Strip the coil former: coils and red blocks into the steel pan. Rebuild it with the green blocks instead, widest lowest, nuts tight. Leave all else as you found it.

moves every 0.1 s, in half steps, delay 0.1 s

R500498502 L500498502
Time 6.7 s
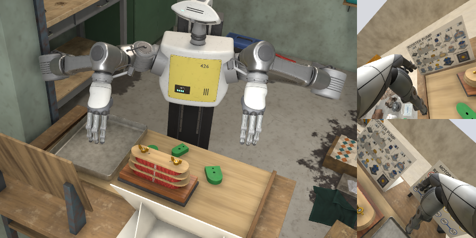C537 R453708509500600500491500400104t509490633i525612635m507613635r489613631e395698587 L564694501500600500509500600104t509510633i525388635m506387635r489387631e643680557

R500494502 L500494502
R501484504e503488495 L501484504e497488497
R501468504e502472498 L501470504e500472498
R503454503e503460495 L501456504e498460498
R503446503e505456493 L501446504e495458497
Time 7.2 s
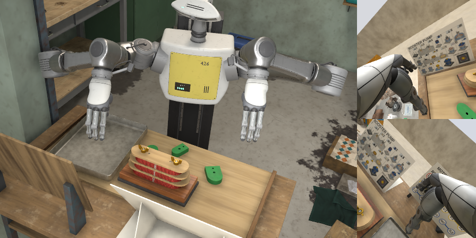C537 R453703509500600500491500400104t509490633i525612635m507613635r489613631e395695587 L564689501500600500509500600104t509510633i525388635m506387635r489387631e643677557

R500448502e505456495 L500446502e495456497
R500458502e502462498 L500458502e497462497
R500458502e502462498 L502460502e497464497
R500456502e503462495 L502458502e497462497
R500456502e503462495 L501456504e498460498
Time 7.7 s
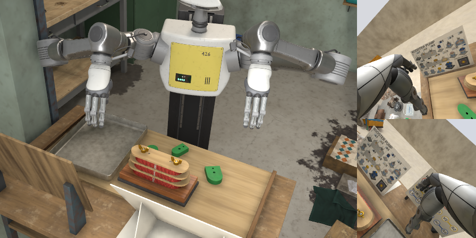C537 R453691509500600500491500400104t509490633i525612635m507613635r489613631e395683586 L564677501500600500509500600104t509510633i525388635m506387635r489387631e643665557

R502460502e501464496 L501460504e497462497
R501460504e502462498 L500460502e499464496
R501458504e502460498 L500458502e497462497
R500464502e502464498 L501464504e500464498
R500476502e500474498 L501476504e502474498
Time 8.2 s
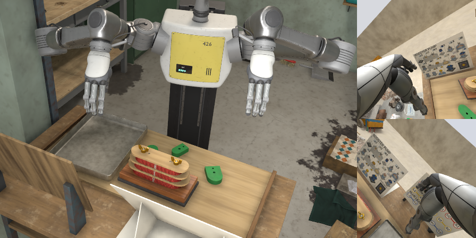C537 R453680509500600500491500400104t509490633i525612635m507613635r489613631e395672586 L564666501500600500509500600104t509510633i525388635m506387635r489387631e643654557

hold
hold
hold
hold
R503496503
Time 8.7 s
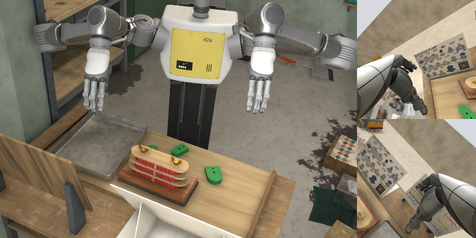C537 R453678509500600500491500400104t509490633i525612635m507613635r489613631e395669587 L564664501500600500509500600104t509510633i525388635m506387635r489387631e643650557

hold
B498502497
B496504494
B495505492
L503496505 B496504494
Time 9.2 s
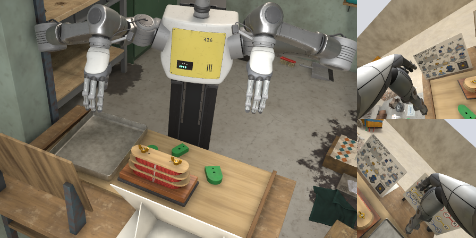C537 R452678511500600500490500401104t509490633i525612635m507613635r489613631e395668589 L564664502500600500510500599104t509510633i525388635m506387635r489387631e643650557

hold
hold
hold
hold
hold
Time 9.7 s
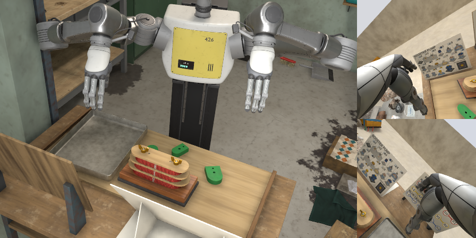C537 R452678512500600500489500401104t509490633i525612635m507613635r489613631e395668591 L564664502500600500511500599104t509510633i525388635m506387635r489387631e643650556

hold
hold
hold
hold
hold
hold
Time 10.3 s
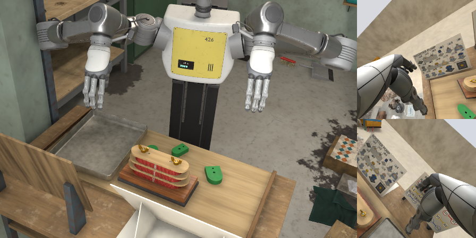C537 R452678512500600500489500401104t509490633i525612635m507613635r489613631e395668591 L564664502500600500511500599104t509510633i525388635m506387635r489387631e643650556

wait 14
Lr500503500
Lr499526500
Li501500500r499558482
Lr500563454
Lr501542447
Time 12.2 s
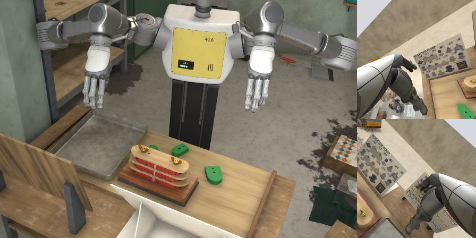C537 R452678512500600500489500401104t509490633i525612635m507613635r489613631e395668591 L564664502500600500511500599104t509510633i525388635m506387635r487430624e643650556

Lr502514461
hold
Lr501501493
Lr500499496
Rr500498500 Lr500499497
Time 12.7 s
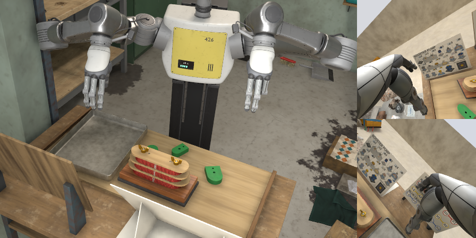C537 R452678512500600500489500401104t509490633i525612635m507613635r489613631e395668591 L564664502500600500511500599104t509510633i526388635m506387635r490458574e643650556

Rr499474500
Ri501500500r499442481
Rr500436454
Rr501460446
Rr502486462
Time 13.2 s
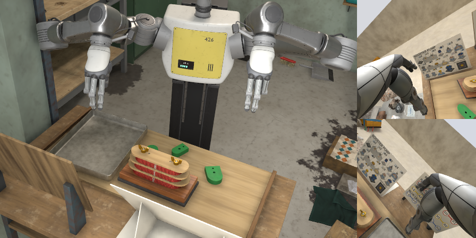C537 R452678512500600500489500401104t509490633i526612635m507613635r488548601e395668591 L564664502500600500511500599104t509510633i526388635m506387635r490456572e643650556

hold
Rr501499493
B499501499
B494508495
B486520488
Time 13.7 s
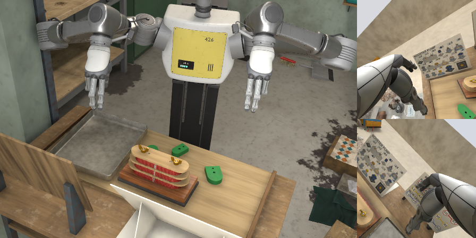C537 R452678513500600500489500401104t509490633i526612635m507613635r490543572e396668591 L563664502500600500511500599104t509510633i526388635m506387635r490456572e643650557

B477532481
B471541477
B468543475
B470541476
B475535480
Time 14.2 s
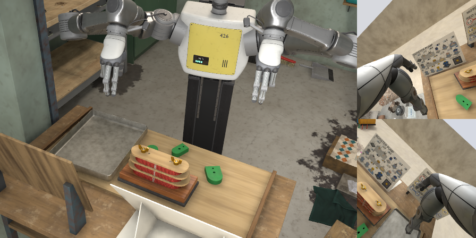C537 R463677533500600500481500402104t509490633i526612635m507613635r490543572e410668611 L573663514500600500519500598104t509510633i526388635m506387635r490456572e655650559

B484524486
B492511492
B497502489
B497499474
B495500457
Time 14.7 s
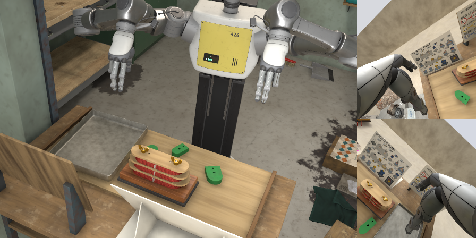C537 R464678540500600501476501403104t509490633i526612635m507613635r490543572e419669625 L573664515500600500524500597104t509510633i526388635m506387635r490456572e660650559

B493501447
B493501447
B494501456
B497501473
hold
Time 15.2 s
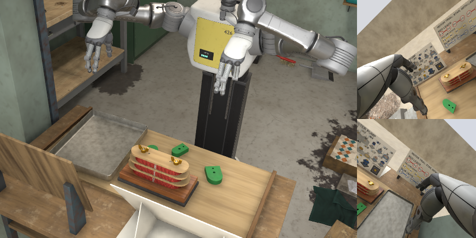C537 R443678565500600500459500409104t509490633i526612635m507613635r490543572e413668654 L546664521500600500541500591104t509510633i526388635m506387635r490456572e640650548

hold
hold
hold
hold
hold
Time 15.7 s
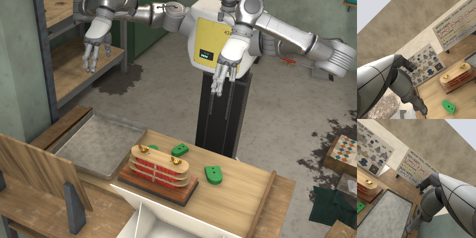C537 R443678564500600500459500409104t509490633i526612635m507613635r490543572e413668657 L545664520500600500541500591104t509510633i526388635m506387635r490456572e638650547

hold
hold
hold
hold
R508510492500494500500t501505501i500496501m500497500 L492512500500496500500t501495501i500504501m500503500
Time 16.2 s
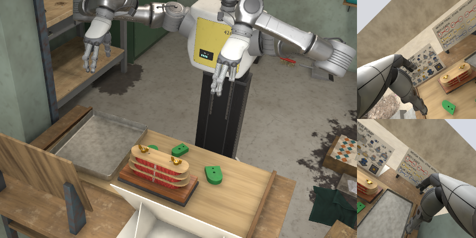C537 R443678564500600500459500409104t509490633i526612635m507613635r490543572e413668657 L545664520500600500541500591104t509510633i526388635m506387635r490456572e638650547

R517526478500488500500t501508501i500493501m500493500 L480532494500490500500t501492501i500507501m500507500
R522552462500484500500t502511500i500490500m500490500 L468558485500484500500t502489500i500510500m500510500
R528570453500480500500t502511500i500490500m500489500 L461580482500480500500t502489500i500510500m500511500
R530578450498478500500t502510500i500491499m500489500 L457590483500480500500t502490500i500510499m500511500
R532578452498478500500t502509500i500491500m500489500 L458590485498480500500t502491500i500510500m500511500
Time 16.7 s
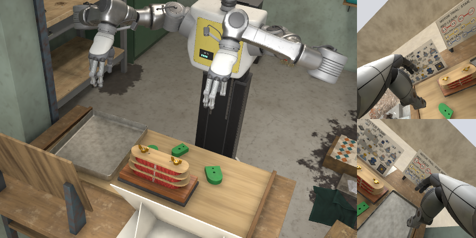C537 R448690555500600501472501404081t511503634i526600636m506601635r490543572e414675651 L537679517500600501529499596081t511497634i526400636m506399635r490456572e631655544

R533578454498478500500t502510500i500490500m500489500 L460588486498480500500t502490500i500510500m500511500
R533578454498478500500t502511500i500489500m500489500 L460588486498480500500t502489500i500510500m500511500
R532576452498478500500t502510500i500489500m500489500 L460588485498480500500t502490500i500511500m500511500e448544487
R530578452500478500500t500502500i500499500m500498500r500500499 L459588483500480502500t500498500i500501500m500502500e449542491
R530578452498478498500t501516498i499492499m500492498r500501497 L460590485500480502500t501484498i499508499m500508498r500500498
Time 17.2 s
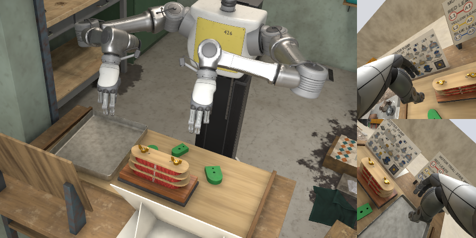C537 R456712542499600501492501400050t513518634i526584636m506584635r490543572e418688643 L526703512500600500511500599050t513482634i526416635m506416635r490456572e618668539

R531576454498480498500t500499500i500497500m500498500r500501500 L460588485498480500500t500501500i500502500m500502500r499500500
R524558462498484500500t500502500i500495500m500496500e522528470 L460584485498482500500t500498500i500505500m500504500
R519544473498488500500t500507499i500496500m500496500r500500501 L464580488498484500500t500493499i500504500m500504500r500501500
R509520488498494500500t502524495i499489498m500489497r500500497 L476562493498488500500t502476495i499511498m500510497r500500497
R506506499t500499500i500499500m501500500r500499500 L489542498t500501500i500501500m501500500r501500500
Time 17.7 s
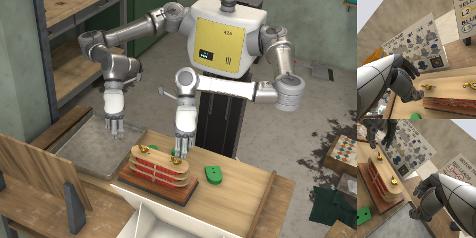C537 R462729531500600500508500400036t515526633i525578635m506578635r490544571e423698635 L515726508501600500494500600036t515474633i525422635m506422635r489457571e604680538

Ri500504500m500503501 L498522500498498502500i501497500r500500501
Rm500506502r500500502 L502512502i501494501m500494502
Rt499494501 Lt499506501
L502498502500500500500
L502498502
hold
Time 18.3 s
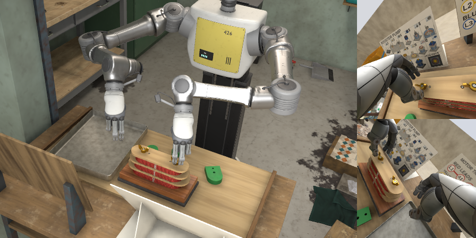C537 R462729531500600500508500400042t514522634i525580635m507579635r490544572e423699635 L514731507500600500492500600042t514478634i526421635m507420635r489457571e602685539

hold
hold
R503496503 L503496503
R503494503
L503496503
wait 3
L511504493
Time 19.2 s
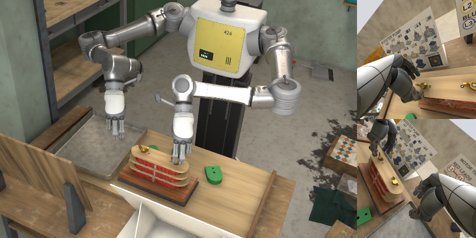C537 R462728531500600500508500400042t514522634i525580635m507579635r490544572e423698635 L514731508500600500492500600042t514478634i526421635m507420635r489457571e602685539

L519512485500502500500
L516520488
L503522497
L482514502
L465502500
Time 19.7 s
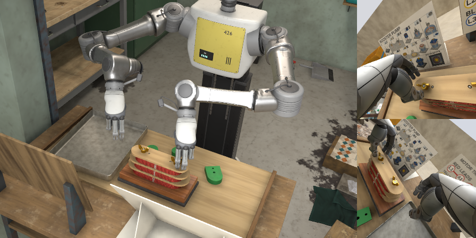C537 R462728531500600500508500400042t514522634i525580635m507579635r490544572e423698635 L516735505500600500493500600042t514478634i526421635m507420635r489457571e604687539

L462498488e456492504
L472498478e464494504
L490496463e478500503
L506498456e490500500
L535498463t501495500
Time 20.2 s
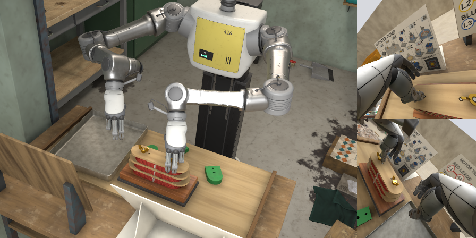C537 R462728531500600500508500400042t514522634i525580635m507579635r490544572e423698635 L508735500500600500493500600045t513482634i526421635m507420635r489457571e596686540

L559496480
L559498517t501494499
L540498550t501496499
L497498560t500501500
L457498547t499504501e451500503
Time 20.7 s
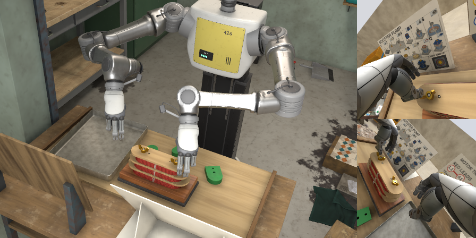C537 R462728531500600500508500400042t514522634i525580635m507579635r490544572e423698635 L519735500500600500493500600036t515472633i526421635m507420635r489457571e606687538

L438500508t499506501e431496505
L445498467t499506501e436496506
L486498446t500502500
L529496446
L561496480
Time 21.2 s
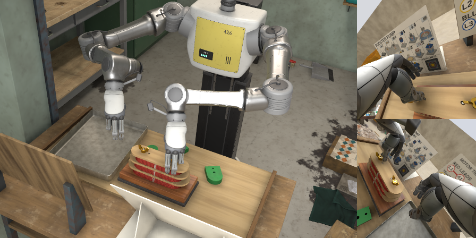C537 R461729531500600500508500400042t514522634i525580635m507579635r490544572e423698635 L508735499501600500493500600046t513482634i526421635m507420635r489457571e596686540

L566496520t501495500
L538498551t501496500
L496498562e492504500
L456498541e453496502
L435498504t499504500
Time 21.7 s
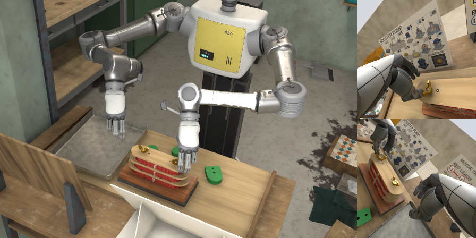C537 R462728531500600500508500400042t514522634i525580635m507579635r490544572e423698635 L518735503499600500493500600038t515474634i526421635m507420635r489457571e606687539

L451498466t499505500
L485498444
L532498452
L563496480t501496500
L562496521t501494500
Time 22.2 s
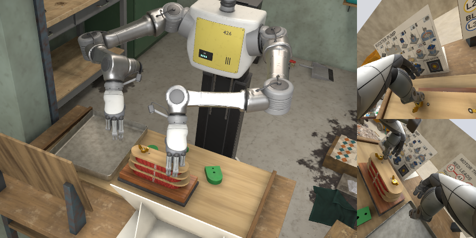C537 R461729531500600500508500400042t514522634i525580635m507579635r490544572e423699635 L511735496500600500493500600046t513483634i526421635m507420635r489457571e598686539

L539498555e538498497
L491500561
L452498542
L439498502t499504500
L448498462t499504500
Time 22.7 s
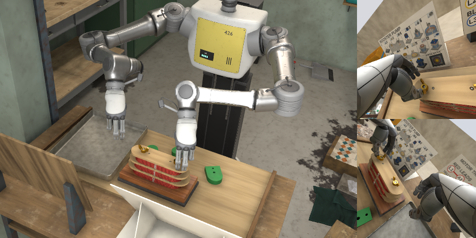C537 R462728531500600500508500400042t514522634i525580635m507579635r490544572e423699635 L515735505500600500493500600038t514475634i526421635m507420635r489457571e603686539

L492496444t500501500
L536496451
L564498483t501496500e550496493
L563498525t501495500
L532498552t501497500
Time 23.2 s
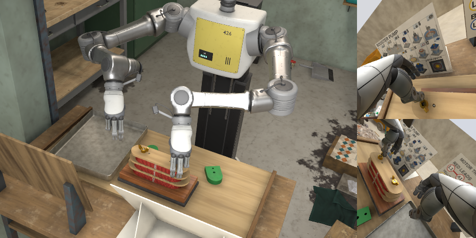C537 R461729531500600500508500400042t514522634i525580635m507579635r490544572e423699635 L514734495500600500493500600043t514480634i526421635m507420635r489457571e602685539

L489498562
L453498537
L437498502t499504500
L453498484t499504500
L482498484t500501500
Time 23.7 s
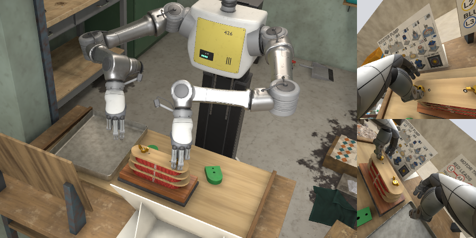C537 R462728531500600500508500400042t514522634i525580635m507579635r490544572e423699635 L511734504500600500493500600042t514478634i526421635m507420635r489457571e599686539

L519504512
L542508540t500499500e536508496
L534504533t500499500e530500497
L513500513e504500499
hold
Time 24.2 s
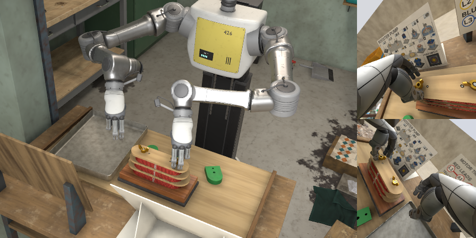C537 R462728531500600500508500400042t514522634i525580635m507579635r490544572e423698635 L514735507500600499493501600042t514479634i526421635m507420635r489457571e602686539

hold
hold
hold
L505500503500490500500t501496500i500503500m500503500
L505504503500482500500t501493500i500506500m500507500
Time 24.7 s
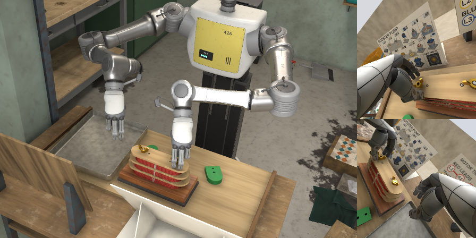C537 R462728531500600500508500400042t514522634i525580635m507579635r490544572e423698635 L513736507500600500493500600042t514478634i526421635m507420635r489457571e602687539

L503504503500488500500t502490500i500510500m500510500
L500500502500494500500t502489500i500511500m500511500
L502498502500494500500t502489500i500511500m500511500
L502498502500490500500t500499500i500501500m500501500
L502498502500488500500t500496498i499500499m500501499r500499498
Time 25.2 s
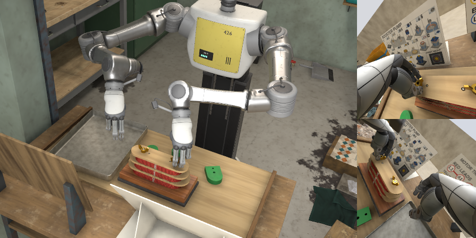C537 R462728531500600500508500400042t514522634i525580635m507579635r490544572e423698635 L514737507500600500482500598017t516466634i526433635m507433635r489457571e599688539

L502498502500490500500t500493497i499501499m500501498r500500497
L502498502500490500500t500492497r500500497
L502496502500488500500t500492498i500504499m500503499r500500497
L502490500500490500500t500493498r500500497e486488501
L502482500500492500500t500493498r500500497e490472500
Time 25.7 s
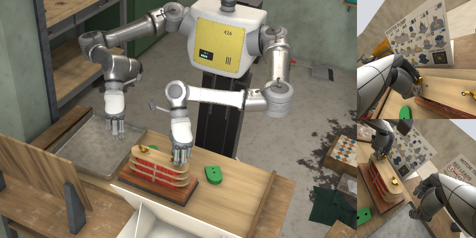C537 R462728531500600500508500400042t514522634i525580635m507579635r490544572e423698635 L514736508500600500472500596013t516464633i525434635m507436634r489457568e596688540

L504472499t500493499r500499497e491462498
L504468501t500494499m500502500r500499497e496468499
L503478503t500494498i499504499r500499497
Lt500493498i499505499m500503499r500499497
L500498502t500493498
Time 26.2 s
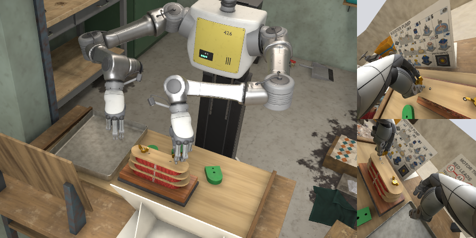C537 R462728531500600500508500400042t514522634i525580635m507579635r490544572e423698635 L514731507500600500469500595012t516463633i526434635m507436634r489455563e596681539

hold
R504498501 L505498503t500493498m500503499r500499499
R521496493 L526498504498506500500
R540496485 L549500507498512500500
R564496475 L578506509500520500500
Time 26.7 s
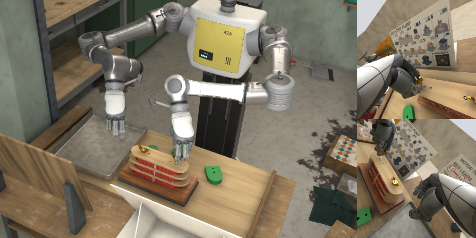C537 R463728530500600500508500400042t514522634i525580635m507579635r490544572e424699634 L515731508500600500471500596011t516463633i526435635m507436634r489454561e598681539

R581496467500498500500 L597516511502524500500
R584498465 L599534510502524500500e612512505
R573502469 L590550510500524500500e607518513
R547508481 L585562512500522500500e598522517
R520514496 L579568513502520500500
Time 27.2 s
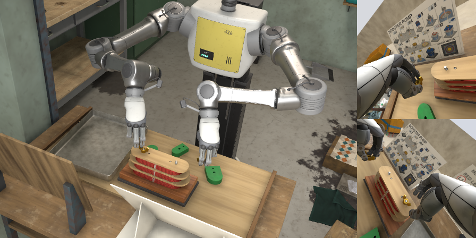C537 R482728522500600500508500400042t514522634i525580635m507579635r490544572e434699621 L539738510500600499491501600011t516463633i526435635m507436634r489454560e626683539

R504510501 L574566512502520500500
R500508502 L576568511500520500500
L572572510500520500500
L561572509500516500500
L538556506500510502500e533522519
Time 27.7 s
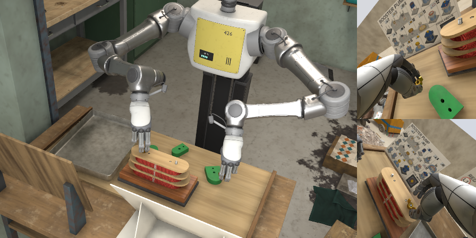C537 R485731521500600500508500400042t514522634i525580635m507579635r490544572e436702619 L559757512500600500510500599011t516463633i526435635m507436634r489454560e650691547

L517540504e514514509
L503524503
L498512502
L498504502
hold
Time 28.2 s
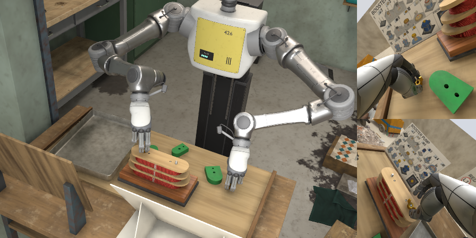C537 R485731520500600500508500400042t514522634i525580635m507579635r490544572e436702619 L565768513500600500515500599011t516463633i526435635m507436634r489454560e655695550

hold
hold
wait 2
R497498505 L498498502
R495498505 L497498503
hold
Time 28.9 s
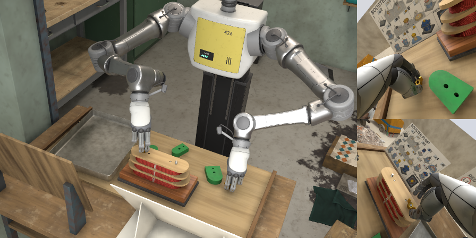C537 R485731521500600500508500400042t514522634i525580635m507579635r490544572e436702619 L564768513500600500515500599011t516463633i526435635m507436634r489454560e655695550

L498496502
hold
hold
R516506496 L500500502t500497499i499503499m500502499
R530512489 Lt500501500i500501500m500501500
R523518491 Li500499500m500499500
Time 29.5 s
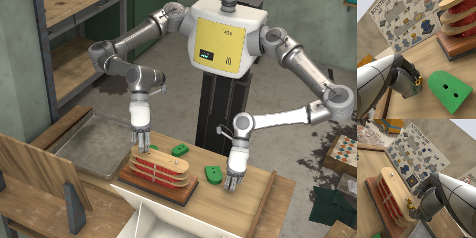C537 R485732520500600500508500400042t514522634i525580635m507579635r490544572e436702619 L564768513500600500515500599012t516463633i526435635m507436634r489454560e655695550

R506520499
R480512502 Lt500500499i500498500m500498500
R463502500 Lt500501500i500498500m500498500
R460498488 L498486502t499505500i500494500m500494500r500500501
R470498476 L498474502t498509501i500492500m500490501r500502505
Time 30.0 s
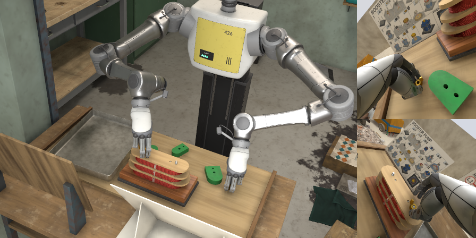C537 R485736518500600500508500400042t514522634i525580635m507579635r490544572e437704619 L564768513500600500515500599015t516465633i526432635m507434634r489454560e655695550

R486496464 L498460500t498512501i500489500m500488501r500501506
R503496458 L493450497500504500500r500501506
R533498464t501504500 L476442485500510498500m500495500r500501506
R555498481e536494467 L458440470500514498500
R556498520t501506499 L442438460500518500500r500501503
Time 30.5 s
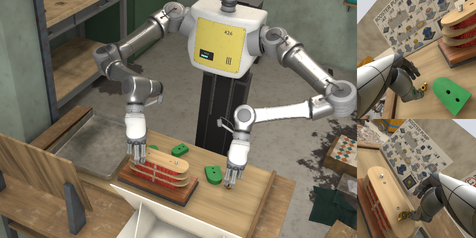C537 R483736509500600501508501400045t513518634i525580635m507579635r490544572e442702613 L562758511500600500518500598040t514477634i526421635m507421635r489456568e654690549

R537498555 L437438457500520500500e450468477
R494498563 L435436457500522500500r500500501e448464477
R453498547t500498501 L435436459498520500500
R440498505t499496501 L445450465498516500500
R447498467t499495501 L459466474498512500500
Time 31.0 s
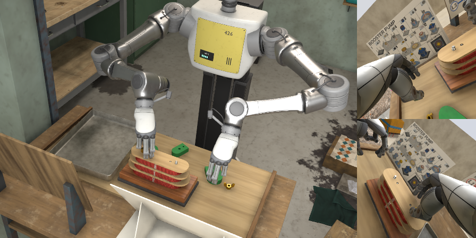C537 R487735518500600499508499400036t515527633i525580635m507579635r490544572e438704618 L546742499501600500536499593042t514478634i526420635m507420635r489456571e642680543

R485498444t499496500 L480484486
R529498446 L495496495500502502500
R557496481t500502500
R563494523t501505500 L505498503
R533494554t501505500 L501496506498500500500
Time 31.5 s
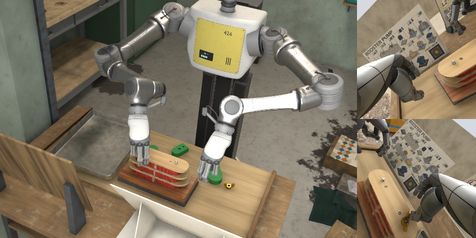C537 R486736509500600501508501400046t513518634i525580635m507579635r490544572e444702612 L540738495500600501541499591042t514478634i526420635m507420635r489456571e638679542

R492498565t500502500e463508537
R454500541
R435500504t499496500
R453500464
R484498440t499497500
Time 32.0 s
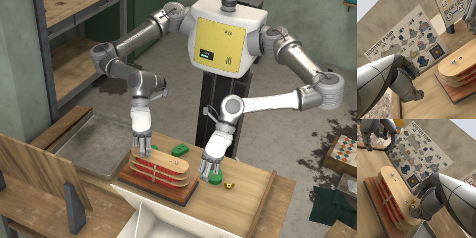C537 R484735518500600500508500400039t514524634i525580635m507579635r490544572e437703618 L540737496500600500541500591042t514478634i526420635m507420635r489456571e638679542

R530496450
R559496480
R557496526t501505500
R536496560t501505500
R489498562
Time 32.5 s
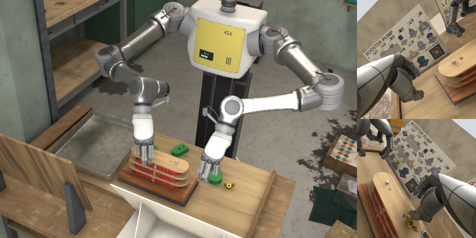C537 R490735510500600500509500400041t514522634i525580635m507579635r490544572e444702612 L540738495500600500541500591042t514478634i526420635m507420635r489456571e638679542

R450498542e459498538
R438498500
R450498460t499496501
R491498443
R532498450t500501500
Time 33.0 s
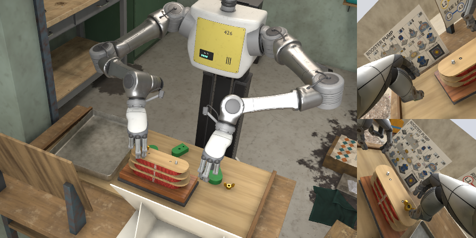C537 R481735515500600500508500400043t514520635i525580635m507579635r490544572e438702617 L540737496500600500541500591042t514478634i526420635m507420635r489456571e638679542

R558496485
R560496528t501505499
R529496557t501505499
R488498564
R451498536
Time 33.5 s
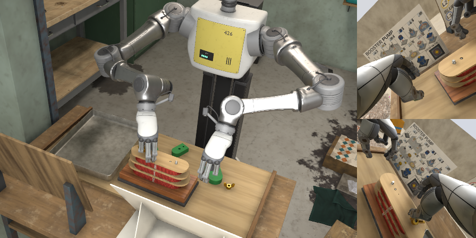C537 R491734514500600500509500400039t514525634i525580635m507579635r490544572e442703613 L540738495500600500541500591042t514478634i526420635m507420635r489456571e638679542

R436498500t499496500
R453500482t499495500
R480500482t499497500
R513504511
R530506540t500500501e492506510
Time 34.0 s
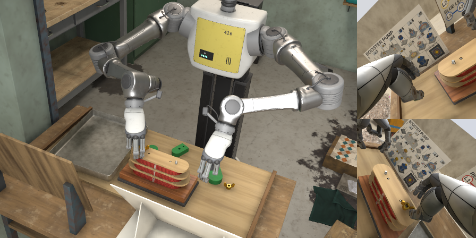C537 R481735515500600500508500400042t514521634i525580635m507579635r490544572e437703618 L540738495500600500541500591042t514478634i526420635m507420635r489456571e638679542

R522504536
Rt500501500
hold
hold
hold
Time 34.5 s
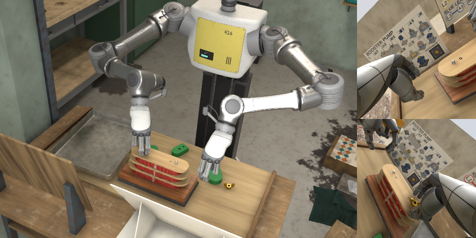C537 R485736521500600500508500400042t514522634i525580635m507579635r490544572e436704620 L540737495500600500541500591042t514478634i526420635m507420635r489456571e638679542

hold
hold
R501496504 L501498504
hold
hold
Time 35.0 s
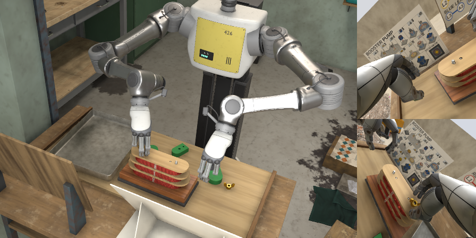C537 R485736521500600500508500400042t514522634i525580635m507579635r490544572e436704620 L540737495500600500541500591042t514478634i526420635m507420635r489456571e638679542

hold
R498502502500488500500t500503500i500498500m500497500 L501498504
R498504502500478500500t501506500i500494500m500493500
R498502502500484500500t501509500i500491500m500490500
R498500502500494500500t502510500i500489500m500489500
R498498502500494500500t502510500i500489500m500489500
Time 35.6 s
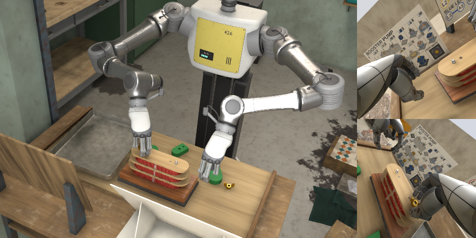C537 R485737521500600500519500402031t515527634i525575635m507573635r490544572e435703621 L540738495500600500541500591042t514478634i526420635m507420635r489456571e638679542

R500498502500490500500t501509500i500490500m500495500
R500498502500490498500t500499500i500496500m500495500
R500498502500488498500t500500499i500501500m500499500
R500498502500488500500t500505498i500500499m500497499r500500499
R500498502500490500500t501510498i500498499m500497498r500500497
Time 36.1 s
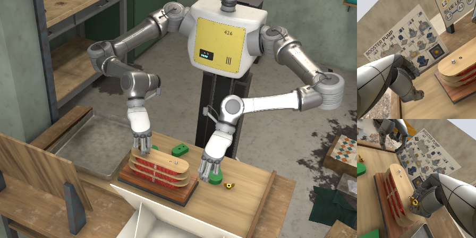C537 R485737521500600500527500404015t516533634i525564635m507563636r490544572e435703621 L540737496500600500541500591042t514478634i526420635m507420635r489456571e638679542

R501490504500490500500t501506499i500499500m500498499
R501482504498492500500t500504499m500499499r500500497
R500472502t500504499i500499500r500500497
R500470502t500505499i500498499m500497499r500500497
R500478502t500505499i499497499r500500497
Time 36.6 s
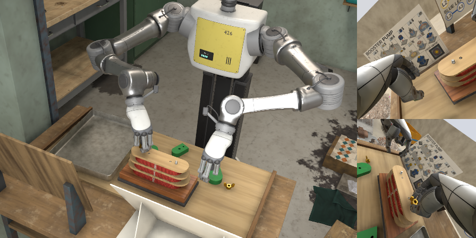C537 R485734521500600500534500406013t516535634i525565635m507564635r490544568e434700621 L540738496500600500541500591042t514478634i526420635m507420635r489456571e638679542

Rt500505499m500496499r500500497
Rt500506499r500501497
Rt500506499
Rt500506498
Rt500506498i500497499r499501499
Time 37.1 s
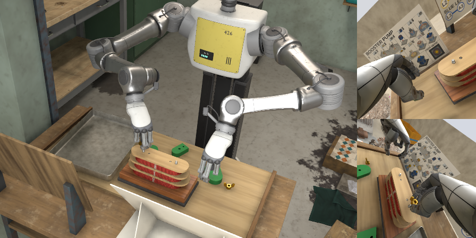C537 R485731520500600500534500406012t516535634i525564635m507563635r490544563e434699620 L540738495500600500541500591042t514478634i526420635m507420635r489456571e638679542

R508498508500504500500
R522496516500512500500
R541498526500520500500
R558502538500530500500t500506498
R569512544500536500500t500507498i499496499m500496498r500501499
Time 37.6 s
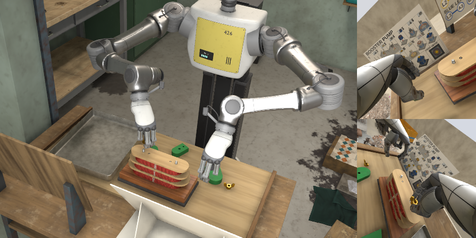C537 R489731523500600500526500403012t516535634i525564635m507563635r489545562e435700620 L540738495500600500541500591042t514478634i526420635m507420635r489456571e638679542

R571520543500538500500t500508498m500495498
R569534542502536500500t500508498
R567556540502534500500t500508498r500500499
R562574537500532502500t500508498e547554481
R555584535500530502500t500508498e546558487
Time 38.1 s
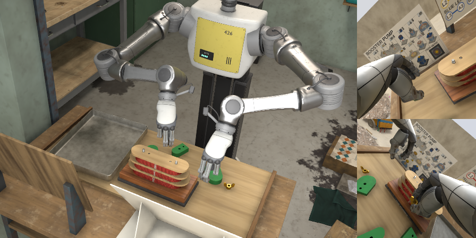C537 R508739534501600500492500400012t516535634i525563635m507563635r489546561e443711615 L540738495500600500541500591042t514478634i526420635m507420635r489456571e638679542

R549590534500526500500t500508498e548564495
R546590531500524500500t500508498e547564500
R536576525500520500500t500508498
R522556517500512500500t500507498m500496498
R510534510t500506499m500497499
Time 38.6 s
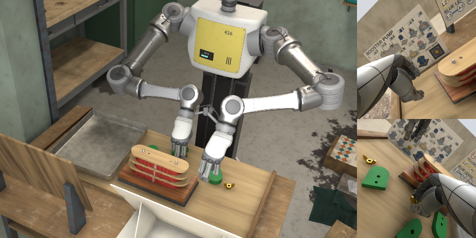C537 R521763542500600500468500405012t516535634i525563635m507562635r489546560e455727614 L540738495500600500541500591042t514478634i526420635m507420635r489456571e638679542

R501520504t500505499i500497499
R498508502t500505499r500500501
Rt500506498
Rt500506498
hold
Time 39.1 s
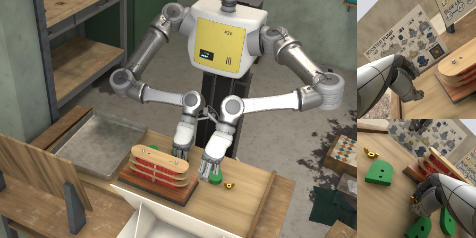C537 R522768542500600500467500406012t516535634i526563635m507563635r489546561e457730615 L540738495500600500541500591042t514478634i526420635m507420635r489456571e638679542

R498498502
hold
hold
R498500502
hold
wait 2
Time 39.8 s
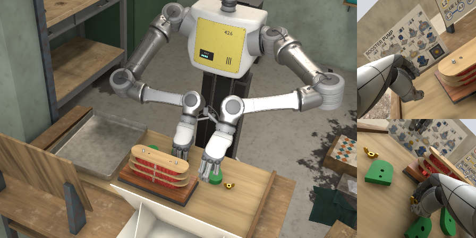C537 R522768542500600500467500406012t516535634i526563635m507563635r489546561e457730615 L540738495500600500541500591042t514478634i526420635m507420635r489456571e638679542

R498498502t500503499i500499499m500498499 Lt499503500i500497500m500497500
R498500502t500501500i500499500m500499500 Lt499507500i500493500m500493500
Rt500499500i500501500m500501500 Lt498510499i500490500m500490500
Lt498511499i500489500m500489500
Rt500499500i500502500m500502500 Lt498511500i500489500m500489500
R498498502t500499500i500502500m500502500
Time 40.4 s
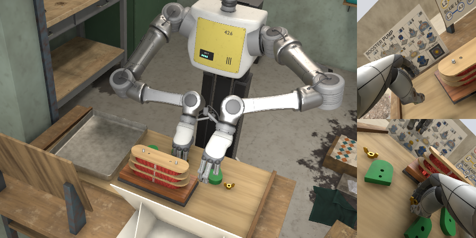C537 R522769542500600500467500406014t516533634i526564635m507563635r489546561e457730615 L540738495500600500541500591061t512487634i526410635m507411635r489456571e638679542

R498488502t499495500i500505500m500506500
R498474502t498490500i500509500m500513500r500498505
R497456503t498489500i500512501m500513500r501498507
R490444502i500510501m500510500r501498507
R465434500500502500500r500499505e474460494
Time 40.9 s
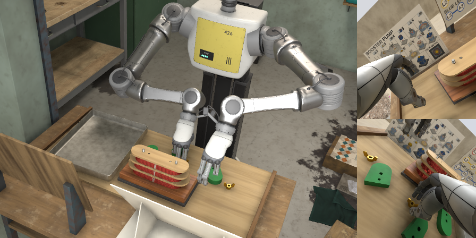C537 R522763542500600500467500406033t514525634i526573635m507575635r489544565e456728614 L540738495500600500541500591076t511495634i526403635m507403635r489456571e638679542

R442430499t500499500
R428428498502502500500r500500502
R420428498500504500500 L495496505
R418430498 L482490510
R414434499500502500500 L461484519
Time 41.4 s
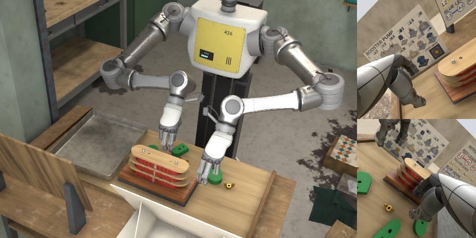C537 R507745542500600500465500406042t514521634i526579636m507580635r489544571e446718616 L540737496500600500541500591076t511495634i526403635m507403635r489456571e638679542

R407448498500502500500e450460532 L435480531
R401466496500504500500e448466541 L415480540
R395484497 L405488544
R391496498500504500500 L405494544e408504490
R393506498 L405498544e408502492
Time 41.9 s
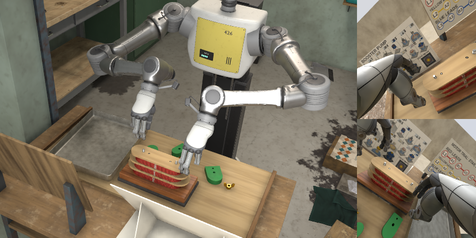C537 R481734540500600500463500407042t514521634i526579636m507580635r489544571e432709627 L522734503500600500541500591076t511495634i526403635m507403635r489456571e623679539

R395514497500504502500 L409498543
R395516497 L424504538
R401518496498504500500 L443512529
R419514496 L469518515
R442510499 L493524506
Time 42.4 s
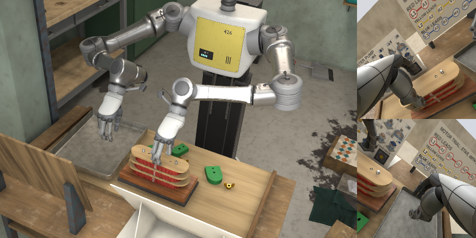C537 R452738539500600501460501408042t514521634i526579636m507580635r489544571e423707640 L500735514500600500541500591076t511495634i526403635m507403635r489456571e602681539

R473502500 L504522501
R496498501 L504514501
R502498502500502502500
hold
R502498502500500500500
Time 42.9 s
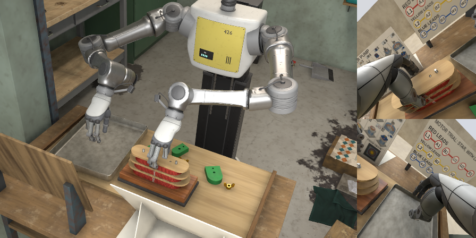C537 R444739539500600500459500409042t514521634i526579636m507580635r489544571e421707643 L499740514500600500541500591076t511495634i526403635m507403635r489456571e600684539

hold
hold
hold
R504498501 L504500501
R506496501 L506500501
R506496501
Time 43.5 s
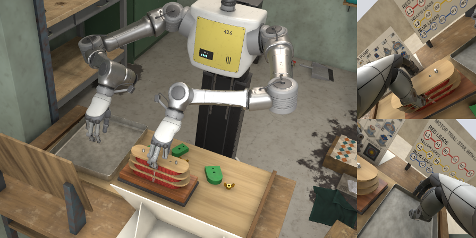C537 R444739539500600500459500409042t514521634i526579636m507580635r489544571e421707643 L499740514500600500541500591076t511495634i526403635m507403635r489456571e600684539

hold
hold
L500500502t500501500i500501500m500501500
L498502502t500498500i500505500m500504500
L498500502t501494500i500508500m500508500
Lt502491500i500510500m500510500
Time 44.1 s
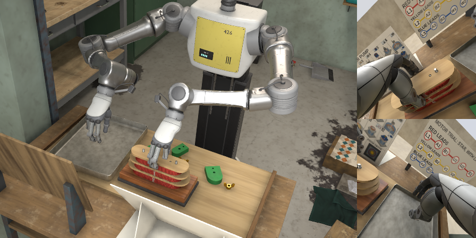C537 R445739539500600500459500409042t514521634i526579636m507580635r489544571e421707643 L499741514500600500541500591075t511495634i526405635m507404635r489456571e600684539

Lt502490500i500511500m500511500
L502498502t502490500i500505500m500506500
Lt500501500i499500500m500501500
Lt500490499i499504500m500504499r500500499
L502490502t501479497i499510499m500509498r500500497
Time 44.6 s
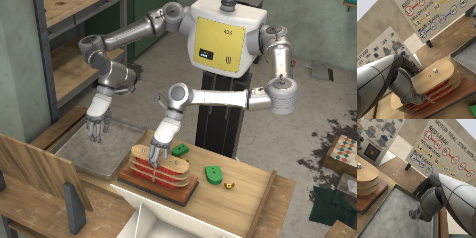C537 R445739539500600500459500409042t514521634i526579636m507580635r489544571e421707643 L499741514500600500541500591058t512488634i525414635m507414636r489456571e600684539

L502478502t502470495i499515498m500514497e496482499
Re501498494 L502468502t502472495r500500497
L502464502t502470494i499517497m499517496r500500497
L502464502t502470494r500500497
R504500501 L502474502t502470494m499516496r500500497
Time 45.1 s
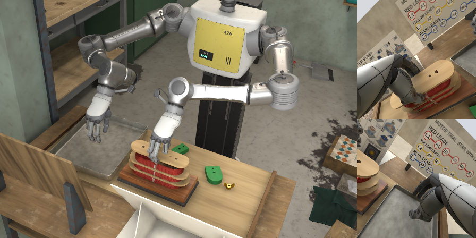C537 R445739539500600500459500409042t514521634i526579636m507580635r489544571e421707643 L499734514500600500541500591054t513486634i526416635m507415635r489456567e600680539

L502484500t502470494r500499497
Lt502469494r500499497
Lt502469494r500499497
Lt502469494r500499497
R506496501t500499500i500502500m500501500 L506496501t502469494
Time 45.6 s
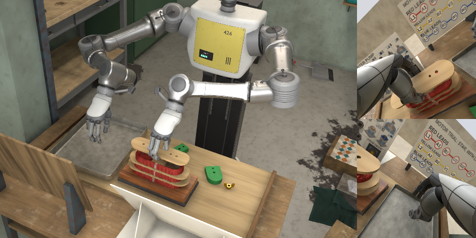C537 R445739539500600500459500409042t514521634i526579636m507580635r489544571e421707643 L499732514500600500541500591054t513486634i526416635m507416635r489455562e600678539

R523494493t499496500i500505500m500505500 L523496493500500498500t502469494r500499499
R545494484t499492500i500509500m500508500 L545496484t502469494r500499499
R571492470t498490500i500510500m500511500 L573496469500500498500t502469494
R592490461t498489500i500511500m500511500 L593494458500500498500t502469494
R601488459t498489500i500511500m500511500 L602494454500500498500t502469494e585490503
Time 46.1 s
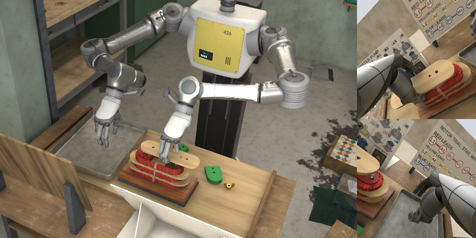C537 R456738533500600500459500409060t512513634i526589636m507589635r489544571e425708636 L510731509502600499541500591054t513486634i526416635m507416635r489454560e608678538

R601488459t499491500i500508500m500508500e557498426 L603496456499500496500t502469494e581488506
R600490461e560494429 L599492459t502469494e576490509
R598490461e565494432 L597494458497498497500t502469494e573492514
R597496459e569496433 L596508460499498496500t502469494
R596498460 L592518461499498496500t502469494
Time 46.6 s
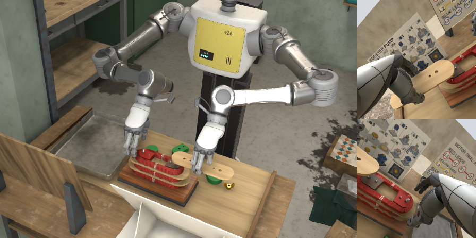C537 R483736522500600501459501409080t511503634i526598636m507599635r489544571e440707617 L537731496504600498541500591054t513486634i526416635m507416635r489454560e631675540

R585506466 L584540463499500496500t502469494
R566512473 L574558467497500497500t502469494
R536524486 L558576477t502469494
R510532498 L544588484t502469494e518544506
R497526505 L532594489500500498500t502469494e507548505
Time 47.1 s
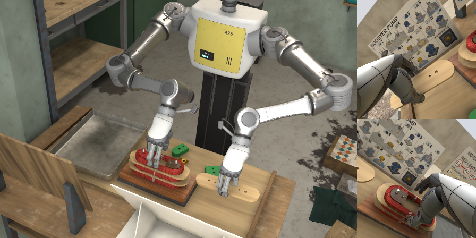C537 R500740514500600501459501409080t511502634i526598636m507599635r489544571e455708605 L557746486507600497541500591054t513486634i526416635m507416635r489454560e646680545

R497516505 L528590489t502469494e503548503
L521568493t502469494
L512546497t502469494
L504524501t502469494
L501512504t502469494
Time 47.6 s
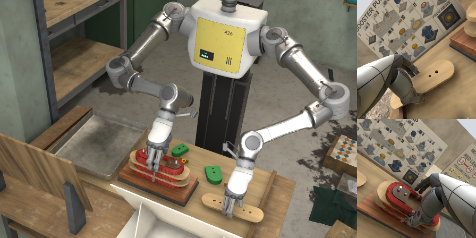C537 R500743514500600500459500409080t511502634i526598636m507599635r489544571e455711606 L563766484507600497540499591054t513486634i526416635m507416635r489454560e648691546

L498502502t502469494
Lt502469494
Lt502469494
Lt502469494
Lt502469494
Lt502469494
R497498503 L497496505t501469494
R495498503 L495496505t501469494
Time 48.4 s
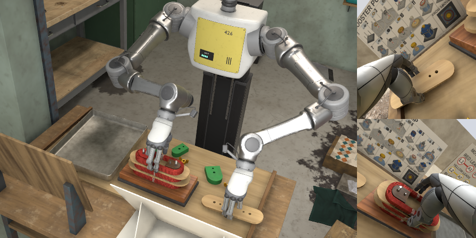C537 R500743514500600500459500409080t511502634i526598636m507599635r489544571e455711606 L563767484507600497540500591054t513486634i526416635m507416635r489454560e648692546

L495496503t501469494
Lt501469494
R499498504 Lt501469494
Lt501469494
R499500504t500502500i500499500m500497500 Lt501481497i499509499m500509498
R499502504t501505500i500496500m500494500 L500498502t500497500i500502500m500502500
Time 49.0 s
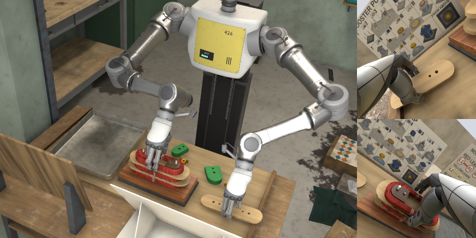C537 R499744514500600500459500409080t511502634i526598636m507599635r489544571e455711606 L562767484507600497540500591054t513486634i526416635m507416635r489454560e648692546

R501502504t501509500i500493500m500491500 L500500502t500501500i500499500m500499500
R501500504t502511500i500490500m500489500
Rt502511500i500490500m500489500 L499494504t500499500i500499500m500499500
Rt502509500i500490500m500499500 L499484504t500501500i500499500m500499500
Rt500507500i499499500m499496499 L498472502t499503500i500496500m500496500
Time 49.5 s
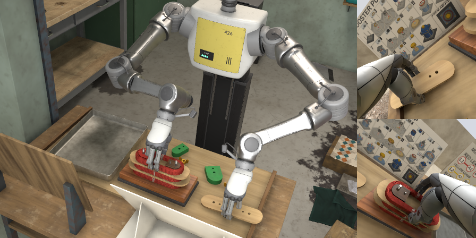C537 R499744514500600500459500409061t512512634i526589636m507589636r489544571e455711607 L563766484507600497540500591058t512489634i526414635m507414636r489454560e648692546

Rt501518498i499495499m499491498r500500497 L498462502t499506500i500492500m500492500r500502504
R499492504t502529495i498489498m499485496 L495452507t499507500i500490500m500490500r500503507
R498478502t502528495i499488498r500500497 L484438512500500502500t499504500r500503507e492466494
R498460502t502530494i499485498m500482496r500500497e500478492 L473428516501500506500r500501506
R499446504t502529494r500500497e500466490 L465422524504502507500m500499500r500500505
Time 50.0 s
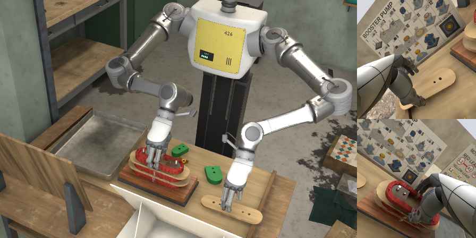C537 R499742514500600501459501409059t513514634i526589635m507589635r489544568e455711606 L560754485506600497540500591076t511495634i526404635m507403636r489457567e649686546

R499438504t502529494r500500497 L465422524504502507500
R501448504t502529494r500501497 L470440521503500505500
R500460502t502530494r500501497 L479460515503500503500
Rt502530494r500501497 L487482507
R498492502t501530494 L497494503
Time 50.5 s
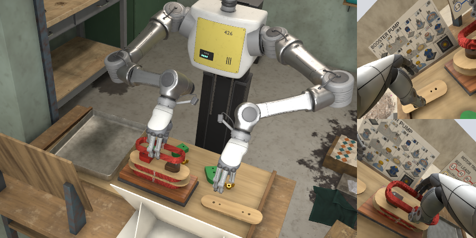C537 R499730514500600500459500409058t513514634i526588635m507588635r489545563e454704604 L553739490501600500541500591076t511495634i526403635m507403636r489457571e647678545

Rt501530494r500501498
Rt501530494
R494494512t501530494r499501499 L492496508i500503500m500503500
R484494528t501530494 L473494516t501496500i500506500m500506500
R468496550500498500500t501530494 L450492526t501493500i500509500m500509500
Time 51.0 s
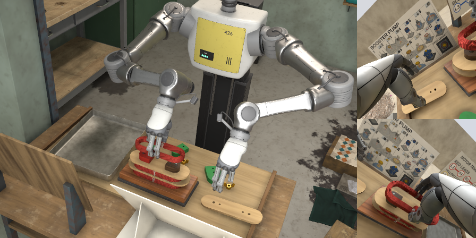C537 R499730515500600500459500409058t513514634i526588635m507588635r489546560e454704605 L551739490501600500541499591074t511495634i526405635m507404636r489457571e646678545

R449496575502496500500t501530494r500501500 L426490535t502491500i500505500m500505500
R441500591502496500500t501530494 L409488543498500500500t500497500i500505500m500505500
R438504596502496500500t501530494e428514572 L406488546t500497500e421506479
R442512595504496501500t501530494e431512577 L408490545t500501500i499500500m500501500e418504482
R445526590504496501500t501530494e438518582 L409490543t500494499i499503500m500503499e415506486
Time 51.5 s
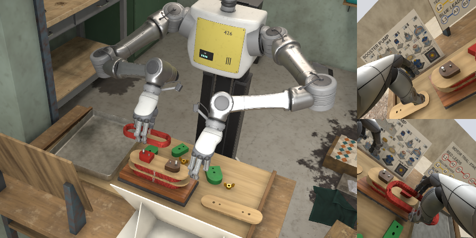C537 R485732537500600501462500408058t513514634i526588635m507588635r489547560e438708620 L530737500501600500541500591058t512488634i526413635m507413636r489457571e631679540

R446538586504496499500t501530494e442524589 L415494540t500500499i500501500m500501500e418508490
R446544586504494499500t501530494 L428502535t500498500e426510492
R446542586t501530494 L450512526
R446542586502496502500t501530494 L477524515500502502500
R450542585504496501500t501530494 L497530505t500499500
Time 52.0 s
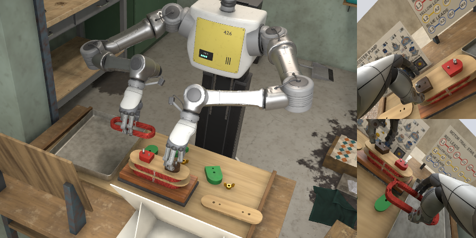C537 R470743560500600502466502406058t513514634i526588635m507588635r489547560e423714645 L511738509501600500541500591055t513485634i526414635m507414636r489457571e613681538

R452544585504496501500t501530494 L504524501
R451544581502496502500t501530494 L504514501
R455546572502496500500t501530494
R467550555t501530494e490498574
R484554530t501530494
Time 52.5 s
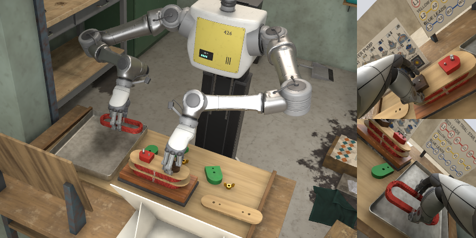C537 R457756581500600504469504405058t513514634i526588635m507588635r489547560e415715674 L511743509500600500542500591054t513485634i526414635m507414636r489457571e612685538

R498550511502500502500t501530494
R502536502t501530494
R504518499t501530494
R502504502t500530494
Rt500530494
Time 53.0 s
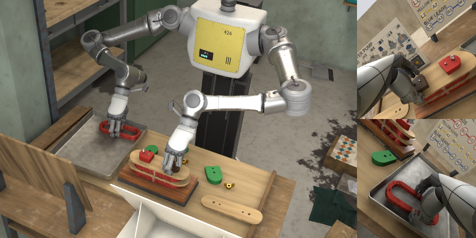C537 R456767583499600505470505405058t512513634i526588635m507588635r489547560e416720680 L511743509500600500542500591054t513485634i526414635m507414636r489457571e612685538

Rt500530494
Rt500530494
Rt500530494
Rt500530494
Rt500530494 L506500501
Rt500530494
Rt500530494
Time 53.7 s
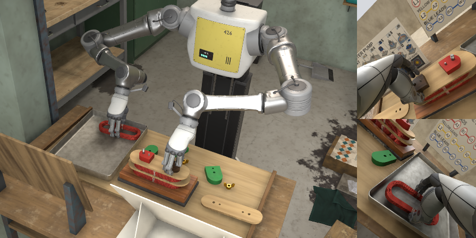C537 R455767583499600505470505405058t512513634i526588635m507588635r489547560e416720681 L511743509500600500542500591054t513485634i526414635m507414636r489457571e612685538

Rt500530494
Rt500530494
R502500502t500527495i499488499m499484497 Lt500499500i500501500m500501500
Rt500512499i499494500m500493499 Lt501496500i500504500m500505500
R502502502500500500500t500501500i500501500m500501500 L502500500t501493500i500508500m500508500
Rt500499500 L502502500t502490500i500510500m500510500
Ri500502500 Lt502489500i500511500m500511500
R502492502m500501500 Lt502490500i500505500m500506500
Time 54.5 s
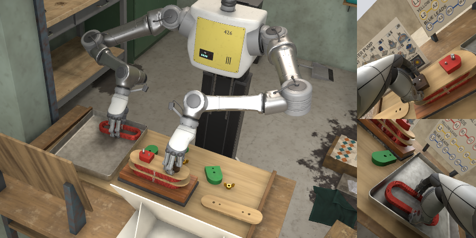C537 R456767583499600504470504405062t512511634i526589635m507589635r489547560e416720681 L511743508500600500542500591041t514478634i526422636m507421636r489457571e612685538

R502478502t500499500i500503500m500502500 Lt500500499i500502500m500502500
R502458498t499495500i500505500m500506500r500499502 Lt501489497i499506498m499505497r500500499
R502444491t499493500i500506500m500507500r500498505 Lt502478494i498511497m499511495r500500497
R507444466500502500500t499496500i500504500m500504500r500499506 L504488501t503471492i498514496m499513495
R509450432498504500500t500499500i500501500r500499506 L502472502t502472492r500500497
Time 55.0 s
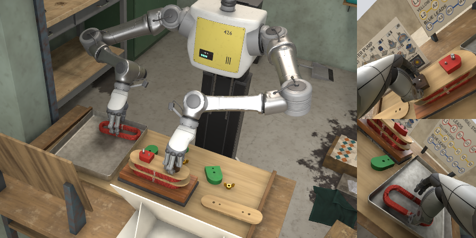C537 R455760582499600505469504405071t511507634i526594635m507595635r489546562e415716679 L511744508500600500542500591033t514475634i526426635m506426635r489457570e612685538

R510456410498506500500t500501500r500499505 L502458500t502472491i498515496m500514495r500500497
R510460401496508499500t500501500m499499500r501498504e521494401 L502448500t502472491r500500497
R512460399496508499500t500501500r501499503 L502448502t502472491r500499497
R512460399496506501500 L503454503t502472491r500499497e498468500
R512460399496506501500r500500501 L504472501t502472491r500499497e498478500
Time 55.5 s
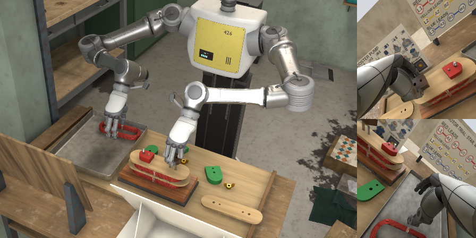C537 R457748559500600503464503407073t511506634i526596635m507595635r489544570e418714655 L511733508500600500542500591032t515474634i525426635m507426635r489456565e613680538

R510462399494508501500 L502488502t502472491r500499497e498494500
R509468414 L502496502t502472491e494504499
R508478435496504501500 Lt502472491r500499498
R504486464496504501500 Lt502472491r500498499
R502498489 Lt502472491
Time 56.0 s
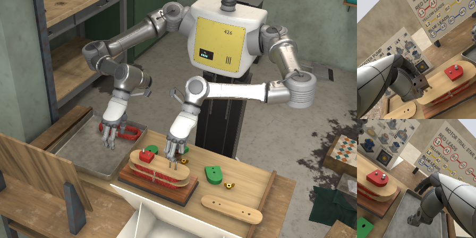C537 R459739534500600501459501409073t511506634i526595635m506595635r489544571e427709634 L512729508500600500542500591032t515474634i525426635m507426635r489455561e613676538

Lt502472491
Lt502472491
Lt502472491
Lt502472491
Lt502472491
R502498502 Lt501472491
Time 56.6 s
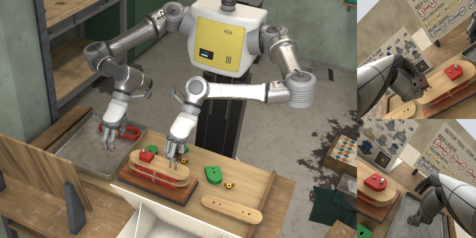C537 R460740532500600500458500409073t511506634i526595635m506595635r489544571e428710632 L512730508500600500542500591032t515474634i525426635m507426635r489453560e613677538

Lt501472491
Lt501472491
R502498502 Lt501472491
Lt501472491
R506496499t500502500i500497500m500498500 L507498505t501472491
R523494493t501504500i500494500m500495500 L527498510500502500500t501472491
R544490484t501504500 L551500519500508500500t501472491
R568486474t501504500i500495500m500495500 L579506525500512502500t501472491
R583482467t501504500i500496500m500495500 L597518529500514502500t501472491
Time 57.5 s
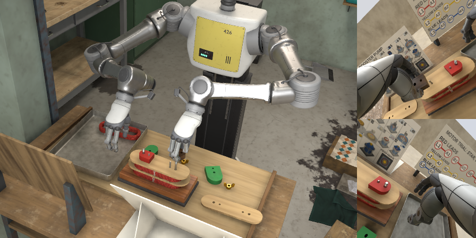C537 R464739530500600500458500409065t512509634i526591635m506591635r489544571e431710629 L517730510500600500544500590032t515474634i525426635m507426635r489453560e619677539

R588484464t501504500 L597534531502514502500t501472491e599510523
R582490465t500501500i500499500m500499500e552492441 L593548532502514500500t501472491e594514524
R560504476t500508500i499495500m500496499r500500499e542496460 L589554531502512500500t501472491e589520529
R538514485t500501500i500499500m500499500r499500500 L587554532502512500500t501472491e588518534
R518528496t500505500i500497500m500497500r499500500 L587558532502514500500t501472491e585518538
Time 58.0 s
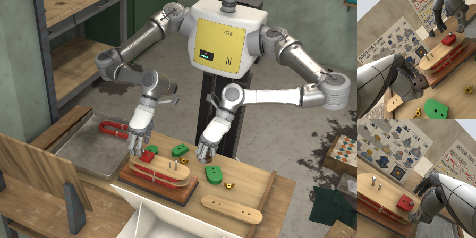C537 R485736520500600500458500409056t513514634i526586635m506587635r489544571e444708614 L542740517499600500555501584032t515474634i525426635m507426635r489453560e646680545

R502528502t500498500i500502500m500501500r500500501 L587554530502514500500t501472491e582514543
R499522504t500499500 L587556532502512500500t501472491e576508546
R498512502 L585558532502512500500t500472491
L583556530502512502500t500472491
L574554526500512500500t500472491m499513496
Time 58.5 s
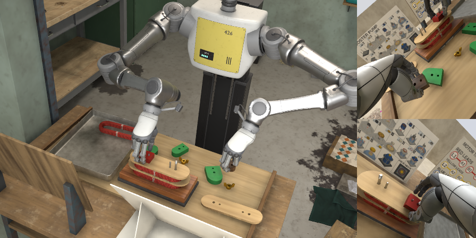C537 R487743519500600500458500409054t513516634i525586635m506586635r489544572e446712614 L566756525499600501565500576032t515474634i525426635m507426635r489453560e669683557

L547544518500508500500t500472491
L521532510t500472491
R497500503 L505520505t500472491i499515496
L500512502t500473491
Lt500473491
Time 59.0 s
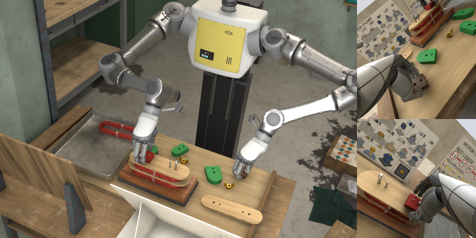C537 R487743520500600500458500409054t513516634i525586635m506586635r489544572e446712614 L577767529499600502569500572032t515474634i526426635m506426636r489453560e678685564

Lt500473491
Lt500473492
Lt500473492
Lt500473492
Lt500472492
R497498505 L497498503t500472492
L495498505t500472491
Lt500472491
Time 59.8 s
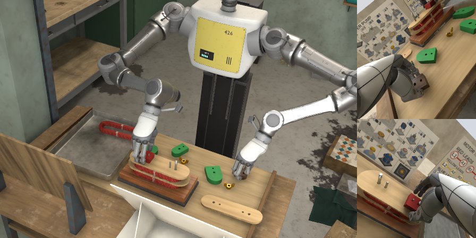C537 R487743520500600500458500409054t513516634i525586635m506586635r489544572e445712614 L577767529499600502569500572032t515474634i527426635m506426636r489453560e677686564

Lt500472491
Lt500472491
Rt500501500i500499500 Lt500475493i498513497m500512496
Rt501504500i500496500m500496500 Lt499489498i499506499m500506499
R498502502t501508500i500493500m500493500 Lt500501500i500500499m499500500
Rt502510500i500490500m500490500 L500500502i500499500m500499500
Rt502511500i500489500m500489500
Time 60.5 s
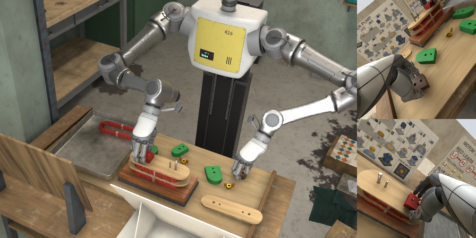C537 R487744520500600500458500409044t514521634i525581635m506581635r489544572e445712614 L577767529499600502569500572034t514476634i527425635m506426636r489453560e677686564

Rt502510500i500489500m500489500 L498492502t500500499i500499500m500499499
Rt500502499i500500499m500500499r500500499 L498480502t500501500i500498500m500498500
Rt501514496i499496498m500497497r500500497 L496466501t499505500i500494500m500494500r500501502
Rt502525492i498491497m500492496 L491456496t499508500i499492500m500491500r500502505
R498488502t502527492i498488497m500489496r500500497 L473452479500494500500i499492500m500492500r500501506
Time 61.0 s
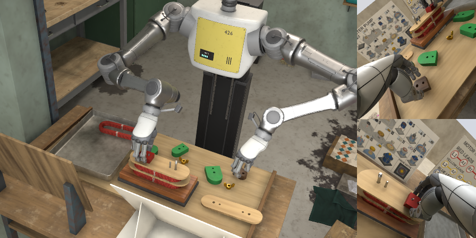C537 R487744520500600500458500409033t515526634i525576635m506575634r489544570e445712614 L577763529499600502569500572042t514479634i527421636m506421636r489454561e677684564

R498472502t502527492i499486497m500487496r500500497 L449452456500486498500t499504500r500501506
R498458502t502526492r500500497e501490496 L433454441500482498500r500501505e432498446
R498448502t502526492r500500497e500474490 L426454435498482498500r500502504e424496443
R500448502t502527492r500501497e497464488 L424454435498480498500r500501503e418498447
R500452502t502527492r500501497 L424452435498480498500t500499500r500501502e414500448
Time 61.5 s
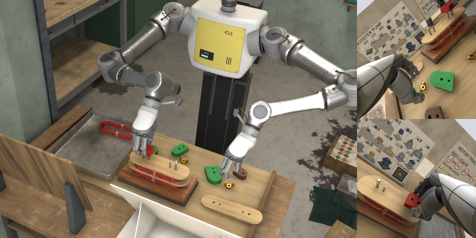C537 R487735520500600500459500409032t515526634i526575635m507575634r489544565e445709613 L561751515499600502559499581054t513485634i526414636m506415636r489456570e665681554

R498470502t502527492r500501497 L423454433498480498500e409500453
Rt502527492r500501497 L425454433496480499500e410496457
Rt502527491 L436462443496482501500e421496469
Rt502527491r500501498 L450472458498486500500
Rt502527492r500501499 L470486478498492498500
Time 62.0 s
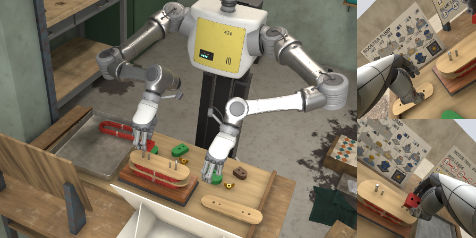C537 R486730520500600500458500409032t515527634i526575635m507575635r489545561e445705612 L542740497500600501543499590053t513484634i526414636m506414636r489457571e642679543

Rt502527492 L490492492
R501496504t502526492
Rt502527492
Rt502527492
Rt502527492
R493498506t502527492 L493498506t500502500i500498500m501498500
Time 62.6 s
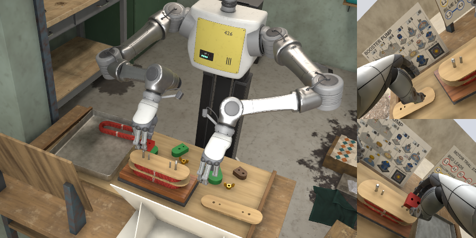C537 R487730520500600500458500409032t515527634i526575635m507575635r489546560e445705612 L540739495500600500541500591053t513484634i526414636m506414636r489457571e637679542

R479498517t502527492 L476498514t499506500i500494500m501494500
R458500530t503527492 L454498523t499509500i500491500m500491500
R434504544500502498500t503527492 L428500535t498511500i500489500m500489500
R417510552500504498500t503527492 L411500543t498511500i500489500m500489500
R414520554500504500500t503527492 L405502544e411512487
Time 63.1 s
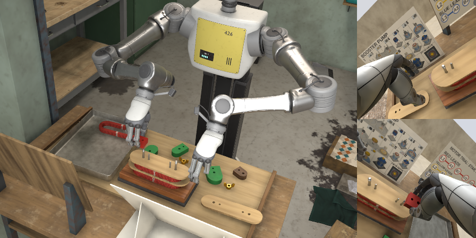C537 R478730525500600500458500409032t515527634i526575635m507575635r489546560e438706618 L531739499500600500541500591070t512492634i526406636m507406636r489457571e629681540

R416526554500504500500t503527491 L405502544e412508493
R418532553t503527491 L408502545e407510496
R419534551500504500500t503527492 L415504542e414514501
R421532551t503527492i498486496 L428508535e427516504
R421532551502504500500t503526492 L448514526e444512505
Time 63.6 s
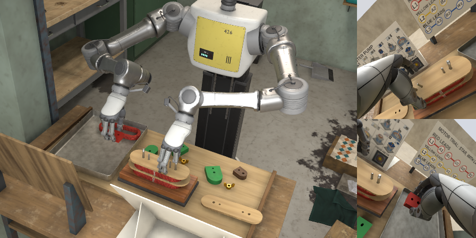C537 R455738539501600499455500411032t515527634i526575635m507575635r489546560e425710639 L506741511501600500541500591085t510500634i526398636m507398636r489457571e606684538

R421532551t503527492 L476522514
R421532551500504500500t503527492 L497524505
R423532550t503527492e476498573 L504520501
R423532550500504500500t503527491e479496570 L504512499
R419532551t503527491e482496568
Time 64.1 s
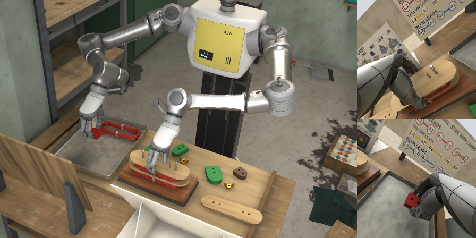C537 R433747553501600499452500412032t515527634i526575635m507575635r489546560e416712660 L498746514501600500541500591085t510500634i526398636m507398636r489457571e599687539

R425534548500504500500t503527491e487498560
R437538541t503527492
R456544531t503527492
R479550515t503527492 L504498501500500502500
R495548505t503527491
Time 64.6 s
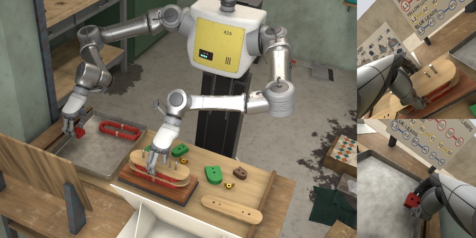C537 R415758565502600500450500413032t515527634i526575635m507575635r489546560e413712676 L498747514501600500541500591085t510500634i526398636m507398636r489457571e599688539

R504536501t503527491
R504520501t503527491
Rt503527492
Rt503527492
R502498502t503527492
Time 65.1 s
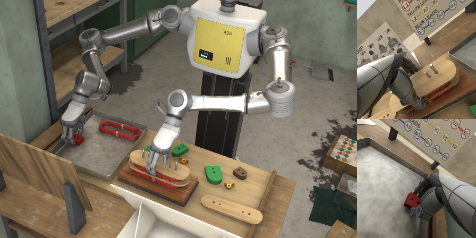C537 R414767565501600500450500413032t515527634i526575635m507575635r489546560e415716677 L498747514500600500541500591085t510500634i526398636m507398636r489457571e600688539

Rt503527491
Rt503527491
Rt503527491
R504498499t503527492 L504498501
R506498499t503527492 L506498501
Rt503527492
Rt503527491
Rt503527491
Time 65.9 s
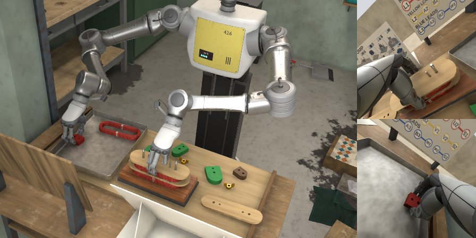C537 R414767565501600500450500413032t515527634i526575635m507575635r489546560e415716676 L499747514500600500541500591085t510500634i526398636m507398636r489457571e600688539

Rt503526492i498487496m499488496
Rt501512497i499494498m500494498 L502500502t501497500i500503500m500503500
R502500502t500499500i500500501m501500500 L502504502t501493500i500507500m500507500
Ri500501500m500501500 Lt502490500i500510500m500510500
Lt502489500i500511500m500511500
R502490502t500500499i500501500m500501500 Lt502489500i500511500m500511500
R502476502t500499500i500502500m500501500 Lt500495500i499501500m500501499r500500499
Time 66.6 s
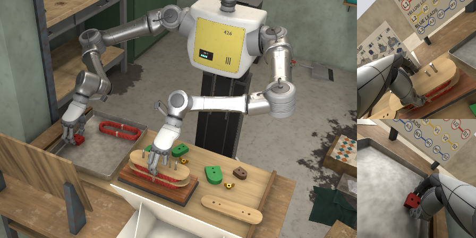C537 R414767565501600500450500413036t514524634i526576635m507576635r489546560e415716676 L499748514500600500541500591068t512492634i526408636m507408636r489457571e600688539

R506456499t499495500i500505500m500505500r500499501 Lt501483499i499505500m500505498r500500497
R511442495t499491500i500508500m500509500r500498505 Lt502472496i499510499m499510497
R528438479500498500500r500497507 L504492501t501471496i499512499m499512497r500500497
R554442457500496500500t499496500m500504500r500498507 L502480500t502470495i499516498m499516497r500500497
R573450442500494502500r500499506e513492421 L502466500t502470495m500517497r500500497
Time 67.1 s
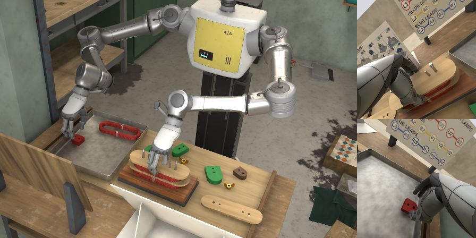C537 R417756563501600499451500413051t513517634i526584635m507585635r489544564e413712674 L499747514500600500541500591064t512489634i526408636m507408635r489457568e600688539

R580450435500492502500r500500504 L504456499t502470495r500500497
R582452434500492502500 L502452502t502469495i499515499m500515498r500499497
R582452436500492500500i499501500 L502452502t502469495r500499497
R572458445500494500500r500500501 L502456502t502469495r500499497
R558470456500494500500 L502462502t502469495m499515497
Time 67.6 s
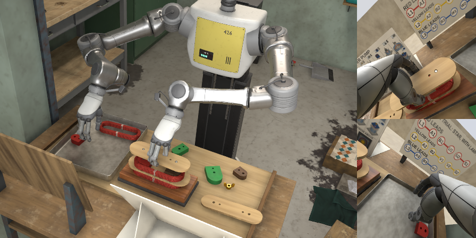C537 R437743545500600500456500410053t513516634i526585635m507585635r489543571e418710652 L499737514500600500541500591064t512490634i526409635m507409635r489456563e600682539

R535484476 L503476503t502469495r500499498
R515492493 Lt502469495
L500494502t502469495r500498499
L500496502t501469495
Lt501469495
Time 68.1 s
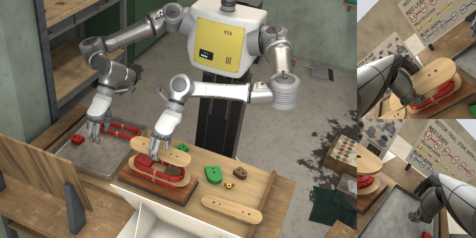C537 R445739539500600500459500409053t513516634i525586635m507585635r489543571e422709643 L499732514500600500541500591064t512490634i526409635m507409636r489454561e600680539

Lt501469495
R508498498t500498500i500502500m500502500 L508498498t501469495
R525500492t499494500i500505500m500506500 L524498490500500498500t501469495e518494496
R549500481t499491500i500509500m500509500 L547496481t501469495e538492496
R575502469t498489500i500511500m500511500 L575494469498500498500t501469495e563496496
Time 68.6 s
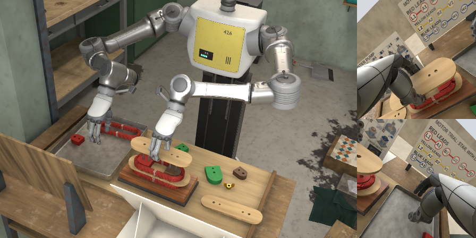C537 R446739538501600500459500409057t513514634i525588635m507587635r489543571e423710642 L501732513501600500541500591064t512490634i526409635m507409636r489453560e602679539

R594504460t498489500i500511500m500511500 L596496460497500497500t501469495e576494501
R601504459t498490500i500510500m500510500e551512427 L601496457499500496500t501469495e579492503
R601504459e557504428 L599494457499500496500t501469495e577492507
R597502458 L597492458499500496500t501469495e574492510
R598508461 L596500460499498496500t501469495e571496513
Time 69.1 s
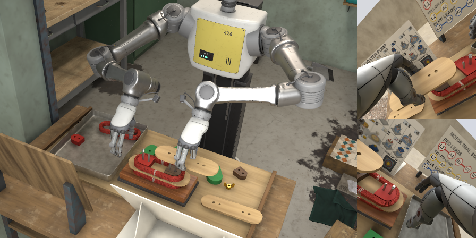C537 R470741527500600500459500409089t510498634i525604636m507603635r489543571e434712625 L524731502503600498541500591064t512490634i526409635m507409636r489453560e623676539

R597506459 L592504461499498496500t501469495e563496515
R594506460 L588516462499500496500t501469495e559504515
R580510465 L576542466499500496500t501469495e548516514
R564518475498500500500 L568566472497500497500t501469495
R534528488 L560580476t501469495
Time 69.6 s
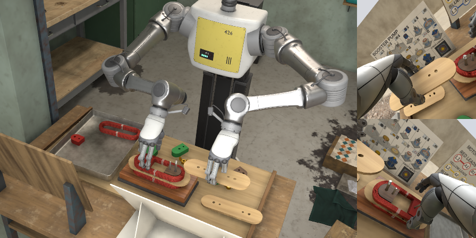C537 R495743516500600500459501409090t510498634i525604636m507604635r489543571e452712609 L548736491506600498541500591064t512490634i526409635m507409636r489453560e641676543

R508530498 L552578478500500498500t501469495
R499526504 L544578484499500496500t500469495
R497516505 L534570486t500469495
R498506502 L519558494t500469495
L506544501t500469495e494522499
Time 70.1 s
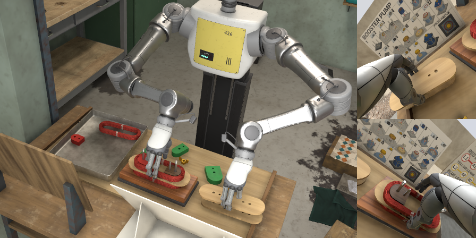C537 R500750514500600500459500409090t510498634i525604636m507604635r489543571e456716607 L562757484509600497541499591064t512490634i526409635m507409636r489453560e648687546

L499530504t500469495
L498514502t500469495
L498504502t500469495
Lt500469495m500515497
Lt500469495
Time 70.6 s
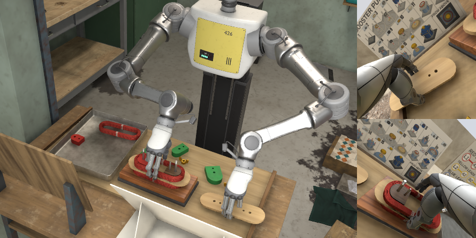C537 R500751514500600500459500409090t510498634i525604636m507604635r489543571e456717608 L563765484509600497541499591064t512490634i526409635m507409636r489453560e648691546

Lt500469495
Lt500469495
Lt500469495
R497498505 L497496505t500469495
R495498505 L495496505t500469495
Lt500469495
Lt500469495
Lt500469495
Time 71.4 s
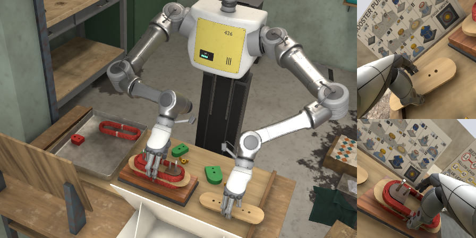C537 R499751514500600500459500409090t510498634i525604636m507604635r489543571e456717608 L562765484509600497541500591064t512490634i526409635m507409636r489453560e648691546

Lt500469495
Rt500503500i500497500m500496500 Lt500484499i499508500m500508499
R499500504t501506500i500494500m500493500 L498498502t500501500i500501500m500501500
R499502504t502509500i500491500m500490500 Li500499500m500499500
Rt502510500i500490500m500489500
Rt502511500i500489500m500489500 L501492504t500499500i500499500m500499500
Rt500501500i500501500m499500500 L501484504t500501500i500499500m500499500
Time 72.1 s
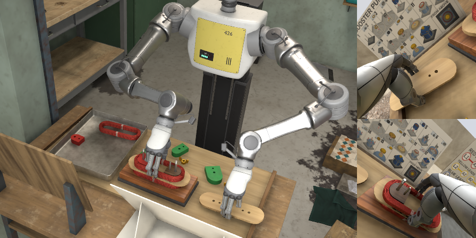C537 R499751514500600500459500409072t511506634i525594636m507594635r489543571e456717608 L562765484509600497541500591068t512492634i526408635m508408636r489453560e648691546

Rt500511500i500498500m499496500r500500499 L498470502t499504500i500495500m500495500
Rt501522499i499492500m499491499r500500497 L498458502t499507500i500492500m500492500r500502505
R499486504t502531497i499486500m500485498 L493448506500500502500t499507500i500491500m499491500r500503507
R498464502t501529497r500500497 L484442512501500504500i500495500m499495500r500503507
R500438502t502530496i499485499m500483497r500500497 L471434519503500505500r500501506
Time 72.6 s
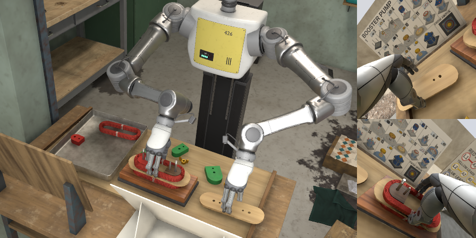C537 R499750514500600500459500409069t512508634i525593636m507593635r489543569e456717608 L562756485508600497541500591084t510499634i526399636m507399636r489456566e649687546

R501414504t501530496r500500497e498450482 L464426522504500509500r500500504
R501412504t501530496r500500497 L465432524504500509500
R499426504t501530496r500501497 L472446521504500507500t500499500
R498452502t501530496r500501497 L480468513r500500501
R498476500t501530496r500501497 L491486506500500502500
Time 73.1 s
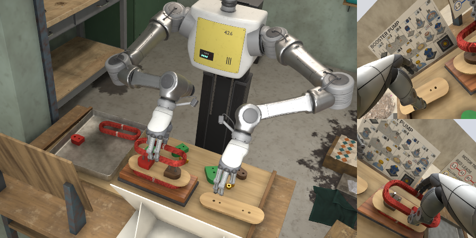C537 R499731514500600500459500409068t512508634i525593636m507593635r489544564e455707605 L553740490500600500541500591085t510500634i526398636m507398636r489456571e648680545

Rt501530496 L497496503
Rt501530496r500501498
Rt501530496
R491494512t501530496r500502499 L490498508t501497500i499503500m500503500e487500495
R475494526500502500500t501530496 L471500517t501493500i499506500m500506500e475502489
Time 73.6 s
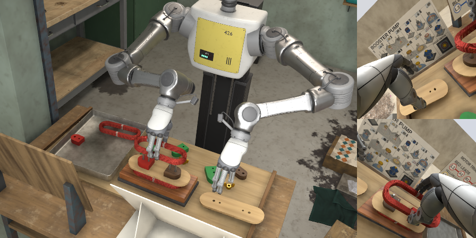C537 R499730514500600500459500409068t512508634i525593636m507593635r489545561e455705604 L552739490500600500541500591085t510499634i526398636m507398636r489456571e647679545

R454494543t501530496 L445500527t501495500i500509500m500510500e457506483
R436496560502504500500t501530496 L421504538t501495500i500504500m500505500
R423498569502506500500t501530496 L409506543t501496500i500504500m500505500
R422496571502506500500t501530496e436508562 L405504544t500497500i500501500m500501499
R426500570502504500500t501530496e439506565 L408506545t500488500i500506500m500506499r500500498
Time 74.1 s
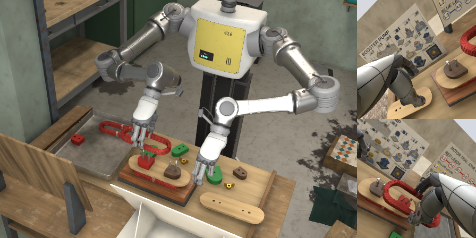C537 R484730528500600500455500411068t512508634i525593636m507593635r489547560e443709614 L534741498500600500541500591068t512492634i526407636m507407636r489456571e635681541

R426504570502504500500t501530496e442508569 L410506545t500498500i500502500m500501500r501500500
R429518567504506499500t501530496e448516571 L417508541t500492500i500504500m500504500r500500499
R432536561t501530496e455522574 L432514534t499504500i500499500m500498500r500500501
R437552557502504500500t501530496e461524574 L456522522
R441556556502504500500t500530496i499486499 L484530510i500498500
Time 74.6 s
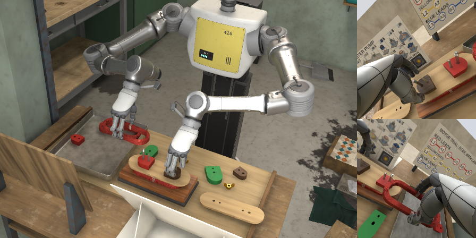C537 R465737545501600501452502412068t512508634i525593636m507593635r489547560e428713634 L512744508500600500541500591059t513486634i526410636m507410635r489456571e614685538

R443556556502504500500t500530496 L499528504
R443556556502506500500t500530496 L504520501
R446558551t500530496 L502510502
R456556543t500530496
R472556529500502500500t500530496
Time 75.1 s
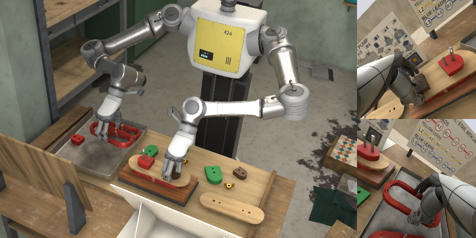C537 R449754559502600502448503414068t512508634i526593636m507593635r489547560e420720656 L511750509500600500541500591064t512489634i526409636m507409635r489456571e611690539

R489556513t500530496 L504498501
R500546502t500530496e508520506
R504528499t500530496e506510499
R504510501t500530496
R503500503t500530496
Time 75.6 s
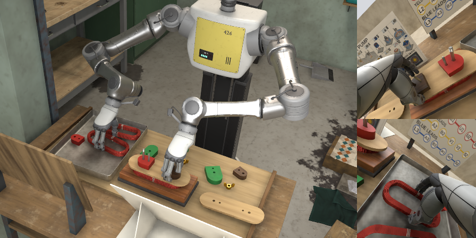C537 R446767562502600502448503415068t512508634i526593636m507593635r489547560e421725663 L511750508500600500541500591064t512489634i526409636m507409635r489456571e612690539

Rt500530496
Rt500530496
Rt500530496
Rt500530496
Rt500530496
Rt500530496m500484497 L504498501
Rt500530496
Rt500530496 L504498501
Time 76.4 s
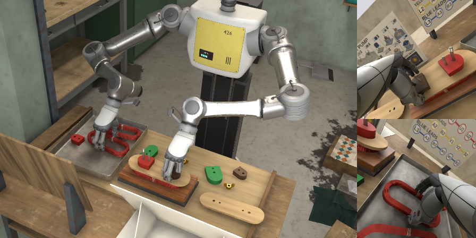C537 R446767562502600502448503415068t512508634i526593636m507593635r489547560e421725664 L511750508500600500541500591064t512489634i526409636m507409635r489456571e612690539

Rt500530496
Rt500530496
R502498502t500523498i499490500m499488498 Lt500498500i500501500m500502500
R502500502t500508500i500496500m500496500 L502502502t501494500i500505500m500505500
R502500502t500499500i500501500m500501500 L502504502t501491500i500508500m500508500
Lt502489500i500510500m500510500
Ri500501500m500501500 Lt502490500i500511500m500511500
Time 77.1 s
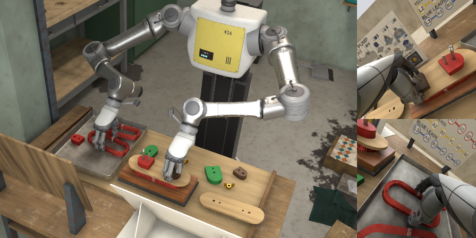C537 R446767562502600502448502415072t511506634i526594636m508594635r489547560e421725664 L512751508500600500541500591052t513483634i526415636m507415635r489456571e612690539

R502490502t500501500i500501500m500501500 L502498502t500501500i500501500m500501500
R502478502t500498500i500503500m500503500 Lt500493499i500502499m500501499r500500499
R502464500t499495500i500506500m500507500r500499503 Lt501481496i499507498m500505498r500500497
R506454492i500505500m500505500r500499506 L502496502t502472492i499513497m500511496
R516448470500496500500t500498500m499503500 L502482502t502474493m500511497r500500497
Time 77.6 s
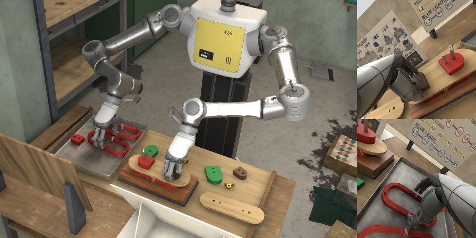C537 R447762561502600502448503415080t511502634i526599636m508599635r489546562e420724663 L512751508500600500541500591043t514478634i526419635m507419635r489456569e612690539

R527446447500492502500r500499506 L502466500t502473493i498516497m500514496r500500497
R534444431498492502500r500498505 L502452500t502473493r500500497
R537442426498492502500r500498504 L502442500t502473493r500500497e500464498
R538440424496490501500e526468416 L502436502t502472492r500499497e498460498
R537444426496490501500r500500501 L502438502t502472492i499514497r500499497e498464498
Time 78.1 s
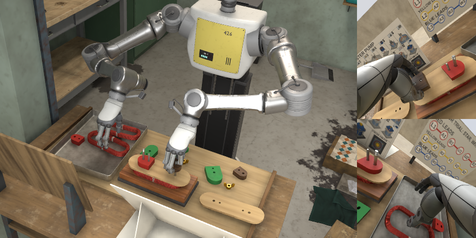C537 R454748545501600502454502411082t511502634i526600636m507600635r489543570e424718646 L512740508500600500541500591042t514478634i525420635m507420634r489456565e612685538

R529456438496492501500 L500444502t502472492r500499497e498470498
R523472456498494500500e516490470 L502460502t502472492e496478501
R514484478 L502476502t502472492r500499498
R503494495 Lt502472492
Lt502472492r500499499
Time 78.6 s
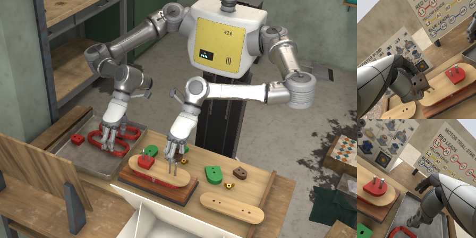C537 R460739532500600501459501409082t511502634i526600636m507600635r489544571e429712632 L512730508500600500541500591042t514478634i526420635m507420635r489455561e613677538

Lt502472492r500499499
Lt502472492
Lt502472492
R504498501 Lt502472492
Lt502472493
Lt502472493
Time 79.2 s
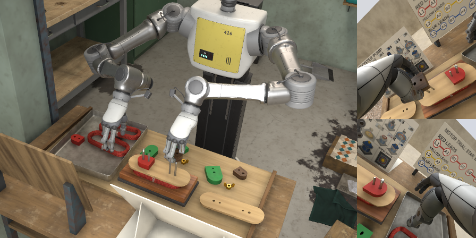C537 R460739532500600500459500409082t511502634i526600636m507600635r489544571e429712632 L512730508500600500541500591042t514478634i526420635m507420635r489453560e613677538

Lt503472492
Lt503472492
Lt503472492
R512500497t500502500i500498500m500497500 L513498503t503472492
R528502489t501506500i500494500m500495500 L536498504t503472492
R551504480t501509500i500496500 L566502503t503472492
R571506472500500502500t501504500i500496500m500495500 L595508501t503472492
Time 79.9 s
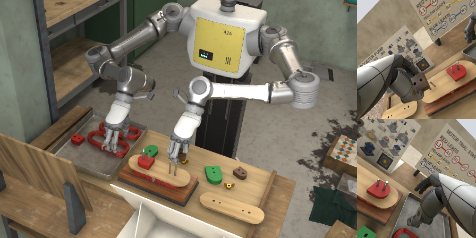C537 R463740530501600500459500409075t511505634i526596636m507597635r489544571e431712630 L517730509500600500541500591042t514478634i526420635m507420635r489453560e616677538

R585510466t501503500i500496500m500495500 L607522502500498500500t503472492
R588508464t500502500 L606538505t503472492e593512520
R575514469t500503500i500499500m500499500 L600548506502498500500t503472493e589514523
R552518478t501513499i499496500m500495499r500500498 L597550505t503472493e586514528
R530524489t500499500i500501500m500499500r500500501 L597550505t503472492
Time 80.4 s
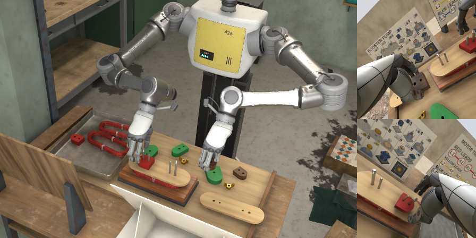C537 R484743521500600501459501409065t512511634i526592636m507592635r489544571e444714616 L544739509499600500540500592042t514478634i526420635m507420635r489453560e641680543

R512528499t500498500i500499500r500500501 L596550507t503472492
R501528504m500502500 L598550507500498500500t503472492
R497520503 L597550505t503472492
R498508502 L594554506t503472492
L585560505t503472492
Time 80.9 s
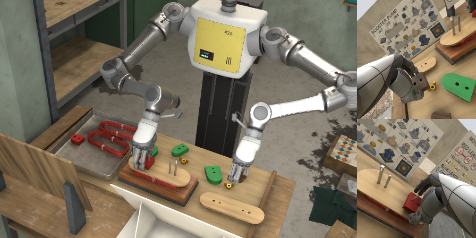C537 R487750520500600500459500409064t512511634i526591636m507591635r489544572e447718615 L571753509499600500539501592042t514478634i526420635m507420635r489453560e664683554

R498500502 L562558504502498500500t503472492e532512525
L531548503t503472493m499513497e508514506
L511536502t503472493
L500520502t503472492
L498508502t503472492m499513496
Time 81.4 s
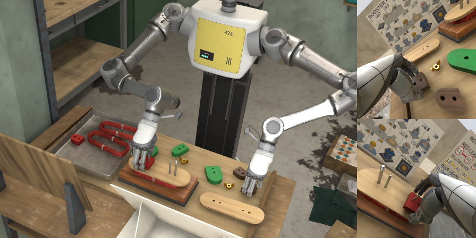C537 R487750519500600500459500409064t512511634i526591636m507591635r489544572e447719615 L582767509500600501538499592042t514478634i526420635m507420635r489453560e673686560

Lt503472492
Lt503472493
Lt503472493
Lt503472492
Lt503472492
R499498504 Lt503472492
R497498505 L497498503t503472493
Lt503472493
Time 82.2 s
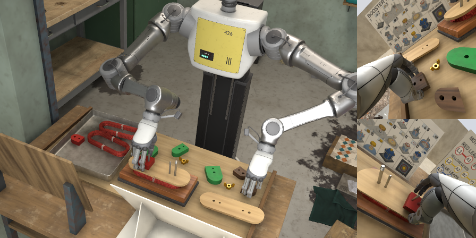C537 R487750520500600500459500409064t512511634i526591636m507591635r489544572e447719615 L582768509500600501538499592042t514478634i526420635m507420635r489453560e673687560

Lt503472492
Lt503472492
L499496504t503472492
Rt500502500i500499500m500498500 Lt502479495i498511498m500510497
Rt501506500i500495500m500495500 L498498502t501493499i499504499m500503499
R499500504t501509500i500492500m500492500 L500500502t500501500i500499500m500499500
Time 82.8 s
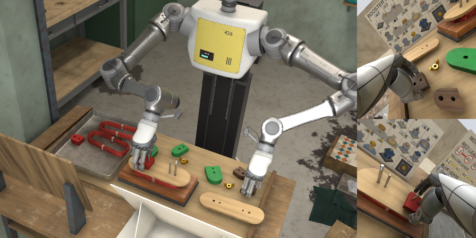C537 R487750520500600500459500409064t512511634i526591636m507591635r489544572e447719615 L582768510500600501538499592042t514478634i526420635m507420635r489453560e673687560

Rt502511500i500490500m500490500
Rt502510500i500489500m500489500 Li500499500m500499500
Rt500502500i500499500m500497500 L498488502t500500499i500499500m500499500
Rt500506499i499497499m500499499r500500499 L498478502t500502500i500497500m500497500
Rt501518496i499493498m500495498r500500497 L496464501t499507500i500493500m500493500r500501503
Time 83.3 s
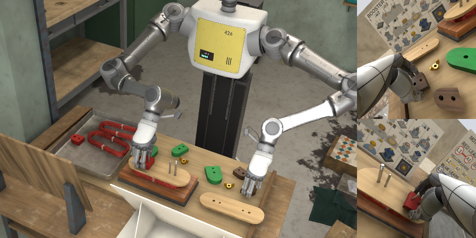C537 R487751520500600500459500409044t513520634i526581636m507580636r489544572e447719616 L582767510500600501538499592046t513481634i526418635m507418635r489453560e673687560

R500496502t502528493i499487497m500489496 L490456500t498509500i500491500m500491500r500501505
R500482502t502526493r500500497e499486496 L465450491498502500500t499507500i500494500m500494500r500501507
R500466502t502528492i499484497m499486496r500500497e496478493 L441452483r500501506
R498452502t502528493r500500497e498474490 L421454475r500501505
R498442500t502527493r500500497e499472488 L414454472500502498500r500502504
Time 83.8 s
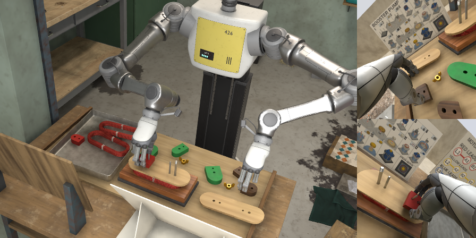C537 R487747520500600500459500409042t514522634i526581635m507581635r489544568e447716615 L575756507499600500539500592064t512489634i526409635m507410635r489455567e669683557

R498438502t502528492r500500497e499466486 L412452473t500499500r500501503
R501438504t502529492r500501497 L412452475498502500500
R500446502t502529492r500501497 L412450473
R498458502t502529492r500501497 L414454474500502500500
R498476502t502528492r500501498 L428464479e430490471
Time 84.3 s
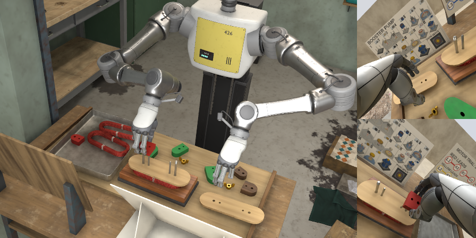C537 R487733520500600500459500409042t514522634i526580635m506580635r489545563e446709612 L551744499500600500541500591063t512489634i526409635m507410635r489456571e649682546

Rt502528492i498485497 L448476487e449492481
Rt502529492r500502499 L474486494
Rt502528492
R501498504t502528492
Rt502528492 L501500504498500500500
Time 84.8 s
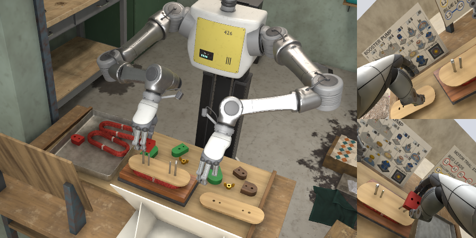C537 R487730520500600500459500409042t514522634i526580635m506580635r489547560e446707611 L540739496500600501541499591063t512489634i526409635m507410635r489456571e637680542

Rt502528492
Rt502528493
R495498505t502528493 L497498503t500501500i500499500m500498500
R478498511t502528493 L482498510t499505500i500495500m500495500
R453498517t502528492 L460500521t499508500i500492500m500492500
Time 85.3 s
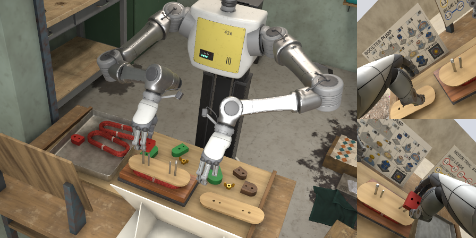C537 R486730520500600500459500409042t514522634i526580635m506580635r489547560e446707612 L539739496500600500541500591063t512489634i526409635m507409635r489456571e637680542

R424502525498498498500t502529492 L432506534t498511500i500489500m500490500
R403510532500496498500t502529492 L411510541t498511500i500489500m500489500e421518485
R393522536t501528493e443506564 L401510545t499509500i500491500m500491500e411514487
R397530536500498500500t501528492e448508567 L403510544e408516492
R401534535t501528492e456512567 L409510543e409518496
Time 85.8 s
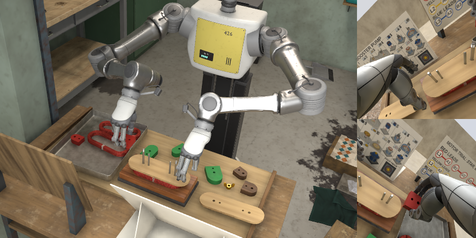C537 R466733527500600500460500408042t514522634i526580635m506580635r489547560e433709625 L521741504500600500541500591092t510503634i526394635m507395635r489456571e621683539

R401538535500498500500t501528492m500487497e462514566 L411514543e411520498
R401536533500498500500t501528492e465510563 L428524535e425524505
R401536533500498500500t501528492e469508560 L448536526e444530507
R403536532500498500500t501528492m500487496e474504555 L474540514e468530505
R405534532498498500500t501528493 L495536505
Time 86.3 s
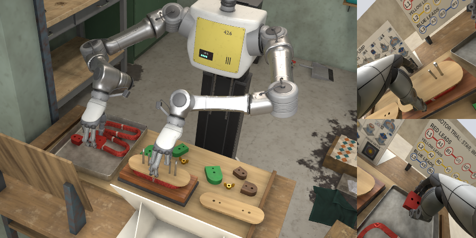C537 R438743536501600500462501407042t514522634i526580635m507580635r489547560e422711643 L500748514501600500541500591096t509505634i526392635m507393635r489456571e601689539

R405536534498498500500t501528493 L504526501
R405536532500498502500t501528492 L504514501
R414538530500498500500t501528492 L502506502
R430544524500498500500t501528492
R458552516t501528492
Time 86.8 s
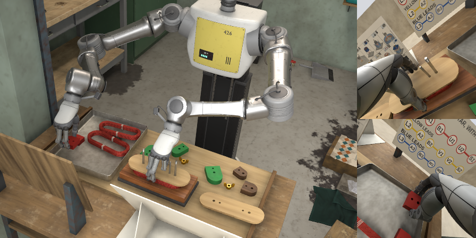C537 R412754544501600500465500406042t514522634i526580635m507580635r489547560e417712657 L499754514500600500541500591096t509505634i526393635m507393635r489456571e599693540

R487554505t501528492
R502542502t501528492
R504524501t501528493
R504510501t501528493
Rt501528492
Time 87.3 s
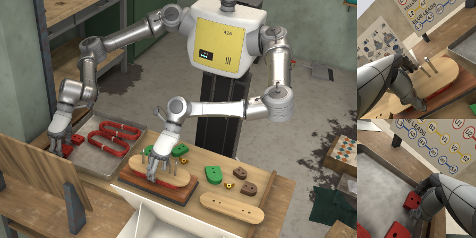C537 R406766546501600500465501406042t514522634i526580635m507580635r489547560e418717659 L499754514500600500541500591096t509505634i526393635m507393635r489456571e599693540

Rt501528492
Rt501528492
Rt501528492
Rt501528492
R506496501t501528493 L504498501
Rt501528493m499486496 L506498501
R506496501t501528493
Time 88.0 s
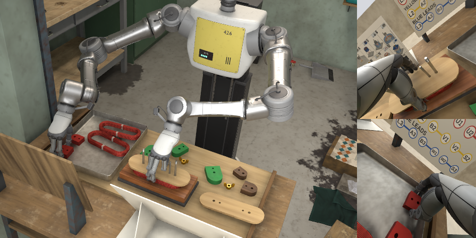C537 R407766546501600500465500406042t514522634i526580635m507580635r489547560e419717659 L499754514500600500541500591096t509505634i526393635m507393635r489456571e599693540

Rt501528492
Rt501529492m500487496
Rt501529492
Rt500518497i499491499m500492498 L502500502t500497500i500503500m500503500
R502498502t500503500i500498500m500498500 L502502502t501494500i500506500m500507500
Rt500499500i500501500m499500500 L502502502t501491500i500509500m500510500
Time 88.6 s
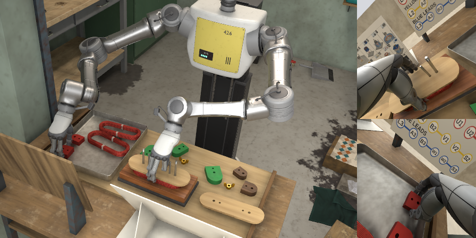C537 R407766546501600500465500406042t514521634i526580636m507580635r489547560e419717659 L499754514500600500541500591093t510504634i526394635m507394635r489456571e600693540

Rm499501500 Lt502490500i500510500m500511500
R502494502t500500499i500501500 Lt502489500i500511500m500511500
R502486502i500501500m500501500 Lt500501500i500505500m500501500
R504472501t500497500i500504500m500504500 L502498502t500491501m500503500
R510460500t499493500i500507500m501508500r500498504 Lt501478500i499507500m500508499r500500497
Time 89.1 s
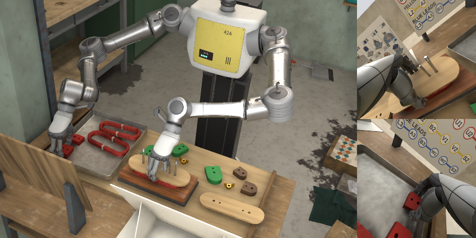C537 R407765546501600500465500406047t513519634i526582636m506582636r489547560e418717659 L499755514500600500541500591077t511498634i526404635m507404635r489456571e600693540

R526450496t498491500i500509500m500509500r500499505e495478489 L502494502t502467497i499512500m500514498
R556448492500502500500t499494500i500506500m500506500r500499506e500482482 L502484502t502468497i498514500r500500497
R581446488500504500500r500499506 L502472502t502469497i499515500m499516498r500500497
R595446487500506500500r500499505 L502462502t502469497r500500497
R599444486500506500500r500498504 L502460502t502469497r500500497
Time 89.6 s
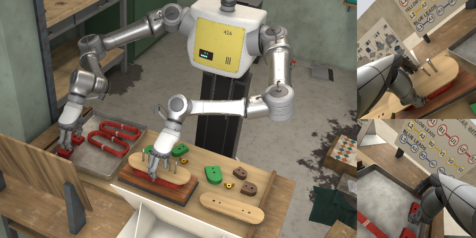C537 R420752543500600500463500407064t512511634i526591636m506591636r489545568e418713656 L499751514500600500541500591074t511494634i526404635m507404635r489456567e600692540

R601444485500504500500 L502458502t502469497r500499497
R593450485500504502500 L502456500t502469497r500499497
R575462489502504500500r500500501 L502454500t502469497r500499497e498470498
R552474492502502500500 L502456502t501469497m500515498r500499497
R526488496 L502456502t501469497
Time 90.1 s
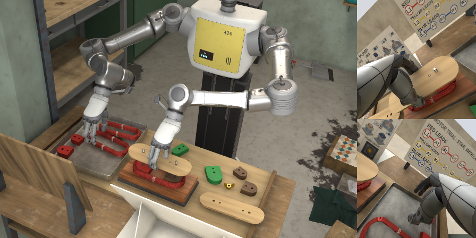C537 R443740539500600500459500409064t512510634i526591636m506591636r489543571e422712645 L499740514500600500541500591074t511495634i526404635m506404635r489455562e600685539

R508496500500500500500 L500460502t501469497r500499499
L500466502t501469497r500499499
L502474502t501469497
Lt501469497
Lt501469497
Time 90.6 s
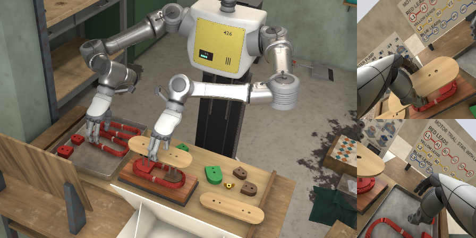C537 R445739539500600500459500409064t512510634i526591636m506591636r489544571e423712643 L499732514500600500541500591074t511495634i526404635m507404635r489454560e600680539

Lt501469497
Lt501469497
Lt501469497
Lt501469497
Lt501469497
Lt501469497
Lt501469497
Lt501469497
Lt501469497
Rt500499500i500501500m500501500 Lt501469497
R520500496t499496500i500505500m500505500e507498486 L520496496t501469497
R542502484t499493500i500508500m500508500 L540496485t501469497
R570502472t498490500i500510500m500510500 L568498472t501469497
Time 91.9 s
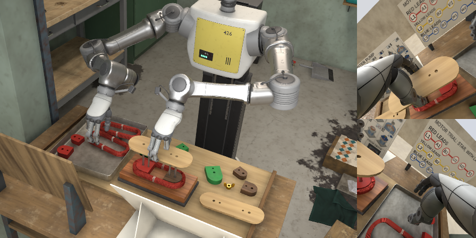C537 R446739538500600500459500409066t512510634i526592636m506592636r489544571e423712642 L500732514500600500541500591074t511495634i526404635m507404635r489454560e602680539

R592504461t498489500i500511500m500511500 L590500463t501469497e580496498
R603506456t498489500i500510500m500511500 L599498459t501469497e589490502
R603506458 L599496459t501469497
R600508461 L597498459t501469497
R599506459e567500434 L596496460t501469497
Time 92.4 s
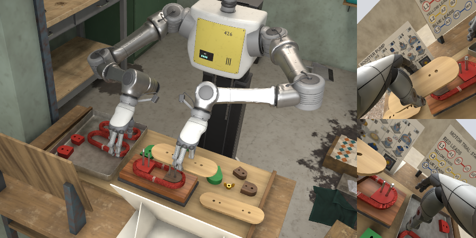C537 R469741528500600500459500409099t509494634i526609636m507608636r489544571e435715626 L522732503500600500541500591074t511495634i526404635m507404635r489454560e623678539

R599506457e570498437 L596498460t501469497
R599508459e573500441 L596498460t501469497
R585522466e566508454 L596500462t501469497
R564536475e555516469 L596496460t501469497
R536550488e534524488 L594496460t501469497
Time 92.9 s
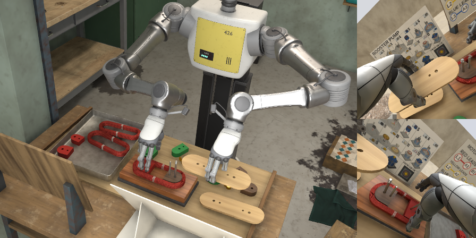C537 R495745516500600500459500409100t509493634i526609636m507609636r489544571e453715610 L549732491500600500541500591074t511495634i526404635m507404635r489454560e645676544

R512556497 L592496463t501469497
R498544502 L577496468t501469497
R499528504 L558496477t501469497
R498514502 L532496489t501469497
R498502502 Lt501469497
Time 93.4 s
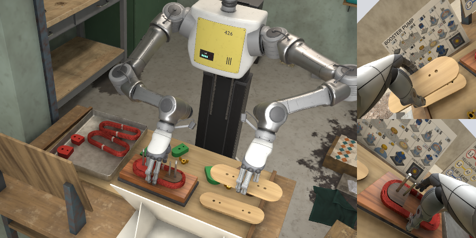C537 R500757514500600500459500409100t509493634i526609636m507609636r489544571e458721609 L571732481500600500541500591074t511495634i526404635m507404635r489454560e659674551

L500498502t501469497
Lt501469497
Lt501469497
Lt501469497
Lt501469497
R497498503 L495496505t501469497
Lt501469497
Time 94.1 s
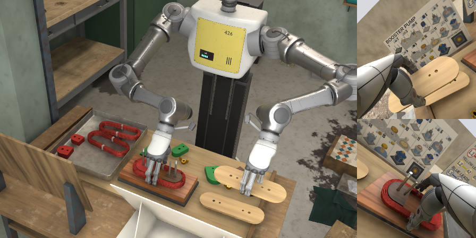C537 R500758514500600500459500409100t509493634i526609636m507609636r489544571e458722609 L572732481500600500541500591074t511495634i526404635m507404635r489454560e660674551

R497498505 Lt501469497
Lt501469497
Lt501469497
Rt500501500i500499500m500498500 Lt501469497
R500500502t501505500i500495500m500495500 Lt501469497
Rt501508500i500492500m500492500 Lt501469497
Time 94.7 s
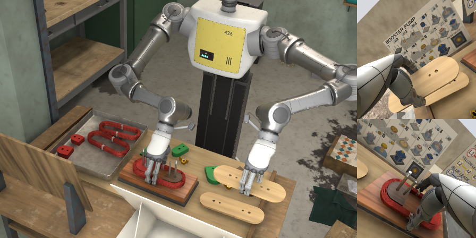C537 R499758514500600500459500409098t509494634i526608636m507608636r489544571e457722610 L572732481500600500541500591074t511495634i526404635m507404635r489454560e659674551

R498500502t502510500i500490500m500490500 Lt500469497
Rt502509500i500491500m500489500 Lt500469497
Rt500499500i500496500m500495500 Lt500469497
Rt500508501i499499500m500498500r500500499 Lt500469497
Rt501521500i499494500m500494499r500500497 Lt500469497
R499492504t502532499i499489501m500489499 Lt500469497
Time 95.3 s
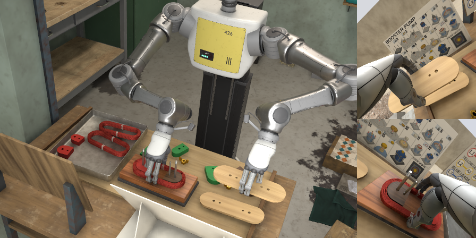C537 R499758514500600500459500409082t510500634i526598636m507598636r489544571e458722610 L572732481500600500541500591074t511495634i526404635m507404635r489454560e659674551

R498472502t501530499m500488499r500500497 Lt500469497
R500448502t501530498i499484500m500484498r500500497 Lt500469497
R500428502t501529498r500500497 Lt500469497
R498414502t501529498r500500497e496456482 Lt500469497
R499410504t501530498i499485500r500501497e498450480 Lt500469497
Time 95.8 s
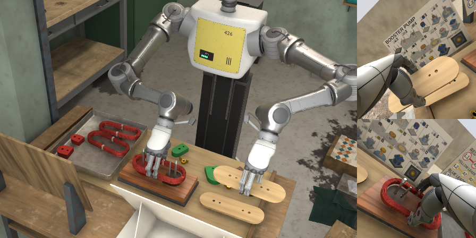C537 R499750514500600500459500409079t511504634i526598636m507599636r489544566e457718608 L572732481500600500541500591074t511495634i526404635m507404635r489454560e659674551

R499416504t501530497r500501497e500454482 Lt500469497
R501430504t501530497r500501497e503464485 L499498504t500469497
R498448502t501530497r500501497e504474489 Lt500469497
R498470502t501530498e503484493 Lt500469497
Rt501530498r500501499e503492495 Lt500469497
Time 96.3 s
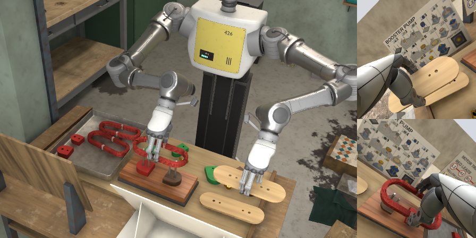C537 R499731514500600500459500409078t511504634i526598636m507598635r489545562e456708604 L572732481500600500541500591074t511495634i526404635m507404635r489454560e659674551

Rt501530498r500501499 Lt500469497
Rt501530498 Lt500469497
R493496506500502500500t501530498m499485498 Lt500469497
R474496514500506500500t501530498 Lt500469497
R448494524500508498500t501530498 Lt500469497
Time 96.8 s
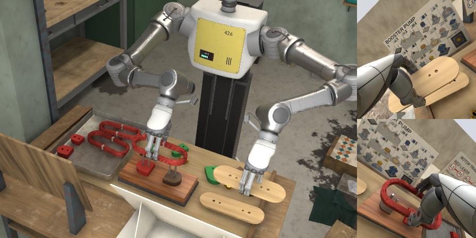C537 R498730514500600500458500409079t511504634i526598636m507598635r489546560e456707604 L572732481500600500541500591074t511495634i526404635m507404635r489454560e659674551

R418494535500512498500t501530498 Lt500469497
R399494541500518500500t501530498e444504543 Lt500469497
R393496543502518500500t501530498e443500548 Lt500469497
R395496542502518498500t501530498e447502549 Lt500469497
R397500542502518500500t501530498e452506550 Lt500469497
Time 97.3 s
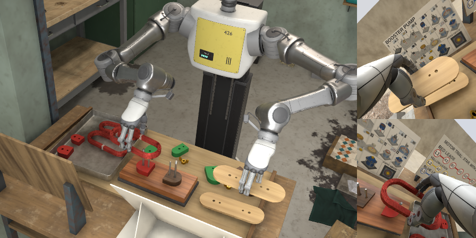C537 R474730524501600500446501416079t511503634i526598636m507598635r489546560e443709615 L572732481500600500541500591074t511495634i526404635m507404635r489454560e659674551

R403512541502518500500t501530498e456508551 Lt500469497
R412538536500516500500t501530498e464520551 Lt500469497
R421560532500514500500t501530498e472530549 Lt500469497
R427574531502512500500t501530498e478536550 Lt500469497
R432576528500512500500t501530498e484534547 Lt500469497
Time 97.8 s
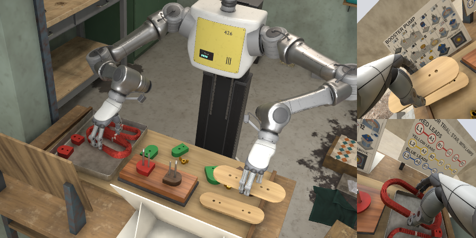C537 R450741533502600501434502425079t511504634i526598636m507598635r489546560e432714630 L572732481500600500541500591074t511495634i526404635m507404635r489454560e659674551

R440578526500510500500t501530498e489534541 Lt500469497
R451574521500508500500t501530498e495532532 Lt500469497
R474568512t501530498e504532520 Lt500469497
R491556506t501530498e510526508 Lt500469497
R501536504t501530498e510518500 Lt500469497
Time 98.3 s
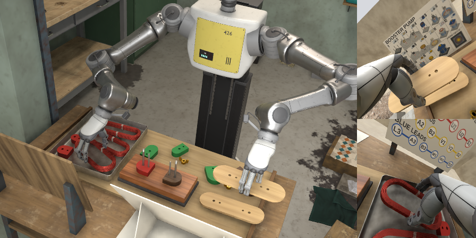C537 R438762538503600501429503430079t511503634i526598636m507598635r489546560e429723641 L572732481500600500541500591074t511495634i526404635m507404635r489454560e659674551

R503518503t501530498e508512498 Lt500469497
R502504502t501530498e505504495 Lt500469497
Rt501530498e503500495 Lt500469497
Rt501530498 Lt500469496
Rt501530498 Lt500469496
R498498502t500520499i499491500m500490499 Lt500469497
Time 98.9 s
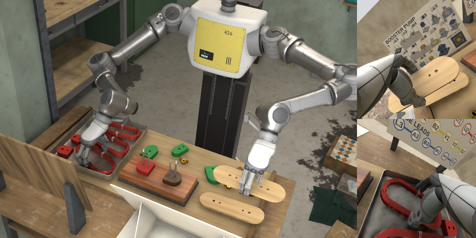C537 R438767538503600501429502430079t511503634i526598636m507598635r489546560e430726642 L572732481500600500541500591074t511495634i526404635m507404635r489454560e659674551

R499500504t500505500i500498500m500498500 Lt500469497
R501500504t500499500i500501500m500501500 Lt500470497
Lt500469497
R500496502i500501500m500501500 Lt500469497
R498488502t500500501i500501500m500501500 Lt500469497
R500474502t500497500i500504500m500504500 Lt500469497
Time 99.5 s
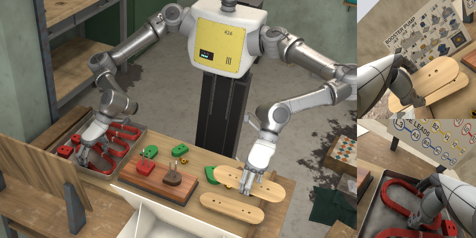C537 R438767538502600501429502430083t510501634i526600636m507600635r489546560e430726642 L572732481500600500541500591074t511495634i526404635m507404635r489454560e659674551

R502458502t499496500i500505500m500505500r500498504 Lt500469497
R514450499500498500500i500503500r500497507 Lt500469497
R541452489500492500500r500498509e506478470 Lt500469497
R569456478500486500500i499500500e515478458 Lt500469497
R586462470500482502500r500500504 Lt500469497
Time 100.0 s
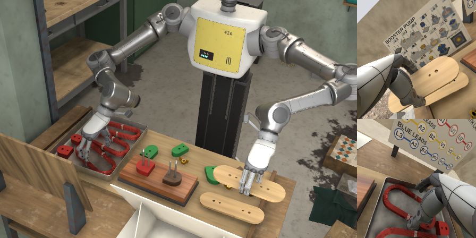C537 R442757536503600501431502428092t510497634i526604636m507605635r489543567e430722638 L572732481500600500541500591074t511495634i526404635m507404635r489454560e659674551

R595468468500480502500r500500502 Lt500469497
R601472467498478500500 Lt500469497
R601472467498478500500r500500501 Lt500469497
R599472467498478500500 Lt500469497
R595476468498478500500e541482448 Lt500469497
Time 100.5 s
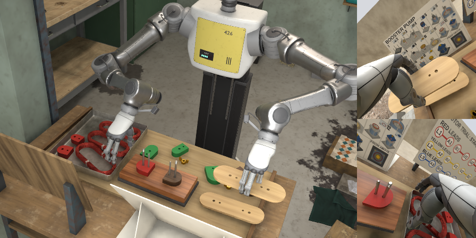C537 R467749527501600501445501416092t510497634i525605636m507605635r489544571e439720625 L572732481500600500541500591074t511495634i526404635m507404635r489454560e659674551

R582490473500482500500 Lt500469497
R563510480500486500500 Lt500469497
R535540490 Lt500469497
R508556500 Lt499469497
R499548504 Lt499469497
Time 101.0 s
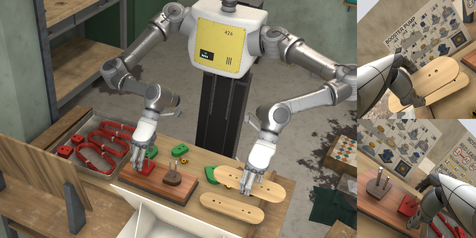C537 R487750520500600501458500409092t510497634i525605636m507605635r489543571e448719615 L572732481500600500541500591074t511495634i526404635m507404635r489454560e659674551

R497526505 Lt499469497
R499510504 Lt499469497
R500500502 Lt499469497
Lt499469497
Lt499469497
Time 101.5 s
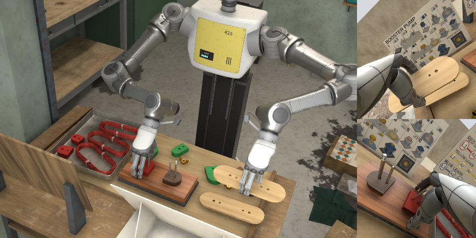C537 R487757520500600500458500409092t510497634i525605636m507605635r489543571e449723617 L572732481500600500541500591074t511495634i526404635m507404635r489454560e659674551

Rt500501500i500498500m500498500 Lt499469497
R498498502498498500500t501505500i500495500m500494500 Lt499469497
R498500502t501508500i500492500m500491500 Lt499469497
Rt502510500i500490500m500489500 Lt499469497
Rt502510500i500489500m500489500 Lt499469497
Rt502510500i500489500m500489500 Lt499469497
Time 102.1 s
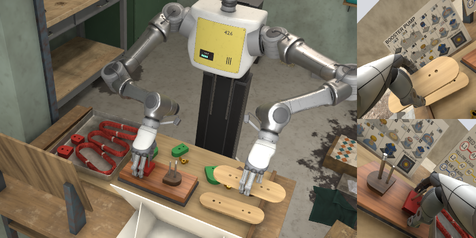C537 R487758520500600500459500409076t511504634i525597636m507596635r489543571e449724617 L572732481500600500541500591074t511495634i526404635m507404635r489454560e659674551

Rt502510500i500489500m500489500 Lt499469497
Rt502510500i500489500m500489500 Lt499469497
Rt501505500i500495500m500495500 Lt499469497
Rt500506499i500498499m500498499 Lt499469497
Rt501518498i499493499m500494498r500500497 Lt499469497
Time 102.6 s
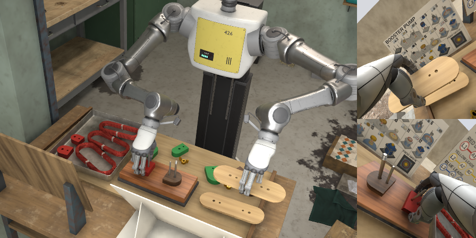C537 R486757520500600500459500409054t512513634i526584636m507584636r489543571e449724617 L572732481500600500541500591074t511495634i526404635m507404635r489454560e659674551

Rt502529494i499488497m500488496 Lt499469497
R498494502t502529495i499486498r500500497 Lt499469497
R498478502t502530494i499483497m499484496r500500497 Lt499469497
R498462502t502530494r500500497 Lt499469497
R499448504t502530493r500500497 Lt499469497
R499440504t502530493i498485497r500501497e495466485 Lt499469497
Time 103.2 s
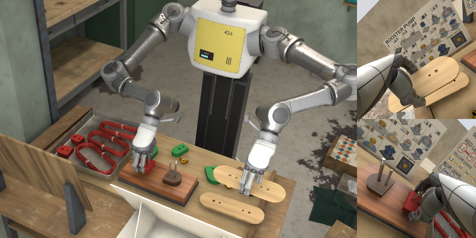C537 R486754520500600500459500409052t513515634i526583635m507583635r489544566e448722617 L572732481500600500541500591074t511495634i526404635m507404635r489454560e659674551

R498436502t502530493r500501497e495462485 Lt499469497
R498436502t502530494r500501497 Lt499469497
R501436504t502530494r500501497 Lt499469497
R501442504t502530494 Lt499469497
R500448502t502531494r500501499 Lt499469497
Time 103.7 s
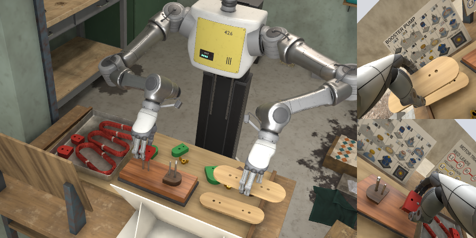C537 R486738520500600500459500409052t513515634i525583635m507583635r489545562e447713613 L572732481500600500541500591074t511495634i526404635m507404635r489454560e659674551

R498462502t502531494r500501499 Lt499469497
R498478502t502531494 Lt499469497
Rt502531494 Lt499469497
Rt502531494 Lt499469497
Rt502531494 Lt499469497
Rt502531494 Lt499469497
Rt502531494 Lt499469497
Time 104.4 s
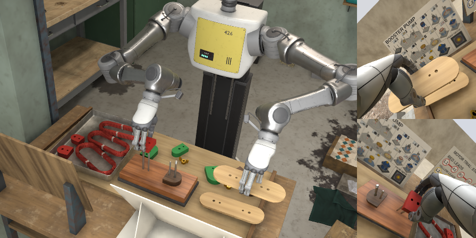C537 R486730520500600500459500409052t513515634i525583635m507583635r489546560e447709611 L572732481500600500541500591074t511495634i526404635m507404635r489454560e659674551

R499500504t502531494 Lt499469497
Rt502531494 Lt499469497
Rt502531494 Lt499469497
Rt502531494 Lt499469497m500515498
Rt502531494 Lt499469497
Rt502531494 Lt499469497
R487498517t502531494 Lt499469497
R473498535t502531493 Lt499469497
R453500556500498500500t502531493e453508546 Lt499469497
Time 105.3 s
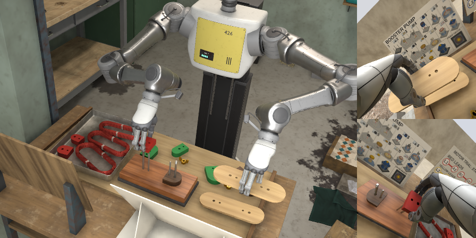C537 R486730521500600500459500409052t513515634i525583635m507583635r489546560e446710613 L572732481500600500541500591074t511495634i526404635m507404635r489454560e659674551

R437502576t502531494e440510563 Lt499469497
R429510584502498500500t502530494e436516578 Lt499469497
R431522583502498500500t502530494e441518583 Lt499470497
R433528583502498500500t502531494i499485498 Lt499470497
R433532583502498500500t502531494 Lt499469497
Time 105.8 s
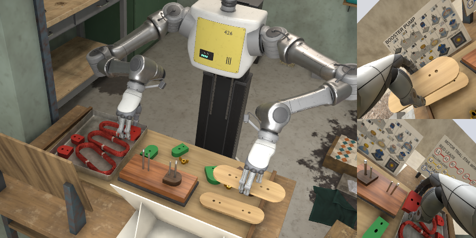C537 R470733539500600500460499408052t513515634i525583635m507583635r489546560e430713631 L572732481500600500541500591074t511495634i526404635m507404635r489454560e659674551

R431534583502498500500t502531493 Lt499469497
R431534583502498500500t502530493 Lt499469497
R431532583500498500500t502530493 Lt499469497
R432532581500498500500t502530493 Lt499469497
R434532581502496500500t502530494e471486609 Lt499469497
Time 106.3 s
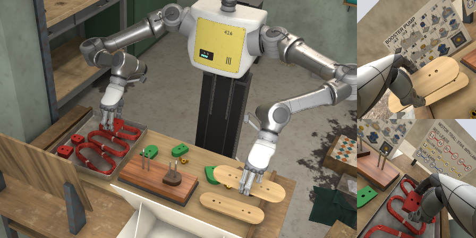C537 R452742562500600500462500407052t513515634i526583636m507583635r489546560e418717660 L572732481500600500541500591074t511495634i526404635m507404635r489454560e659674551

R434532581t502530494e476476610 Lt499470497
R432532581500498502500t502530494m500485496 Lt499470497
R433532583t502530494 Lt499469497
R439536575502498500500t502530494 Lt499469497
R449540565t502530494 Lt499469497
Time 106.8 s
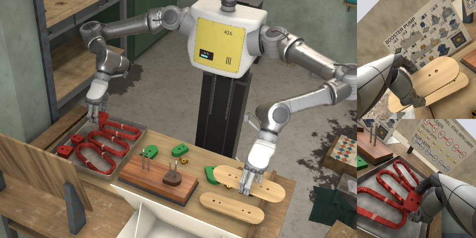C537 R433751584499600500465500406052t513515634i526583636m507583635r489546560e413711692 L572732481500600500541500591074t511495634i526404635m507404635r489454560e659674551

R467548542t502530494 Lt499470497
R486556518t502530494 Lt499470497
R497550505t502530494 Lt499469497
R500532502t502530494 Lt499469497
R502514502t502530494 Lt499469497
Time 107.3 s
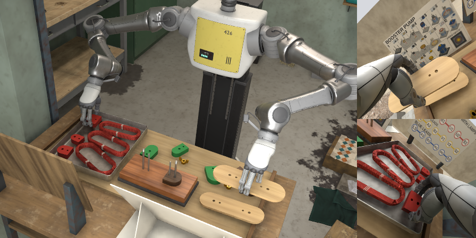C537 R426764593500600501465501406052t513515634i526583636m507583635r489546560e415712704 L572732481500600500541500591074t511495634i526404635m507404635r489454560e659674551

Rt502530494 Lt499470497
Rt502530494 Lt499470497
Rt502530494 Lt499469497
Rt502530494 Lt500469497
Rt502530494 Lt500469497
Rt502530494 Lt500470497m499515498
R502496502t502530494 Lt500470497
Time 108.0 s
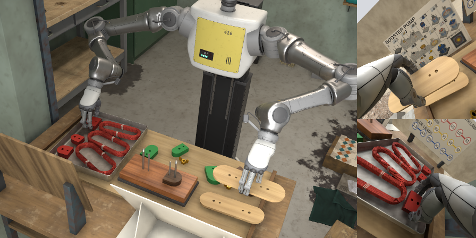C537 R426767593500600501465501406052t513515634i526583636m507583635r489546560e415713704 L572732481500600500541500591074t511495634i526404635m507404635r489454560e659674551

Rt502530494 Lt500470497
R502498500t502530494 Lt500469497
Rt502530494 Lt500469497
Rt502530494 Lt500470497
Rt501520497i499490499m499490498 Lt500470497
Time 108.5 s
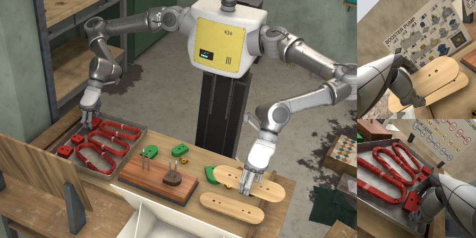C537 R426766593500600501465501406052t513515634i526583636m507583635r489546560e415714703 L572732481500600500541500591074t511495634i526404635m507404635r489454560e659674551

Rt500505500i500498500m500498500 Lt500470497
R500500502t500499500i500501500m500501500 Lt500469497
Lt500469497
R501496504i500501500m500501500 Lt500470497
R503484503t500500499i500501500m500501500 Lt500470497
R504468501498498500500t500497500i500504500m500504500 Lt500470497
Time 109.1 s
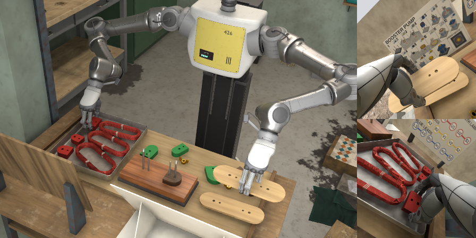C537 R426766593500600501465501406056t512513634i526585636m507585636r489546560e415714704 L572732481500600500541500591074t511495634i526404635m507404635r489454560e659674551

R508452498498496500500t499494500i500508500m500507500r500498504 Lt500469497
R521452491500490500500t499493500i500509499m500509499r500497507 Lt500469497
R552466476500476500500t499492500i500510500m500510500r500498509 Lt500470497
R579484462500464500500t499492500i499510500m499511500 Lt500470497
R594494454500456500500i499508500r500500504 Lt500470497
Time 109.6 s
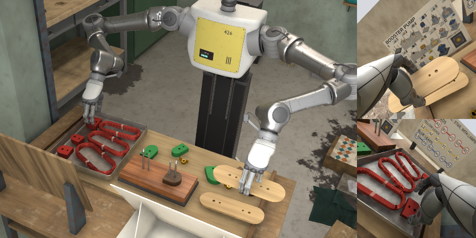C537 R431757590499600500474500403073t511506634i526595635m507595635r489543566e413709700 L572732481500600500541500591074t511495634i526404635m507404635r489454560e659674551

R600496453500452500500r500500502 Lt500470497
R602496452500452500500 Lt500470497
R602498452500452498500r500500501 Lt500470497
R602498452500452498500 Lt500470497
R602498450500452498500 Lt500470497
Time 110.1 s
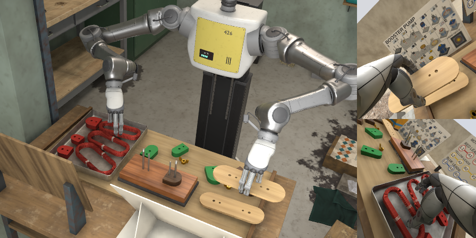C537 R458756576499600500517501402087t510500634i525603635m506602636r489543571e414715680 L572732481500600500541500591074t511495634i526404635m507404635r489454560e659674551

R602498450500454498500 Lt500470497
R602498452500454498500 Lt500470497
R600498453500452498500 Lt500470497
R600500453498452498500 Lt500470497
R602502452498452498500 Lt500470497
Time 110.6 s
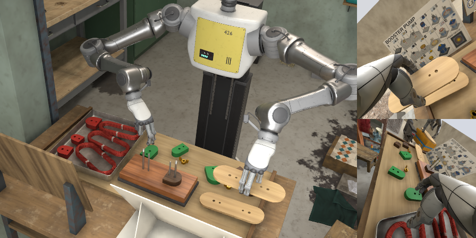C537 R485756563499600501558501419087t510500634i525603635m506602636r489543571e420718654 L572732481500600500541500591074t511495634i526404635m507404635r489454560e659674551

R600502451500454498500 Lt500470497
R600502451500454498500 Lt500470497
R600502453500452498500 Lt499470497
R600504453500452500500 Lt499470497
R598504453498454500500 Lt499470497
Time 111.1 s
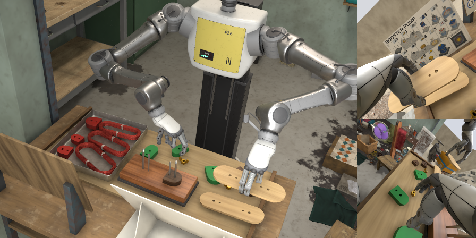C537 R512758548499600500588501453087t510500634i525603635m506602635r489543571e435717627 L572732481500600500541500591074t511495634i526404635m507404635r489454560e659674551

R600502453498454498500 Lt499470497
R598502453498454498500 Lt499470497
R598504453498454498500 Lt499470497
R593504456500456500500 Lt499470497
R574506467500464500500 Lt499470497
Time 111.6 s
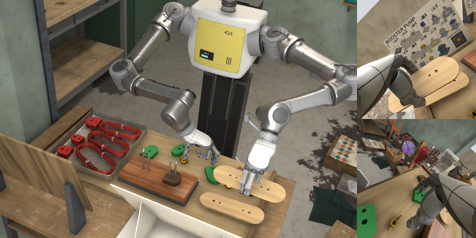C537 R539759534500600500600500495087t510500634i525603635m506602635r489543571e462713603 L572732481500600500541500591074t511495634i526404635m507404635r489454560e659674551

R550510478498476498500 Lt499470497
R521510491 Lt499470497
R502506500498498500500 Lt499470497
R497502503 Lt499470497
Lt499470497
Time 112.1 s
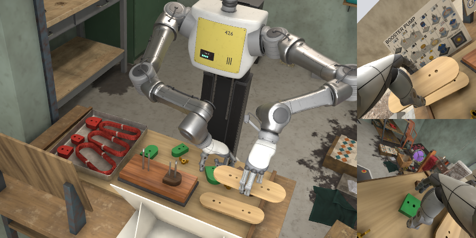C537 R551762529500600500599500515087t510500634i525603635m506602635r489543571e480710595 L572732481500600500541500591074t511495634i526404635m507404635r489454560e659674551

Lt499470497
Lt499470497
Lt499470497
Lt499470497
R495498505 Lt499470497
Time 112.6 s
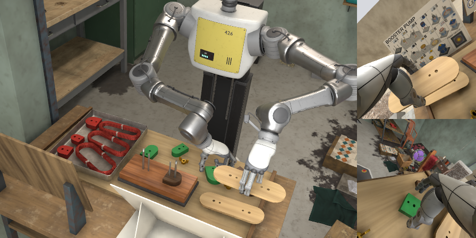C537 R551762528500600500599500515087t510500634i525603635m506602635r489543571e480710595 L572732481500600500541500591074t511495634i526404635m507404635r489454560e659674551

Lt499470497
Lt499470497
Lt499470497
Lt499470497
R499498504t500501500i500499500 Lt499470497
R499512504t501505500i500496500m500496500 Lt499470497
R501532504t501508500i500492500m500493500 Lt499470497
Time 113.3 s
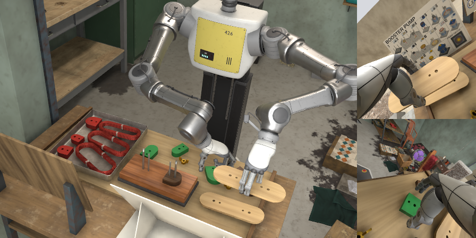C537 R551763529500600500599500515086t510500634i525602635m506602635r489543571e479711595 L572732481500600500541500591074t511495634i526404635m507404635r489454560e659674551

R501530504t502510500i500490500m500490500 Lt499470497
Rt502511500i500489500m500489500 Lt499470497
Rt502511500i500489500m500489500 Lt499470497
Rt502511500i500489500m500489500 Lt499470497
Rt499500500i500499500m500499500 Lt499470497
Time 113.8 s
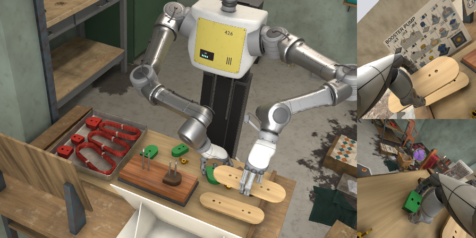C537 R551768529500600500599500515056t513515634i525587635m506587636r489543571e480713596 L572732481500600500541500591074t511495634i526404635m507404635r489454560e659674551

R500498502t500509500i500497500m500497499r500500499 Lt499470497
Rt501520497i499493499m500493498r500500497 Lt499470497
Rt502529494i499487498m500488496 Lt499470497
R499486504t502527494m500488497r500500497 Lt499470497
R499468504t502529493i499483497m500484496r500500497 Lt499470497
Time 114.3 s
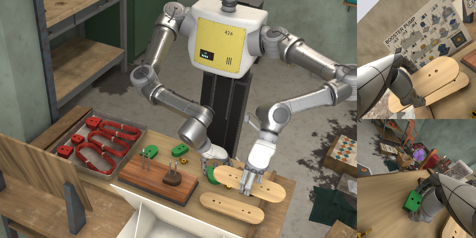C537 R551768529500600500599500515052t513517634i525586635m507586635r489543568e480713596 L572732481500600500541500591074t511495634i526404635m507404635r489454560e659674551

R499456504t502528494r500500497e496474493 Lt499470497
R499456504t502528494r500500497 Lt499470497
R498468502t502529494r500501497 Lt499470497
Rt502529494r500501497 Lt499470497
Rt502529494r500501497 Lt499470497
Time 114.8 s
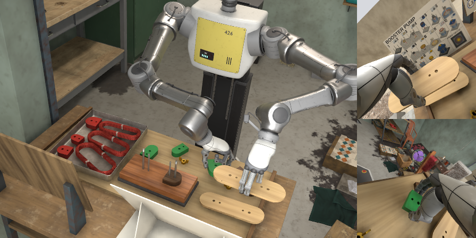C537 R551758529500600500599500515052t513517634i526585635m507585635r489544564e478708595 L572732481500600500541500591074t511495634i526404635m507404635r489454560e659674551

Rt502529494 Lt499470497
Rt502529493r500501498 Lt499470497
Rt502529493 Lt499470497
Rt502529493r500502499 Lt499470497
R501498504t502529493 Lt499470497
Rt502529494 Lt499470497
Rt502529494 Lt499470497
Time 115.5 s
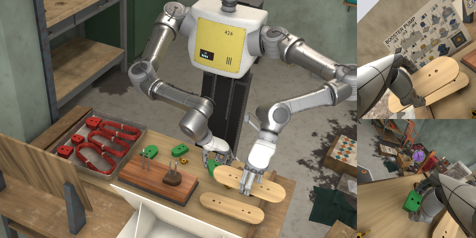C537 R551759529500600500599500515052t513517634i526585635m507585635r489547560e479708595 L572732481500600500541500591074t511495634i526404635m507404635r489454560e659674551

Rt502529494 Lt499470497
Rt502530493 Lt499470497
R495494503500504500500t503530493 Lt499470497
R480482501500518500500t503530493 Lt499470497
R461470499498536500500t503530493 Lt499470497
R439456495498554500500t503530493 Lt499470497
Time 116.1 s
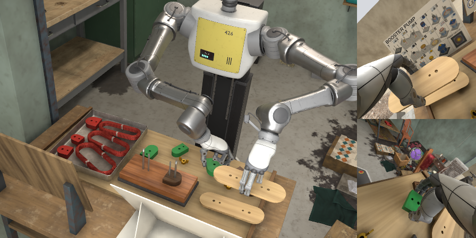C537 R549757528499600500600501505052t513517634i526585635m507585635r489547560e476708595 L572732481500600500541500591074t511495634i526404635m507404635r489454560e659674551

R427446494500566498500t503530493 Lt499470497
R424442492500572498500t503530493 Lt499470497
R424442492500572500500t503530493 Lt499470497
R426442492500572500500t503530493 Lt499470497
R426444492500572500500t503530493 L495496505t499470497
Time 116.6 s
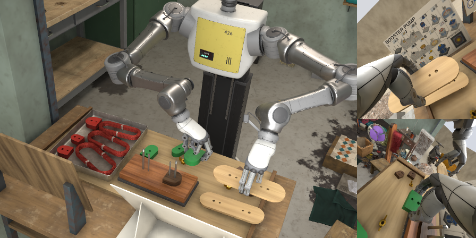C537 R529742526499600500584500445052t513517634i526585635m507585635r489547560e454705605 L572732481500600500541500591074t511495634i526404635m507404635r489454560e659674551

R424448492500572500500t503530493 L474494514t499470497
R424456492500572500500t503530493 L450492524t499470497
R423468493500572500500t503530493m499486497e477488515 L424492536t499470497e451504474
R423478493500572502500t503530493 L407490544t499470497e440502471
R424488492500572502500t503530493 L400490547t499470497
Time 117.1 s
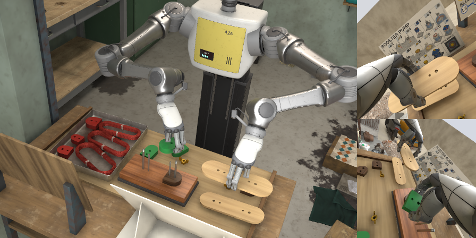C537 R509731523500600500531500405052t513517634i526585635m507585635r489547560e443702612 L560731487500600500541500591074t511495634i526404635m507404635r489454560e654674548

R426494492500572502500t503529494 L407490544t499470497
R426498492502572502500t503529494 L426492537t499470497
R431502493502566502500t503529493 L450492526t499470497
R448506495500550502500t503530493 L474494514t499470497
R469510499500532502500t503530493 Lt499470497
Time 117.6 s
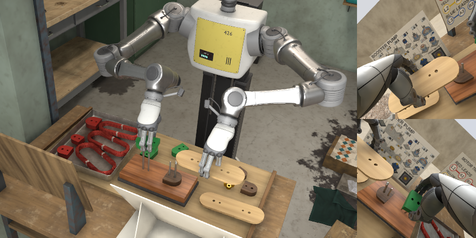C537 R489730520500600500468501405052t513517634i526585635m507585635r489547560e443702612 L540730495500600500541500591074t511495634i526404635m507404635r489454560e639676542

R486512501t503529494 L501498504t499470497
R497510503500504502500t503529494 Lt499470497
Rt503529493 Lt499470497
Rt503530493 Lt499470497
Rt503530493 Lt499470497
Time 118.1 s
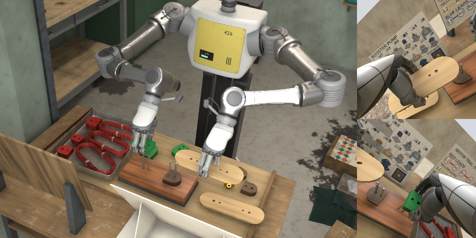C537 R486732520500600501458500409052t513517634i526585635m507585635r489547560e444704612 L540730496500600500541500591074t511495634i526404635m507404635r489454560e638676542

Rt503530493 Lt499470497
R500498502t503529493 Lt499470497
R502500502t503529493 Lt499470497
R502502502502500502500t503529493 Lt499470497
R500506502t503529494 Lt499470497
R500506502t503529494 Lt499470497
R499508504t503529494 Lt499470497
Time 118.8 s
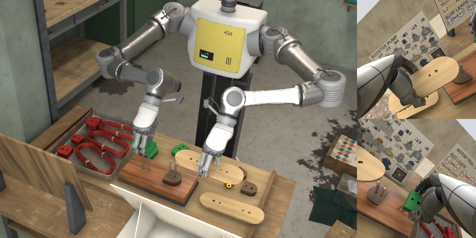C537 R487733520499600502458501409052t513517634i526585635m507585635r489547560e444704612 L540730496500600500541500591074t511495634i526404635m507404635r489454560e638676542

R499508504t503530493e498500502 Lt499470497
R499508504t503530493 Lt499470497
R498506502t503530493 Lt499470497
R500508502t503530493 Lt499470497
R500508502t503530493 Lt499470497
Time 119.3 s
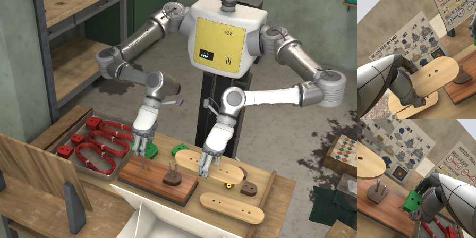C537 R487736520499600502458501409052t513517634i526585635m507585635r489547560e444704612 L540730496500600500541500591074t511495634i526404635m507404635r489454560e638676542

R501508504t503530493 Lt499470497
R499506504t503530493 Lt499470497
Rt503530493 Lt499470497
Rt503530493 Lt499470497
Rt503530493 Lt499470497
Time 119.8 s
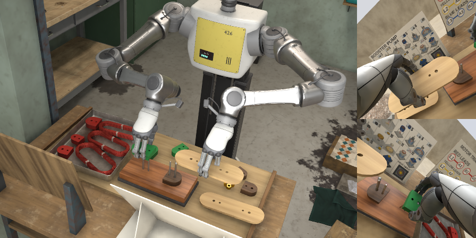C537 R487738520499600502458501409052t513517634i526585635m507585635r489547560e444706612 L540730496500600500541500591074t511495634i526404635m507404635r489454560e638676542

Rt503530493 Lt499470497
R500502502t503530493 Lt499470497
R500518502t503530493 Lt499470497
R498536502t503530493 Lt499470497
R499550504t503530493 Lt499470496
R498554502t503530493 Lt499470496
R498554502t503530493 Lt499470497
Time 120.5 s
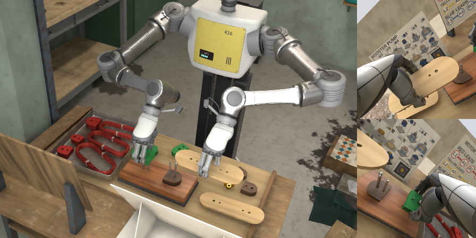C537 R487745520499600502458501409052t513517634i526585635m507585635r489547560e445710614 L540730496500600500541500591074t511495634i526404635m507404635r489454560e638676542

R500548502t503530493 Lt499470497
R501538504t503530493 Lt499470497
R498522502498500500500t503530493e501508504 Lt499470497
R498508502t503530493 Lt499470497
Rt503530493 Lt499470497
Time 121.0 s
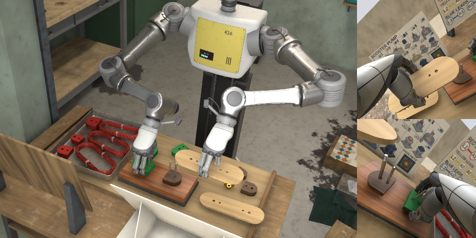C537 R487757520499600502459501409052t513517634i526585635m507585635r489547560e446716615 L540730496500600500541500591074t511495634i526404635m507404635r489454560e638676542

Rt503530493 Lt499470497
Rt503530493 Lt499470497
Rt502520497i499490499m500491498 Lt499470497
R499500504t500505500i500498500m500498500 Lt499470497
Rt500499500i500501500m500501500 Lt499470497
R500500502 Lt499470497
R500494502i500501500m500501500 Lt499470497
R500478502t500500499i500501500m500501500 Lt499470497
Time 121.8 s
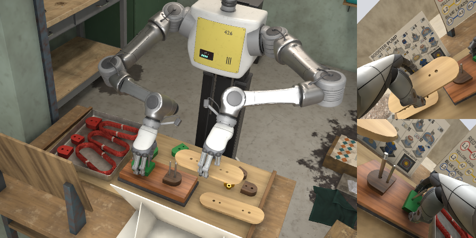C537 R487758520499600501458501409056t513514634i526587635m507587635r489547560e446716616 L540730496500600500541500591074t511495634i526404635m507404635r489454560e638676542

R498460502t500497500i500504500m500504500 Lt499470497
R497442507500502500500t499492500i500507500m500507500r500498504 Lt499470497
R489434515500510498500t498491500i500510500m500509500r500497507 Lt499470497
R467450536500530498500t499494500i500506500m500506500r500497507 Lt499470497
R447472557500550500500i500502500m500502500r500499506e479498517 L493498506t499470497
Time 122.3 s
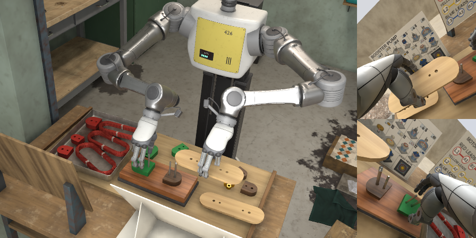C537 R486747521499600501455500410069t512508634i526594635m507594636r489545564e444711615 L540730496500600500541500591074t511495634i526404635m507404635r489454560e638676542

R434486572500562500500r500500504e478504521 L474498514t499470497
R429490577500568500500r500500503e472492523 L450498524t499470497
R425492578502570500500t500501500e464466522 L426500535t499470497
R424492579502570502500r500500501e462450521 L409502543t499470497
R425490578502570502500e458426522 L403502544t499470497
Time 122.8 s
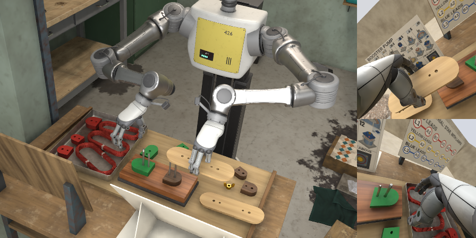C537 R469742539501600500415501448074t511506634i526596635m507596636r489544571e436709622 L530730500500600500541500591074t511495634i526404635m507404635r489454560e630677540

R428492580502570500500e454398525 L404504546t499470497
R427490578502570500500e459392528 L404504546t499470497e404506493
R427490578502570500500e468406530 L413506542t499470497e411506498
R428490580502572502500e472422531 L433506531t499470497
R433492575502566502500e478438532 L460510521t499470497e467508499
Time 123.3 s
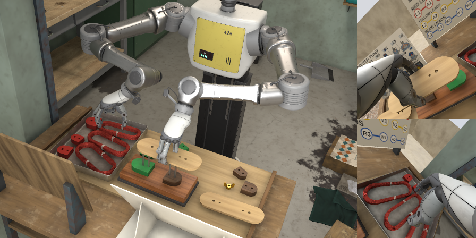C537 R450740559501600499401501510073t511506634i526596635m507596636r489544571e424685630 L504732512500600500541500591074t511495634i526404635m507404635r489454560e606679538

R448492559502552500500e485452526 L484510510t499470497e480512501
R466494540502538500500e493462516 L498506502t499470497
R484496520 Lt499470497
R495498507502506502500 L504500501t499470497
Lt499470497
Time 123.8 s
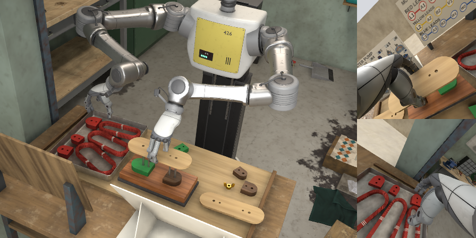C537 R437740573500600499413501549073t511506634i526596635m507596636r489544571e420673638 L499734514500600500541500591074t511495634i526404635m507404635r489454560e600681539

Lt499470497
Lt499470497
Lt499470497
R506496499 L506498501t499470497
Lt499470497
Lt499470497
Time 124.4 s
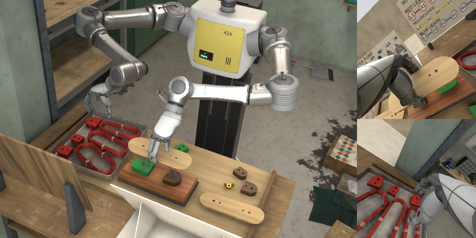C537 R437739573500600500413500550073t511506634i526596635m507596636r489544571e421673637 L499734514500600500541500591074t511495634i526404635m507404635r489454560e600681539

Lt499470497
Lt499470497
Lt499470497
L502498502500498500500t499470497
L502500502t499470497
L502502502t499470497
L502506502t499470497
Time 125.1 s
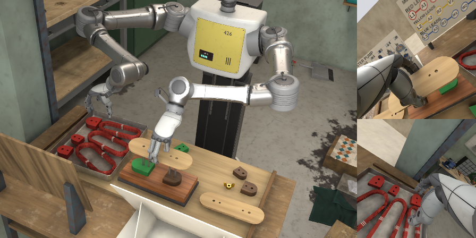C537 R437739573500600500413500550073t511506634i526596635m507596636r489544571e421673637 L499735514500600500540500591074t511495634i526404635m507404635r489454560e600681539

L502508502t499470497
L502508502t499470497
L502506502t499470497
L502506502t499470497
L502508502t499470497
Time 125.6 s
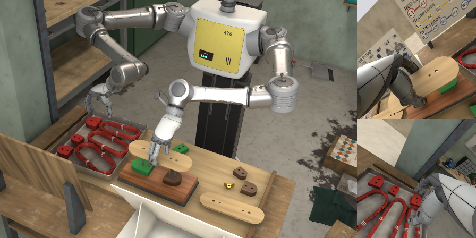C537 R437739573500600500413500550073t511506634i526596635m507596636r489544571e421673637 L499737514500600500540500591074t511495634i526404635m507404635r489454560e600683539

L502508502t499470497
L502506502t499470497m500515498
L503506503t499470497
L503506503t499470497
Lt499470497
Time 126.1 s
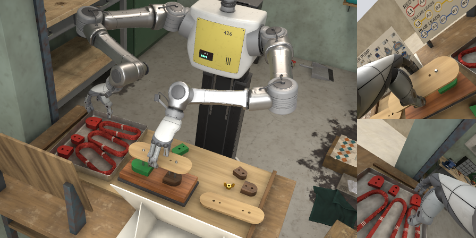C537 R437739573500600500413500550073t511506634i526596635m507596636r489544571e421673637 L499740514500600500540500591074t511495634i526405636m507404635r489454560e600684539

Lt499470497
Lt499470497
Lt499470497
L502508502t499470497
L502528502t499470497
L500546502t499470497e495528503
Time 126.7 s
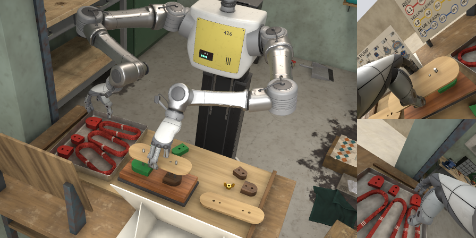C537 R437739573500600500413500550073t511506634i526596635m507596636r489544571e421673637 L499742514500600500540500591074t511495634i526405636m507404635r489454560e600685539

L500554500t499470497e493530504
L502548502500498502500t499470497e493532504
L502534502t499469497e495526503
L502516502t499470497
Lt499469497
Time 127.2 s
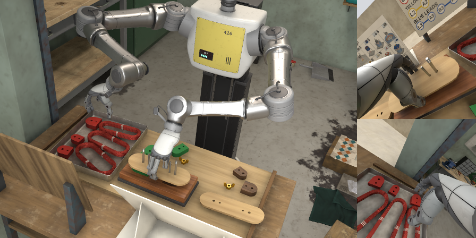C537 R437739573500600500413500550073t511506634i526596635m507596636r489544571e421673637 L499754514500600500540500592074t511495634i526405636m508404635r489454560e599692540

L502498502t499470497
Lt499470497
Rt500501500i500499500 Lt499471497m499514498
Rt501504500i500495500m500496500 L502498502t499486499i499507500m500507499
Rt501506500i500494500m500495500 L502500502t500501500i500499500m500500501
Ri500495500m500495500 Lm500499500
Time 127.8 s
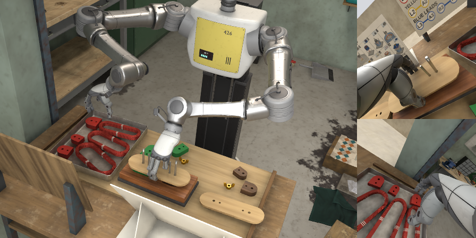C537 R437739573500600500413500550071t512507634i526595635m507595636r489544571e421673637 L499755514500600500540500592074t511495634i526405636m507404635r489454560e599693540

Rt500504500m500498499 Li500499500m500499500
Rt501512500i499494500m500494499r500500498 L502492502t500499500i500499500
Rt500502500i500498500m500498500r500499500 L502482502t500501500i500498500m500498500
Rt500498500i500501500r500500501 L502470502t499505500i500495500m500495500r500501501
Ri500503500 L505458503t499508500i500492500m500491500r500502505
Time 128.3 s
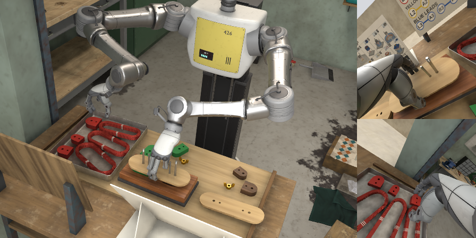C537 R437739573500600500413500550052t513518634i525587635m507587635r489544570e421673637 L499753514500600500540500592079t511497633i526402635m507402635r489454560e600692540

Rm500501500e505484495 L507464503i499492500r500501507
R504498501e512454489 Lr500500507
R504498501e517436486 L504494501i499499500m499499500r500501506
Re523428485 Lr500501504
Re527430484 Lt500499500r500501503
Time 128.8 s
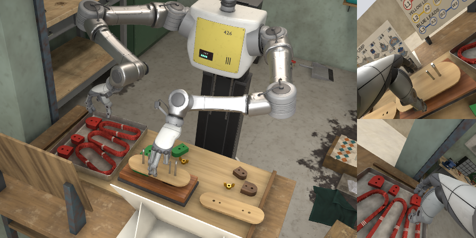C537 R438740573500600500413500550060t512513634i525589635m507589635r489544572e423664636 L500747514500600500540500592096t509505633i526393635m507393635r489455568e600689539

Re532430480
Re538430479
Re542436476 L502496502
R517500494e539460471 L520472499
R538504485e533490464 L545442498
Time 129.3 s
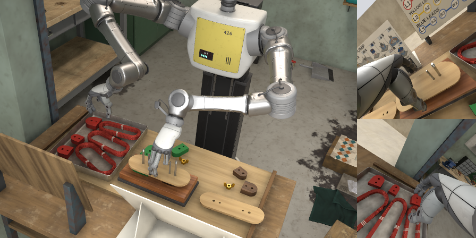C537 R438740573500600500413500550060t512513634i525589635m507589635r489544572e431645631 L500747514500600500540500592094t510504633i525394636m507393635r489456571e601689539

R562514476500500500500e536510451 L563430498
R583522467e545520436 L574430500
R594530462e582496420 L587452497
R594530462e630460411 L598484496
R594526460e645458418 L604512497502502498500
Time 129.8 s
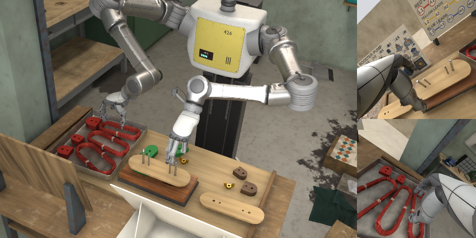C537 R454745565500600500413500550060t512513634i525589635m507589635r489544572e445644617 L516732513499600500540501592094t510504633i525394636m507393635r489456571e618679538

R592524461e632484431 L602530497
R588526464e612510444 L596542497
R586528464e598526451 L594548497500500500500e586514526
R577530468e581534459 L592548498
R562530476e560536468 L592546500
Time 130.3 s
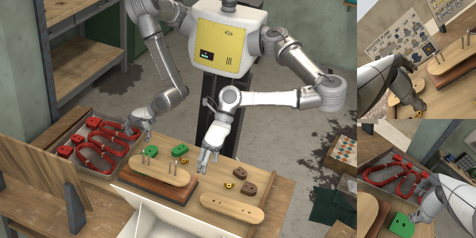C537 R479753554499600500413499550060t512513634i525589635m507589635r489544572e479640599 L543740511500600500541500591094t510504633i525394636m507393635r489456571e643681544

R536530488e538532479 L592546500
R512528497e522526487 L592546498
R498522502e510520492 L592546498
R497516503e505518493 L592546498
Re503512495 L578542501
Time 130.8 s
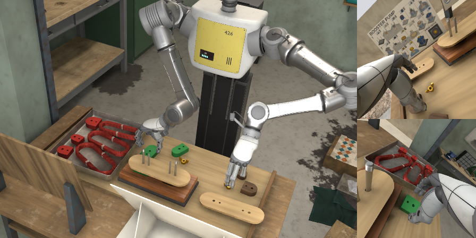C537 R488761550500600500413500550060t512513634i525589635m507589635r489544572e489646594 L569753510499600500541500591094t510504633i525394636m507393635r489456571e665683554

L558534501
R498498502 L531524501
L510514500
hold
hold
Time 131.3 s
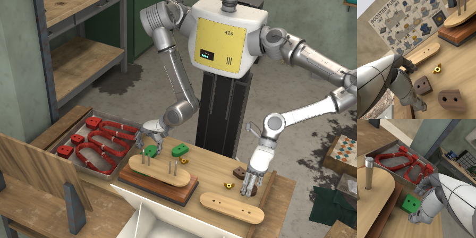C537 R488762550500600500413500550060t512513634i525589635m507589635r489544572e489647593 L582762509499600500541500591094t510504633i525394636m507393635r489456571e673684561

L499498504
hold
hold
hold
L497498503
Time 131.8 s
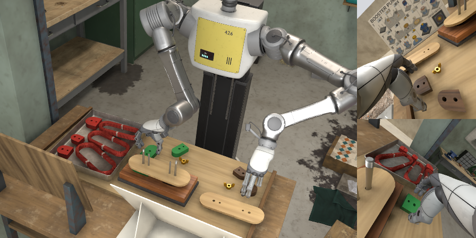C537 R488762550500600500413500550060t512513634i525589635m507589635r489544572e489647593 L582762509500600500541500591094t510504633i525394636m507393635r489456571e673684561

R495500505 L495496503
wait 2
L498498502
hold
R500504502t500503500i500497500m500498500 L500498502500502500500t501496500i500502500m500502500
R500522502t501506500i500494500m500494500e510522492 L504500501500508500500t501493500i500505500m500506500
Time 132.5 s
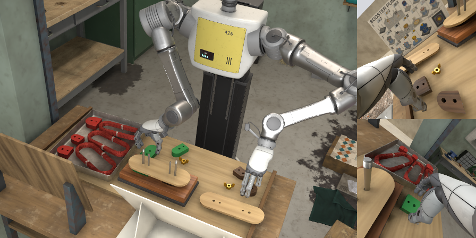C537 R488762550500600500413500550060t512513634i525589635m507589635r489544572e489647593 L581762509500600500541500591094t510504633i525394636m507393635r489456571e673684560

R500534500t502510500i500491500m500491500e516530488 L506508501500510498500t502490501i500508500m500509500
R500522500t502511500i500490500m500489500e510522492 L502524502t502490501i500510500m500510500
Rt501506500m500493500 L498532502500502500500t502489500i500511500m500511500
Rt500507499i500497500m500497499r500500499 L498520502t502490500i500511500m500511500
Rt501519496i499493498m500493497r500500497 Lt501491500i500511500m500511500
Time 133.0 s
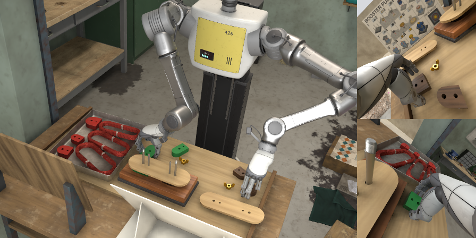C537 R488767550500600500413500550044t514520634i526581636m507580636r489544572e491650592 L582767509500600500545500589070t512491634i525406636m507405635r489456571e673686561

Rt502529493i499489498m499489496 L499498504t501491500i500511500m500511500
R499494504t502527493i499488497r500500497 Lt501491500i500511500m500511500
R498478502t502528493i499485497m499485496r500500497 Lt501491500i500510500m500511500
R498464502t502528493r500500497 Lt500501500i500502500m500501500
R498456502t502528493r500500497 Lt501489498i500505499m500504498r500500499
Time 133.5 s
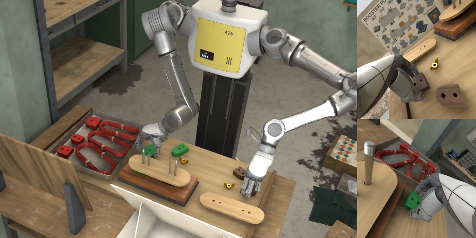C537 R488766550500600500413500550042t514522634i526581635m507581635r489544568e491649592 L582768509500600500545500589044t513481634i526420636m507421636r489456571e673687561

R501460504t502528492r500500497 Lt502477494i499509497m500508496r500500497
R500476502t502529492r500501497 Lt503470492i499513496m500512495
Rt502529492r500501497 Lt502472493i498514497m500513496r500500497
R498500502t502528492r500501497 Lt502472493i498516497m499515496r500500497
Rt502528492r500501498 L498492502t502472493r500500497
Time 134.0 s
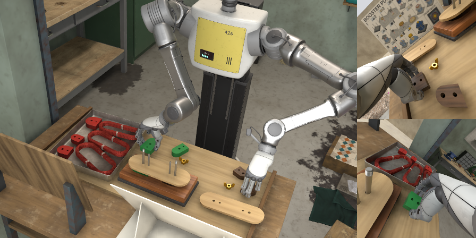C537 R488758550500600500413500550042t514522634i526580635m507580635r489545563e490644594 L582768509500600500545500589042t514479634i526421635m507421635r489456568e673687561

Rt502528492 L498476502t502471493r500500497
Rt502528492r500502499 L500462502t503471493r500499497
Rt502528492 L500456502t503471492r500499497
Rt502528492 L498460502t503471492r500499497
Rt502528492 L497478503t502471492
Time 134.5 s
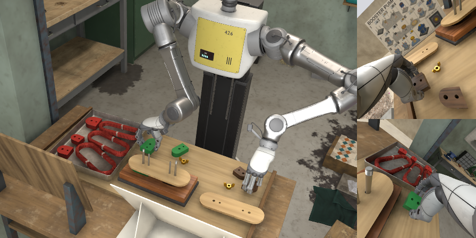C537 R488759550500600500413500550042t514522634i526580635m507580635r489547560e490644594 L582761509500600500545500589042t514479634i525421635m506422635r489455563e674683561

Rt502528492 L498492502t502471493r500499498
Rt502528492 Lt502471492
Rt502528492 Lt502471492r500498499
R498492500500496500500t502528492 L496494501t502471492
R498474492500484500500t502528493 L481482496t502471492
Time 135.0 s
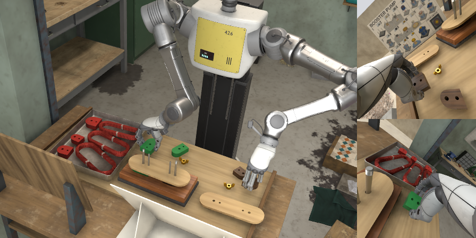C537 R488759550500600500413500550042t514522634i526580635m507580635r489547560e490644594 L582759509500600500545500589042t514479634i525421636m506421635r489453560e674682561

R498452482500468498500t502528493 L461470490t502471492
R497432470500446498500t502528492e501450522 L439458485t502471492
R497422462498432500500t502528492 L424446480t502471492
R499416457498426500500t501528492 L417442478t502471492
R497420458500424500500t501528492 L419442477t502471492e433482458
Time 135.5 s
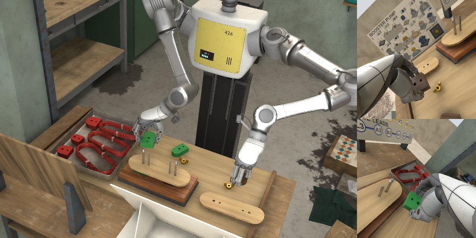C537 R487743542500600500400500507042t514522634i526580635m507580635r489547560e490632599 L568749505500600500545500589042t514479634i525421636m506421635r489453560e665681555

R497432458500424500500t501528492e438472533 L421442479t502471492
R499448457498426500500t501528492e408502527 L421442479t502471492
R496472456498426498500t501528492e410520520 L419444477t502471492
R496490454498424498500t501528492e430522516 L423448478t502471492
R497498458498424498500t501528492e437528512 L441462485t502471492
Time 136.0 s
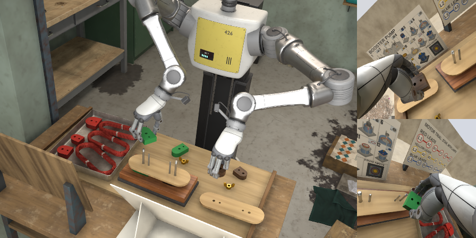C537 R487730529499600501420500440042t514522634i526580635m507580635r489547560e473626608 L546734498500600501546499589042t514479634i525421636m506421635r489453560e646676545

R499500461498430498500t501528492e426546510 L461474490t502471492
R500504471498446498500t501528492e438548506 L481486498t502471492
R496510482498464498500t501528492 Lt502471492
R498510492500482498500t501528492 Lt502471492
R500510500500496498500t501528492 Lt502471492
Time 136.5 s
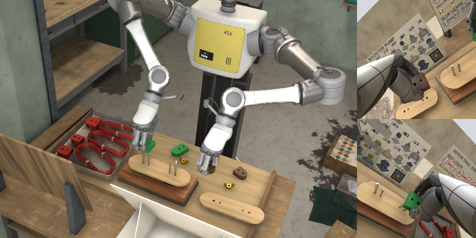C537 R486731520499600500459500409042t514522634i526580635m507580635r489547560e459634611 L539730496500600500545500589042t514479634i525421636m506421635r489453560e638674542

Rt501528492 Lt502471492
R498500502t501528492 Lt502471492
Rt501528492 Lt501471492
Rt501528492 Lt501471492
Rt501528493m500486496 Lt501471492
R500500502t501528493 Lt501471492
R500502502t501528492 Lt501471492
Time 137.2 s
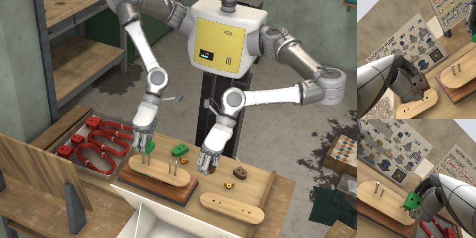C537 R486732520500600500459500409042t514522634i526580635m507580635r489547560e458635611 L539730496500600500545500589042t514479634i525421636m506421635r489453560e638674542

R498504502t501528492 Lt501471492
R499506504t501528492 Lt501471492
R499508504t501528492 Lt501471492
R499508504t501528492 Lt501471492
R498508502t501528492 Lt501471492
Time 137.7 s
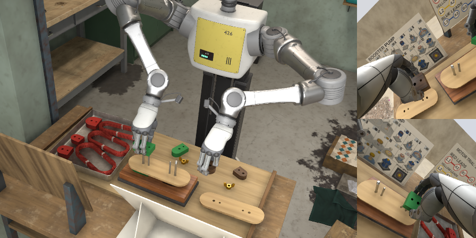C537 R487734520500600500459500409042t514522634i526580635m507580635r489547560e458636610 L539730496500600500545500589042t514479634i525421636m506421635r489453560e638674542

R500508502t501528492 Lt501471492
R500508502t501528492 Lt501471492
R499508504t501528492 Lt501471492
R499508504t501528492 Lt501471492
R498508502t501528492 Lt501471492
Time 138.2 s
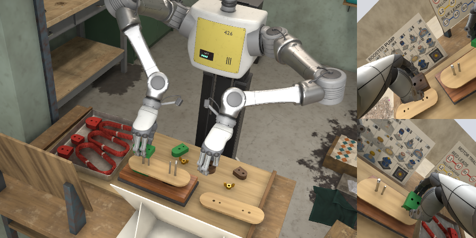C537 R487737520500600500459500409042t514522634i526580635m507580635r489547560e457638610 L539730496500600500545500589042t514479634i525421636m506421635r489453560e638674542

Rt501528492 Lt501471492
Rt501528492 Lt501471492
Rt501528492i498486497 Lt501471492
Rt501528492 Lt501471492
R499504504t501528492 Lt501471492
R499518504t501528492 Lt501471492m500514495
R500534502t501528492e504528483 Lt501471492
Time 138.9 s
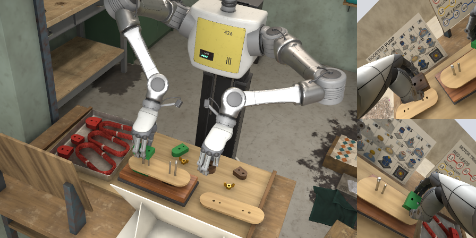C537 R486739520500600500459500409042t514522634i525580635m507580635r489547560e457640609 L539730496500600500545500589042t514479634i525421636m506421635r489453560e638674542

R500546502t501528492e504534481 L498498502t501471492
R499548504t501528492 Lt501471492
R499534504498500502500t501528492 Lt501471493m500514496
R499520504t501528492 Lt501471493
Rt501528492 Lt501471492
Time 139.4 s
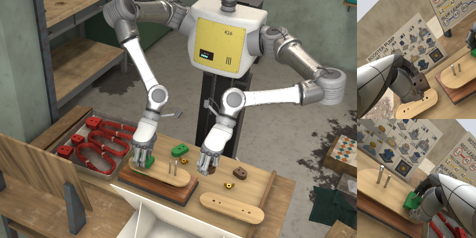C537 R487750520499600500459499409042t514522634i525580635m507580635r489547560e457647606 L539730496500600500545500589042t514479634i526421636m507421635r489453560e638674542

Rt501528492 Lt501471492
Rt501528492 Lt501471492
Rt501528492 Lt501471492
Rt500519496i499491498m500490497 Lt501471492
R498500502t500504500i500498500m500498500 Lt501471492
Rt500499500i500501500m500501500 Lt501471492
R500500502 Lt501471492
R500498502i500501500m500501500 Lt501471492
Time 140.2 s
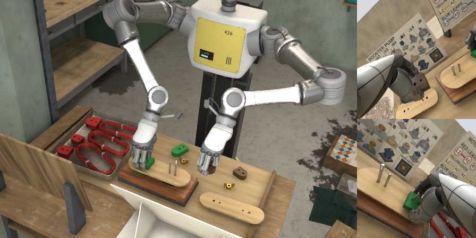C537 R486750520499600500459499409045t514520634i526581635m507581636r489547560e456648606 L539730496500600500545500589042t514479634i526421636m507421635r489453560e638674542

R499488504t500500499i500501500m500501500 Lt501471492
R499476504t500497500i500504500m500504500 Lt501471492
R499464504t499492500i500508500m500507500r500498504 Lt501471492
R499452504500498500500t498491500i500509500m500508500r500497507e507466511 L493496506t501471492
R498432511500494500500t499494500i500505500r500497507e504452520 L476498514t501471492
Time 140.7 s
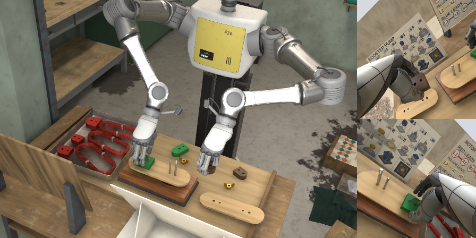C537 R486745520499600499459499409056t513515634i526587635m507587636r489546562e456645607 L539730496500600500545500589042t514479634i526421636m507421635r489453560e638674542

R495426524502488500500m499502500r500499506e493448532 L456498522500498500500t501471492
R490442547502474500500r500499504e468458548 L432498534500496500500t501471492
R487466571500460498500r500500503e442474562 L415496540500494500500t501471492
R483488590500450498500 L407496542500494500500t501471492
R484502600502444500500r500500501 L415500540498496502500t501471492
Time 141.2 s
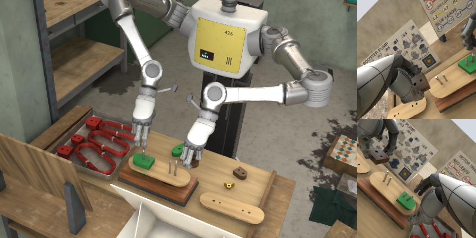C537 R485731531499600499482499402064t512511634i526591635m507591636r489543570e450633619 L523730503500600501542499591042t514479634i526421636m507421635r489453560e626675539

R484512602502442500500 L441506530498496502500t501471492
R488518601502442498500e429522577 L469508517t501471492
R488522601502442498500e443518572 L488508509t501471492
R488522601504442499500e461502564 L499508504t501471492
R486522602504442499500e476490557 Lt501471492
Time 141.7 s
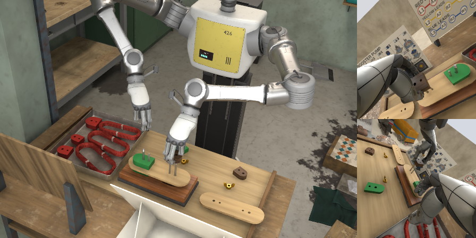C537 R481735558499600499534499406064t512511634i526591635m507591636r489543571e430636641 L511732508499600500540500592042t514479634i526421636m507421635r489453560e612678538

R488520593502446500500 Lt501471492
R491516576502456500500 Lt501471492
R495512552504470499500 Lt501471492
R498506527502484500500 L502498500t501471492
Lt501471492
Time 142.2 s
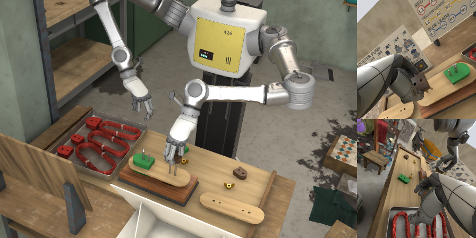C537 R478739577500600499568499426064t512511634i526591635m507591636r489543571e427632653 L511733509499600500540500592042t514479634i526421636m507421635r489453560e613678538

R500500502502500500500 Lt501471492
Lt501471492
Lt501471492
Lt501471492
Lt501471492
R504500501 L504498501t501471492
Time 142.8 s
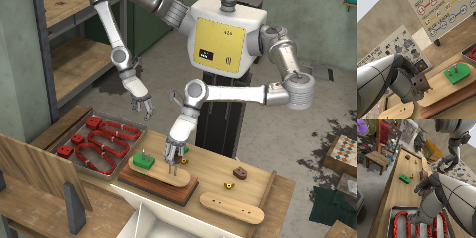C537 R478739578500600500568500427064t512511634i526591635m507591636r489543571e428631653 L511733508499600500540500591042t514479634i526421636m507421635r489453560e612678538

R506500501 L506498501t501471492
Lt501471492
Lt501471492
Lt501471492
Lt501471492
Lt501471492
L500500502500498498500t501471492
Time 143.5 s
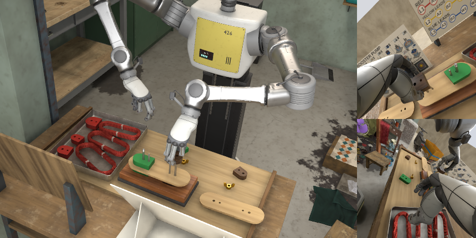C537 R479739578500600500568500427064t512511634i526591635m507591636r489543571e428631652 L512733508499600500540500591042t514479634i526421636m507421635r489453560e613678538

L500504502t501471492
L500506502t501471492
L502508502t501471492
L502508502t501471492
L502508502t501471492
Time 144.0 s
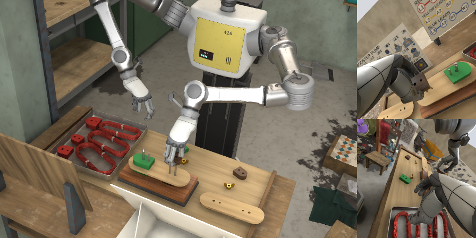C537 R479739578500600500568500427064t512511634i526591635m507591636r489543571e428631652 L512734508500600500540500592042t514479634i526421636m507421635r489453560e612679538

L502508502t501471492
L503508503t501471492
L501508504t501471492
L500508502t501471492
L502508502t501471492e496498499
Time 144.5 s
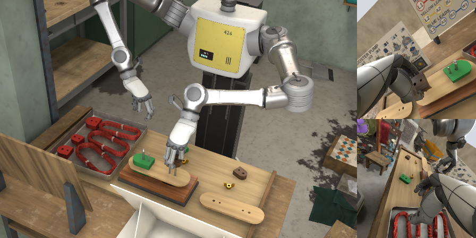C537 R479739578500600500568500427064t512511634i526591635m507591636r489543571e428631652 L512737508500600500540500592042t514479634i526421636m507421635r489453560e612681538

L502504502t501471492e496496499
R502498502 Lt501471492e496500499
Lt501471492
Lt501471492
Lt501471492
L502510502t501471492
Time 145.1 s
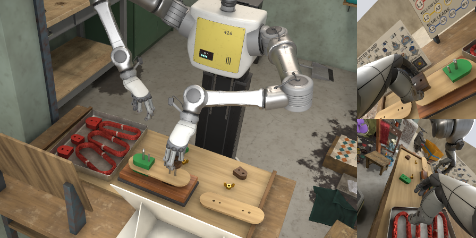C537 R479739578500600500568500427064t512511634i526591635m507591636r489543571e428631652 L512738508500600500540500592042t514479634i526421636m507421635r489453560e612680538

L502528502t501471492
L502542502t501471492
L502548502t501471492
L502540502t501471492
L502526502t501471492
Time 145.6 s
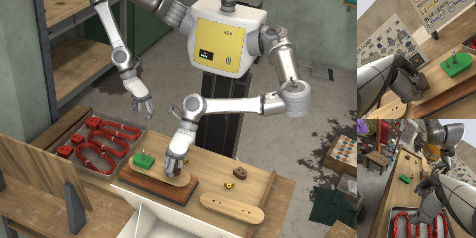C537 R479739578500600500568500427064t512511634i526591635m507591636r489543571e428631652 L512748508500600500540500592042t514479634i526421636m507421635r489453560e612686538

L502512502t501471492
Lt501471492
Lt501471492
L501498504t501471492
Rm500501500 Lt501474494i499514497m500513496
R516504496t500499500i500502500m500502500 L502500502t500488498i499506499m500506498
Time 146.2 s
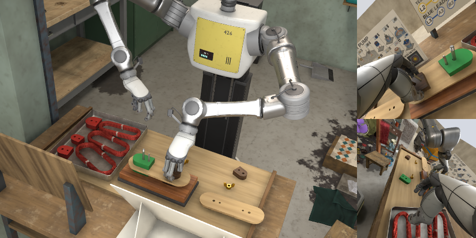C537 R479739578500600500568500427064t512511634i526591635m507591636r489543571e428631652 L512751508500600500540500592042t514479634i526421636m507421635r489453560e611689539

R536512488 Lt500501500i499500500m499500500
R562526476 Li500499500m500499500
R582538465 Li500499500m500499500
R594546460 L502492502t500500499i500499500
R596546460 L502482502t500501500i500498500m500498500
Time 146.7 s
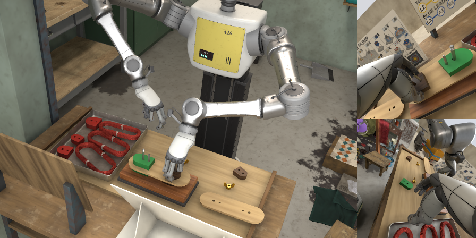C537 R493746571500600501568501427066t512510634i526593635m507592636r489543571e427641642 L512751508500600500539500592046t513482634i526419636m507419636r489453560e612689539

R598546461 L506468501t499505500i500495500m500494500r500501502
R596546462 L512458497t499507500i500492500m500491500r500502505
R583544469 L536466486t499509500i500490500m500490500r500501506e524474499
R566538475 L567484470500500498500t499509500i500489500m500490500r500501506e549480501
R540526485 L590502461499502496500t498510500i500489500m500490500r500501505e569490505
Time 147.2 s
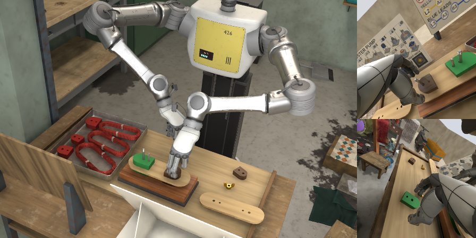C537 R516759561500600501568501427066t512510634i526593635m507592636r489543571e434661621 L517743506500600500540500592064t512490634i526410636m507409636r489455565e615684538

R515516495498500500500 L597518458499502494500t498510500i500489500m500489500r500502504e572502510
R502508502 L597526458t498511500i500489500m500489500r500501503e568508511
L597528458497502497500t498509500i500491500m500490500r500501502e567504514
L595532458497502495500
R500498502 L595532458
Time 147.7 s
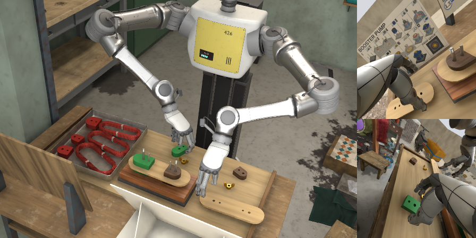C537 R520762559500600500568500427066t512510634i526593635m507592636r489543571e436667616 L543749493504600498541500591096t509505634i526392636m507393636r489456571e635683541

L590532461499500496500
L578530466499500496500
L550526478497500497500
L521526493
L502522502
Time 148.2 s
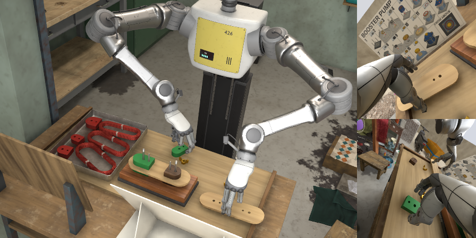C537 R520762559500600500568500427066t512510634i526593635m507592636r489543571e436668616 L563758484507600497542500591099t509506634i526392636m507391636r489457571e649685546

L498514502500500500500
L498506502
hold
hold
hold
hold
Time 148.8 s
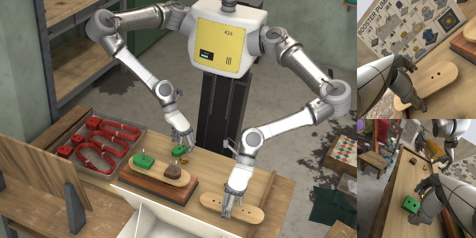C537 R520762559500600500568500427066t512510634i526593635m507592636r489543571e436668616 L563761484507600497542500591099t509506634i526392636m507391636r489457571e649688546

hold
R497498505 L497496503
L495496503
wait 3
R500520500t501504501i500497500m500497500 L503514503500502500500t500498500i500501500m500501500e493504497
R502538500t501507501i500494500m500494500 L505528503t501495500i500505500m500505500
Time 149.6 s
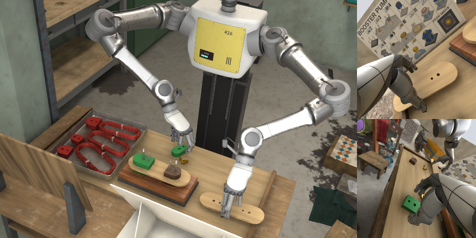C537 R520762559500600500568500427066t512510634i526593635m507592636r489543571e436667617 L562761484507600497542500591099t509506634i526392636m507391636r489457571e648688546

R502530500t502510501i500491500m500491500 L503522503t501492500i500508500m500508500
Rt502511500i500490500m500489500 Lt502490500i500510500m500511500
Rt502510500i500489500m500489500 Lt502490500i500510500m500511500
Rt502510500i500489500m500489500 Lt502490500i500510500m500511500
Rt502510500i500489500m500489500 Lt502489500i500509500m500511500
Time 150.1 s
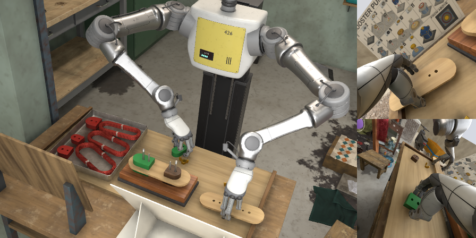C537 R520768559500600500568500427041t514523634i526580635m506580636r489543571e436673616 L563765484507600497542500591076t511495634i526403636m507403636r489457571e648689546

Rt500504499i500498500m500497499 Lt501491500i500509499m500505499
Rt501516495i499495498m500494496r500501497 Lt500495500i500499500m500502499
R498496502t503527491i498491497m500490495r500500497 Lt501483499i499504500m499507498r500500497
R498482502t502528491i498488496m500488495r500500497e507476496 Lt502472497i499509500m499512498
R498464502t502527491i498485496m499485495r500500497 L500496502t502471496i499513499m499514497r500500497
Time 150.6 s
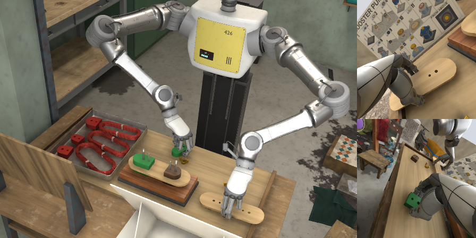C537 R520768559500600500568500427033t515527634i526576635m507576635r489544569e436673616 L563765484507600497542500591066t512490634i526408636m507408635r489457571e648689546

R501456504t502526492r500500497 L500480502t502471495i499515498m500517497r500500497
R501460504t502526492r500500497 L500464502t502471495r500500497
R498474502t502527491r500501497 L499456504t502471495i499515499r500500497
Rt502527491r500501497 L497458505t502470495i499514499r500499497
Rt502527491r500501497 L498472502t502470495r500499497
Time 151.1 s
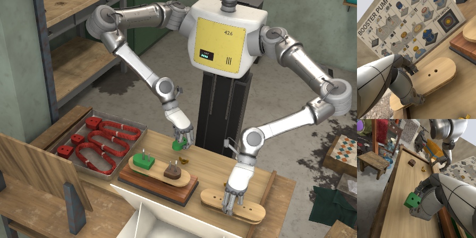C537 R520759559500600500568500427032t515527634i525576635m506575635r489544565e437663617 L563760484507600497542500591064t512489634i526409635m507409635r489457566e649686546

Rt502527491r500501497 Lt501470495r500499497
Rt502527491 Lt501471495
Rt502527491r500501499 Lt501471495r500499498
R497496503500502500500t502527491 L497494505t501470495
R479490499500510500500t502527491 L486478509t501470495r500499499
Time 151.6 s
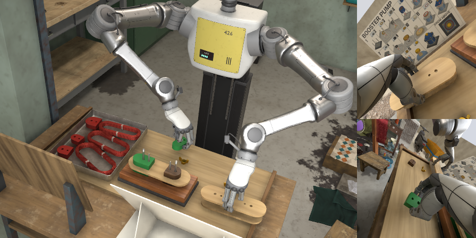C537 R520759559500600500568500427032t515527634i525576635m506575635r489546561e437663617 L563757484507600497542500591064t512489634i526409635m507409635r489455561e649685546

R457480491500518500500t502527491 L473456514t501470495r500499499
R431470485500530498500t501527491 L458432522t501470495e475468489
R411464479500540500500t501527492 L445416527500500502500t501470495e466456487
R403460477500542500500t501527492 L436412533t501470495
R402458475500542500500t501527491 L434418533502500502500t501470495
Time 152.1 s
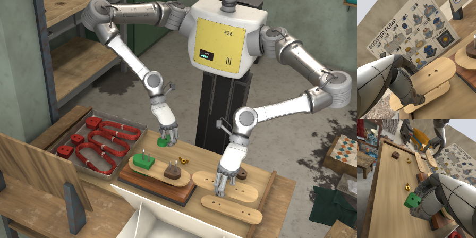C537 R503752554500600500547500412032t515527634i525576635m506575635r489546561e431660625 L553741489506600497542500591064t512489634i526409635m507409635r489454560e645678544

R404460475500544500500t501527491 L426442537502500502500t501471495
R404460475498544500500t501527491e487472534 L415466540t501471495
R404460475498542502500t501527492 L407486544501498504500t501470495
R404458475500542502500t501527492 L402496547t501470495e418506484
R404460476500544500500t501527492 L402502549503500503500t501471495e413504487
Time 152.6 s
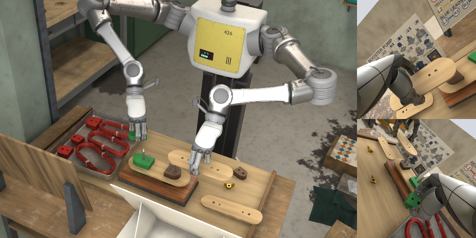C537 R477742547501600500509500400032t515527634i525576635m506575635r489546561e426652636 L530731499504600499541500591064t512489634i526409635m507409635r489454560e630674540

R404460476500544500500t501527491 L400500549t501471495
R404458475498542502500t501527491 L400500549501500504500t501471495
R408462476498542502500t501527492 L406502548t501471495
R426470480500534502500t500527492 L426506537501500504500t501471495
R448480487500524502500t500527492e508490490 L450508526t501471495e448510506
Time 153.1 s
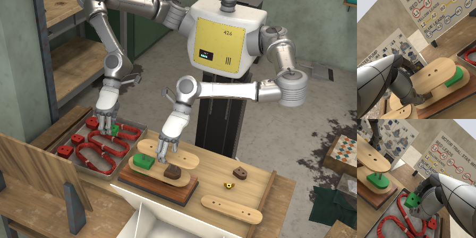C537 R451732540502600499470500405032t515527634i525575635m506575635r489546561e425646642 L504732512502600500541499591064t512489634i526409635m507409635r489454560e606676538

R476490493498514502500t500527492 L478510513t501471495e472508502
Rt500527492 L497508505t501471495e488506503
R504498501t500528492 Lt501471495
Rt500528492m500487496 Lt501471495
Rt500528491 Lt500471495
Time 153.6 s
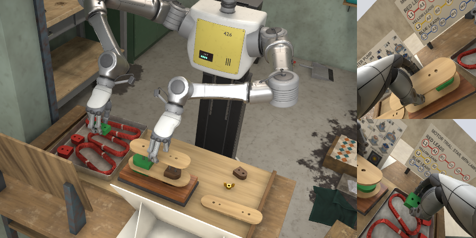C537 R445730539501600499461499408032t515526634i525575635m506575635r489546561e425646642 L499734514501600500541499591064t512489634i526409635m507409635r489454560e599677539

Rt500528491i499486497 Lt500471495
Rt500527491m500486495 Lt500471495
Rt500527491 Lt500471495
R504498501t500527491 Lt500471495
R506498499t500527491 L506500501t500471495
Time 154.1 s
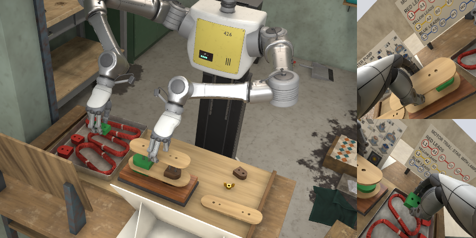C537 R445730539501600499462499408032t515527634i526575635m507575635r489546561e425646642 L499734514501600500542499591064t512489634i526409635m507409635r489454560e600677539

Rt500527491 Lt500471495
Rt500527491 Lt500471495
Rt500527491 Lt500471495
Rt500527491 Lt500471495
Rt500527491 L500496502500498500500t500471495
Rt500527491 L500498502t500471495
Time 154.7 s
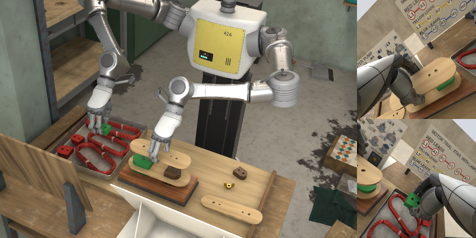C537 R446730539501600499462499408032t515527634i526575635m507575635r489546561e426646641 L499735514501600500541499591064t512489634i526409635m507409635r489454560e600677539

Rt500527491 L500500502t500471495
Rt500527491 L502504502t500471495
Rt500527491 L502506502t500471495
Rt500527492 L502508502t500471495
Rt500527492 L502508502t500471495
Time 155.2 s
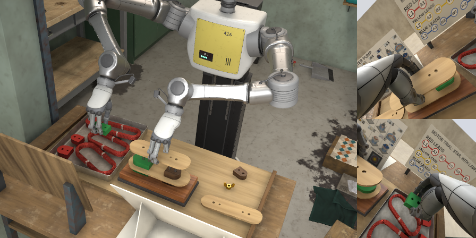C537 R446730539501600499462499408032t515527634i526575635m507575635r489546561e426646641 L499736514501600501541499591064t512489634i526409635m507409635r489454560e599678539

Rt500527492 L503508503t500471495
Rt500527491 L503508503t500471495
Rt500527491 L502508502t500471495
Rt500527491 L504506501t500471495
Rt500527491 L504506501t500471495
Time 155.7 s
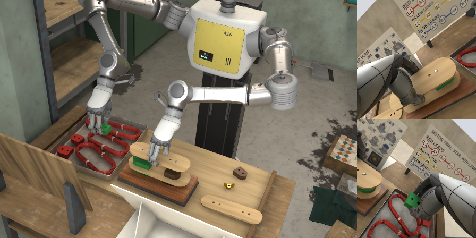C537 R446730539501600499462499408032t515527634i526575635m507575635r489546561e426646641 L499739514501600501541499591064t512489634i526409635m507409635r489454560e599680539

Rt500527491 L502506502t500471495
Rt500527492 Lt500471495
Rt500527492 Lt500471495
Rt500527492 Lt500471495
Rt500527491 Lt500471495
Rt500527491 Lt499471495
Rt500527491 L502498502t499471495
Rt500527492 L502512502t499471495
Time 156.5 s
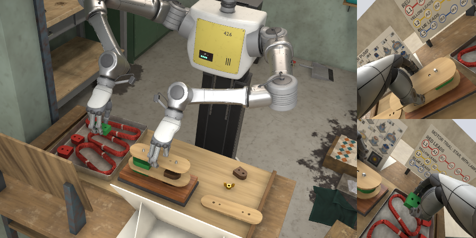C537 R446730539501600499462499408032t515526634i526575635m507575635r489546561e426646641 L499740514501600501541499591064t512489634i526409635m507409635r489454560e599681539

Rt500527492 L502532502t499471495
Rt500527492 L504536501t499471495
Rt500527491 L504526501t499471495
Rt500527491 L502514502t499471495
Rt500527491 Lt499471495
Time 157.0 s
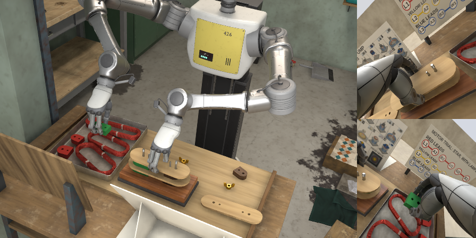C537 R446730539501600499462499408032t515526634i526575635m507575635r489546561e426646641 L499747514501600501541499591064t512489634i526409635m507409635r489454560e599685539

Rt500527492 Lt499471495
Rt500527492 Lt499471495
Rt500527492 Lt499475497i499512500m500513498
Rt500527492 L502498502t499489499i500505500m500506499
Rt500527491 L502500502t500501500i500499500m499500500
Rt500527491 Lm500499500
Rt500527491 Li500499500m500499500
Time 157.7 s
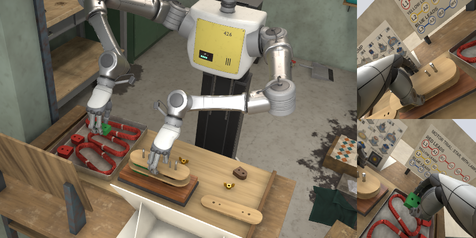C537 R446730539501600499462499408032t515526634i526575635m507575635r489546561e426646641 L499748514501600500541499591067t512491634i526408635m507408635r489454560e599686539

Rt500527492 L502492502t500499500i500499500m500499500
R504498501t500527492 L502482502t500501500i500498500m500498500e494486499
R520498496t500527492 L505466503t499506500i500494500m500494500r500501502
R540498487t500527492 L509452504t499509500i500492500m500491500r500501506
R566498475t500527492 L530442507500504500500i500492500r500502508
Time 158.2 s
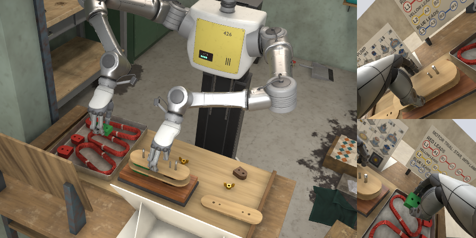C537 R448730538501600499462499408032t515526634i526575635m507575635r489546561e426646640 L499743514501600500541499591075t511495634i526403636m507403635r489454561e600683539

R588498464t500527491e543498435 L558434511500506500500i500497500m500497500r500502507
R599496459t500527491 L584448516500510500500t500501500r500501505
R601496459t500527491 L601470520500514500500e601478504
R599498459t500527492 L608492523500514500500r500500502e609488510
R596498460t500527492 L608506525502514500500e613494518
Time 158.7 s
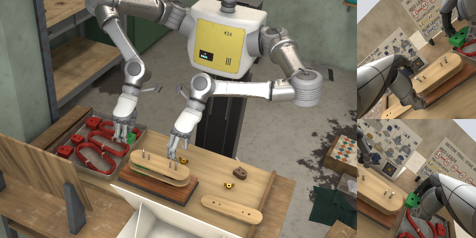C537 R472730527501600499462499408032t515526634i526575635m507575635r489546561e436645625 L518731518500600499548501588086t510500634i526398636m507398635r489456570e618675539

R577504468500500500500t500527492 L606528523502514500500e612508524
R553506480t500527492 L601544522502512500500e603518528
R528508489t500527492 L597554523502512500500e600522533
R508508498t500527492 L593554522502514500500e595520538
Rt500527492 L593556522500514500500e586518544
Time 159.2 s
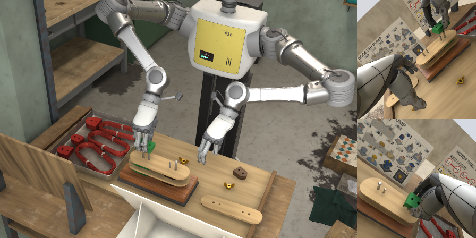C537 R487732520500600500461500408032t515526634i526575635m507575635r489546561e448647613 L546741523500600500559500581086t510500634i526398636m507398635r489457571e647677545

Rt500527492 L593556522500512500500
Rt501527492 L593556522502512500500
Rt501527492 L593556522502512500500
Rt501527492 L578550519500510500500
Rt501527492 L556540514500506500500
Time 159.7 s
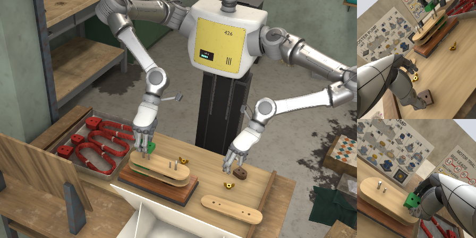C537 R487733520501600499462500408032t515526634i526575635m507575635r489546561e448647612 L571756528500600500568500573086t510500634i526398636m507398635r489457571e672680559

Rt501527492 L530528507500504500500
Rt501527492 L509516504
Rt501527492 L500506502
Rt501527492 L498500502
Rt501527492
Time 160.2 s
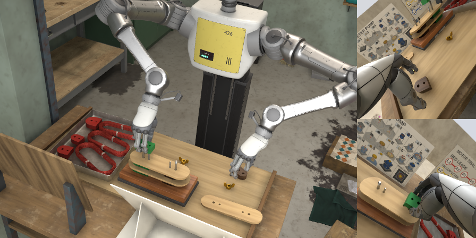C537 R487733520501600499461500408032t515526634i526575635m507575635r489546561e448647613 L577762529499600500570501572086t510500634i526398636m507398635r489457571e678681564

Rt501527492
Rt501527492
Rt501527492
Rt501527492
R495498505t501527492 L497498503
Rt501527492 L495498503
Rt501527492 L497496503
Rt501527492i499487496
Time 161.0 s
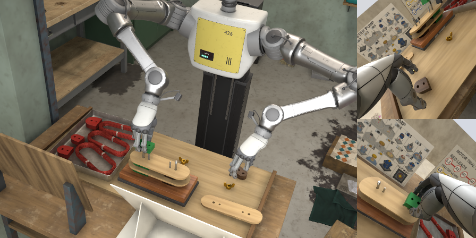C537 R486733520501600499461499408032t515526634i526575635m507575635r489546561e447647613 L577762529499600500570501572086t510500634i526398636m507398635r489457571e677682564

Rt501527492
Rt501527492
R498500502500502500500t501527491
R498502500500504500500t501528492
R500504502t501527492
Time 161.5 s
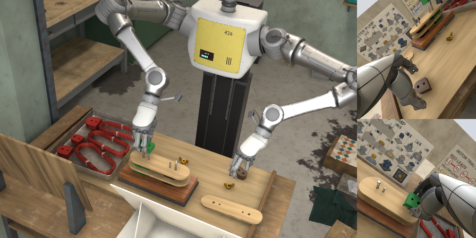C537 R486733520501600499461500408032t515526634i527575635m507575635r489546561e448647613 L577762529499600500570501572086t510500634i526398636m507398635r489457571e677682564

R500506502t501527492
R498508502t501527492
R497508503t501527492
R499508504t501528492
R499506504t501528492
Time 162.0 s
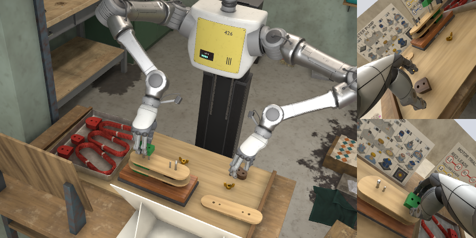C537 R486736520500600499460500408032t515526634i527575635m507575635r489546561e448649612 L577762529499600500570501572086t510500634i526398636m507398635r489457571e677682564

R498506502t501528492
R498508502t502528491
R498508502t502528491
R498508502t502528491
Rt502528491
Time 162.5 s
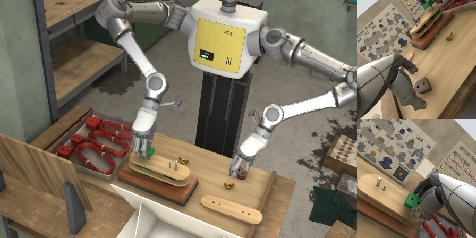C537 R486738520500600499460500408032t515526634i527575635m507575635r489546561e448651611 L577762529499600500570501572086t510500634i526398636m507398635r489457571e677682564

Rt502527491
Rt502527491
Rt502527491
R501500504t502527492 L498504502500502498500t500497500i500502500m499502500
R499514504t502527492 L500522502500510498500t501494500i500505500m499506500
R499526504498500500500t502527492 L502534500500518500500t501491500i500508500m500509500
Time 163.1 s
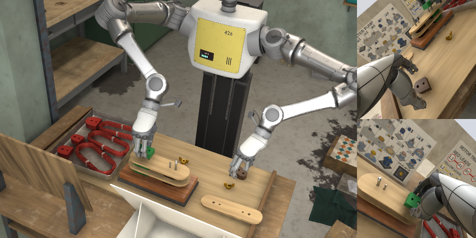C537 R487739520500600499460499408032t515526634i527575635m507575635r489546561e448651611 L577763529500600500571500571083t511499634i526399636m507399635r489457571e677682564

R500522502t502527492 L502524500t502490500i500510500m500510500
R501514504t502527492 L500508502t502489500i500511500m500511500
R499506504t502527492 Lt502489500i500511500m500511500
Rt502528492 Lt502489500i500511500m500511500
Rt502528492 Lt502490501i500511500m500511500
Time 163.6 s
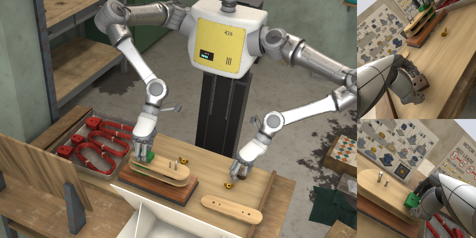C537 R487744520500600499460499408032t515526634i527575635m507575635r489546561e447655610 L577768529500600500576500566052t513483634i526415636m507415635r489457571e677684564

Rt502528491 Lt501491501i500511500m500511500
Rt503528491 Lt501491500i500511500m500511500
Rt503528491 Lt500498500i500503500m500502500
Rt503527491 Lt501489497i499504498m500504498r500500499
Rt503527491 Lt502477494i498508497m500508496r500500497
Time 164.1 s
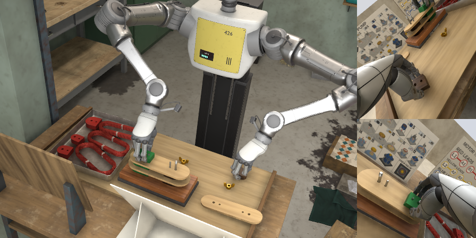C537 R487744520500600499460499408032t515526634i527575635m507575635r489546561e447655610 L577767529500600500576500566035t514477635i526426636m507426636r489457571e677684564

Rt503527491 Lt503470491i498513496m499513495
Rt503527492 Lt502472491i498514496m499513495r500500497
Rt503527492 Lt503472491i498516496m499515495r500500497
Rt503527492 L498494502t502472491r500500497
Rt503527492 L498478502t502472491r500500497
Rt503527492 L498462502t502472491r500499497
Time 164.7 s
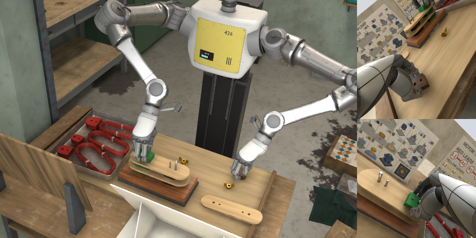C537 R487744520500600499460499408032t515526634i527575635m507575635r489546561e447655610 L577767529500600500576500566032t515474634i526426635m506426635r489456566e677684564

Rt503528492 L499456504t502472491r500499497
Rt503528492 L501460504t502472491r500499497
Rt503528491m498487495 L498476502t502472491r500499498
Rt503528491 Lt502472491
Rt503528491 Lt502472491r500499499
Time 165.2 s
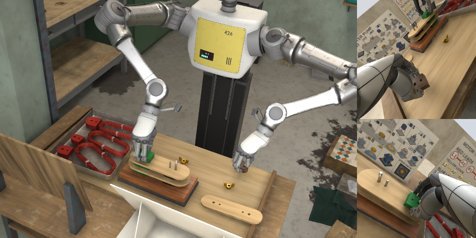C537 R487744520500600499460499408032t515526634i527575635m507575635r489546561e447655610 L577759529500600500576500566032t515474634i526426635m506426635r489455561e678678565

Rt503527491i498486496 L500498502t502472491r499499499
Rt503527491 Lt502472491
Rt503526493i498487497m500488496 Lt502472491
Rt501513497i499494498m500494498 L488492501500498500500t502472491e485492487
R498500502t500500501i501500500m499500500e507500496 L470482494500496500500t502472491e472496476
Rt500499500i500501500m500501500 L447468485500490500500t502472491
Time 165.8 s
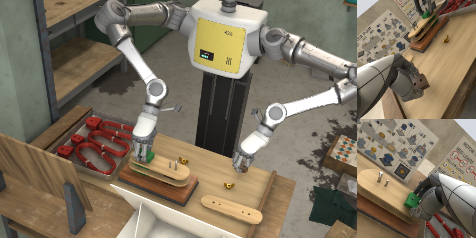C537 R487744520500600499460499408033t515526634i526575635m506575635r489546561e447656610 L576758529500600500575500566032t515474634i526426635m506426635r488454560e677677564

Rm500501500 L428456479500486500500t502472491
R499490504t500500499i500501500m500501500 L417452476500484498500t502472491
R499474504t500499500i500502500m500501500 L413450477498484498500t502472491
R499456504t499495500i500506500m500505500r500500501 L413448477498482500500t501472491
R499440506t499492500i499509500m500508500r500498505 L415448476498482500500t501472491
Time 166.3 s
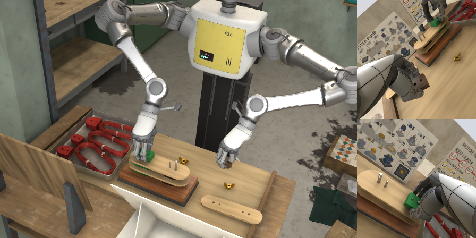C537 R486742520500600499460499408037t514523634i527577635m506577635r489546561e447653611 L557748522500600500566500575032t515474634i526426635m506426635r488454560e661678552

R492444526m501508500r500497507e491462525 L417450476498484500500t501472491e411488459
R482464557i499504500r500498507e474466539 L415450476498484500500t501472491e406484464
R473486580t500499500r500500506 L413450477498482500500t501472491e405484468
R468500593502500500500r500500504 L411452477498482500500t501472491
R467514598 L410464475498482500500t501472491
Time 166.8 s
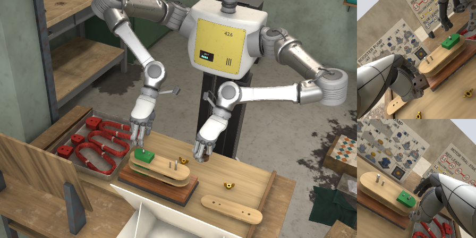C537 R484731530500600498460498408054t513516634i526586635m507586636r489543569e442644620 L534735515500600500553500585032t515474634i526426635m506427635r488454560e637674542

R469522597 L408480474498482500500t501472491
R471526597502502500500e453510556 L423496476498486500500t501472491
R471528597e457510557 L445506484498490500500t501472491
R476522585 L474510492498494500500t501472491
R482516566504500501500 L494510499t501472491
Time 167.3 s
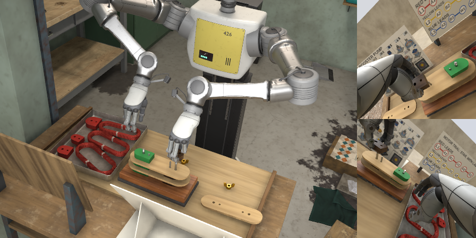C537 R475736556500600498459499409054t513516634i525586635m507586636r489543571e428646637 L513731509501600500541500591032t515474634i526426635m506427635r488454560e613674539

R491510541 L502506502t501472491m500514494
R498506517 Lt501472491
Lt501472491
Lt501471491
Lt501471491
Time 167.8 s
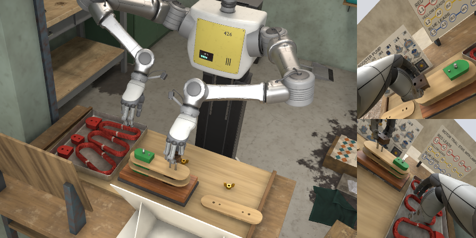C537 R472739565500600500459500409054t513516634i525586635m507586636r489543571e424648643 L511732509500600499540501592032t514474634i526426635m507427635r488454560e612675538

Lt501471491
Lt500471491
R504498501 L505498503t500471491
Lt500471491
Lt500471491
Lt500471491
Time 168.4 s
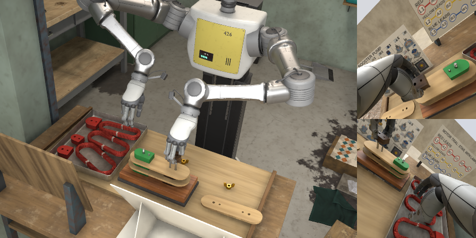C537 R473739565500600500459500409054t513516634i525586635m507586636r489543571e424648643 L512732509500600499540501592032t514474634i526426635m507427635r488454560e612675538

Lt500471491
Lt500471491
L502500500500498502500t500471491
L500502498t500471491
L500506498t500471491
L500508502t500471491
L502508502t500471491
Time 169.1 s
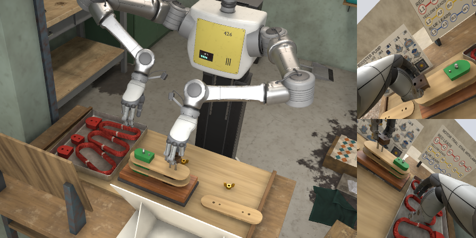C537 R473739565500600500459500409054t513516634i525586635m507586636r489543571e424648643 L511733508499600500539501592032t514474634i526426635m507427635r488454560e612676538

L502508502t500471491
L502508502t500471491
L502508502t500471491
L502506502t500471491
L502508502t500471491
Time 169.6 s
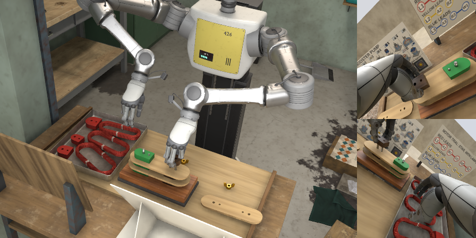C537 R473739565500600500459500409054t513516634i525586635m507586636r489543571e424648643 L512736508500600500539501592032t514474634i526426635m507427635r488454560e612678538

L502508502t500471491
L502508502t500471491
Lt500471491
Lt500471491
L500496502500500502500t500471491
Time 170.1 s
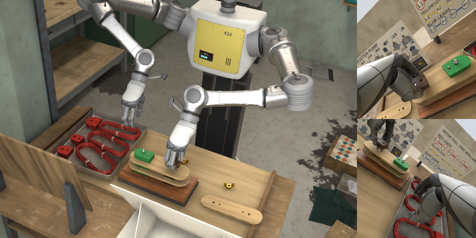C537 R473739565500600500459500409054t513516634i525586635m507586636r489543571e424648643 L512738508500600499539501592032t514474634i526426635m507427635r488454560e612680538

Lt500471491
Lt500471491i498514496
L502502502t500471491
L503514503t500471491e496506499
L503524503t500471491e496512499
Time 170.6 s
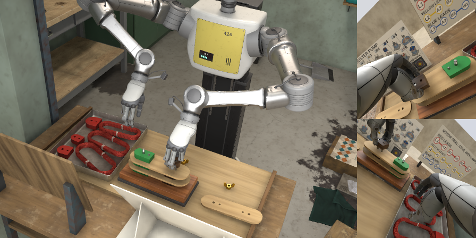C537 R473739565500600500459500409054t513516634i525586635m507586636r489543571e424648643 L512739508499600500539501592032t514474634i526426635m507427635r488454560e612680538

L502522502t500471491e496514499
L502518502t500471491
Lt500471491
Lt500471491
Lt500471491
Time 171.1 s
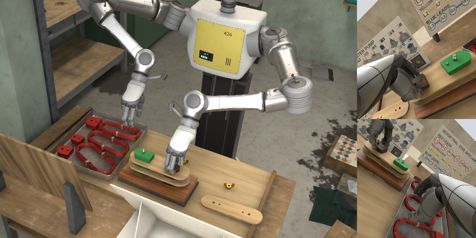C537 R473739565500600500459500409054t513516634i525586635m507586636r489543571e424648643 L512744508499600500539501592032t514474634i526426635m507427635r488454560e612682538

Lt500471491
Lt499480495i499510498m500510497
L500500502t500494499i500503499m500503499
L500502502t500501500i500499500m500499500
hold
L503496503i500499500m500499500
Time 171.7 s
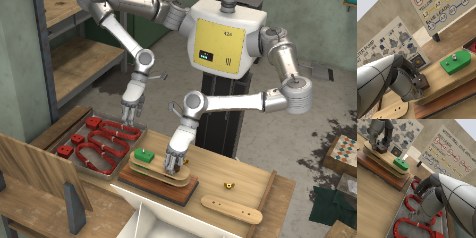C537 R473739565500600500459500409054t513516634i525586635m507586636r489543571e424648643 L512744508499600500539501592035t514476634i527425635m507425635r488454560e612682538

L502482502t500500499i500499500m500499500
L502464502t500503500i500497500m500497500
L504446501t499506500i499493500m500492500r500501504
L514442497t499508500i499491500m500490500r500501506
L540464485500500498500t499509500i499489500m500489500r501501506
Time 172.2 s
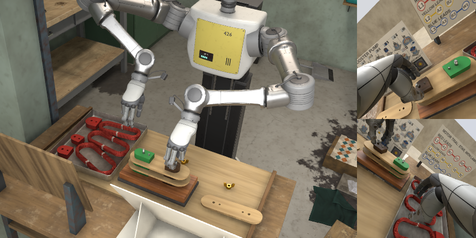C537 R473739565500600500459500409054t513516634i525586635m507586636r489543571e424648643 L512735508499600500539501592044t513480634i526420636m507420636r488455562e613679538

L564496473499502496500t498510500i500489500m500490500r501501506e546488504
L578524464499502496500t498510500i500489500m500490500r501501505e557502506
L586542462499500496500t498511500i500489500m500489500r500501504e559518507
L584548465499500496500t498511500i500489500m500489500e559520509
L584546465499502496500i500492500m500492500
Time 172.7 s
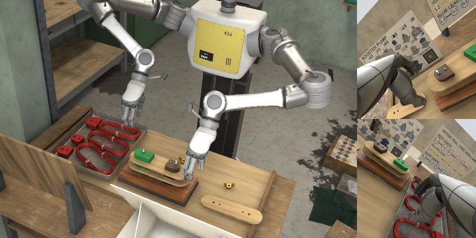C537 R473739565500600500459500409054t513516634i525586635m507586636r489543571e424648643 L531739499502600499540500592077t511496634i526403636m507403636r489456571e626677540

L584546465499502496500m500495500
L582546463499500496500
L584548463499500496500
L582548463497502497500e542514515
L569544470497502497500
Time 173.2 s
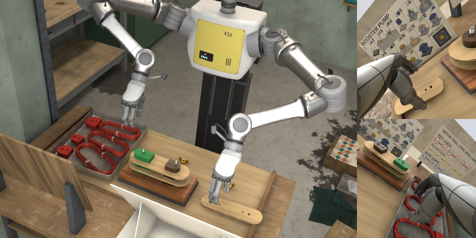C537 R473739565500600500459500409054t513516634i525586635m507586636r489543571e424648643 L553753488506600498541499591089t510502634i526397636m507396636r489456571e642682543

L555538479
L528532489500500498500
L508524498
L500516502
L498508502
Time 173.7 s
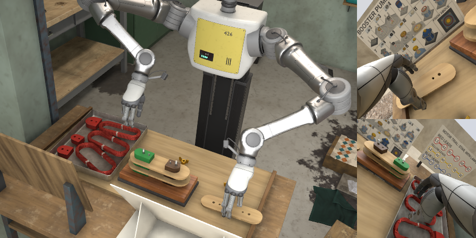C537 R473739565500600500459500409054t513516634i525586635m507586636r489543571e424648643 L563762484508600497542499591089t510502634i526397636m507396636r489456571e648686546

L498502502
hold
L501498504
hold
L500502502t500499500i500501500m500502500
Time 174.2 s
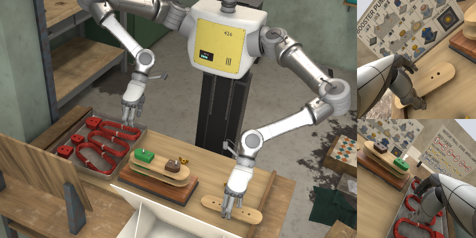C537 R473739565500600500459500409054t513516634i525586635m507586636r489543571e424648643 L563763484507600497542499591089t510502634i526397636m507396636r489456571e648687546

L500516502t501496500i500504500m500505500
L500526502t501493500i500508500m500508500
L500520502t502490500i500510500m500510500
Lt502490500i500511500m500511500
Lt502490500i500511500m500511500
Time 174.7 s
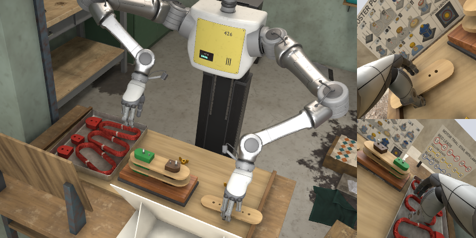C537 R473739565500600500459500409054t513516634i525586635m507586636r489543571e424648643 L563768484508600497542499591071t511493634i526406636m507406636r489456571e647690545

Lt502490500i500511500m500511500
Lt502490500i500506500m500505500
Lt499500500i500500499m500501500
Lt501488499i499504499m500505498r500500499
Lt501477497i499510499m499511497r500500497
Lt502471494i499514498m499514496
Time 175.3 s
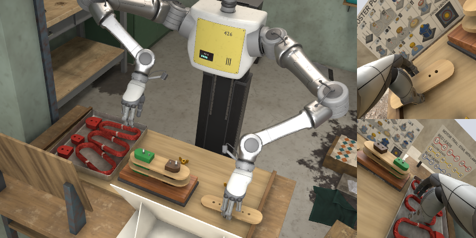C537 R473739565500600500459500409054t513516634i525586635m507586636r489543571e424648643 L563768484508600497542499591056t512487634i525414635m507414635r489456571e647690546

L501492504t502472494r500500497
L501478504t502470494i499516498m500517496r500500497
L498462502t502471494r500500497
L498456502t502471494r500500497
L498460502t502470494m499516496r500499497
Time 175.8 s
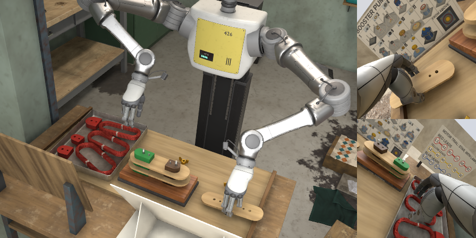C537 R473739565500600500459500409054t513516634i525586635m507586636r489543571e424648643 L563762484507600497542500591054t513486634i526416636m508415635r489456565e648688546

L500474502t502470494r500499497
Lt502470494r500499497
Lt502470494
Lt502470494r500499498
Lt502470494
Lt502470494r500498499
L498498502t502470494
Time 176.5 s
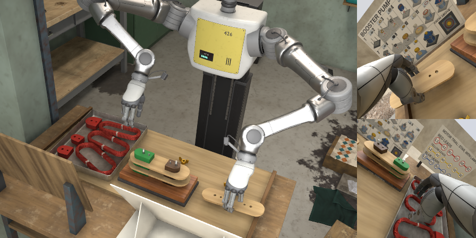C537 R473739565500600500459500409054t513516634i525586635m507586636r489543571e424648643 L563758484507600497542499591054t513486634i526416636m507415635r489453560e649685546

Lt502470494
Lt502470494
Lt502470494
Lt502470494
Lt502470494
L495484505t502470494e493490497
L486464509t502470494e488478494
L473436514t502470494e484468493
L461410519500500502500t502470494e482458494
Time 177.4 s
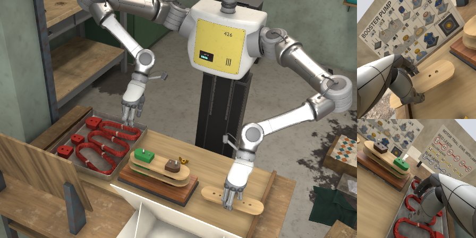C537 R473739565500600500459500409054t513516634i525586635m507586636r489543571e424648643 L561755485507600497542499591054t513486634i526416636m507415635r489453560e648682545

L450404526t502470494e474456492
L437410531500500502500t502470494e460458488
L424430536503500503500t502470494
L413454542503500503500t502470494
L408476545503498503500t502470494
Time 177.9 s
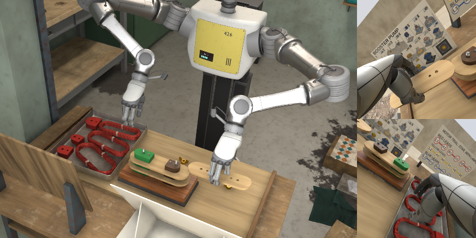C537 R473739565500600500459500409054t513516634i525586635m507586636r489543571e424648643 L546733492505600498542500591054t513486634i526416636m507415635r489453560e640672543

L402492547501498504500t502470494
L398500548501500504500t502470494e412510483
L398504550501500504500t502470494e411508487
L400504549501500506500t502470494e410512492
L400502549501500506500t502470494e409516496
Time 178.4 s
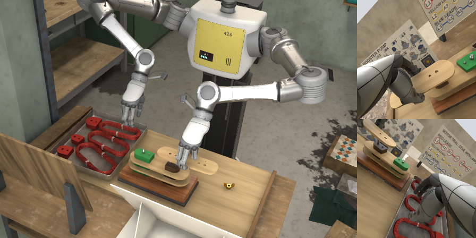C537 R473739565500600500459500409054t513516634i525586635m507586636r489543571e424648643 L519731504502600500541499591054t513486634i526416636m507415635r489453560e619673539

L413504542501500506500t502470494e418514500
L436510533501498504500t502470494
L464510521t502470494
L488508509t502470494
L502506502t502470494
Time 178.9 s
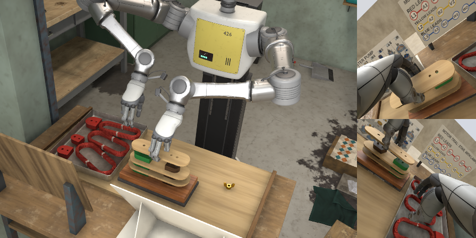C537 R472739565500600500459500409054t513516634i525586635m507586636r489543571e424648643 L499734514499600501540499592054t513486634i526416636m507415635r489453560e600676539

Lt502470494
Lt502470494
Lt502470494m499515496
Lt502470494
Lt502470494
L504500501t502470494
L504502501502500502500t502470494
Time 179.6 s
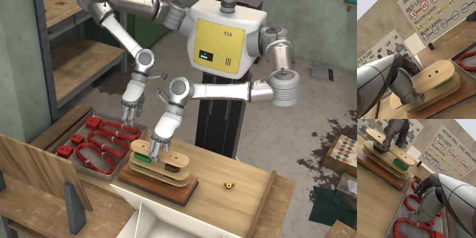C537 R473739565500600500459500409054t513516634i525586635m507586636r489543571e424648643 L499735514498600501540500592054t513486634i526416636m507415635r489453560e600677539

L502506502t502470494
L502508500500500500500t502470494
L502508502t502470494
L502506502t502470494
L502508502t502470494
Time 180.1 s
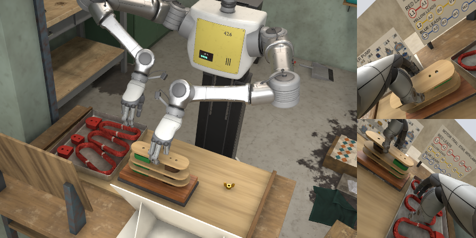C537 R473739565500600500459500409054t513516634i525586635m507586636r489543571e424648643 L499737514498600502540499592054t513486634i526416636m507415635r489453560e601678539

L502508502t502470494
L503508503t502470494
L503508503t502470494
L502508502t502470494
L502506502t502470494
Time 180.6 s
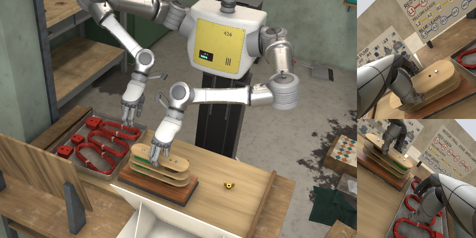C537 R473739565500600500459500409054t513516634i525586635m507586636r489543571e424648643 L499740514498600502540499592054t513486634i526416636m507415635r489453560e601680539

Lt502470494
Lt502470494
Lt502470494
Lt502470494
Lt502470494
Lt502470494
Lt502470494
L504498501t502470494
Lt502470494
Lt502470494
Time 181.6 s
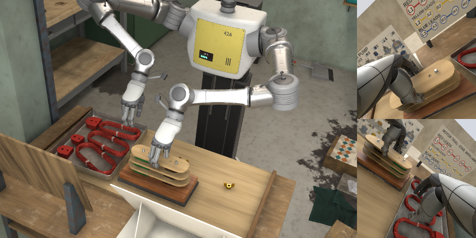C537 R473739565500600500459500409054t513516634i525586635m507586636r489543571e424648643 L499741514498600502540499592054t513486634i526416636m507415635r489453560e601680539

Lt502470494
Rt500502500i500498500m500498500 Lt501478497i498511499m500511498
Rt501505500i500495500m500495500 L502498502t500494500i500503500m500503500
R506498499m500495500 L502500502t500501500i500499500m500499500
R523504493t500501500i500499500m500499500
R544512484t500507499i500497500m500496499r500500499 L502496502i500499500m500499500
R568526472t500501500i500499500m500498500r500500501e537520426 L502488500t500501500i500499500m500499500
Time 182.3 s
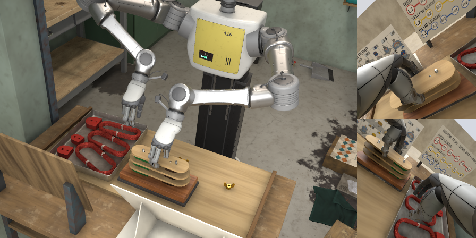C537 R474740564500600500459500409045t514520634i525582635m507581635r489543571e425648641 L499741514498600502540499592058t512488634i526414636m507413636r489453560e601681539

R582534465t500504500i500498500m500497500r500501500e550526411 L504478499t500503500i500497500m500497500
R588538462t501512498i500493499m500494499r500501498e559532407 L509466502t499506500i500493500m500493500r500502504
R588538464t500499500i500499500m500501500r499500500e562536412 L521460503500498500500t499507500i500491500m500491500r500501505
R588538464m500502500r500499501e564536420 L549462501500492500500r500501506
R588538464e567540425 L580470500500488500500t500502500r500501506e564476500
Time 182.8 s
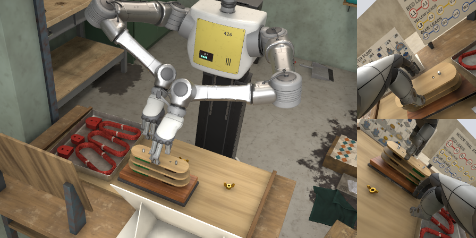C537 R495749555500600501459501409030t515529633i525576635m507576635r489544570e438655619 L501735514498600502539499592070t511493634i526407636m507407636r489454563e603677539

R588538464e569540433 L602484499500486498500r500501505e582482500
R588536464i500501500e572542439 L611496500500484498500r500502504e583492504
R579534468e566542448 L611512502500484498500e584502510
R564532473e557538461 L605526501500484498500r500501502e578508511
R538522485e532524478 L595546501502484498500
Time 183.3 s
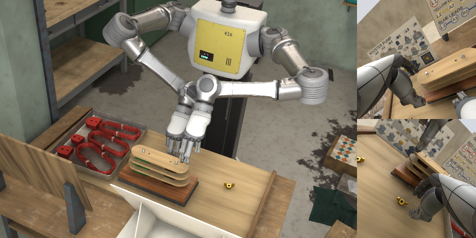C537 R518760544500600501459501409041t514522634i525580635m507580635r489543572e457665601 L527732513498600500527500596075t511495634i526404636m507403636r489456570e625673540

R514510497 L584562501502486498500
R500502502 L577572503499488496500
L574576502499488496500
L576578501500488498500
L574576502500490500500e547532518
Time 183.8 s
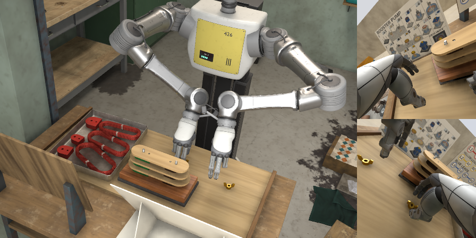C537 R523763542500600500459500409042t514522634i525580635m507580635r489543572e462668597 L550749512499600500514500599075t511495634i526404636m507403636r489457572e642681543

L558560503500492500500
L540540503500494498500
L517520502
hold
L498498502
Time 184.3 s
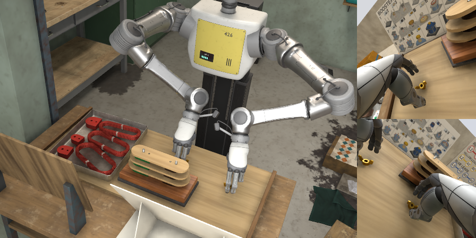C537 R523763542500600500459500409042t514522634i525580635m507580635r489543572e462668598 L564763512500600500508500600075t511495634i526404636m507403636r489457572e652687547

hold
hold
hold
L497496503
R497498503
hold
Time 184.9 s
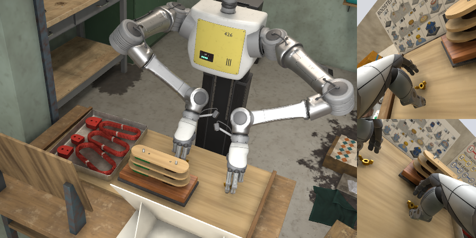C537 R523763542500600500459500409042t514522634i525580635m507580635r489543572e462668598 L564763512500600500508500600075t511495634i526404636m507403636r489457572e651687547

hold
R501502504 L499502504t500501500i500499500
R501520504498496500500t501503500i500497500m500497500 L499520504500498500500t500497500i500502500m500504500
R499538504498494500500t501507500i500493500m500493500 L501536504t501494500i500506500m500507500e487520497
R499530504t502510500i500490500m500490500 L500526502500498500500t502490500i500509500m500510500
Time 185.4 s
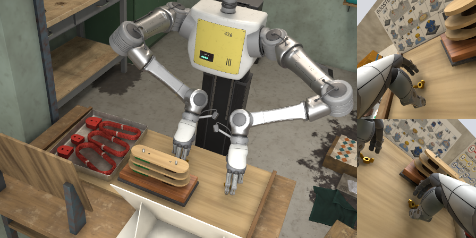C537 R523766542500600500461500408039t514523634i525578635m507578635r489543572e462670597 L563766512500600500507500600073t511494634i526405636m507405636r489457572e651689547

Rt502510500i500489500m500489500 L500508502t502489500i500510500m500511500
Rt501509500i500489500m500489500 Lt502490500i500510500m500511500
Rt501509500i500495500m500495500 Lt502490500i500511500m500512500
Rt500503500i500495500m500495500 Lt502491500i500511499m500512499
Rt500500499i500499500m500499500 Lt501491500i500512499m500512499
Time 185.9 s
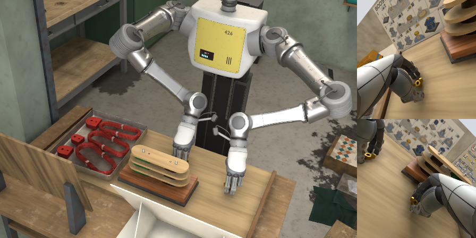C537 R523768542500600500462500408014t516534635i526564635m507565636r489543572e462673597 L564768512500600500506500600042t514479634i526420636m507422636r489457572e650690547

Rt500504498i500497499m500496498r500501498 Lt501491500i499512500m500512500
R498498502t501509497i499496498m500496497r500500497 Lt502490500i499511500m500511500
R498482502t501510498m500496498r500500497 Lt502489500i500504500m500504500
R498464502t501509498r500500497 Lt502490500i500505500m500504500
R498456502t500508498r500500497e499468504 Lt500498499m499502499
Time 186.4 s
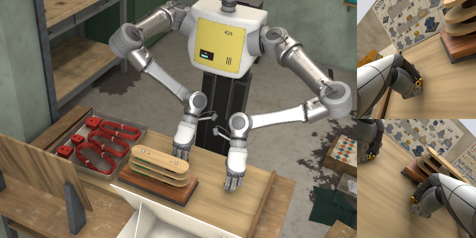C537 R523766542500600500461500408012t516535634i525562635m507564635r489543569e462672597 L564768512500600500506500600016t516467635i526435635m507436635r489457572e650690547

R498460502t500508498m499495498r500500497e501468504 Lt500496498i499504499m499505498r500500498
R500474502t500508498r500500497 Lt500493497i499505498m499507497r500500497
Rt500508498r500501497 Lt500495499i500502499m500504499r500500497
R498496502t500508498r500501497 Lt500494498i500502499m500504499r500500497
Rt500508498r500501497 L498496502t500494498r500500497
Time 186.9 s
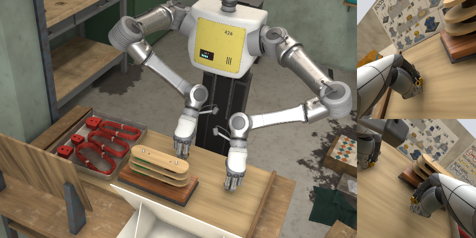C537 R523760542500600500461499408012t516535634i525563635m506564635r489544564e461665598 L564769512500600500506500600012t516466634i526438635m507438635r489457569e650690547

Rt500508498 L498480502t500494499r500500497
Rt500508498r500501498 L498464502t500494499r500500497
Rt500508498 L498456502t500494499r500499497
Rt500508498r500502499 L500458502t500494499
Rt500508498 L500474502t500494499r500499498
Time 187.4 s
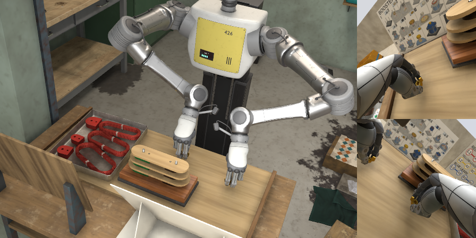C537 R523760542500600500461500408012t516535634i525563635m506564635r489545561e461665598 L564762512500600500506500600012t516466634i526438635m507438635r489456564e651687547

Rt499508498 L498488502t500494498r500499499
Rt499508498 Lt499494498r500499499
Rt499508497 Lt499494498
R498496500t499508497 L498496502500502500500t499494498
R489480496500506500500t499508497 L495488497500514500500t499494498m500505498
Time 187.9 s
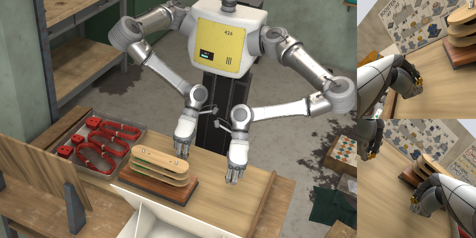C537 R523760542500600500461500408011t516535634i525563635m506564635r489547560e461665598 L564760512500600500506500600012t516466634i526438635m507438635r489455562e652685547

R475460489500514500500t499507498 L489478488500530498500t499494498
R459438481500524500500t499507498e494458512 L485466479500548498500t499494499i500502500e516466509
R447424473500530500500t499507498e493448516 L480456474500564500500t499494499e519456510
R442418470500534500500t499508498e494448518 L479450470498570500500t499492498i499503499r500499499e514454509
R440420469500536500500t499508498e497456515 L479450470498572498500t499491498i499503499m500505498
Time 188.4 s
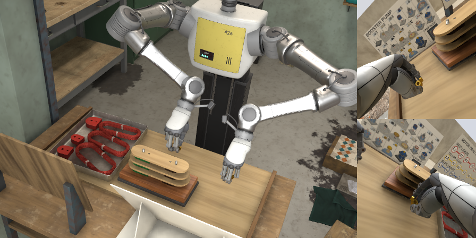C537 R513746537500600500444500417012t516535633i525563635m506563635r489547560e459657601 L560752507502600500546499589012t516466634i526438635m507439635r489455562e655678549

R432432464500538502500t499507498e502466510 L479452470498570498500t499491497r500499498
R425446459500542502500t498507498e505478505 L478452468498570500500t499491497
R418464455498548500500t498508498e509496496 L478452468500568500500t499491497
R416480455498548502500t498508498m500496499e514510489 L478450468498566500500t499492498m499506497
R433496466500538502500t498508498e517518484 L479452470496566501500t499492498
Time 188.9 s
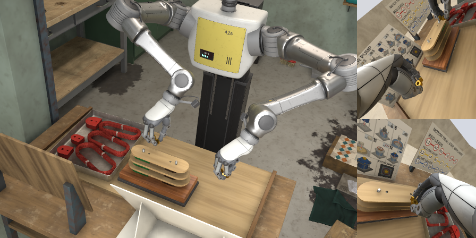C537 R493732525500600500416500445012t516535634i525563635m506563635r489547560e459648604 L555740498502600498590499543011t516466634i525438635m507438635r489453560e652664549

R454506478500526502500t498508498 L480454474498566498500t499492498
R475510489498514502500t498507498 L481464482500558500500t499491498
R491510498t498507498 L485476489500544500500t499491498
Rt498507498 L493486495500526500500t499491498
Rt498508498m500495498 Lt498492498
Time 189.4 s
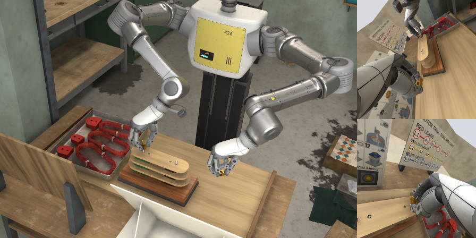C537 R485734520499600500408500460012t516535634i525563635m506564635r489547560e461652602 L550731491499600495600500495011t516466634i525438635m506439635r489453560e642664545

Rt498508498 Lt498493498m500505498
Rt498508498 L499498504t498495499i500502500m500504499
Rt498508498 Lt498495499r500500501
Rt498508498 Lt498494498
Rt498508498 Lt498494498m500504498r500501501
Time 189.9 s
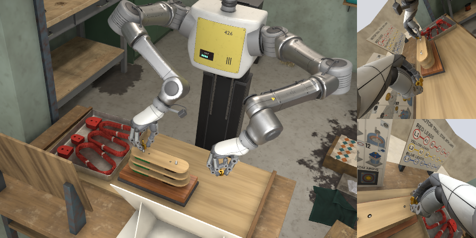C537 R485733521499600500408499460012t516535634i525562635m507563635r489547560e461652602 L550731491499600496600500493012t516466634i526438636m507439635r489453561e641665544

R498500502504502501500t498508498 Lt498494498r500501501
R498502502507502503500t497508498 Lt498494498
R498504502t497508498 Lt498494498
R498506502t497508497 Lt498494498
R499506504t497508497 Lt498494498
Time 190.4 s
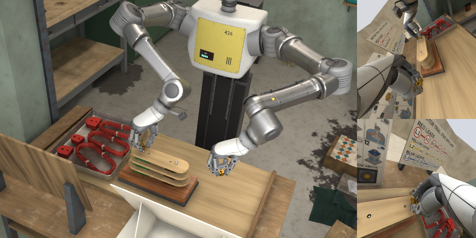C537 R485735521498600503408499461012t516535634i525562635m507563635r489547560e462652601 L550731491499600496600500493012t516466634i526438636m507439635r489454562e641665544

R499506504t497508497 Lt498494499
R499506504t497508498 Lt498494499
R498506502500510500500t497508498 Lt498494499
R498502502500536500500t497508498 Lt498494498
R498500502498560502500t497508498i500498500m500497499e555524469 Lt498494498
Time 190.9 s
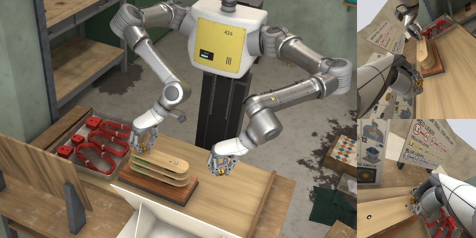C537 R484737521498600503406499467012t516534634i525562634m507563635r489547560e463654600 L550731491499600496600500493012t516466634i526438636m507439635r489454562e641665544

R499500504498568502500t497509498m500496498 Lt498494498
R499498504498558502500t497509497i500498500 L498498502t498494498
R499498504500532502500t497509498 Lt498494499
R499498504t497508498m500495498 Lt498494499
Rt497508498 Lt498494499
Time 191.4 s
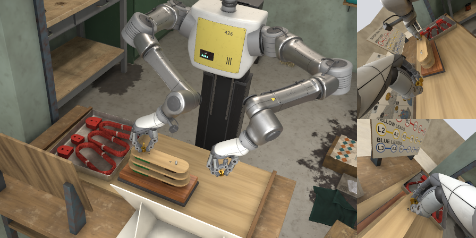C537 R485737521498600503401498511011t516535634i526562635m507564635r489547560e474659594 L550731491499600496600500493012t516467634i526438636m507439635r489454562e641665544

Rt497508497 Lt498494498
Rt498505499m500497499 Lt498494498
Rt500501500i500499500m500499500 Lt498494498i499502499
R499496504498500498500t500499500i500501500m500501500 Lt498494498
R499496506495500497500 Lt498494498
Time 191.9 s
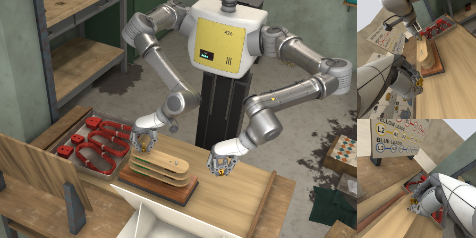C537 R485736521498600503401498511012t516534634i526562635m507564636r489547560e474659594 L550731491499600496600500493012t516467634i526438635m507439635r489454562e641665544

R497496505493496495500t500499500i500502500m500501500 Lt498494498
R496492499495482497500t500499500m500501500 Lt498494499
R492488490498470500500t499496500i500504500m500504500e489490507 Lt498494499
R487490480500466500500t499492500i500509500m500509500r500498504 Lt498494499
R483494471500466500500t498488499i500512500m500511499r500497507 Lt498494498
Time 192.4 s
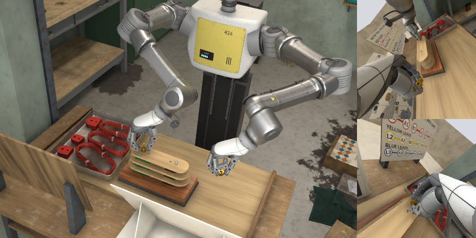C537 R483735519500600500400500496019t515531634i526566635m507567636r489547560e470656596 L550731491499600496600500493012t516467634i525438635m507439635r489454562e641665544

R470496468500466500500t498490500i500512500m500511500r500497507 Lt498494498
R458498479498464498500t499495500r500499506 Lt498494498
R448498508498464498500t500500501r500500504 Lt498494498
R457498534498466500500t501504500r500500503 Lt498494499
R490500556500466500500t501505500e443480539 Lt498494499
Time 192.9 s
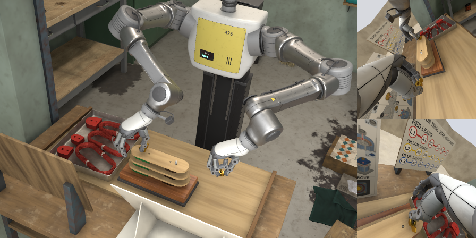C537 R474734514500600500407500464044t513519635i526579635m507580636r489544570e461656600 L550731490499600496600500493012t516467634i525438635m507439635r489454562e641665544

R528500551500466498500r500500501e467478528 Lt498494499
R560500519500464500500 Lt498493498
R565500481500464500500t499496500 Lt498494498
R541500446500466500500t499495500 Lt498494498
R502500436500466498500t499496500 Lt498494498
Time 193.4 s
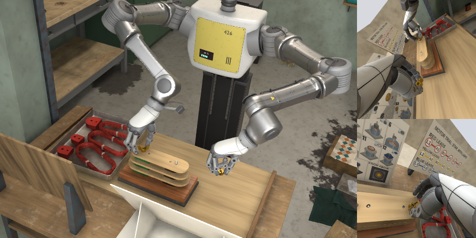C537 R484735518500600500424500435040t514523634i526579635m507580636r489544571e455652605 L550731491499600496600500493012t516467634i525438635m507439635r489454562e641665544

R462500457500466498500 Lt498494498
R443498492498466498500e457506526 Lt498494498
R451496536498466498500t501504499 Lt498494499
R482496557498466500500t501504499 Lt498494499
R525500558498466500500t500501500 Lt498494499
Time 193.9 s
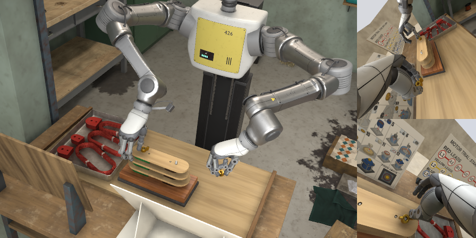C537 R477735514500600500448500414040t514524634i526579635m507580636r489544571e449654609 L550731491499600496600500493012t516467634i525438635m507439635r489454562e641665544

R558500532500466498500 Lt498494498
R567500489502466500500t499496501 Lt498494498
R549500454500466500500t499496501e534510470 Lt498494498
R509500441500466498500 Lt498494498
R471498455500466498500 Lt498494499
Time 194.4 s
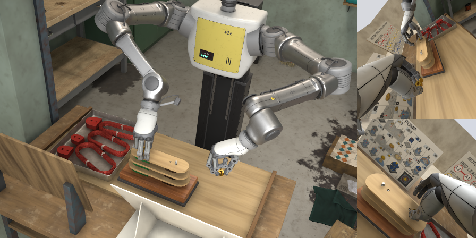C537 R489735513500600500478500402045t513518635i526579635m507580636r489544571e447654610 L550731491499600496600500493012t516467634i525438635m507439635r489454562e641665544

R447496493498466498500t501505499 Lt498494499
R448496532498466500500t501506499 Lt498494499
R477500561498466500500 Lt498494498
R519502565500466500500e472490529 Lt498494498
R554502541500466500500t499496501e502490502 Lt498494498
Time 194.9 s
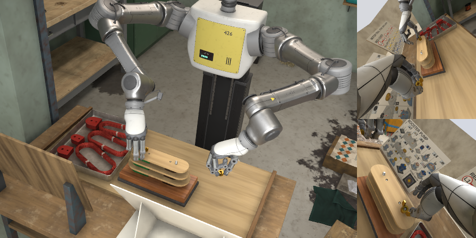C537 R481735516500600499510499401037t515526633i526579635m507580636r489544571e441655616 L549731491499600496600500493012t516467634i525438635m507439635r489454562e641665544

R569500505502466500500t499495501 Lt498494498
R552500466502466500500 Lt498494498
R519498447500466500500 Lt498494499
R476498456500466500500 Lt498494499
R446498488500466500500t501505499 Lt498494499
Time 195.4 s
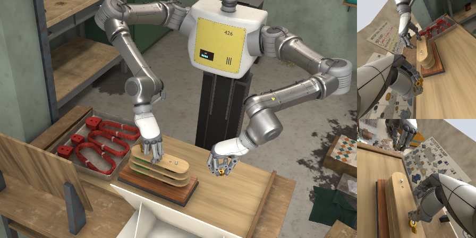C537 R492735511500600500542500409046t513518635i526579635m507580636r489544571e447653611 L550731491499600496600500493012t516467634i525438635m507439635r489454562e641665544

R446500533500464498500t501503500 Lt498494498
R467500565500464500500 Lt498494498
R510500572500466500500 Lt498494498
R549500553500466500500t499496500e492518502 Lt498494498
R566500512500466500500e524526470 Lt498494499i500501500
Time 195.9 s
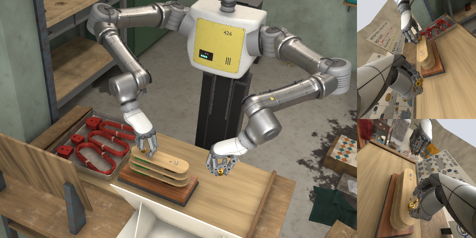C537 R487736520500600499569499427040t514523634i526579635m507580636r489544571e438661616 L549731491500600496600500493012t516467634i525438635m507439635r489454562e641665544

R555500473500466500500t500499500 Lt498494499
R518500453502466502500 Lt498494499
R484500456502466500500t501505500 Lt498494498i500502499
R470500478500466498500t501505500 Lt498494498
R473500500500470500500t500501500 Lt498494498
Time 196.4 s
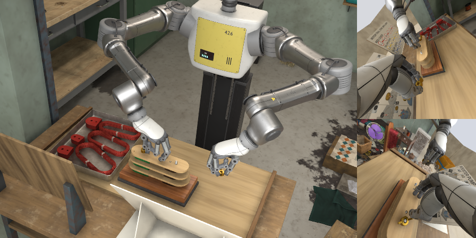C537 R494736513500600500588500453039t514524634i526579635m507580636r489544571e447671607 L550731491499600496600500493012t516467634i526438635m507439635r489454562e641665544

Rt500498500 Lt498494498
Rt499495500 Lt498494499
R493500504500500500500t499493500 Lt498494499
Rt499491501 Lt498494499
Rt498490501 Lt498494498
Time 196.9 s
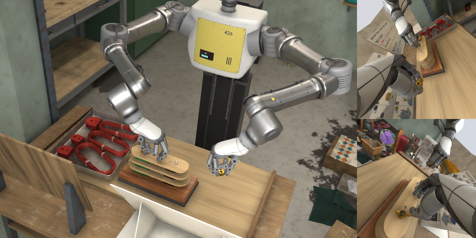C537 R493736513501600500593499463036t515528633i526579635m507580636r489544571e449675604 L550731491499600496600500493012t516467634i526438635m507439635r489454562e641665544

R488492503t498490501 Lt498494498
R486474503t498490501 Lt498494498
R475464516t498490501 Lt498494499
R452478544500502502500t498490501e461480529 Lt498494499
R445494556t499491501 Lt498494499
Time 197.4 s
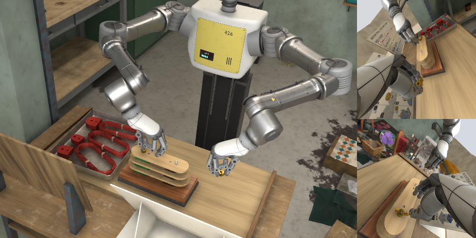C537 R490731515500600500593500463043t514520634i526579635m507580636r489544571e448673606 L550731491499600496600500493012t516467634i526438635m507439635r489454562e641665544

R466498539t500502500 Lt498494498
Rt501506500 Lt498494498
Lt498494498
Lt498494498
Lt498494498
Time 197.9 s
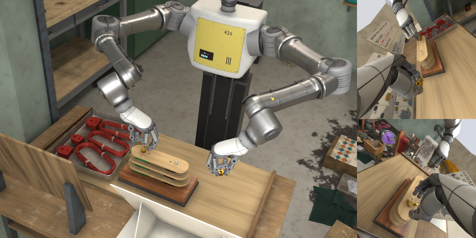C537 R484731521500600500593500462043t514521635i526579635m507580636r489544571e440670612 L550731491499600496600500493012t516467634i526438635m507439635r489454562e641665544

Lt498494499
R495496505 Lt498494499
Lt498494499
Lt498494498
Lt498494498
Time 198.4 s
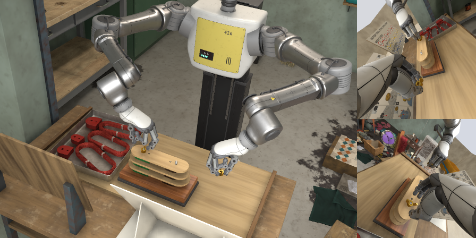C537 R483731521500600500593500462042t514521635i526579635m507580636r489544571e440670612 L550731491499600496600500493012t516467634i526438635m507439635r489454562e641665544

Lt498494498
Rt500502500i499499500m500498500 Lt498494499
R503500503498518500500t501506500i499496500m500495500 Lt498494499
R507504503498540500500t501509500i500492500m500492500 Lt498494499
R507512505500538500500t502511500i500490500m500490500 Lt498494498
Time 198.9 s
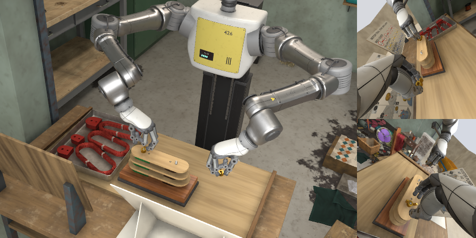C537 R484732521500600500589500454036t514524635i525577635m507577636r489544571e439669613 L550731491499600496600500493012t516467634i526438635m507439635r489454562e641665544

R503518505500522500500t502511500i500489500m500489500 Lt498494498
R501516504500510500500i500492500m500495500e502500500 Lt498494498
R500508502t501507498i500497499m500496498r500500499 Lt498494498
R500502502t500501500i500499500m500498500r500500501 Lt498494498
R499506504498502498500t500502500i500497500m500496500r500500501 Lt498494499
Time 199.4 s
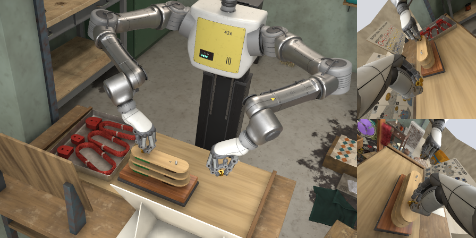C537 R485735521500600500581501441011t517538634i526565635m507566635r489544571e437667616 L550731491499600496600500493012t516467634i526438635m507439635r489454562e641665544

R499508504498526500500t500507498i499496499m499497499r500500499 Lt498494499
R498508502500556502500t502519493i498490497m499492496r500500497 Lt498494499
R500510502500570500500t501516494i499493497m499492496e521418503 Lt498494498
R499510504498568498500t501513496r500500497 Lt498494498
R501510504500562498500t501513496r500500497e510476500 Lt498494498
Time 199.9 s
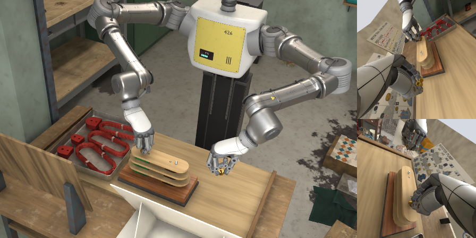C537 R485736521499600500551500414002t517543633i525559633m507565635r489544569e438656618 L550731491499600496600500493012t516467634i526438635m507439635r489454562e641665544

R501510504502560498500t501514495i499496499m499491496r500500497e488530501 Lt498494499
R501510504500574498500t501515494r500500497e488548492 Lt498494499
R501510504498590500500t501515494m500490496r500500497e507538478 Lt498494499
R500510502498600500500t501516494i499495498r500501497e530524462 Lt498494498
R502510502498604500500t501514494m500491496r500501497e550516450 Lt498494498
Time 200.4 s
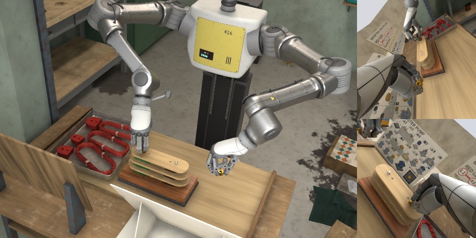C537 R485736521500600500484500401002t518544633i525559634m507565635r489544564e439656617 L549731491499600496600500493012t516467634i526438635m507439635r489454562e641665544

R502510502500602500500t501513495i499496499e565512442 Lt498494498
R502510502500602500500t501512496i499497499m499492497r500501498e575512440 Lt498494498
R502510502500604502500t501511496e584518438 Lt498494498
R502510502500604502500t501511496i500499499r500501499e591522438 Lt498494499
R502512502500604502500t501510496m498492496r499501499e598520443 Lt498494499
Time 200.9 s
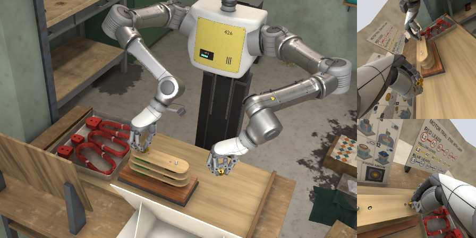C537 R484736521501600499410500456003t517543633i524558634m508566636r489545561e455657604 L550731491499600496600500493012t516467634i526438635m507439635r489454562e641665544

R502510502500604502500t500510497e597528449 Lt498494499
R502510502502592502500t501511496m498491496e587538458 Lt498494498
R502510502502576500500t501514495i499498499m498488495e571540468 Lt498494498
R502510502500552500500t501515494i499497499m498487495e552530478 Lt498494498
R502510502500532502500t501516494i499496499e540520487 Lt498494498
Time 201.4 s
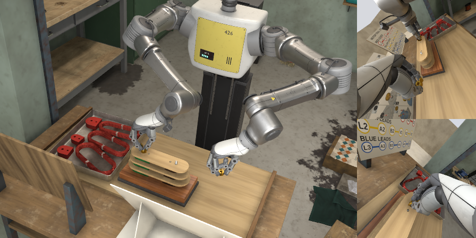C537 R485736521501600500405501532004t517543633i525558633m509568636r488546560e474662593 L550731491499600496600500493012t516467634i526438635m507439635r489454562e640665544

R502510502500522502500t501516494e536514488 Lt498494499
R502510500500518500500t501516494e534510488 Lt498494499
R502512500500518500500t501515494e533512491 Lt498494499
R500510500502518500500t501513495e533516491 Lt498494498
R502510500502514500500t501513495i499497499m497487495 Lt498494498
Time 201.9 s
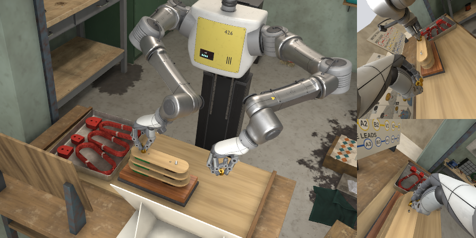C537 R485736521500600499412500547004t517543633i525558634m510569637r488546560e481662591 L550731491499600495600500493012t516467634i526438635m507439635r489454562e641665544

Rt501512495 Lt498494498
Rt501511496 Lt498494498
Rt501511496 Lt498494498
Rt501510497i500498499m497488496 Lt498494499
R500506500500498498500t500505498i500499499m498495498 Lt498494499
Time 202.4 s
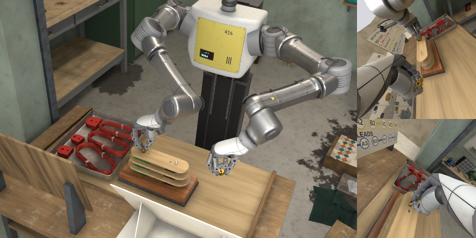C537 R485736521499600500413500549004t517543633i525559634m510569637r488546560e483662591 L550731491499600496600500493012t516467634i526438635m507439635r489454562e640665544

R500502500500490498500t500499500i500501500m499500500 Lt498494499
R500500500500498500500m500501500 Lt498494498
R500502500500512500500t500498500i500501500e525510492 Lt498494498
R500502500500516500500i500502500m500501499 Lt498494498
R500502500t499496500i500503500m500501499e525508492 Lt498494498
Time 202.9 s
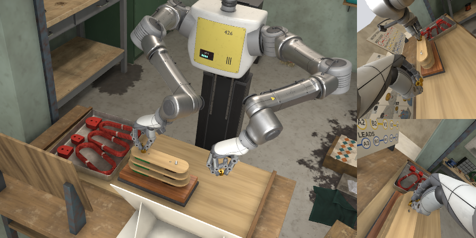C537 R485736521500600500413500549006t517543632i525560634m511572637r488546560e482661591 L550731491499600496600500493012t516467634i526438635m507439635r489454562e641665544

R500496498t498491501i500507501m499503499r500499502e521502495 L485500507t498494499
R498486498t497483502i500513502m497505499r500499505e516498496 L465498516t498494499
R498472500t496477502i501515501m497508498r501497507 L441498528t498494499
R497460507500498500500t497481501i501514501m497509499r501498507 L424498538t498494498
R485456524500478500500t498488500i501512500m499509500r501499506 L414498544498500500500t498494498
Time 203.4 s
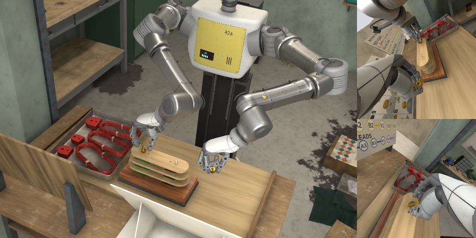C537 R485732520500600500414500551036t514525634i525574635m508580635r489544566e485658591 L541731494500600496600500493012t516467634i526438635m507439635r489454562e637665543

R467458546500454500500t499492500i500511500m499509500r500500504 L412496545t498494498e440498487
R453460564500434500500t499492500i500511500m500509500 L410494545t498494498m500504498e434494488
R445462574500424500500t499492500i500510500m500509500 L412498545t498494498e432496491
R443466576502418498500t499494500m500505500e374452594 L430502534t498493498
R444468578502416500500m500501500e372468607 L456508522t498494499
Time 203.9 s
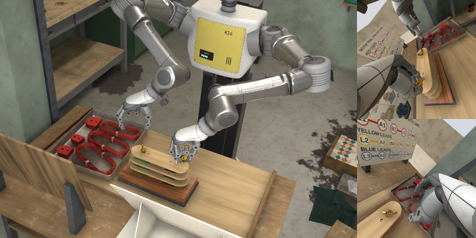C537 R474721534499600499400499500066t512510634i526592635m507594635r489543571e464639605 L517731506500600495600500493012t516467634i526438635m507439635r489454562e622662540

R445468576502416500500e381476619 L478510511t498494499
R448466577502416500500e388486632 L493510506t498494499
R446466578502418500500e397500642 Lt498494498
R443466576502418498500e407510652 L503500503t498494498
R451472564500428498500e432518632 Lt498494498
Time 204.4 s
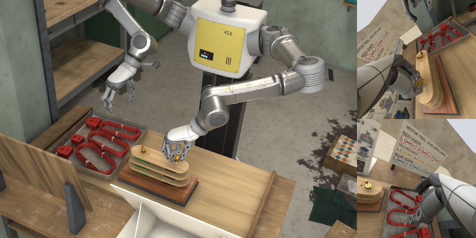C537 R459713555499600500430499429069t512508634i526593635m507594635r489543571e432633640 L513733507499600495600500493012t516467634i526438635m507439635r489454562e617663540

R462480550500446500500e457516600 Lt498494499
R480490529500468500500 Lt498494499
R494496510 Lt498494499
Lt498494498
Lt498494498
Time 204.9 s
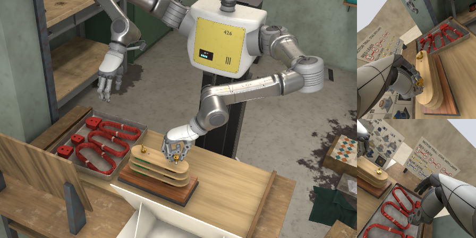C537 R452709564500600499459499409069t512508634i526593635m507594635r489543571e421636665 L513733508499600495600500493012t516467634i526438635m507439635r489454562e617663540

Lt498494498
Lt498494499
R502498502 L503498503t498494499
R506500501 L505498503t498494499
Lt498494498
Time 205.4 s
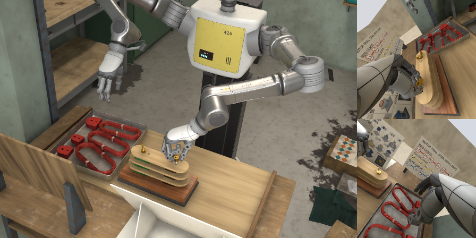C537 R452709563500600499458499409069t512508634i526593635m507594635r489543571e422636664 L513733508499600495600500493012t516467634i526438635m507439635r489454562e617663540

Lt498494498
Lt498494498
Lt498494498
L502498502502500500500t498494499
L502500500506500501500t498494499
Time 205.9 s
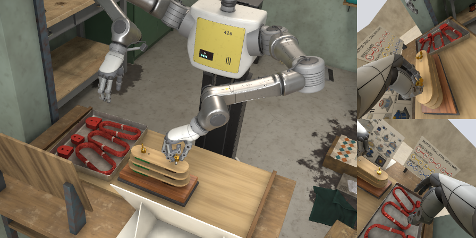C537 R453709563500600499458499409069t512508634i526593635m507594635r489543571e422636664 L513733508499600495600500493012t516467634i526438635m507439635r489454562e617663540

L502500498508500500500t498494499
L502502500506500501500t498494498
L502506502t498494498
L503508503t498494498
L500506502t498494498
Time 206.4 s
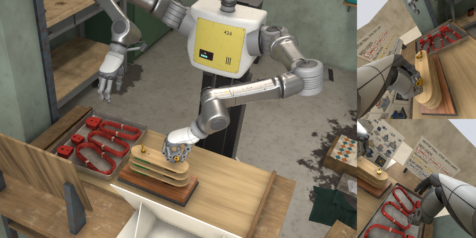C537 R453710563500600499458499409069t512508634i526593635m507594635r489543571e422636664 L513735507499600500600501493012t516467634i526438635m507439635r489454562e617665540

L500506502t498494499
L502506502500510500500t498494499
L502502502500536500500t498494499
L502498502500558500500t498494498
L502498502500568500500t498493498i499503499e436542496
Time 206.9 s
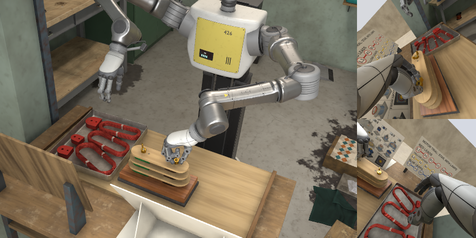C537 R453709563500600499458499409069t512508634i526593635m507594635r489543571e422636664 L513736507499600500597501475012t516466634i526437635m507439635r489454562e615670539

L501500504500562500500t498492498i499504499
L501498506500536500500t498492498i498506498r500499499
Lt498493498
Lt498492497
Lt498492497
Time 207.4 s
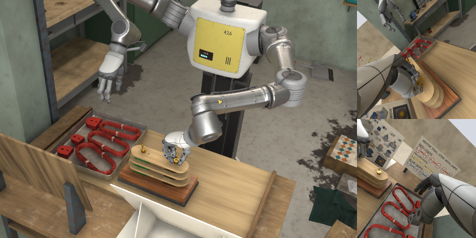C537 R453710563500600499458499409069t512508634i526593635m507594635r489543571e422636664 L513736507499600500582501443011t516466634i525437635m507441634r489453561e604676539

Lt498494499i500504499m500501500
Lt500499500i500501500
L505496505t500500501i500499500m500499500
L511496514t500501500
L513496520500494498500i500499500m500499500
L507494513500480498500t500500499i500499500m500500499
L498490500500468498500t500503500i500496500m500499499
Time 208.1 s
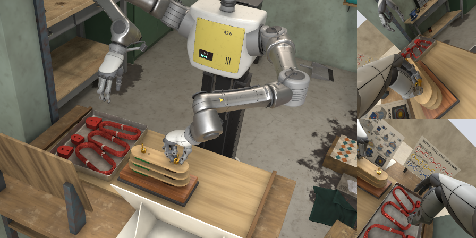C537 R453710563500600500458499409069t512508634i526593635m507594635r489543571e422636664 L514736509500600500584500446016t515468634i525436636m507437636r489453561e607675538

L488490484498462500500t499507500i500492500m500491499r500502504e500480500
L476492475498462500500t498509500i500489500m500484499r500501506
L463494473500462500500t498510500i500488500m500485501r500501506
L454498486500462500500t499505500r500501506
L450498513498462500500t500502500
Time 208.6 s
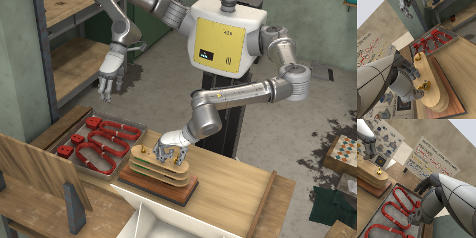C537 R453710563500600500458499409069t512508634i526593635m507594635r489543571e422636664 L507735504501600501597499477040t514478634i525423636m507422635r489455567e607671539

L463498537497462503500t500497500r500501503
L499496551497462503500r500501502e522442507
L537498547500462502500t501495499
L560498513500462502500
L559500472500460502500
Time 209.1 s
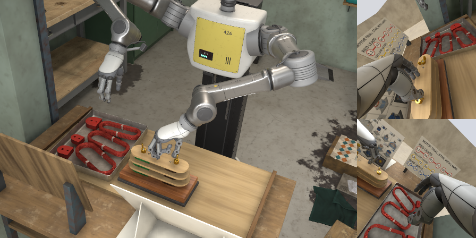C537 R453709564500600499458499409069t512508634i526593635m507594635r489543571e422635664 L506734512501600500599499512038t515474634i525420636m507420635r489457571e610658541

L529502438500460502500t499504501e500494502
L493504432500462500500t499505501
L457500456500464500500t499504501
L444498496498464500500
L461498537498462500500
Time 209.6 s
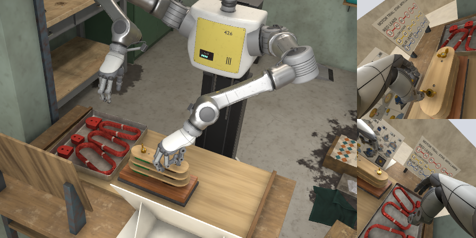C537 R453710563500600500458500409069t512508634i526593635m507594635r489543571e422636664 L506735499500600501589499546045t513482635i525420636m507420635r489457571e608655542

L495498559498462500500t501496499
L536498551498462500500t501496499
L564498520498462500500
L564500475500462502500t499503501e533502499
L543502443502464502500t499504501
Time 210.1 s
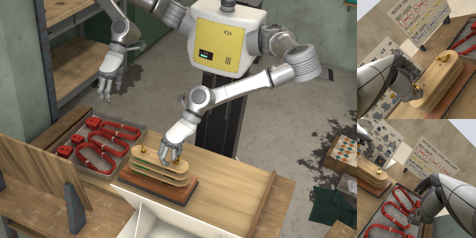C537 R453709564500600499458499409069t512508634i526593635m507594635r489543571e422636664 L511734507500600499567501575038t515474633i525420636m507420635r489457571e611654542

L500502436502464500500t499504501
L465500455500462498500t500501500
L448498497498462498500t500498500
L459498536498464500500t501496500
L493498559498464500500t501495500e467488508
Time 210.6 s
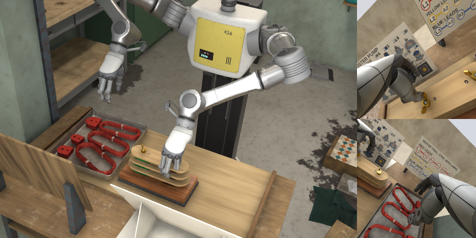C537 R453710563500600500458500409069t512508634i526593635m507594635r489543571e422635664 L507735497500600500537500593045t513481635i525420636m507420635r489457571e602656542

L532498558498462500500t500498499
L562498529500462498500
L571500488502464498500t499504500
L547500453502464500500t499505500
L511500440500464500500e459512501
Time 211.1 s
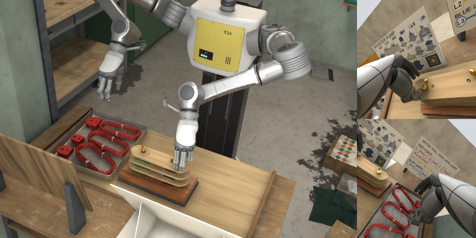C537 R453709564500600499458499409069t512508634i526593635m507594635r489543571e422636664 L518735503500600500502500600043t514479634i525420636m507420635r489457571e602653542

L470500460500462498500t500499500
L449498493498462498500t501496500
L457498536498464500500t501495500
L484498563498464500500t501496500
L529498563500462500500e487486507
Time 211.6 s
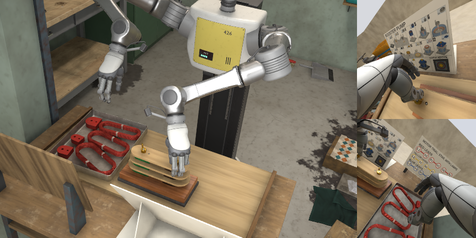C537 R453710563500600500458500409069t512508634i526593635m507594635r489543571e422636664 L511736499500600500468500595039t514475634i525420636m507420635r489457571e588656544

L561498542500462500500t499503501e513484501
L571498498500464498500t499504501
L553500463502464498500t499503501
L511502448502462500500
L478500456500464500500t501497499
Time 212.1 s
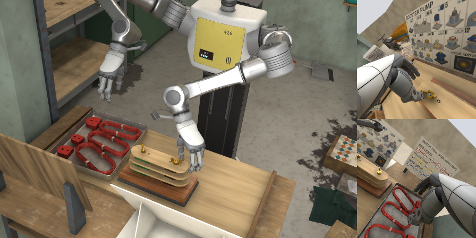C537 R453709564500600499458499409069t512508634i526593635m507594635r489543571e422636664 L523736501500600500437500577046t513482635i525420636m507420635r489457571e589654544

L471498482500464498500t501496499
L480498502498468498500
L490498508498482500500t500501500
hold
Lt499503500
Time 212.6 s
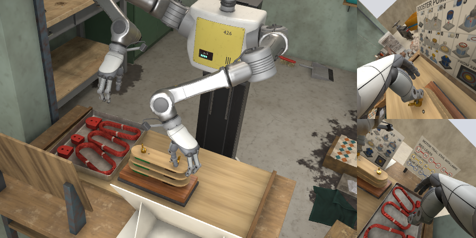C537 R453710563500600499458499409069t512508634i526593635m507594635r489543571e422636664 L518736497500600500419500559038t514475634i525420636m507420635r489457571e577660547

L501500504500500500500t499504500
Lt499505501
L501494504t499506501
L500476502
L495464513t499506501
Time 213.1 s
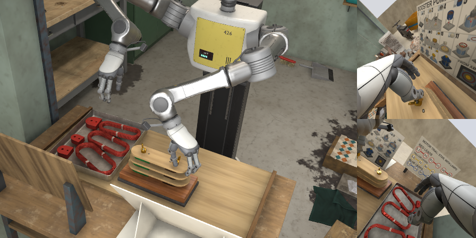C537 R453710563500600499458499409069t512508634i526593635m507594635r489543571e422636664 L518735497500600500419500559040t514476634i525420636m507420635r489457571e577660547

L482474549t499505500e482480510
L473492572t500502500
L482500549t500499500
Lt500497500
hold
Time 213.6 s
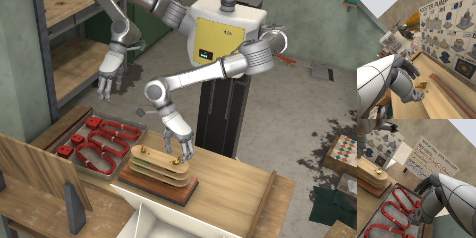C537 R452709564500600499458499409069t512508634i526593635m507594635r489543571e422636664 L513731508500600499419500559044t513480634i525420636m507420635r489457571e575655549

hold
hold
L503498503500522500500t500498500i500501500m500501500
L503500503500544500500t501495500i500504500m500504500
L506502501500552500500t501492500i500508500m500508500
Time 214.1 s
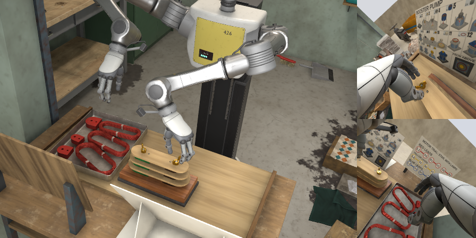C537 R453710563500600499458499409069t512508634i526593635m507594635r489543571e422636664 L513731508500600500426500567041t514478634i525420636m507421635r489457571e576655548

L506504501500550500500t502490500i500510500m500510500
L504510501500536502500t502489500i500511500m500511500e527498492
L502518502500520502500t502489500i500511500m500511500
L502516502500510502500t500494498i500504499m500503499r500500499
L502512502500510500500t500501500i500501500m500501500r500499500
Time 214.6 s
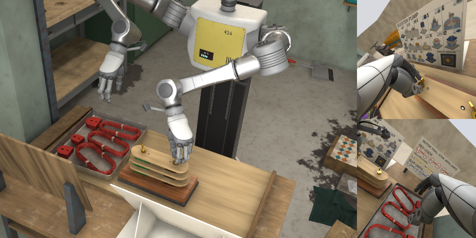C537 R453709563500600499458499409069t512508634i526593635m507594635r489543571e422636664 L514735508500600500453500588011t516463635i525435636m507436636r489457571e585653546

L502510502500546500500t500499500i500501500m500502500r500500501
L504510501500586500500t500497499i500503499m500503499r500500501e574502483
L507506503500606502500t501484495i499510497m499507497r500500497e597498484
L505506503500610502500t503474490i498514495m499510495
L502504502502610502500t503474489i497516494m499510495
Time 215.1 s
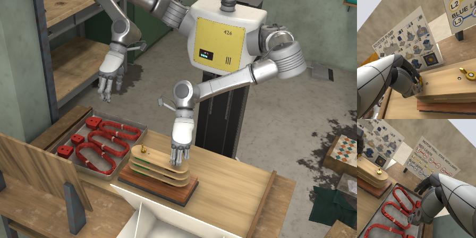C537 R453709564500600499458499409069t512508634i526593635m507594635r489543571e422636664 L514736508501600499514500599010t517462634i526433636m507438634r489456570e598653543

L502506502502608502500t502475490i497518493m500510495r500500497e571508496
L500506502500598502500t502480491i498516494m500510495r500500497
L501506504500584502500t502480491r500500497e514478507
L501506504502576502500t501481492r500500497
L500506502500566500500t501482493i497514495m499509496r500499497
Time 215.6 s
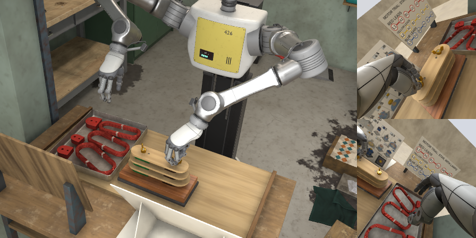C537 R453710563500600499458499409069t512508634i526593635m507594635r489543571e422636664 L514736507501600500586499551003t518456632i526435636m507439634r489456565e614650543

L500506502498558500500t501483493r500499497e500532490
L500506502498556502500t501485494i498513496m499507497r500499497e523584476
L502506502500560502500t501486495i499512496m500506497r500499498e521612473
L504506501502578500500t501488495m500505497e497628476
L504506501502592500500t500490496i499511496m501504497r500498499
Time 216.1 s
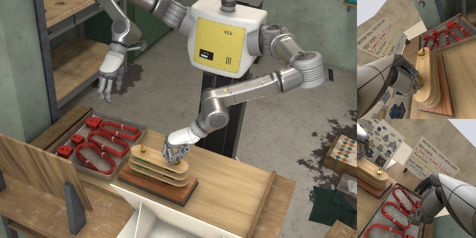C537 R453709563500600499458499409069t512508634i526593635m507594635r489543571e422636664 L513736507501600499600499497003t518456632i525433636m506440634r489455561e615659541

L503506503502586502500t500491497m500504498
L503506505502572502500t500490496
L503506505502560500500t501487495i499514496m500506497
L503506505502550500500t501487494m501507496e427518504
L503506505502532500500t501485494i500516495
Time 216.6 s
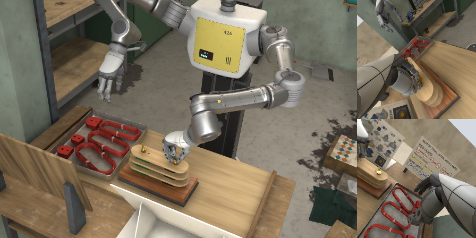C537 R453709563500600499458499409069t512508634i526593635m507594635r489543571e422636664 L513736507500600499578500437004t518456632i524432636m505440634r489453560e603677539

Lt501486494
Lt501486494
Lt501486495
Lt501486495
Lt501487495i499515495m500506497
L503500505500496500500t499496498i500507497m501499499r500501502
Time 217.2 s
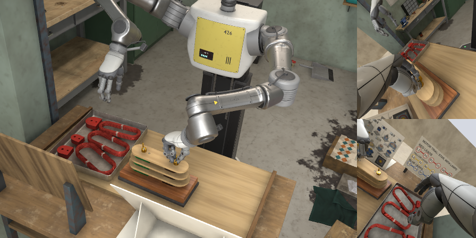C537 R453709563500600499458499409069t512508634i526593635m507594635r489543571e422635664 L513736507500600500572500431003t518456632i525432636m506440634r489453560e598677539

L503496505500490500500t496517502i501489500m501482502r500501505
L505496505502500502500t494533502i501482500m501470502r500504508
L505496503502514502500t494537502i501474500m500474502r500501507
L503500503500514500500t496526500i500481499m500482500r500501506
Lt498510499i499490499m500492499r500500504
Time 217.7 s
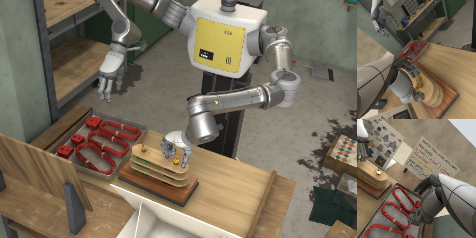C537 R453709563500600499458499409069t512508634i526593635m507594635r489543571e422635664 L514736507500600500572500430059t512487634i526412636m507412636r489456568e599677539

L503490503t500502500
L503478503t500499500
L505466503500498500500
L511458502500492500500
L533456503500466500500e563464498
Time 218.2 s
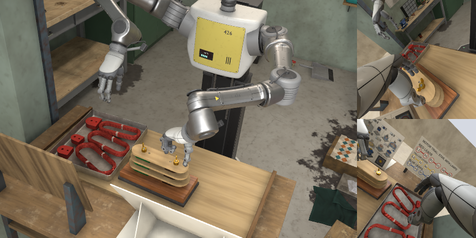C537 R453709563500600499458499409069t512508634i526593635m507594635r489543571e422635664 L514731508500600500572500430070t512492634i525406635m507406635r489456572e599675539

L561460507500438500500
L584462510500418502500
L595462511500408502500
L595464511500404502500e633424546
L590466510500404502500
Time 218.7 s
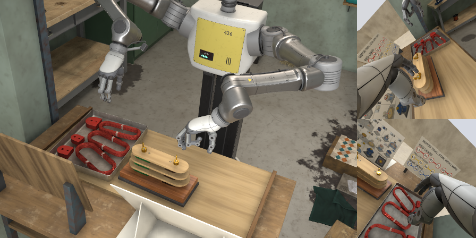C537 R453709563500600500458499409069t512508634i526593635m507594635r489543571e422636664 L533721509501600499599499490070t512492634i525406635m507406635r489456572e631661542

L589466513500406502500
L587468513500406502500
L589466511500406502500
L586466507500408500500
L571474506500422500500
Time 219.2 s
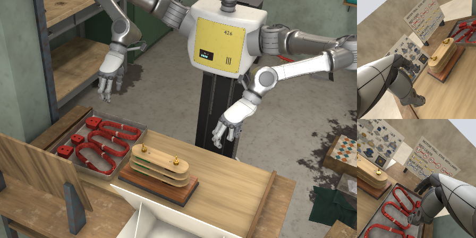C537 R453709563500600499458499409069t512508634i526593635m507594635r489543571e422636664 L557712511500600500571500570070t512492634i525406635m507406635r489456572e658648557

L552482505500442500500
L529490502502468498500
hold
L500500500500498498500
hold
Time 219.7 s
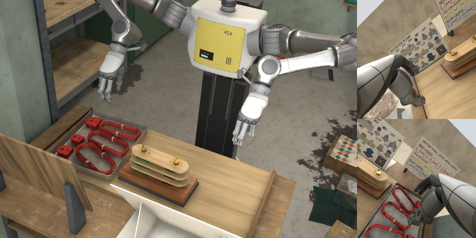C537 R453709563500600499458499409069t512508634i526593635m507594635r489543571e422636664 L566709512500600500542500591070t512492634i525406635m507406635r489456572e663647561

hold
hold
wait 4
L500500502
Le493494497
L500498502
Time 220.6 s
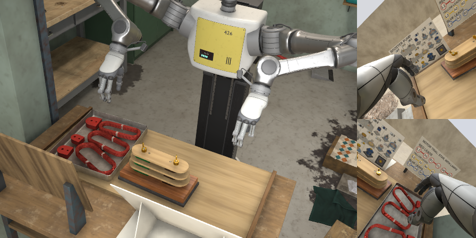C537 R453709563500600499458499409069t512508634i526593635m507594635r489543571e422636664 L566709511500600500542500591070t512492634i525406635m507406635r489456572e663647560

hold
hold
hold
hold
hold
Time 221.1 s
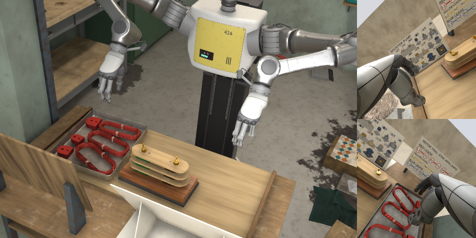C537 R453709563500600499458499409069t512508634i526593635m507594635r489543571e422636664 L566709511500600500542500591070t512492634i525406635m507406635r489456572e663646561

hold
hold
hold
hold
hold
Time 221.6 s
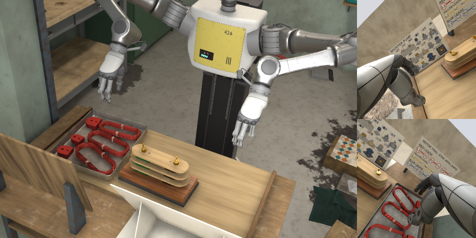C537 R453709563500600499458499409069t512508634i526593635m507594635r489543571e422636664 L566709511500600500542500591070t512492634i525406635m507406635r489456572e663646561

done
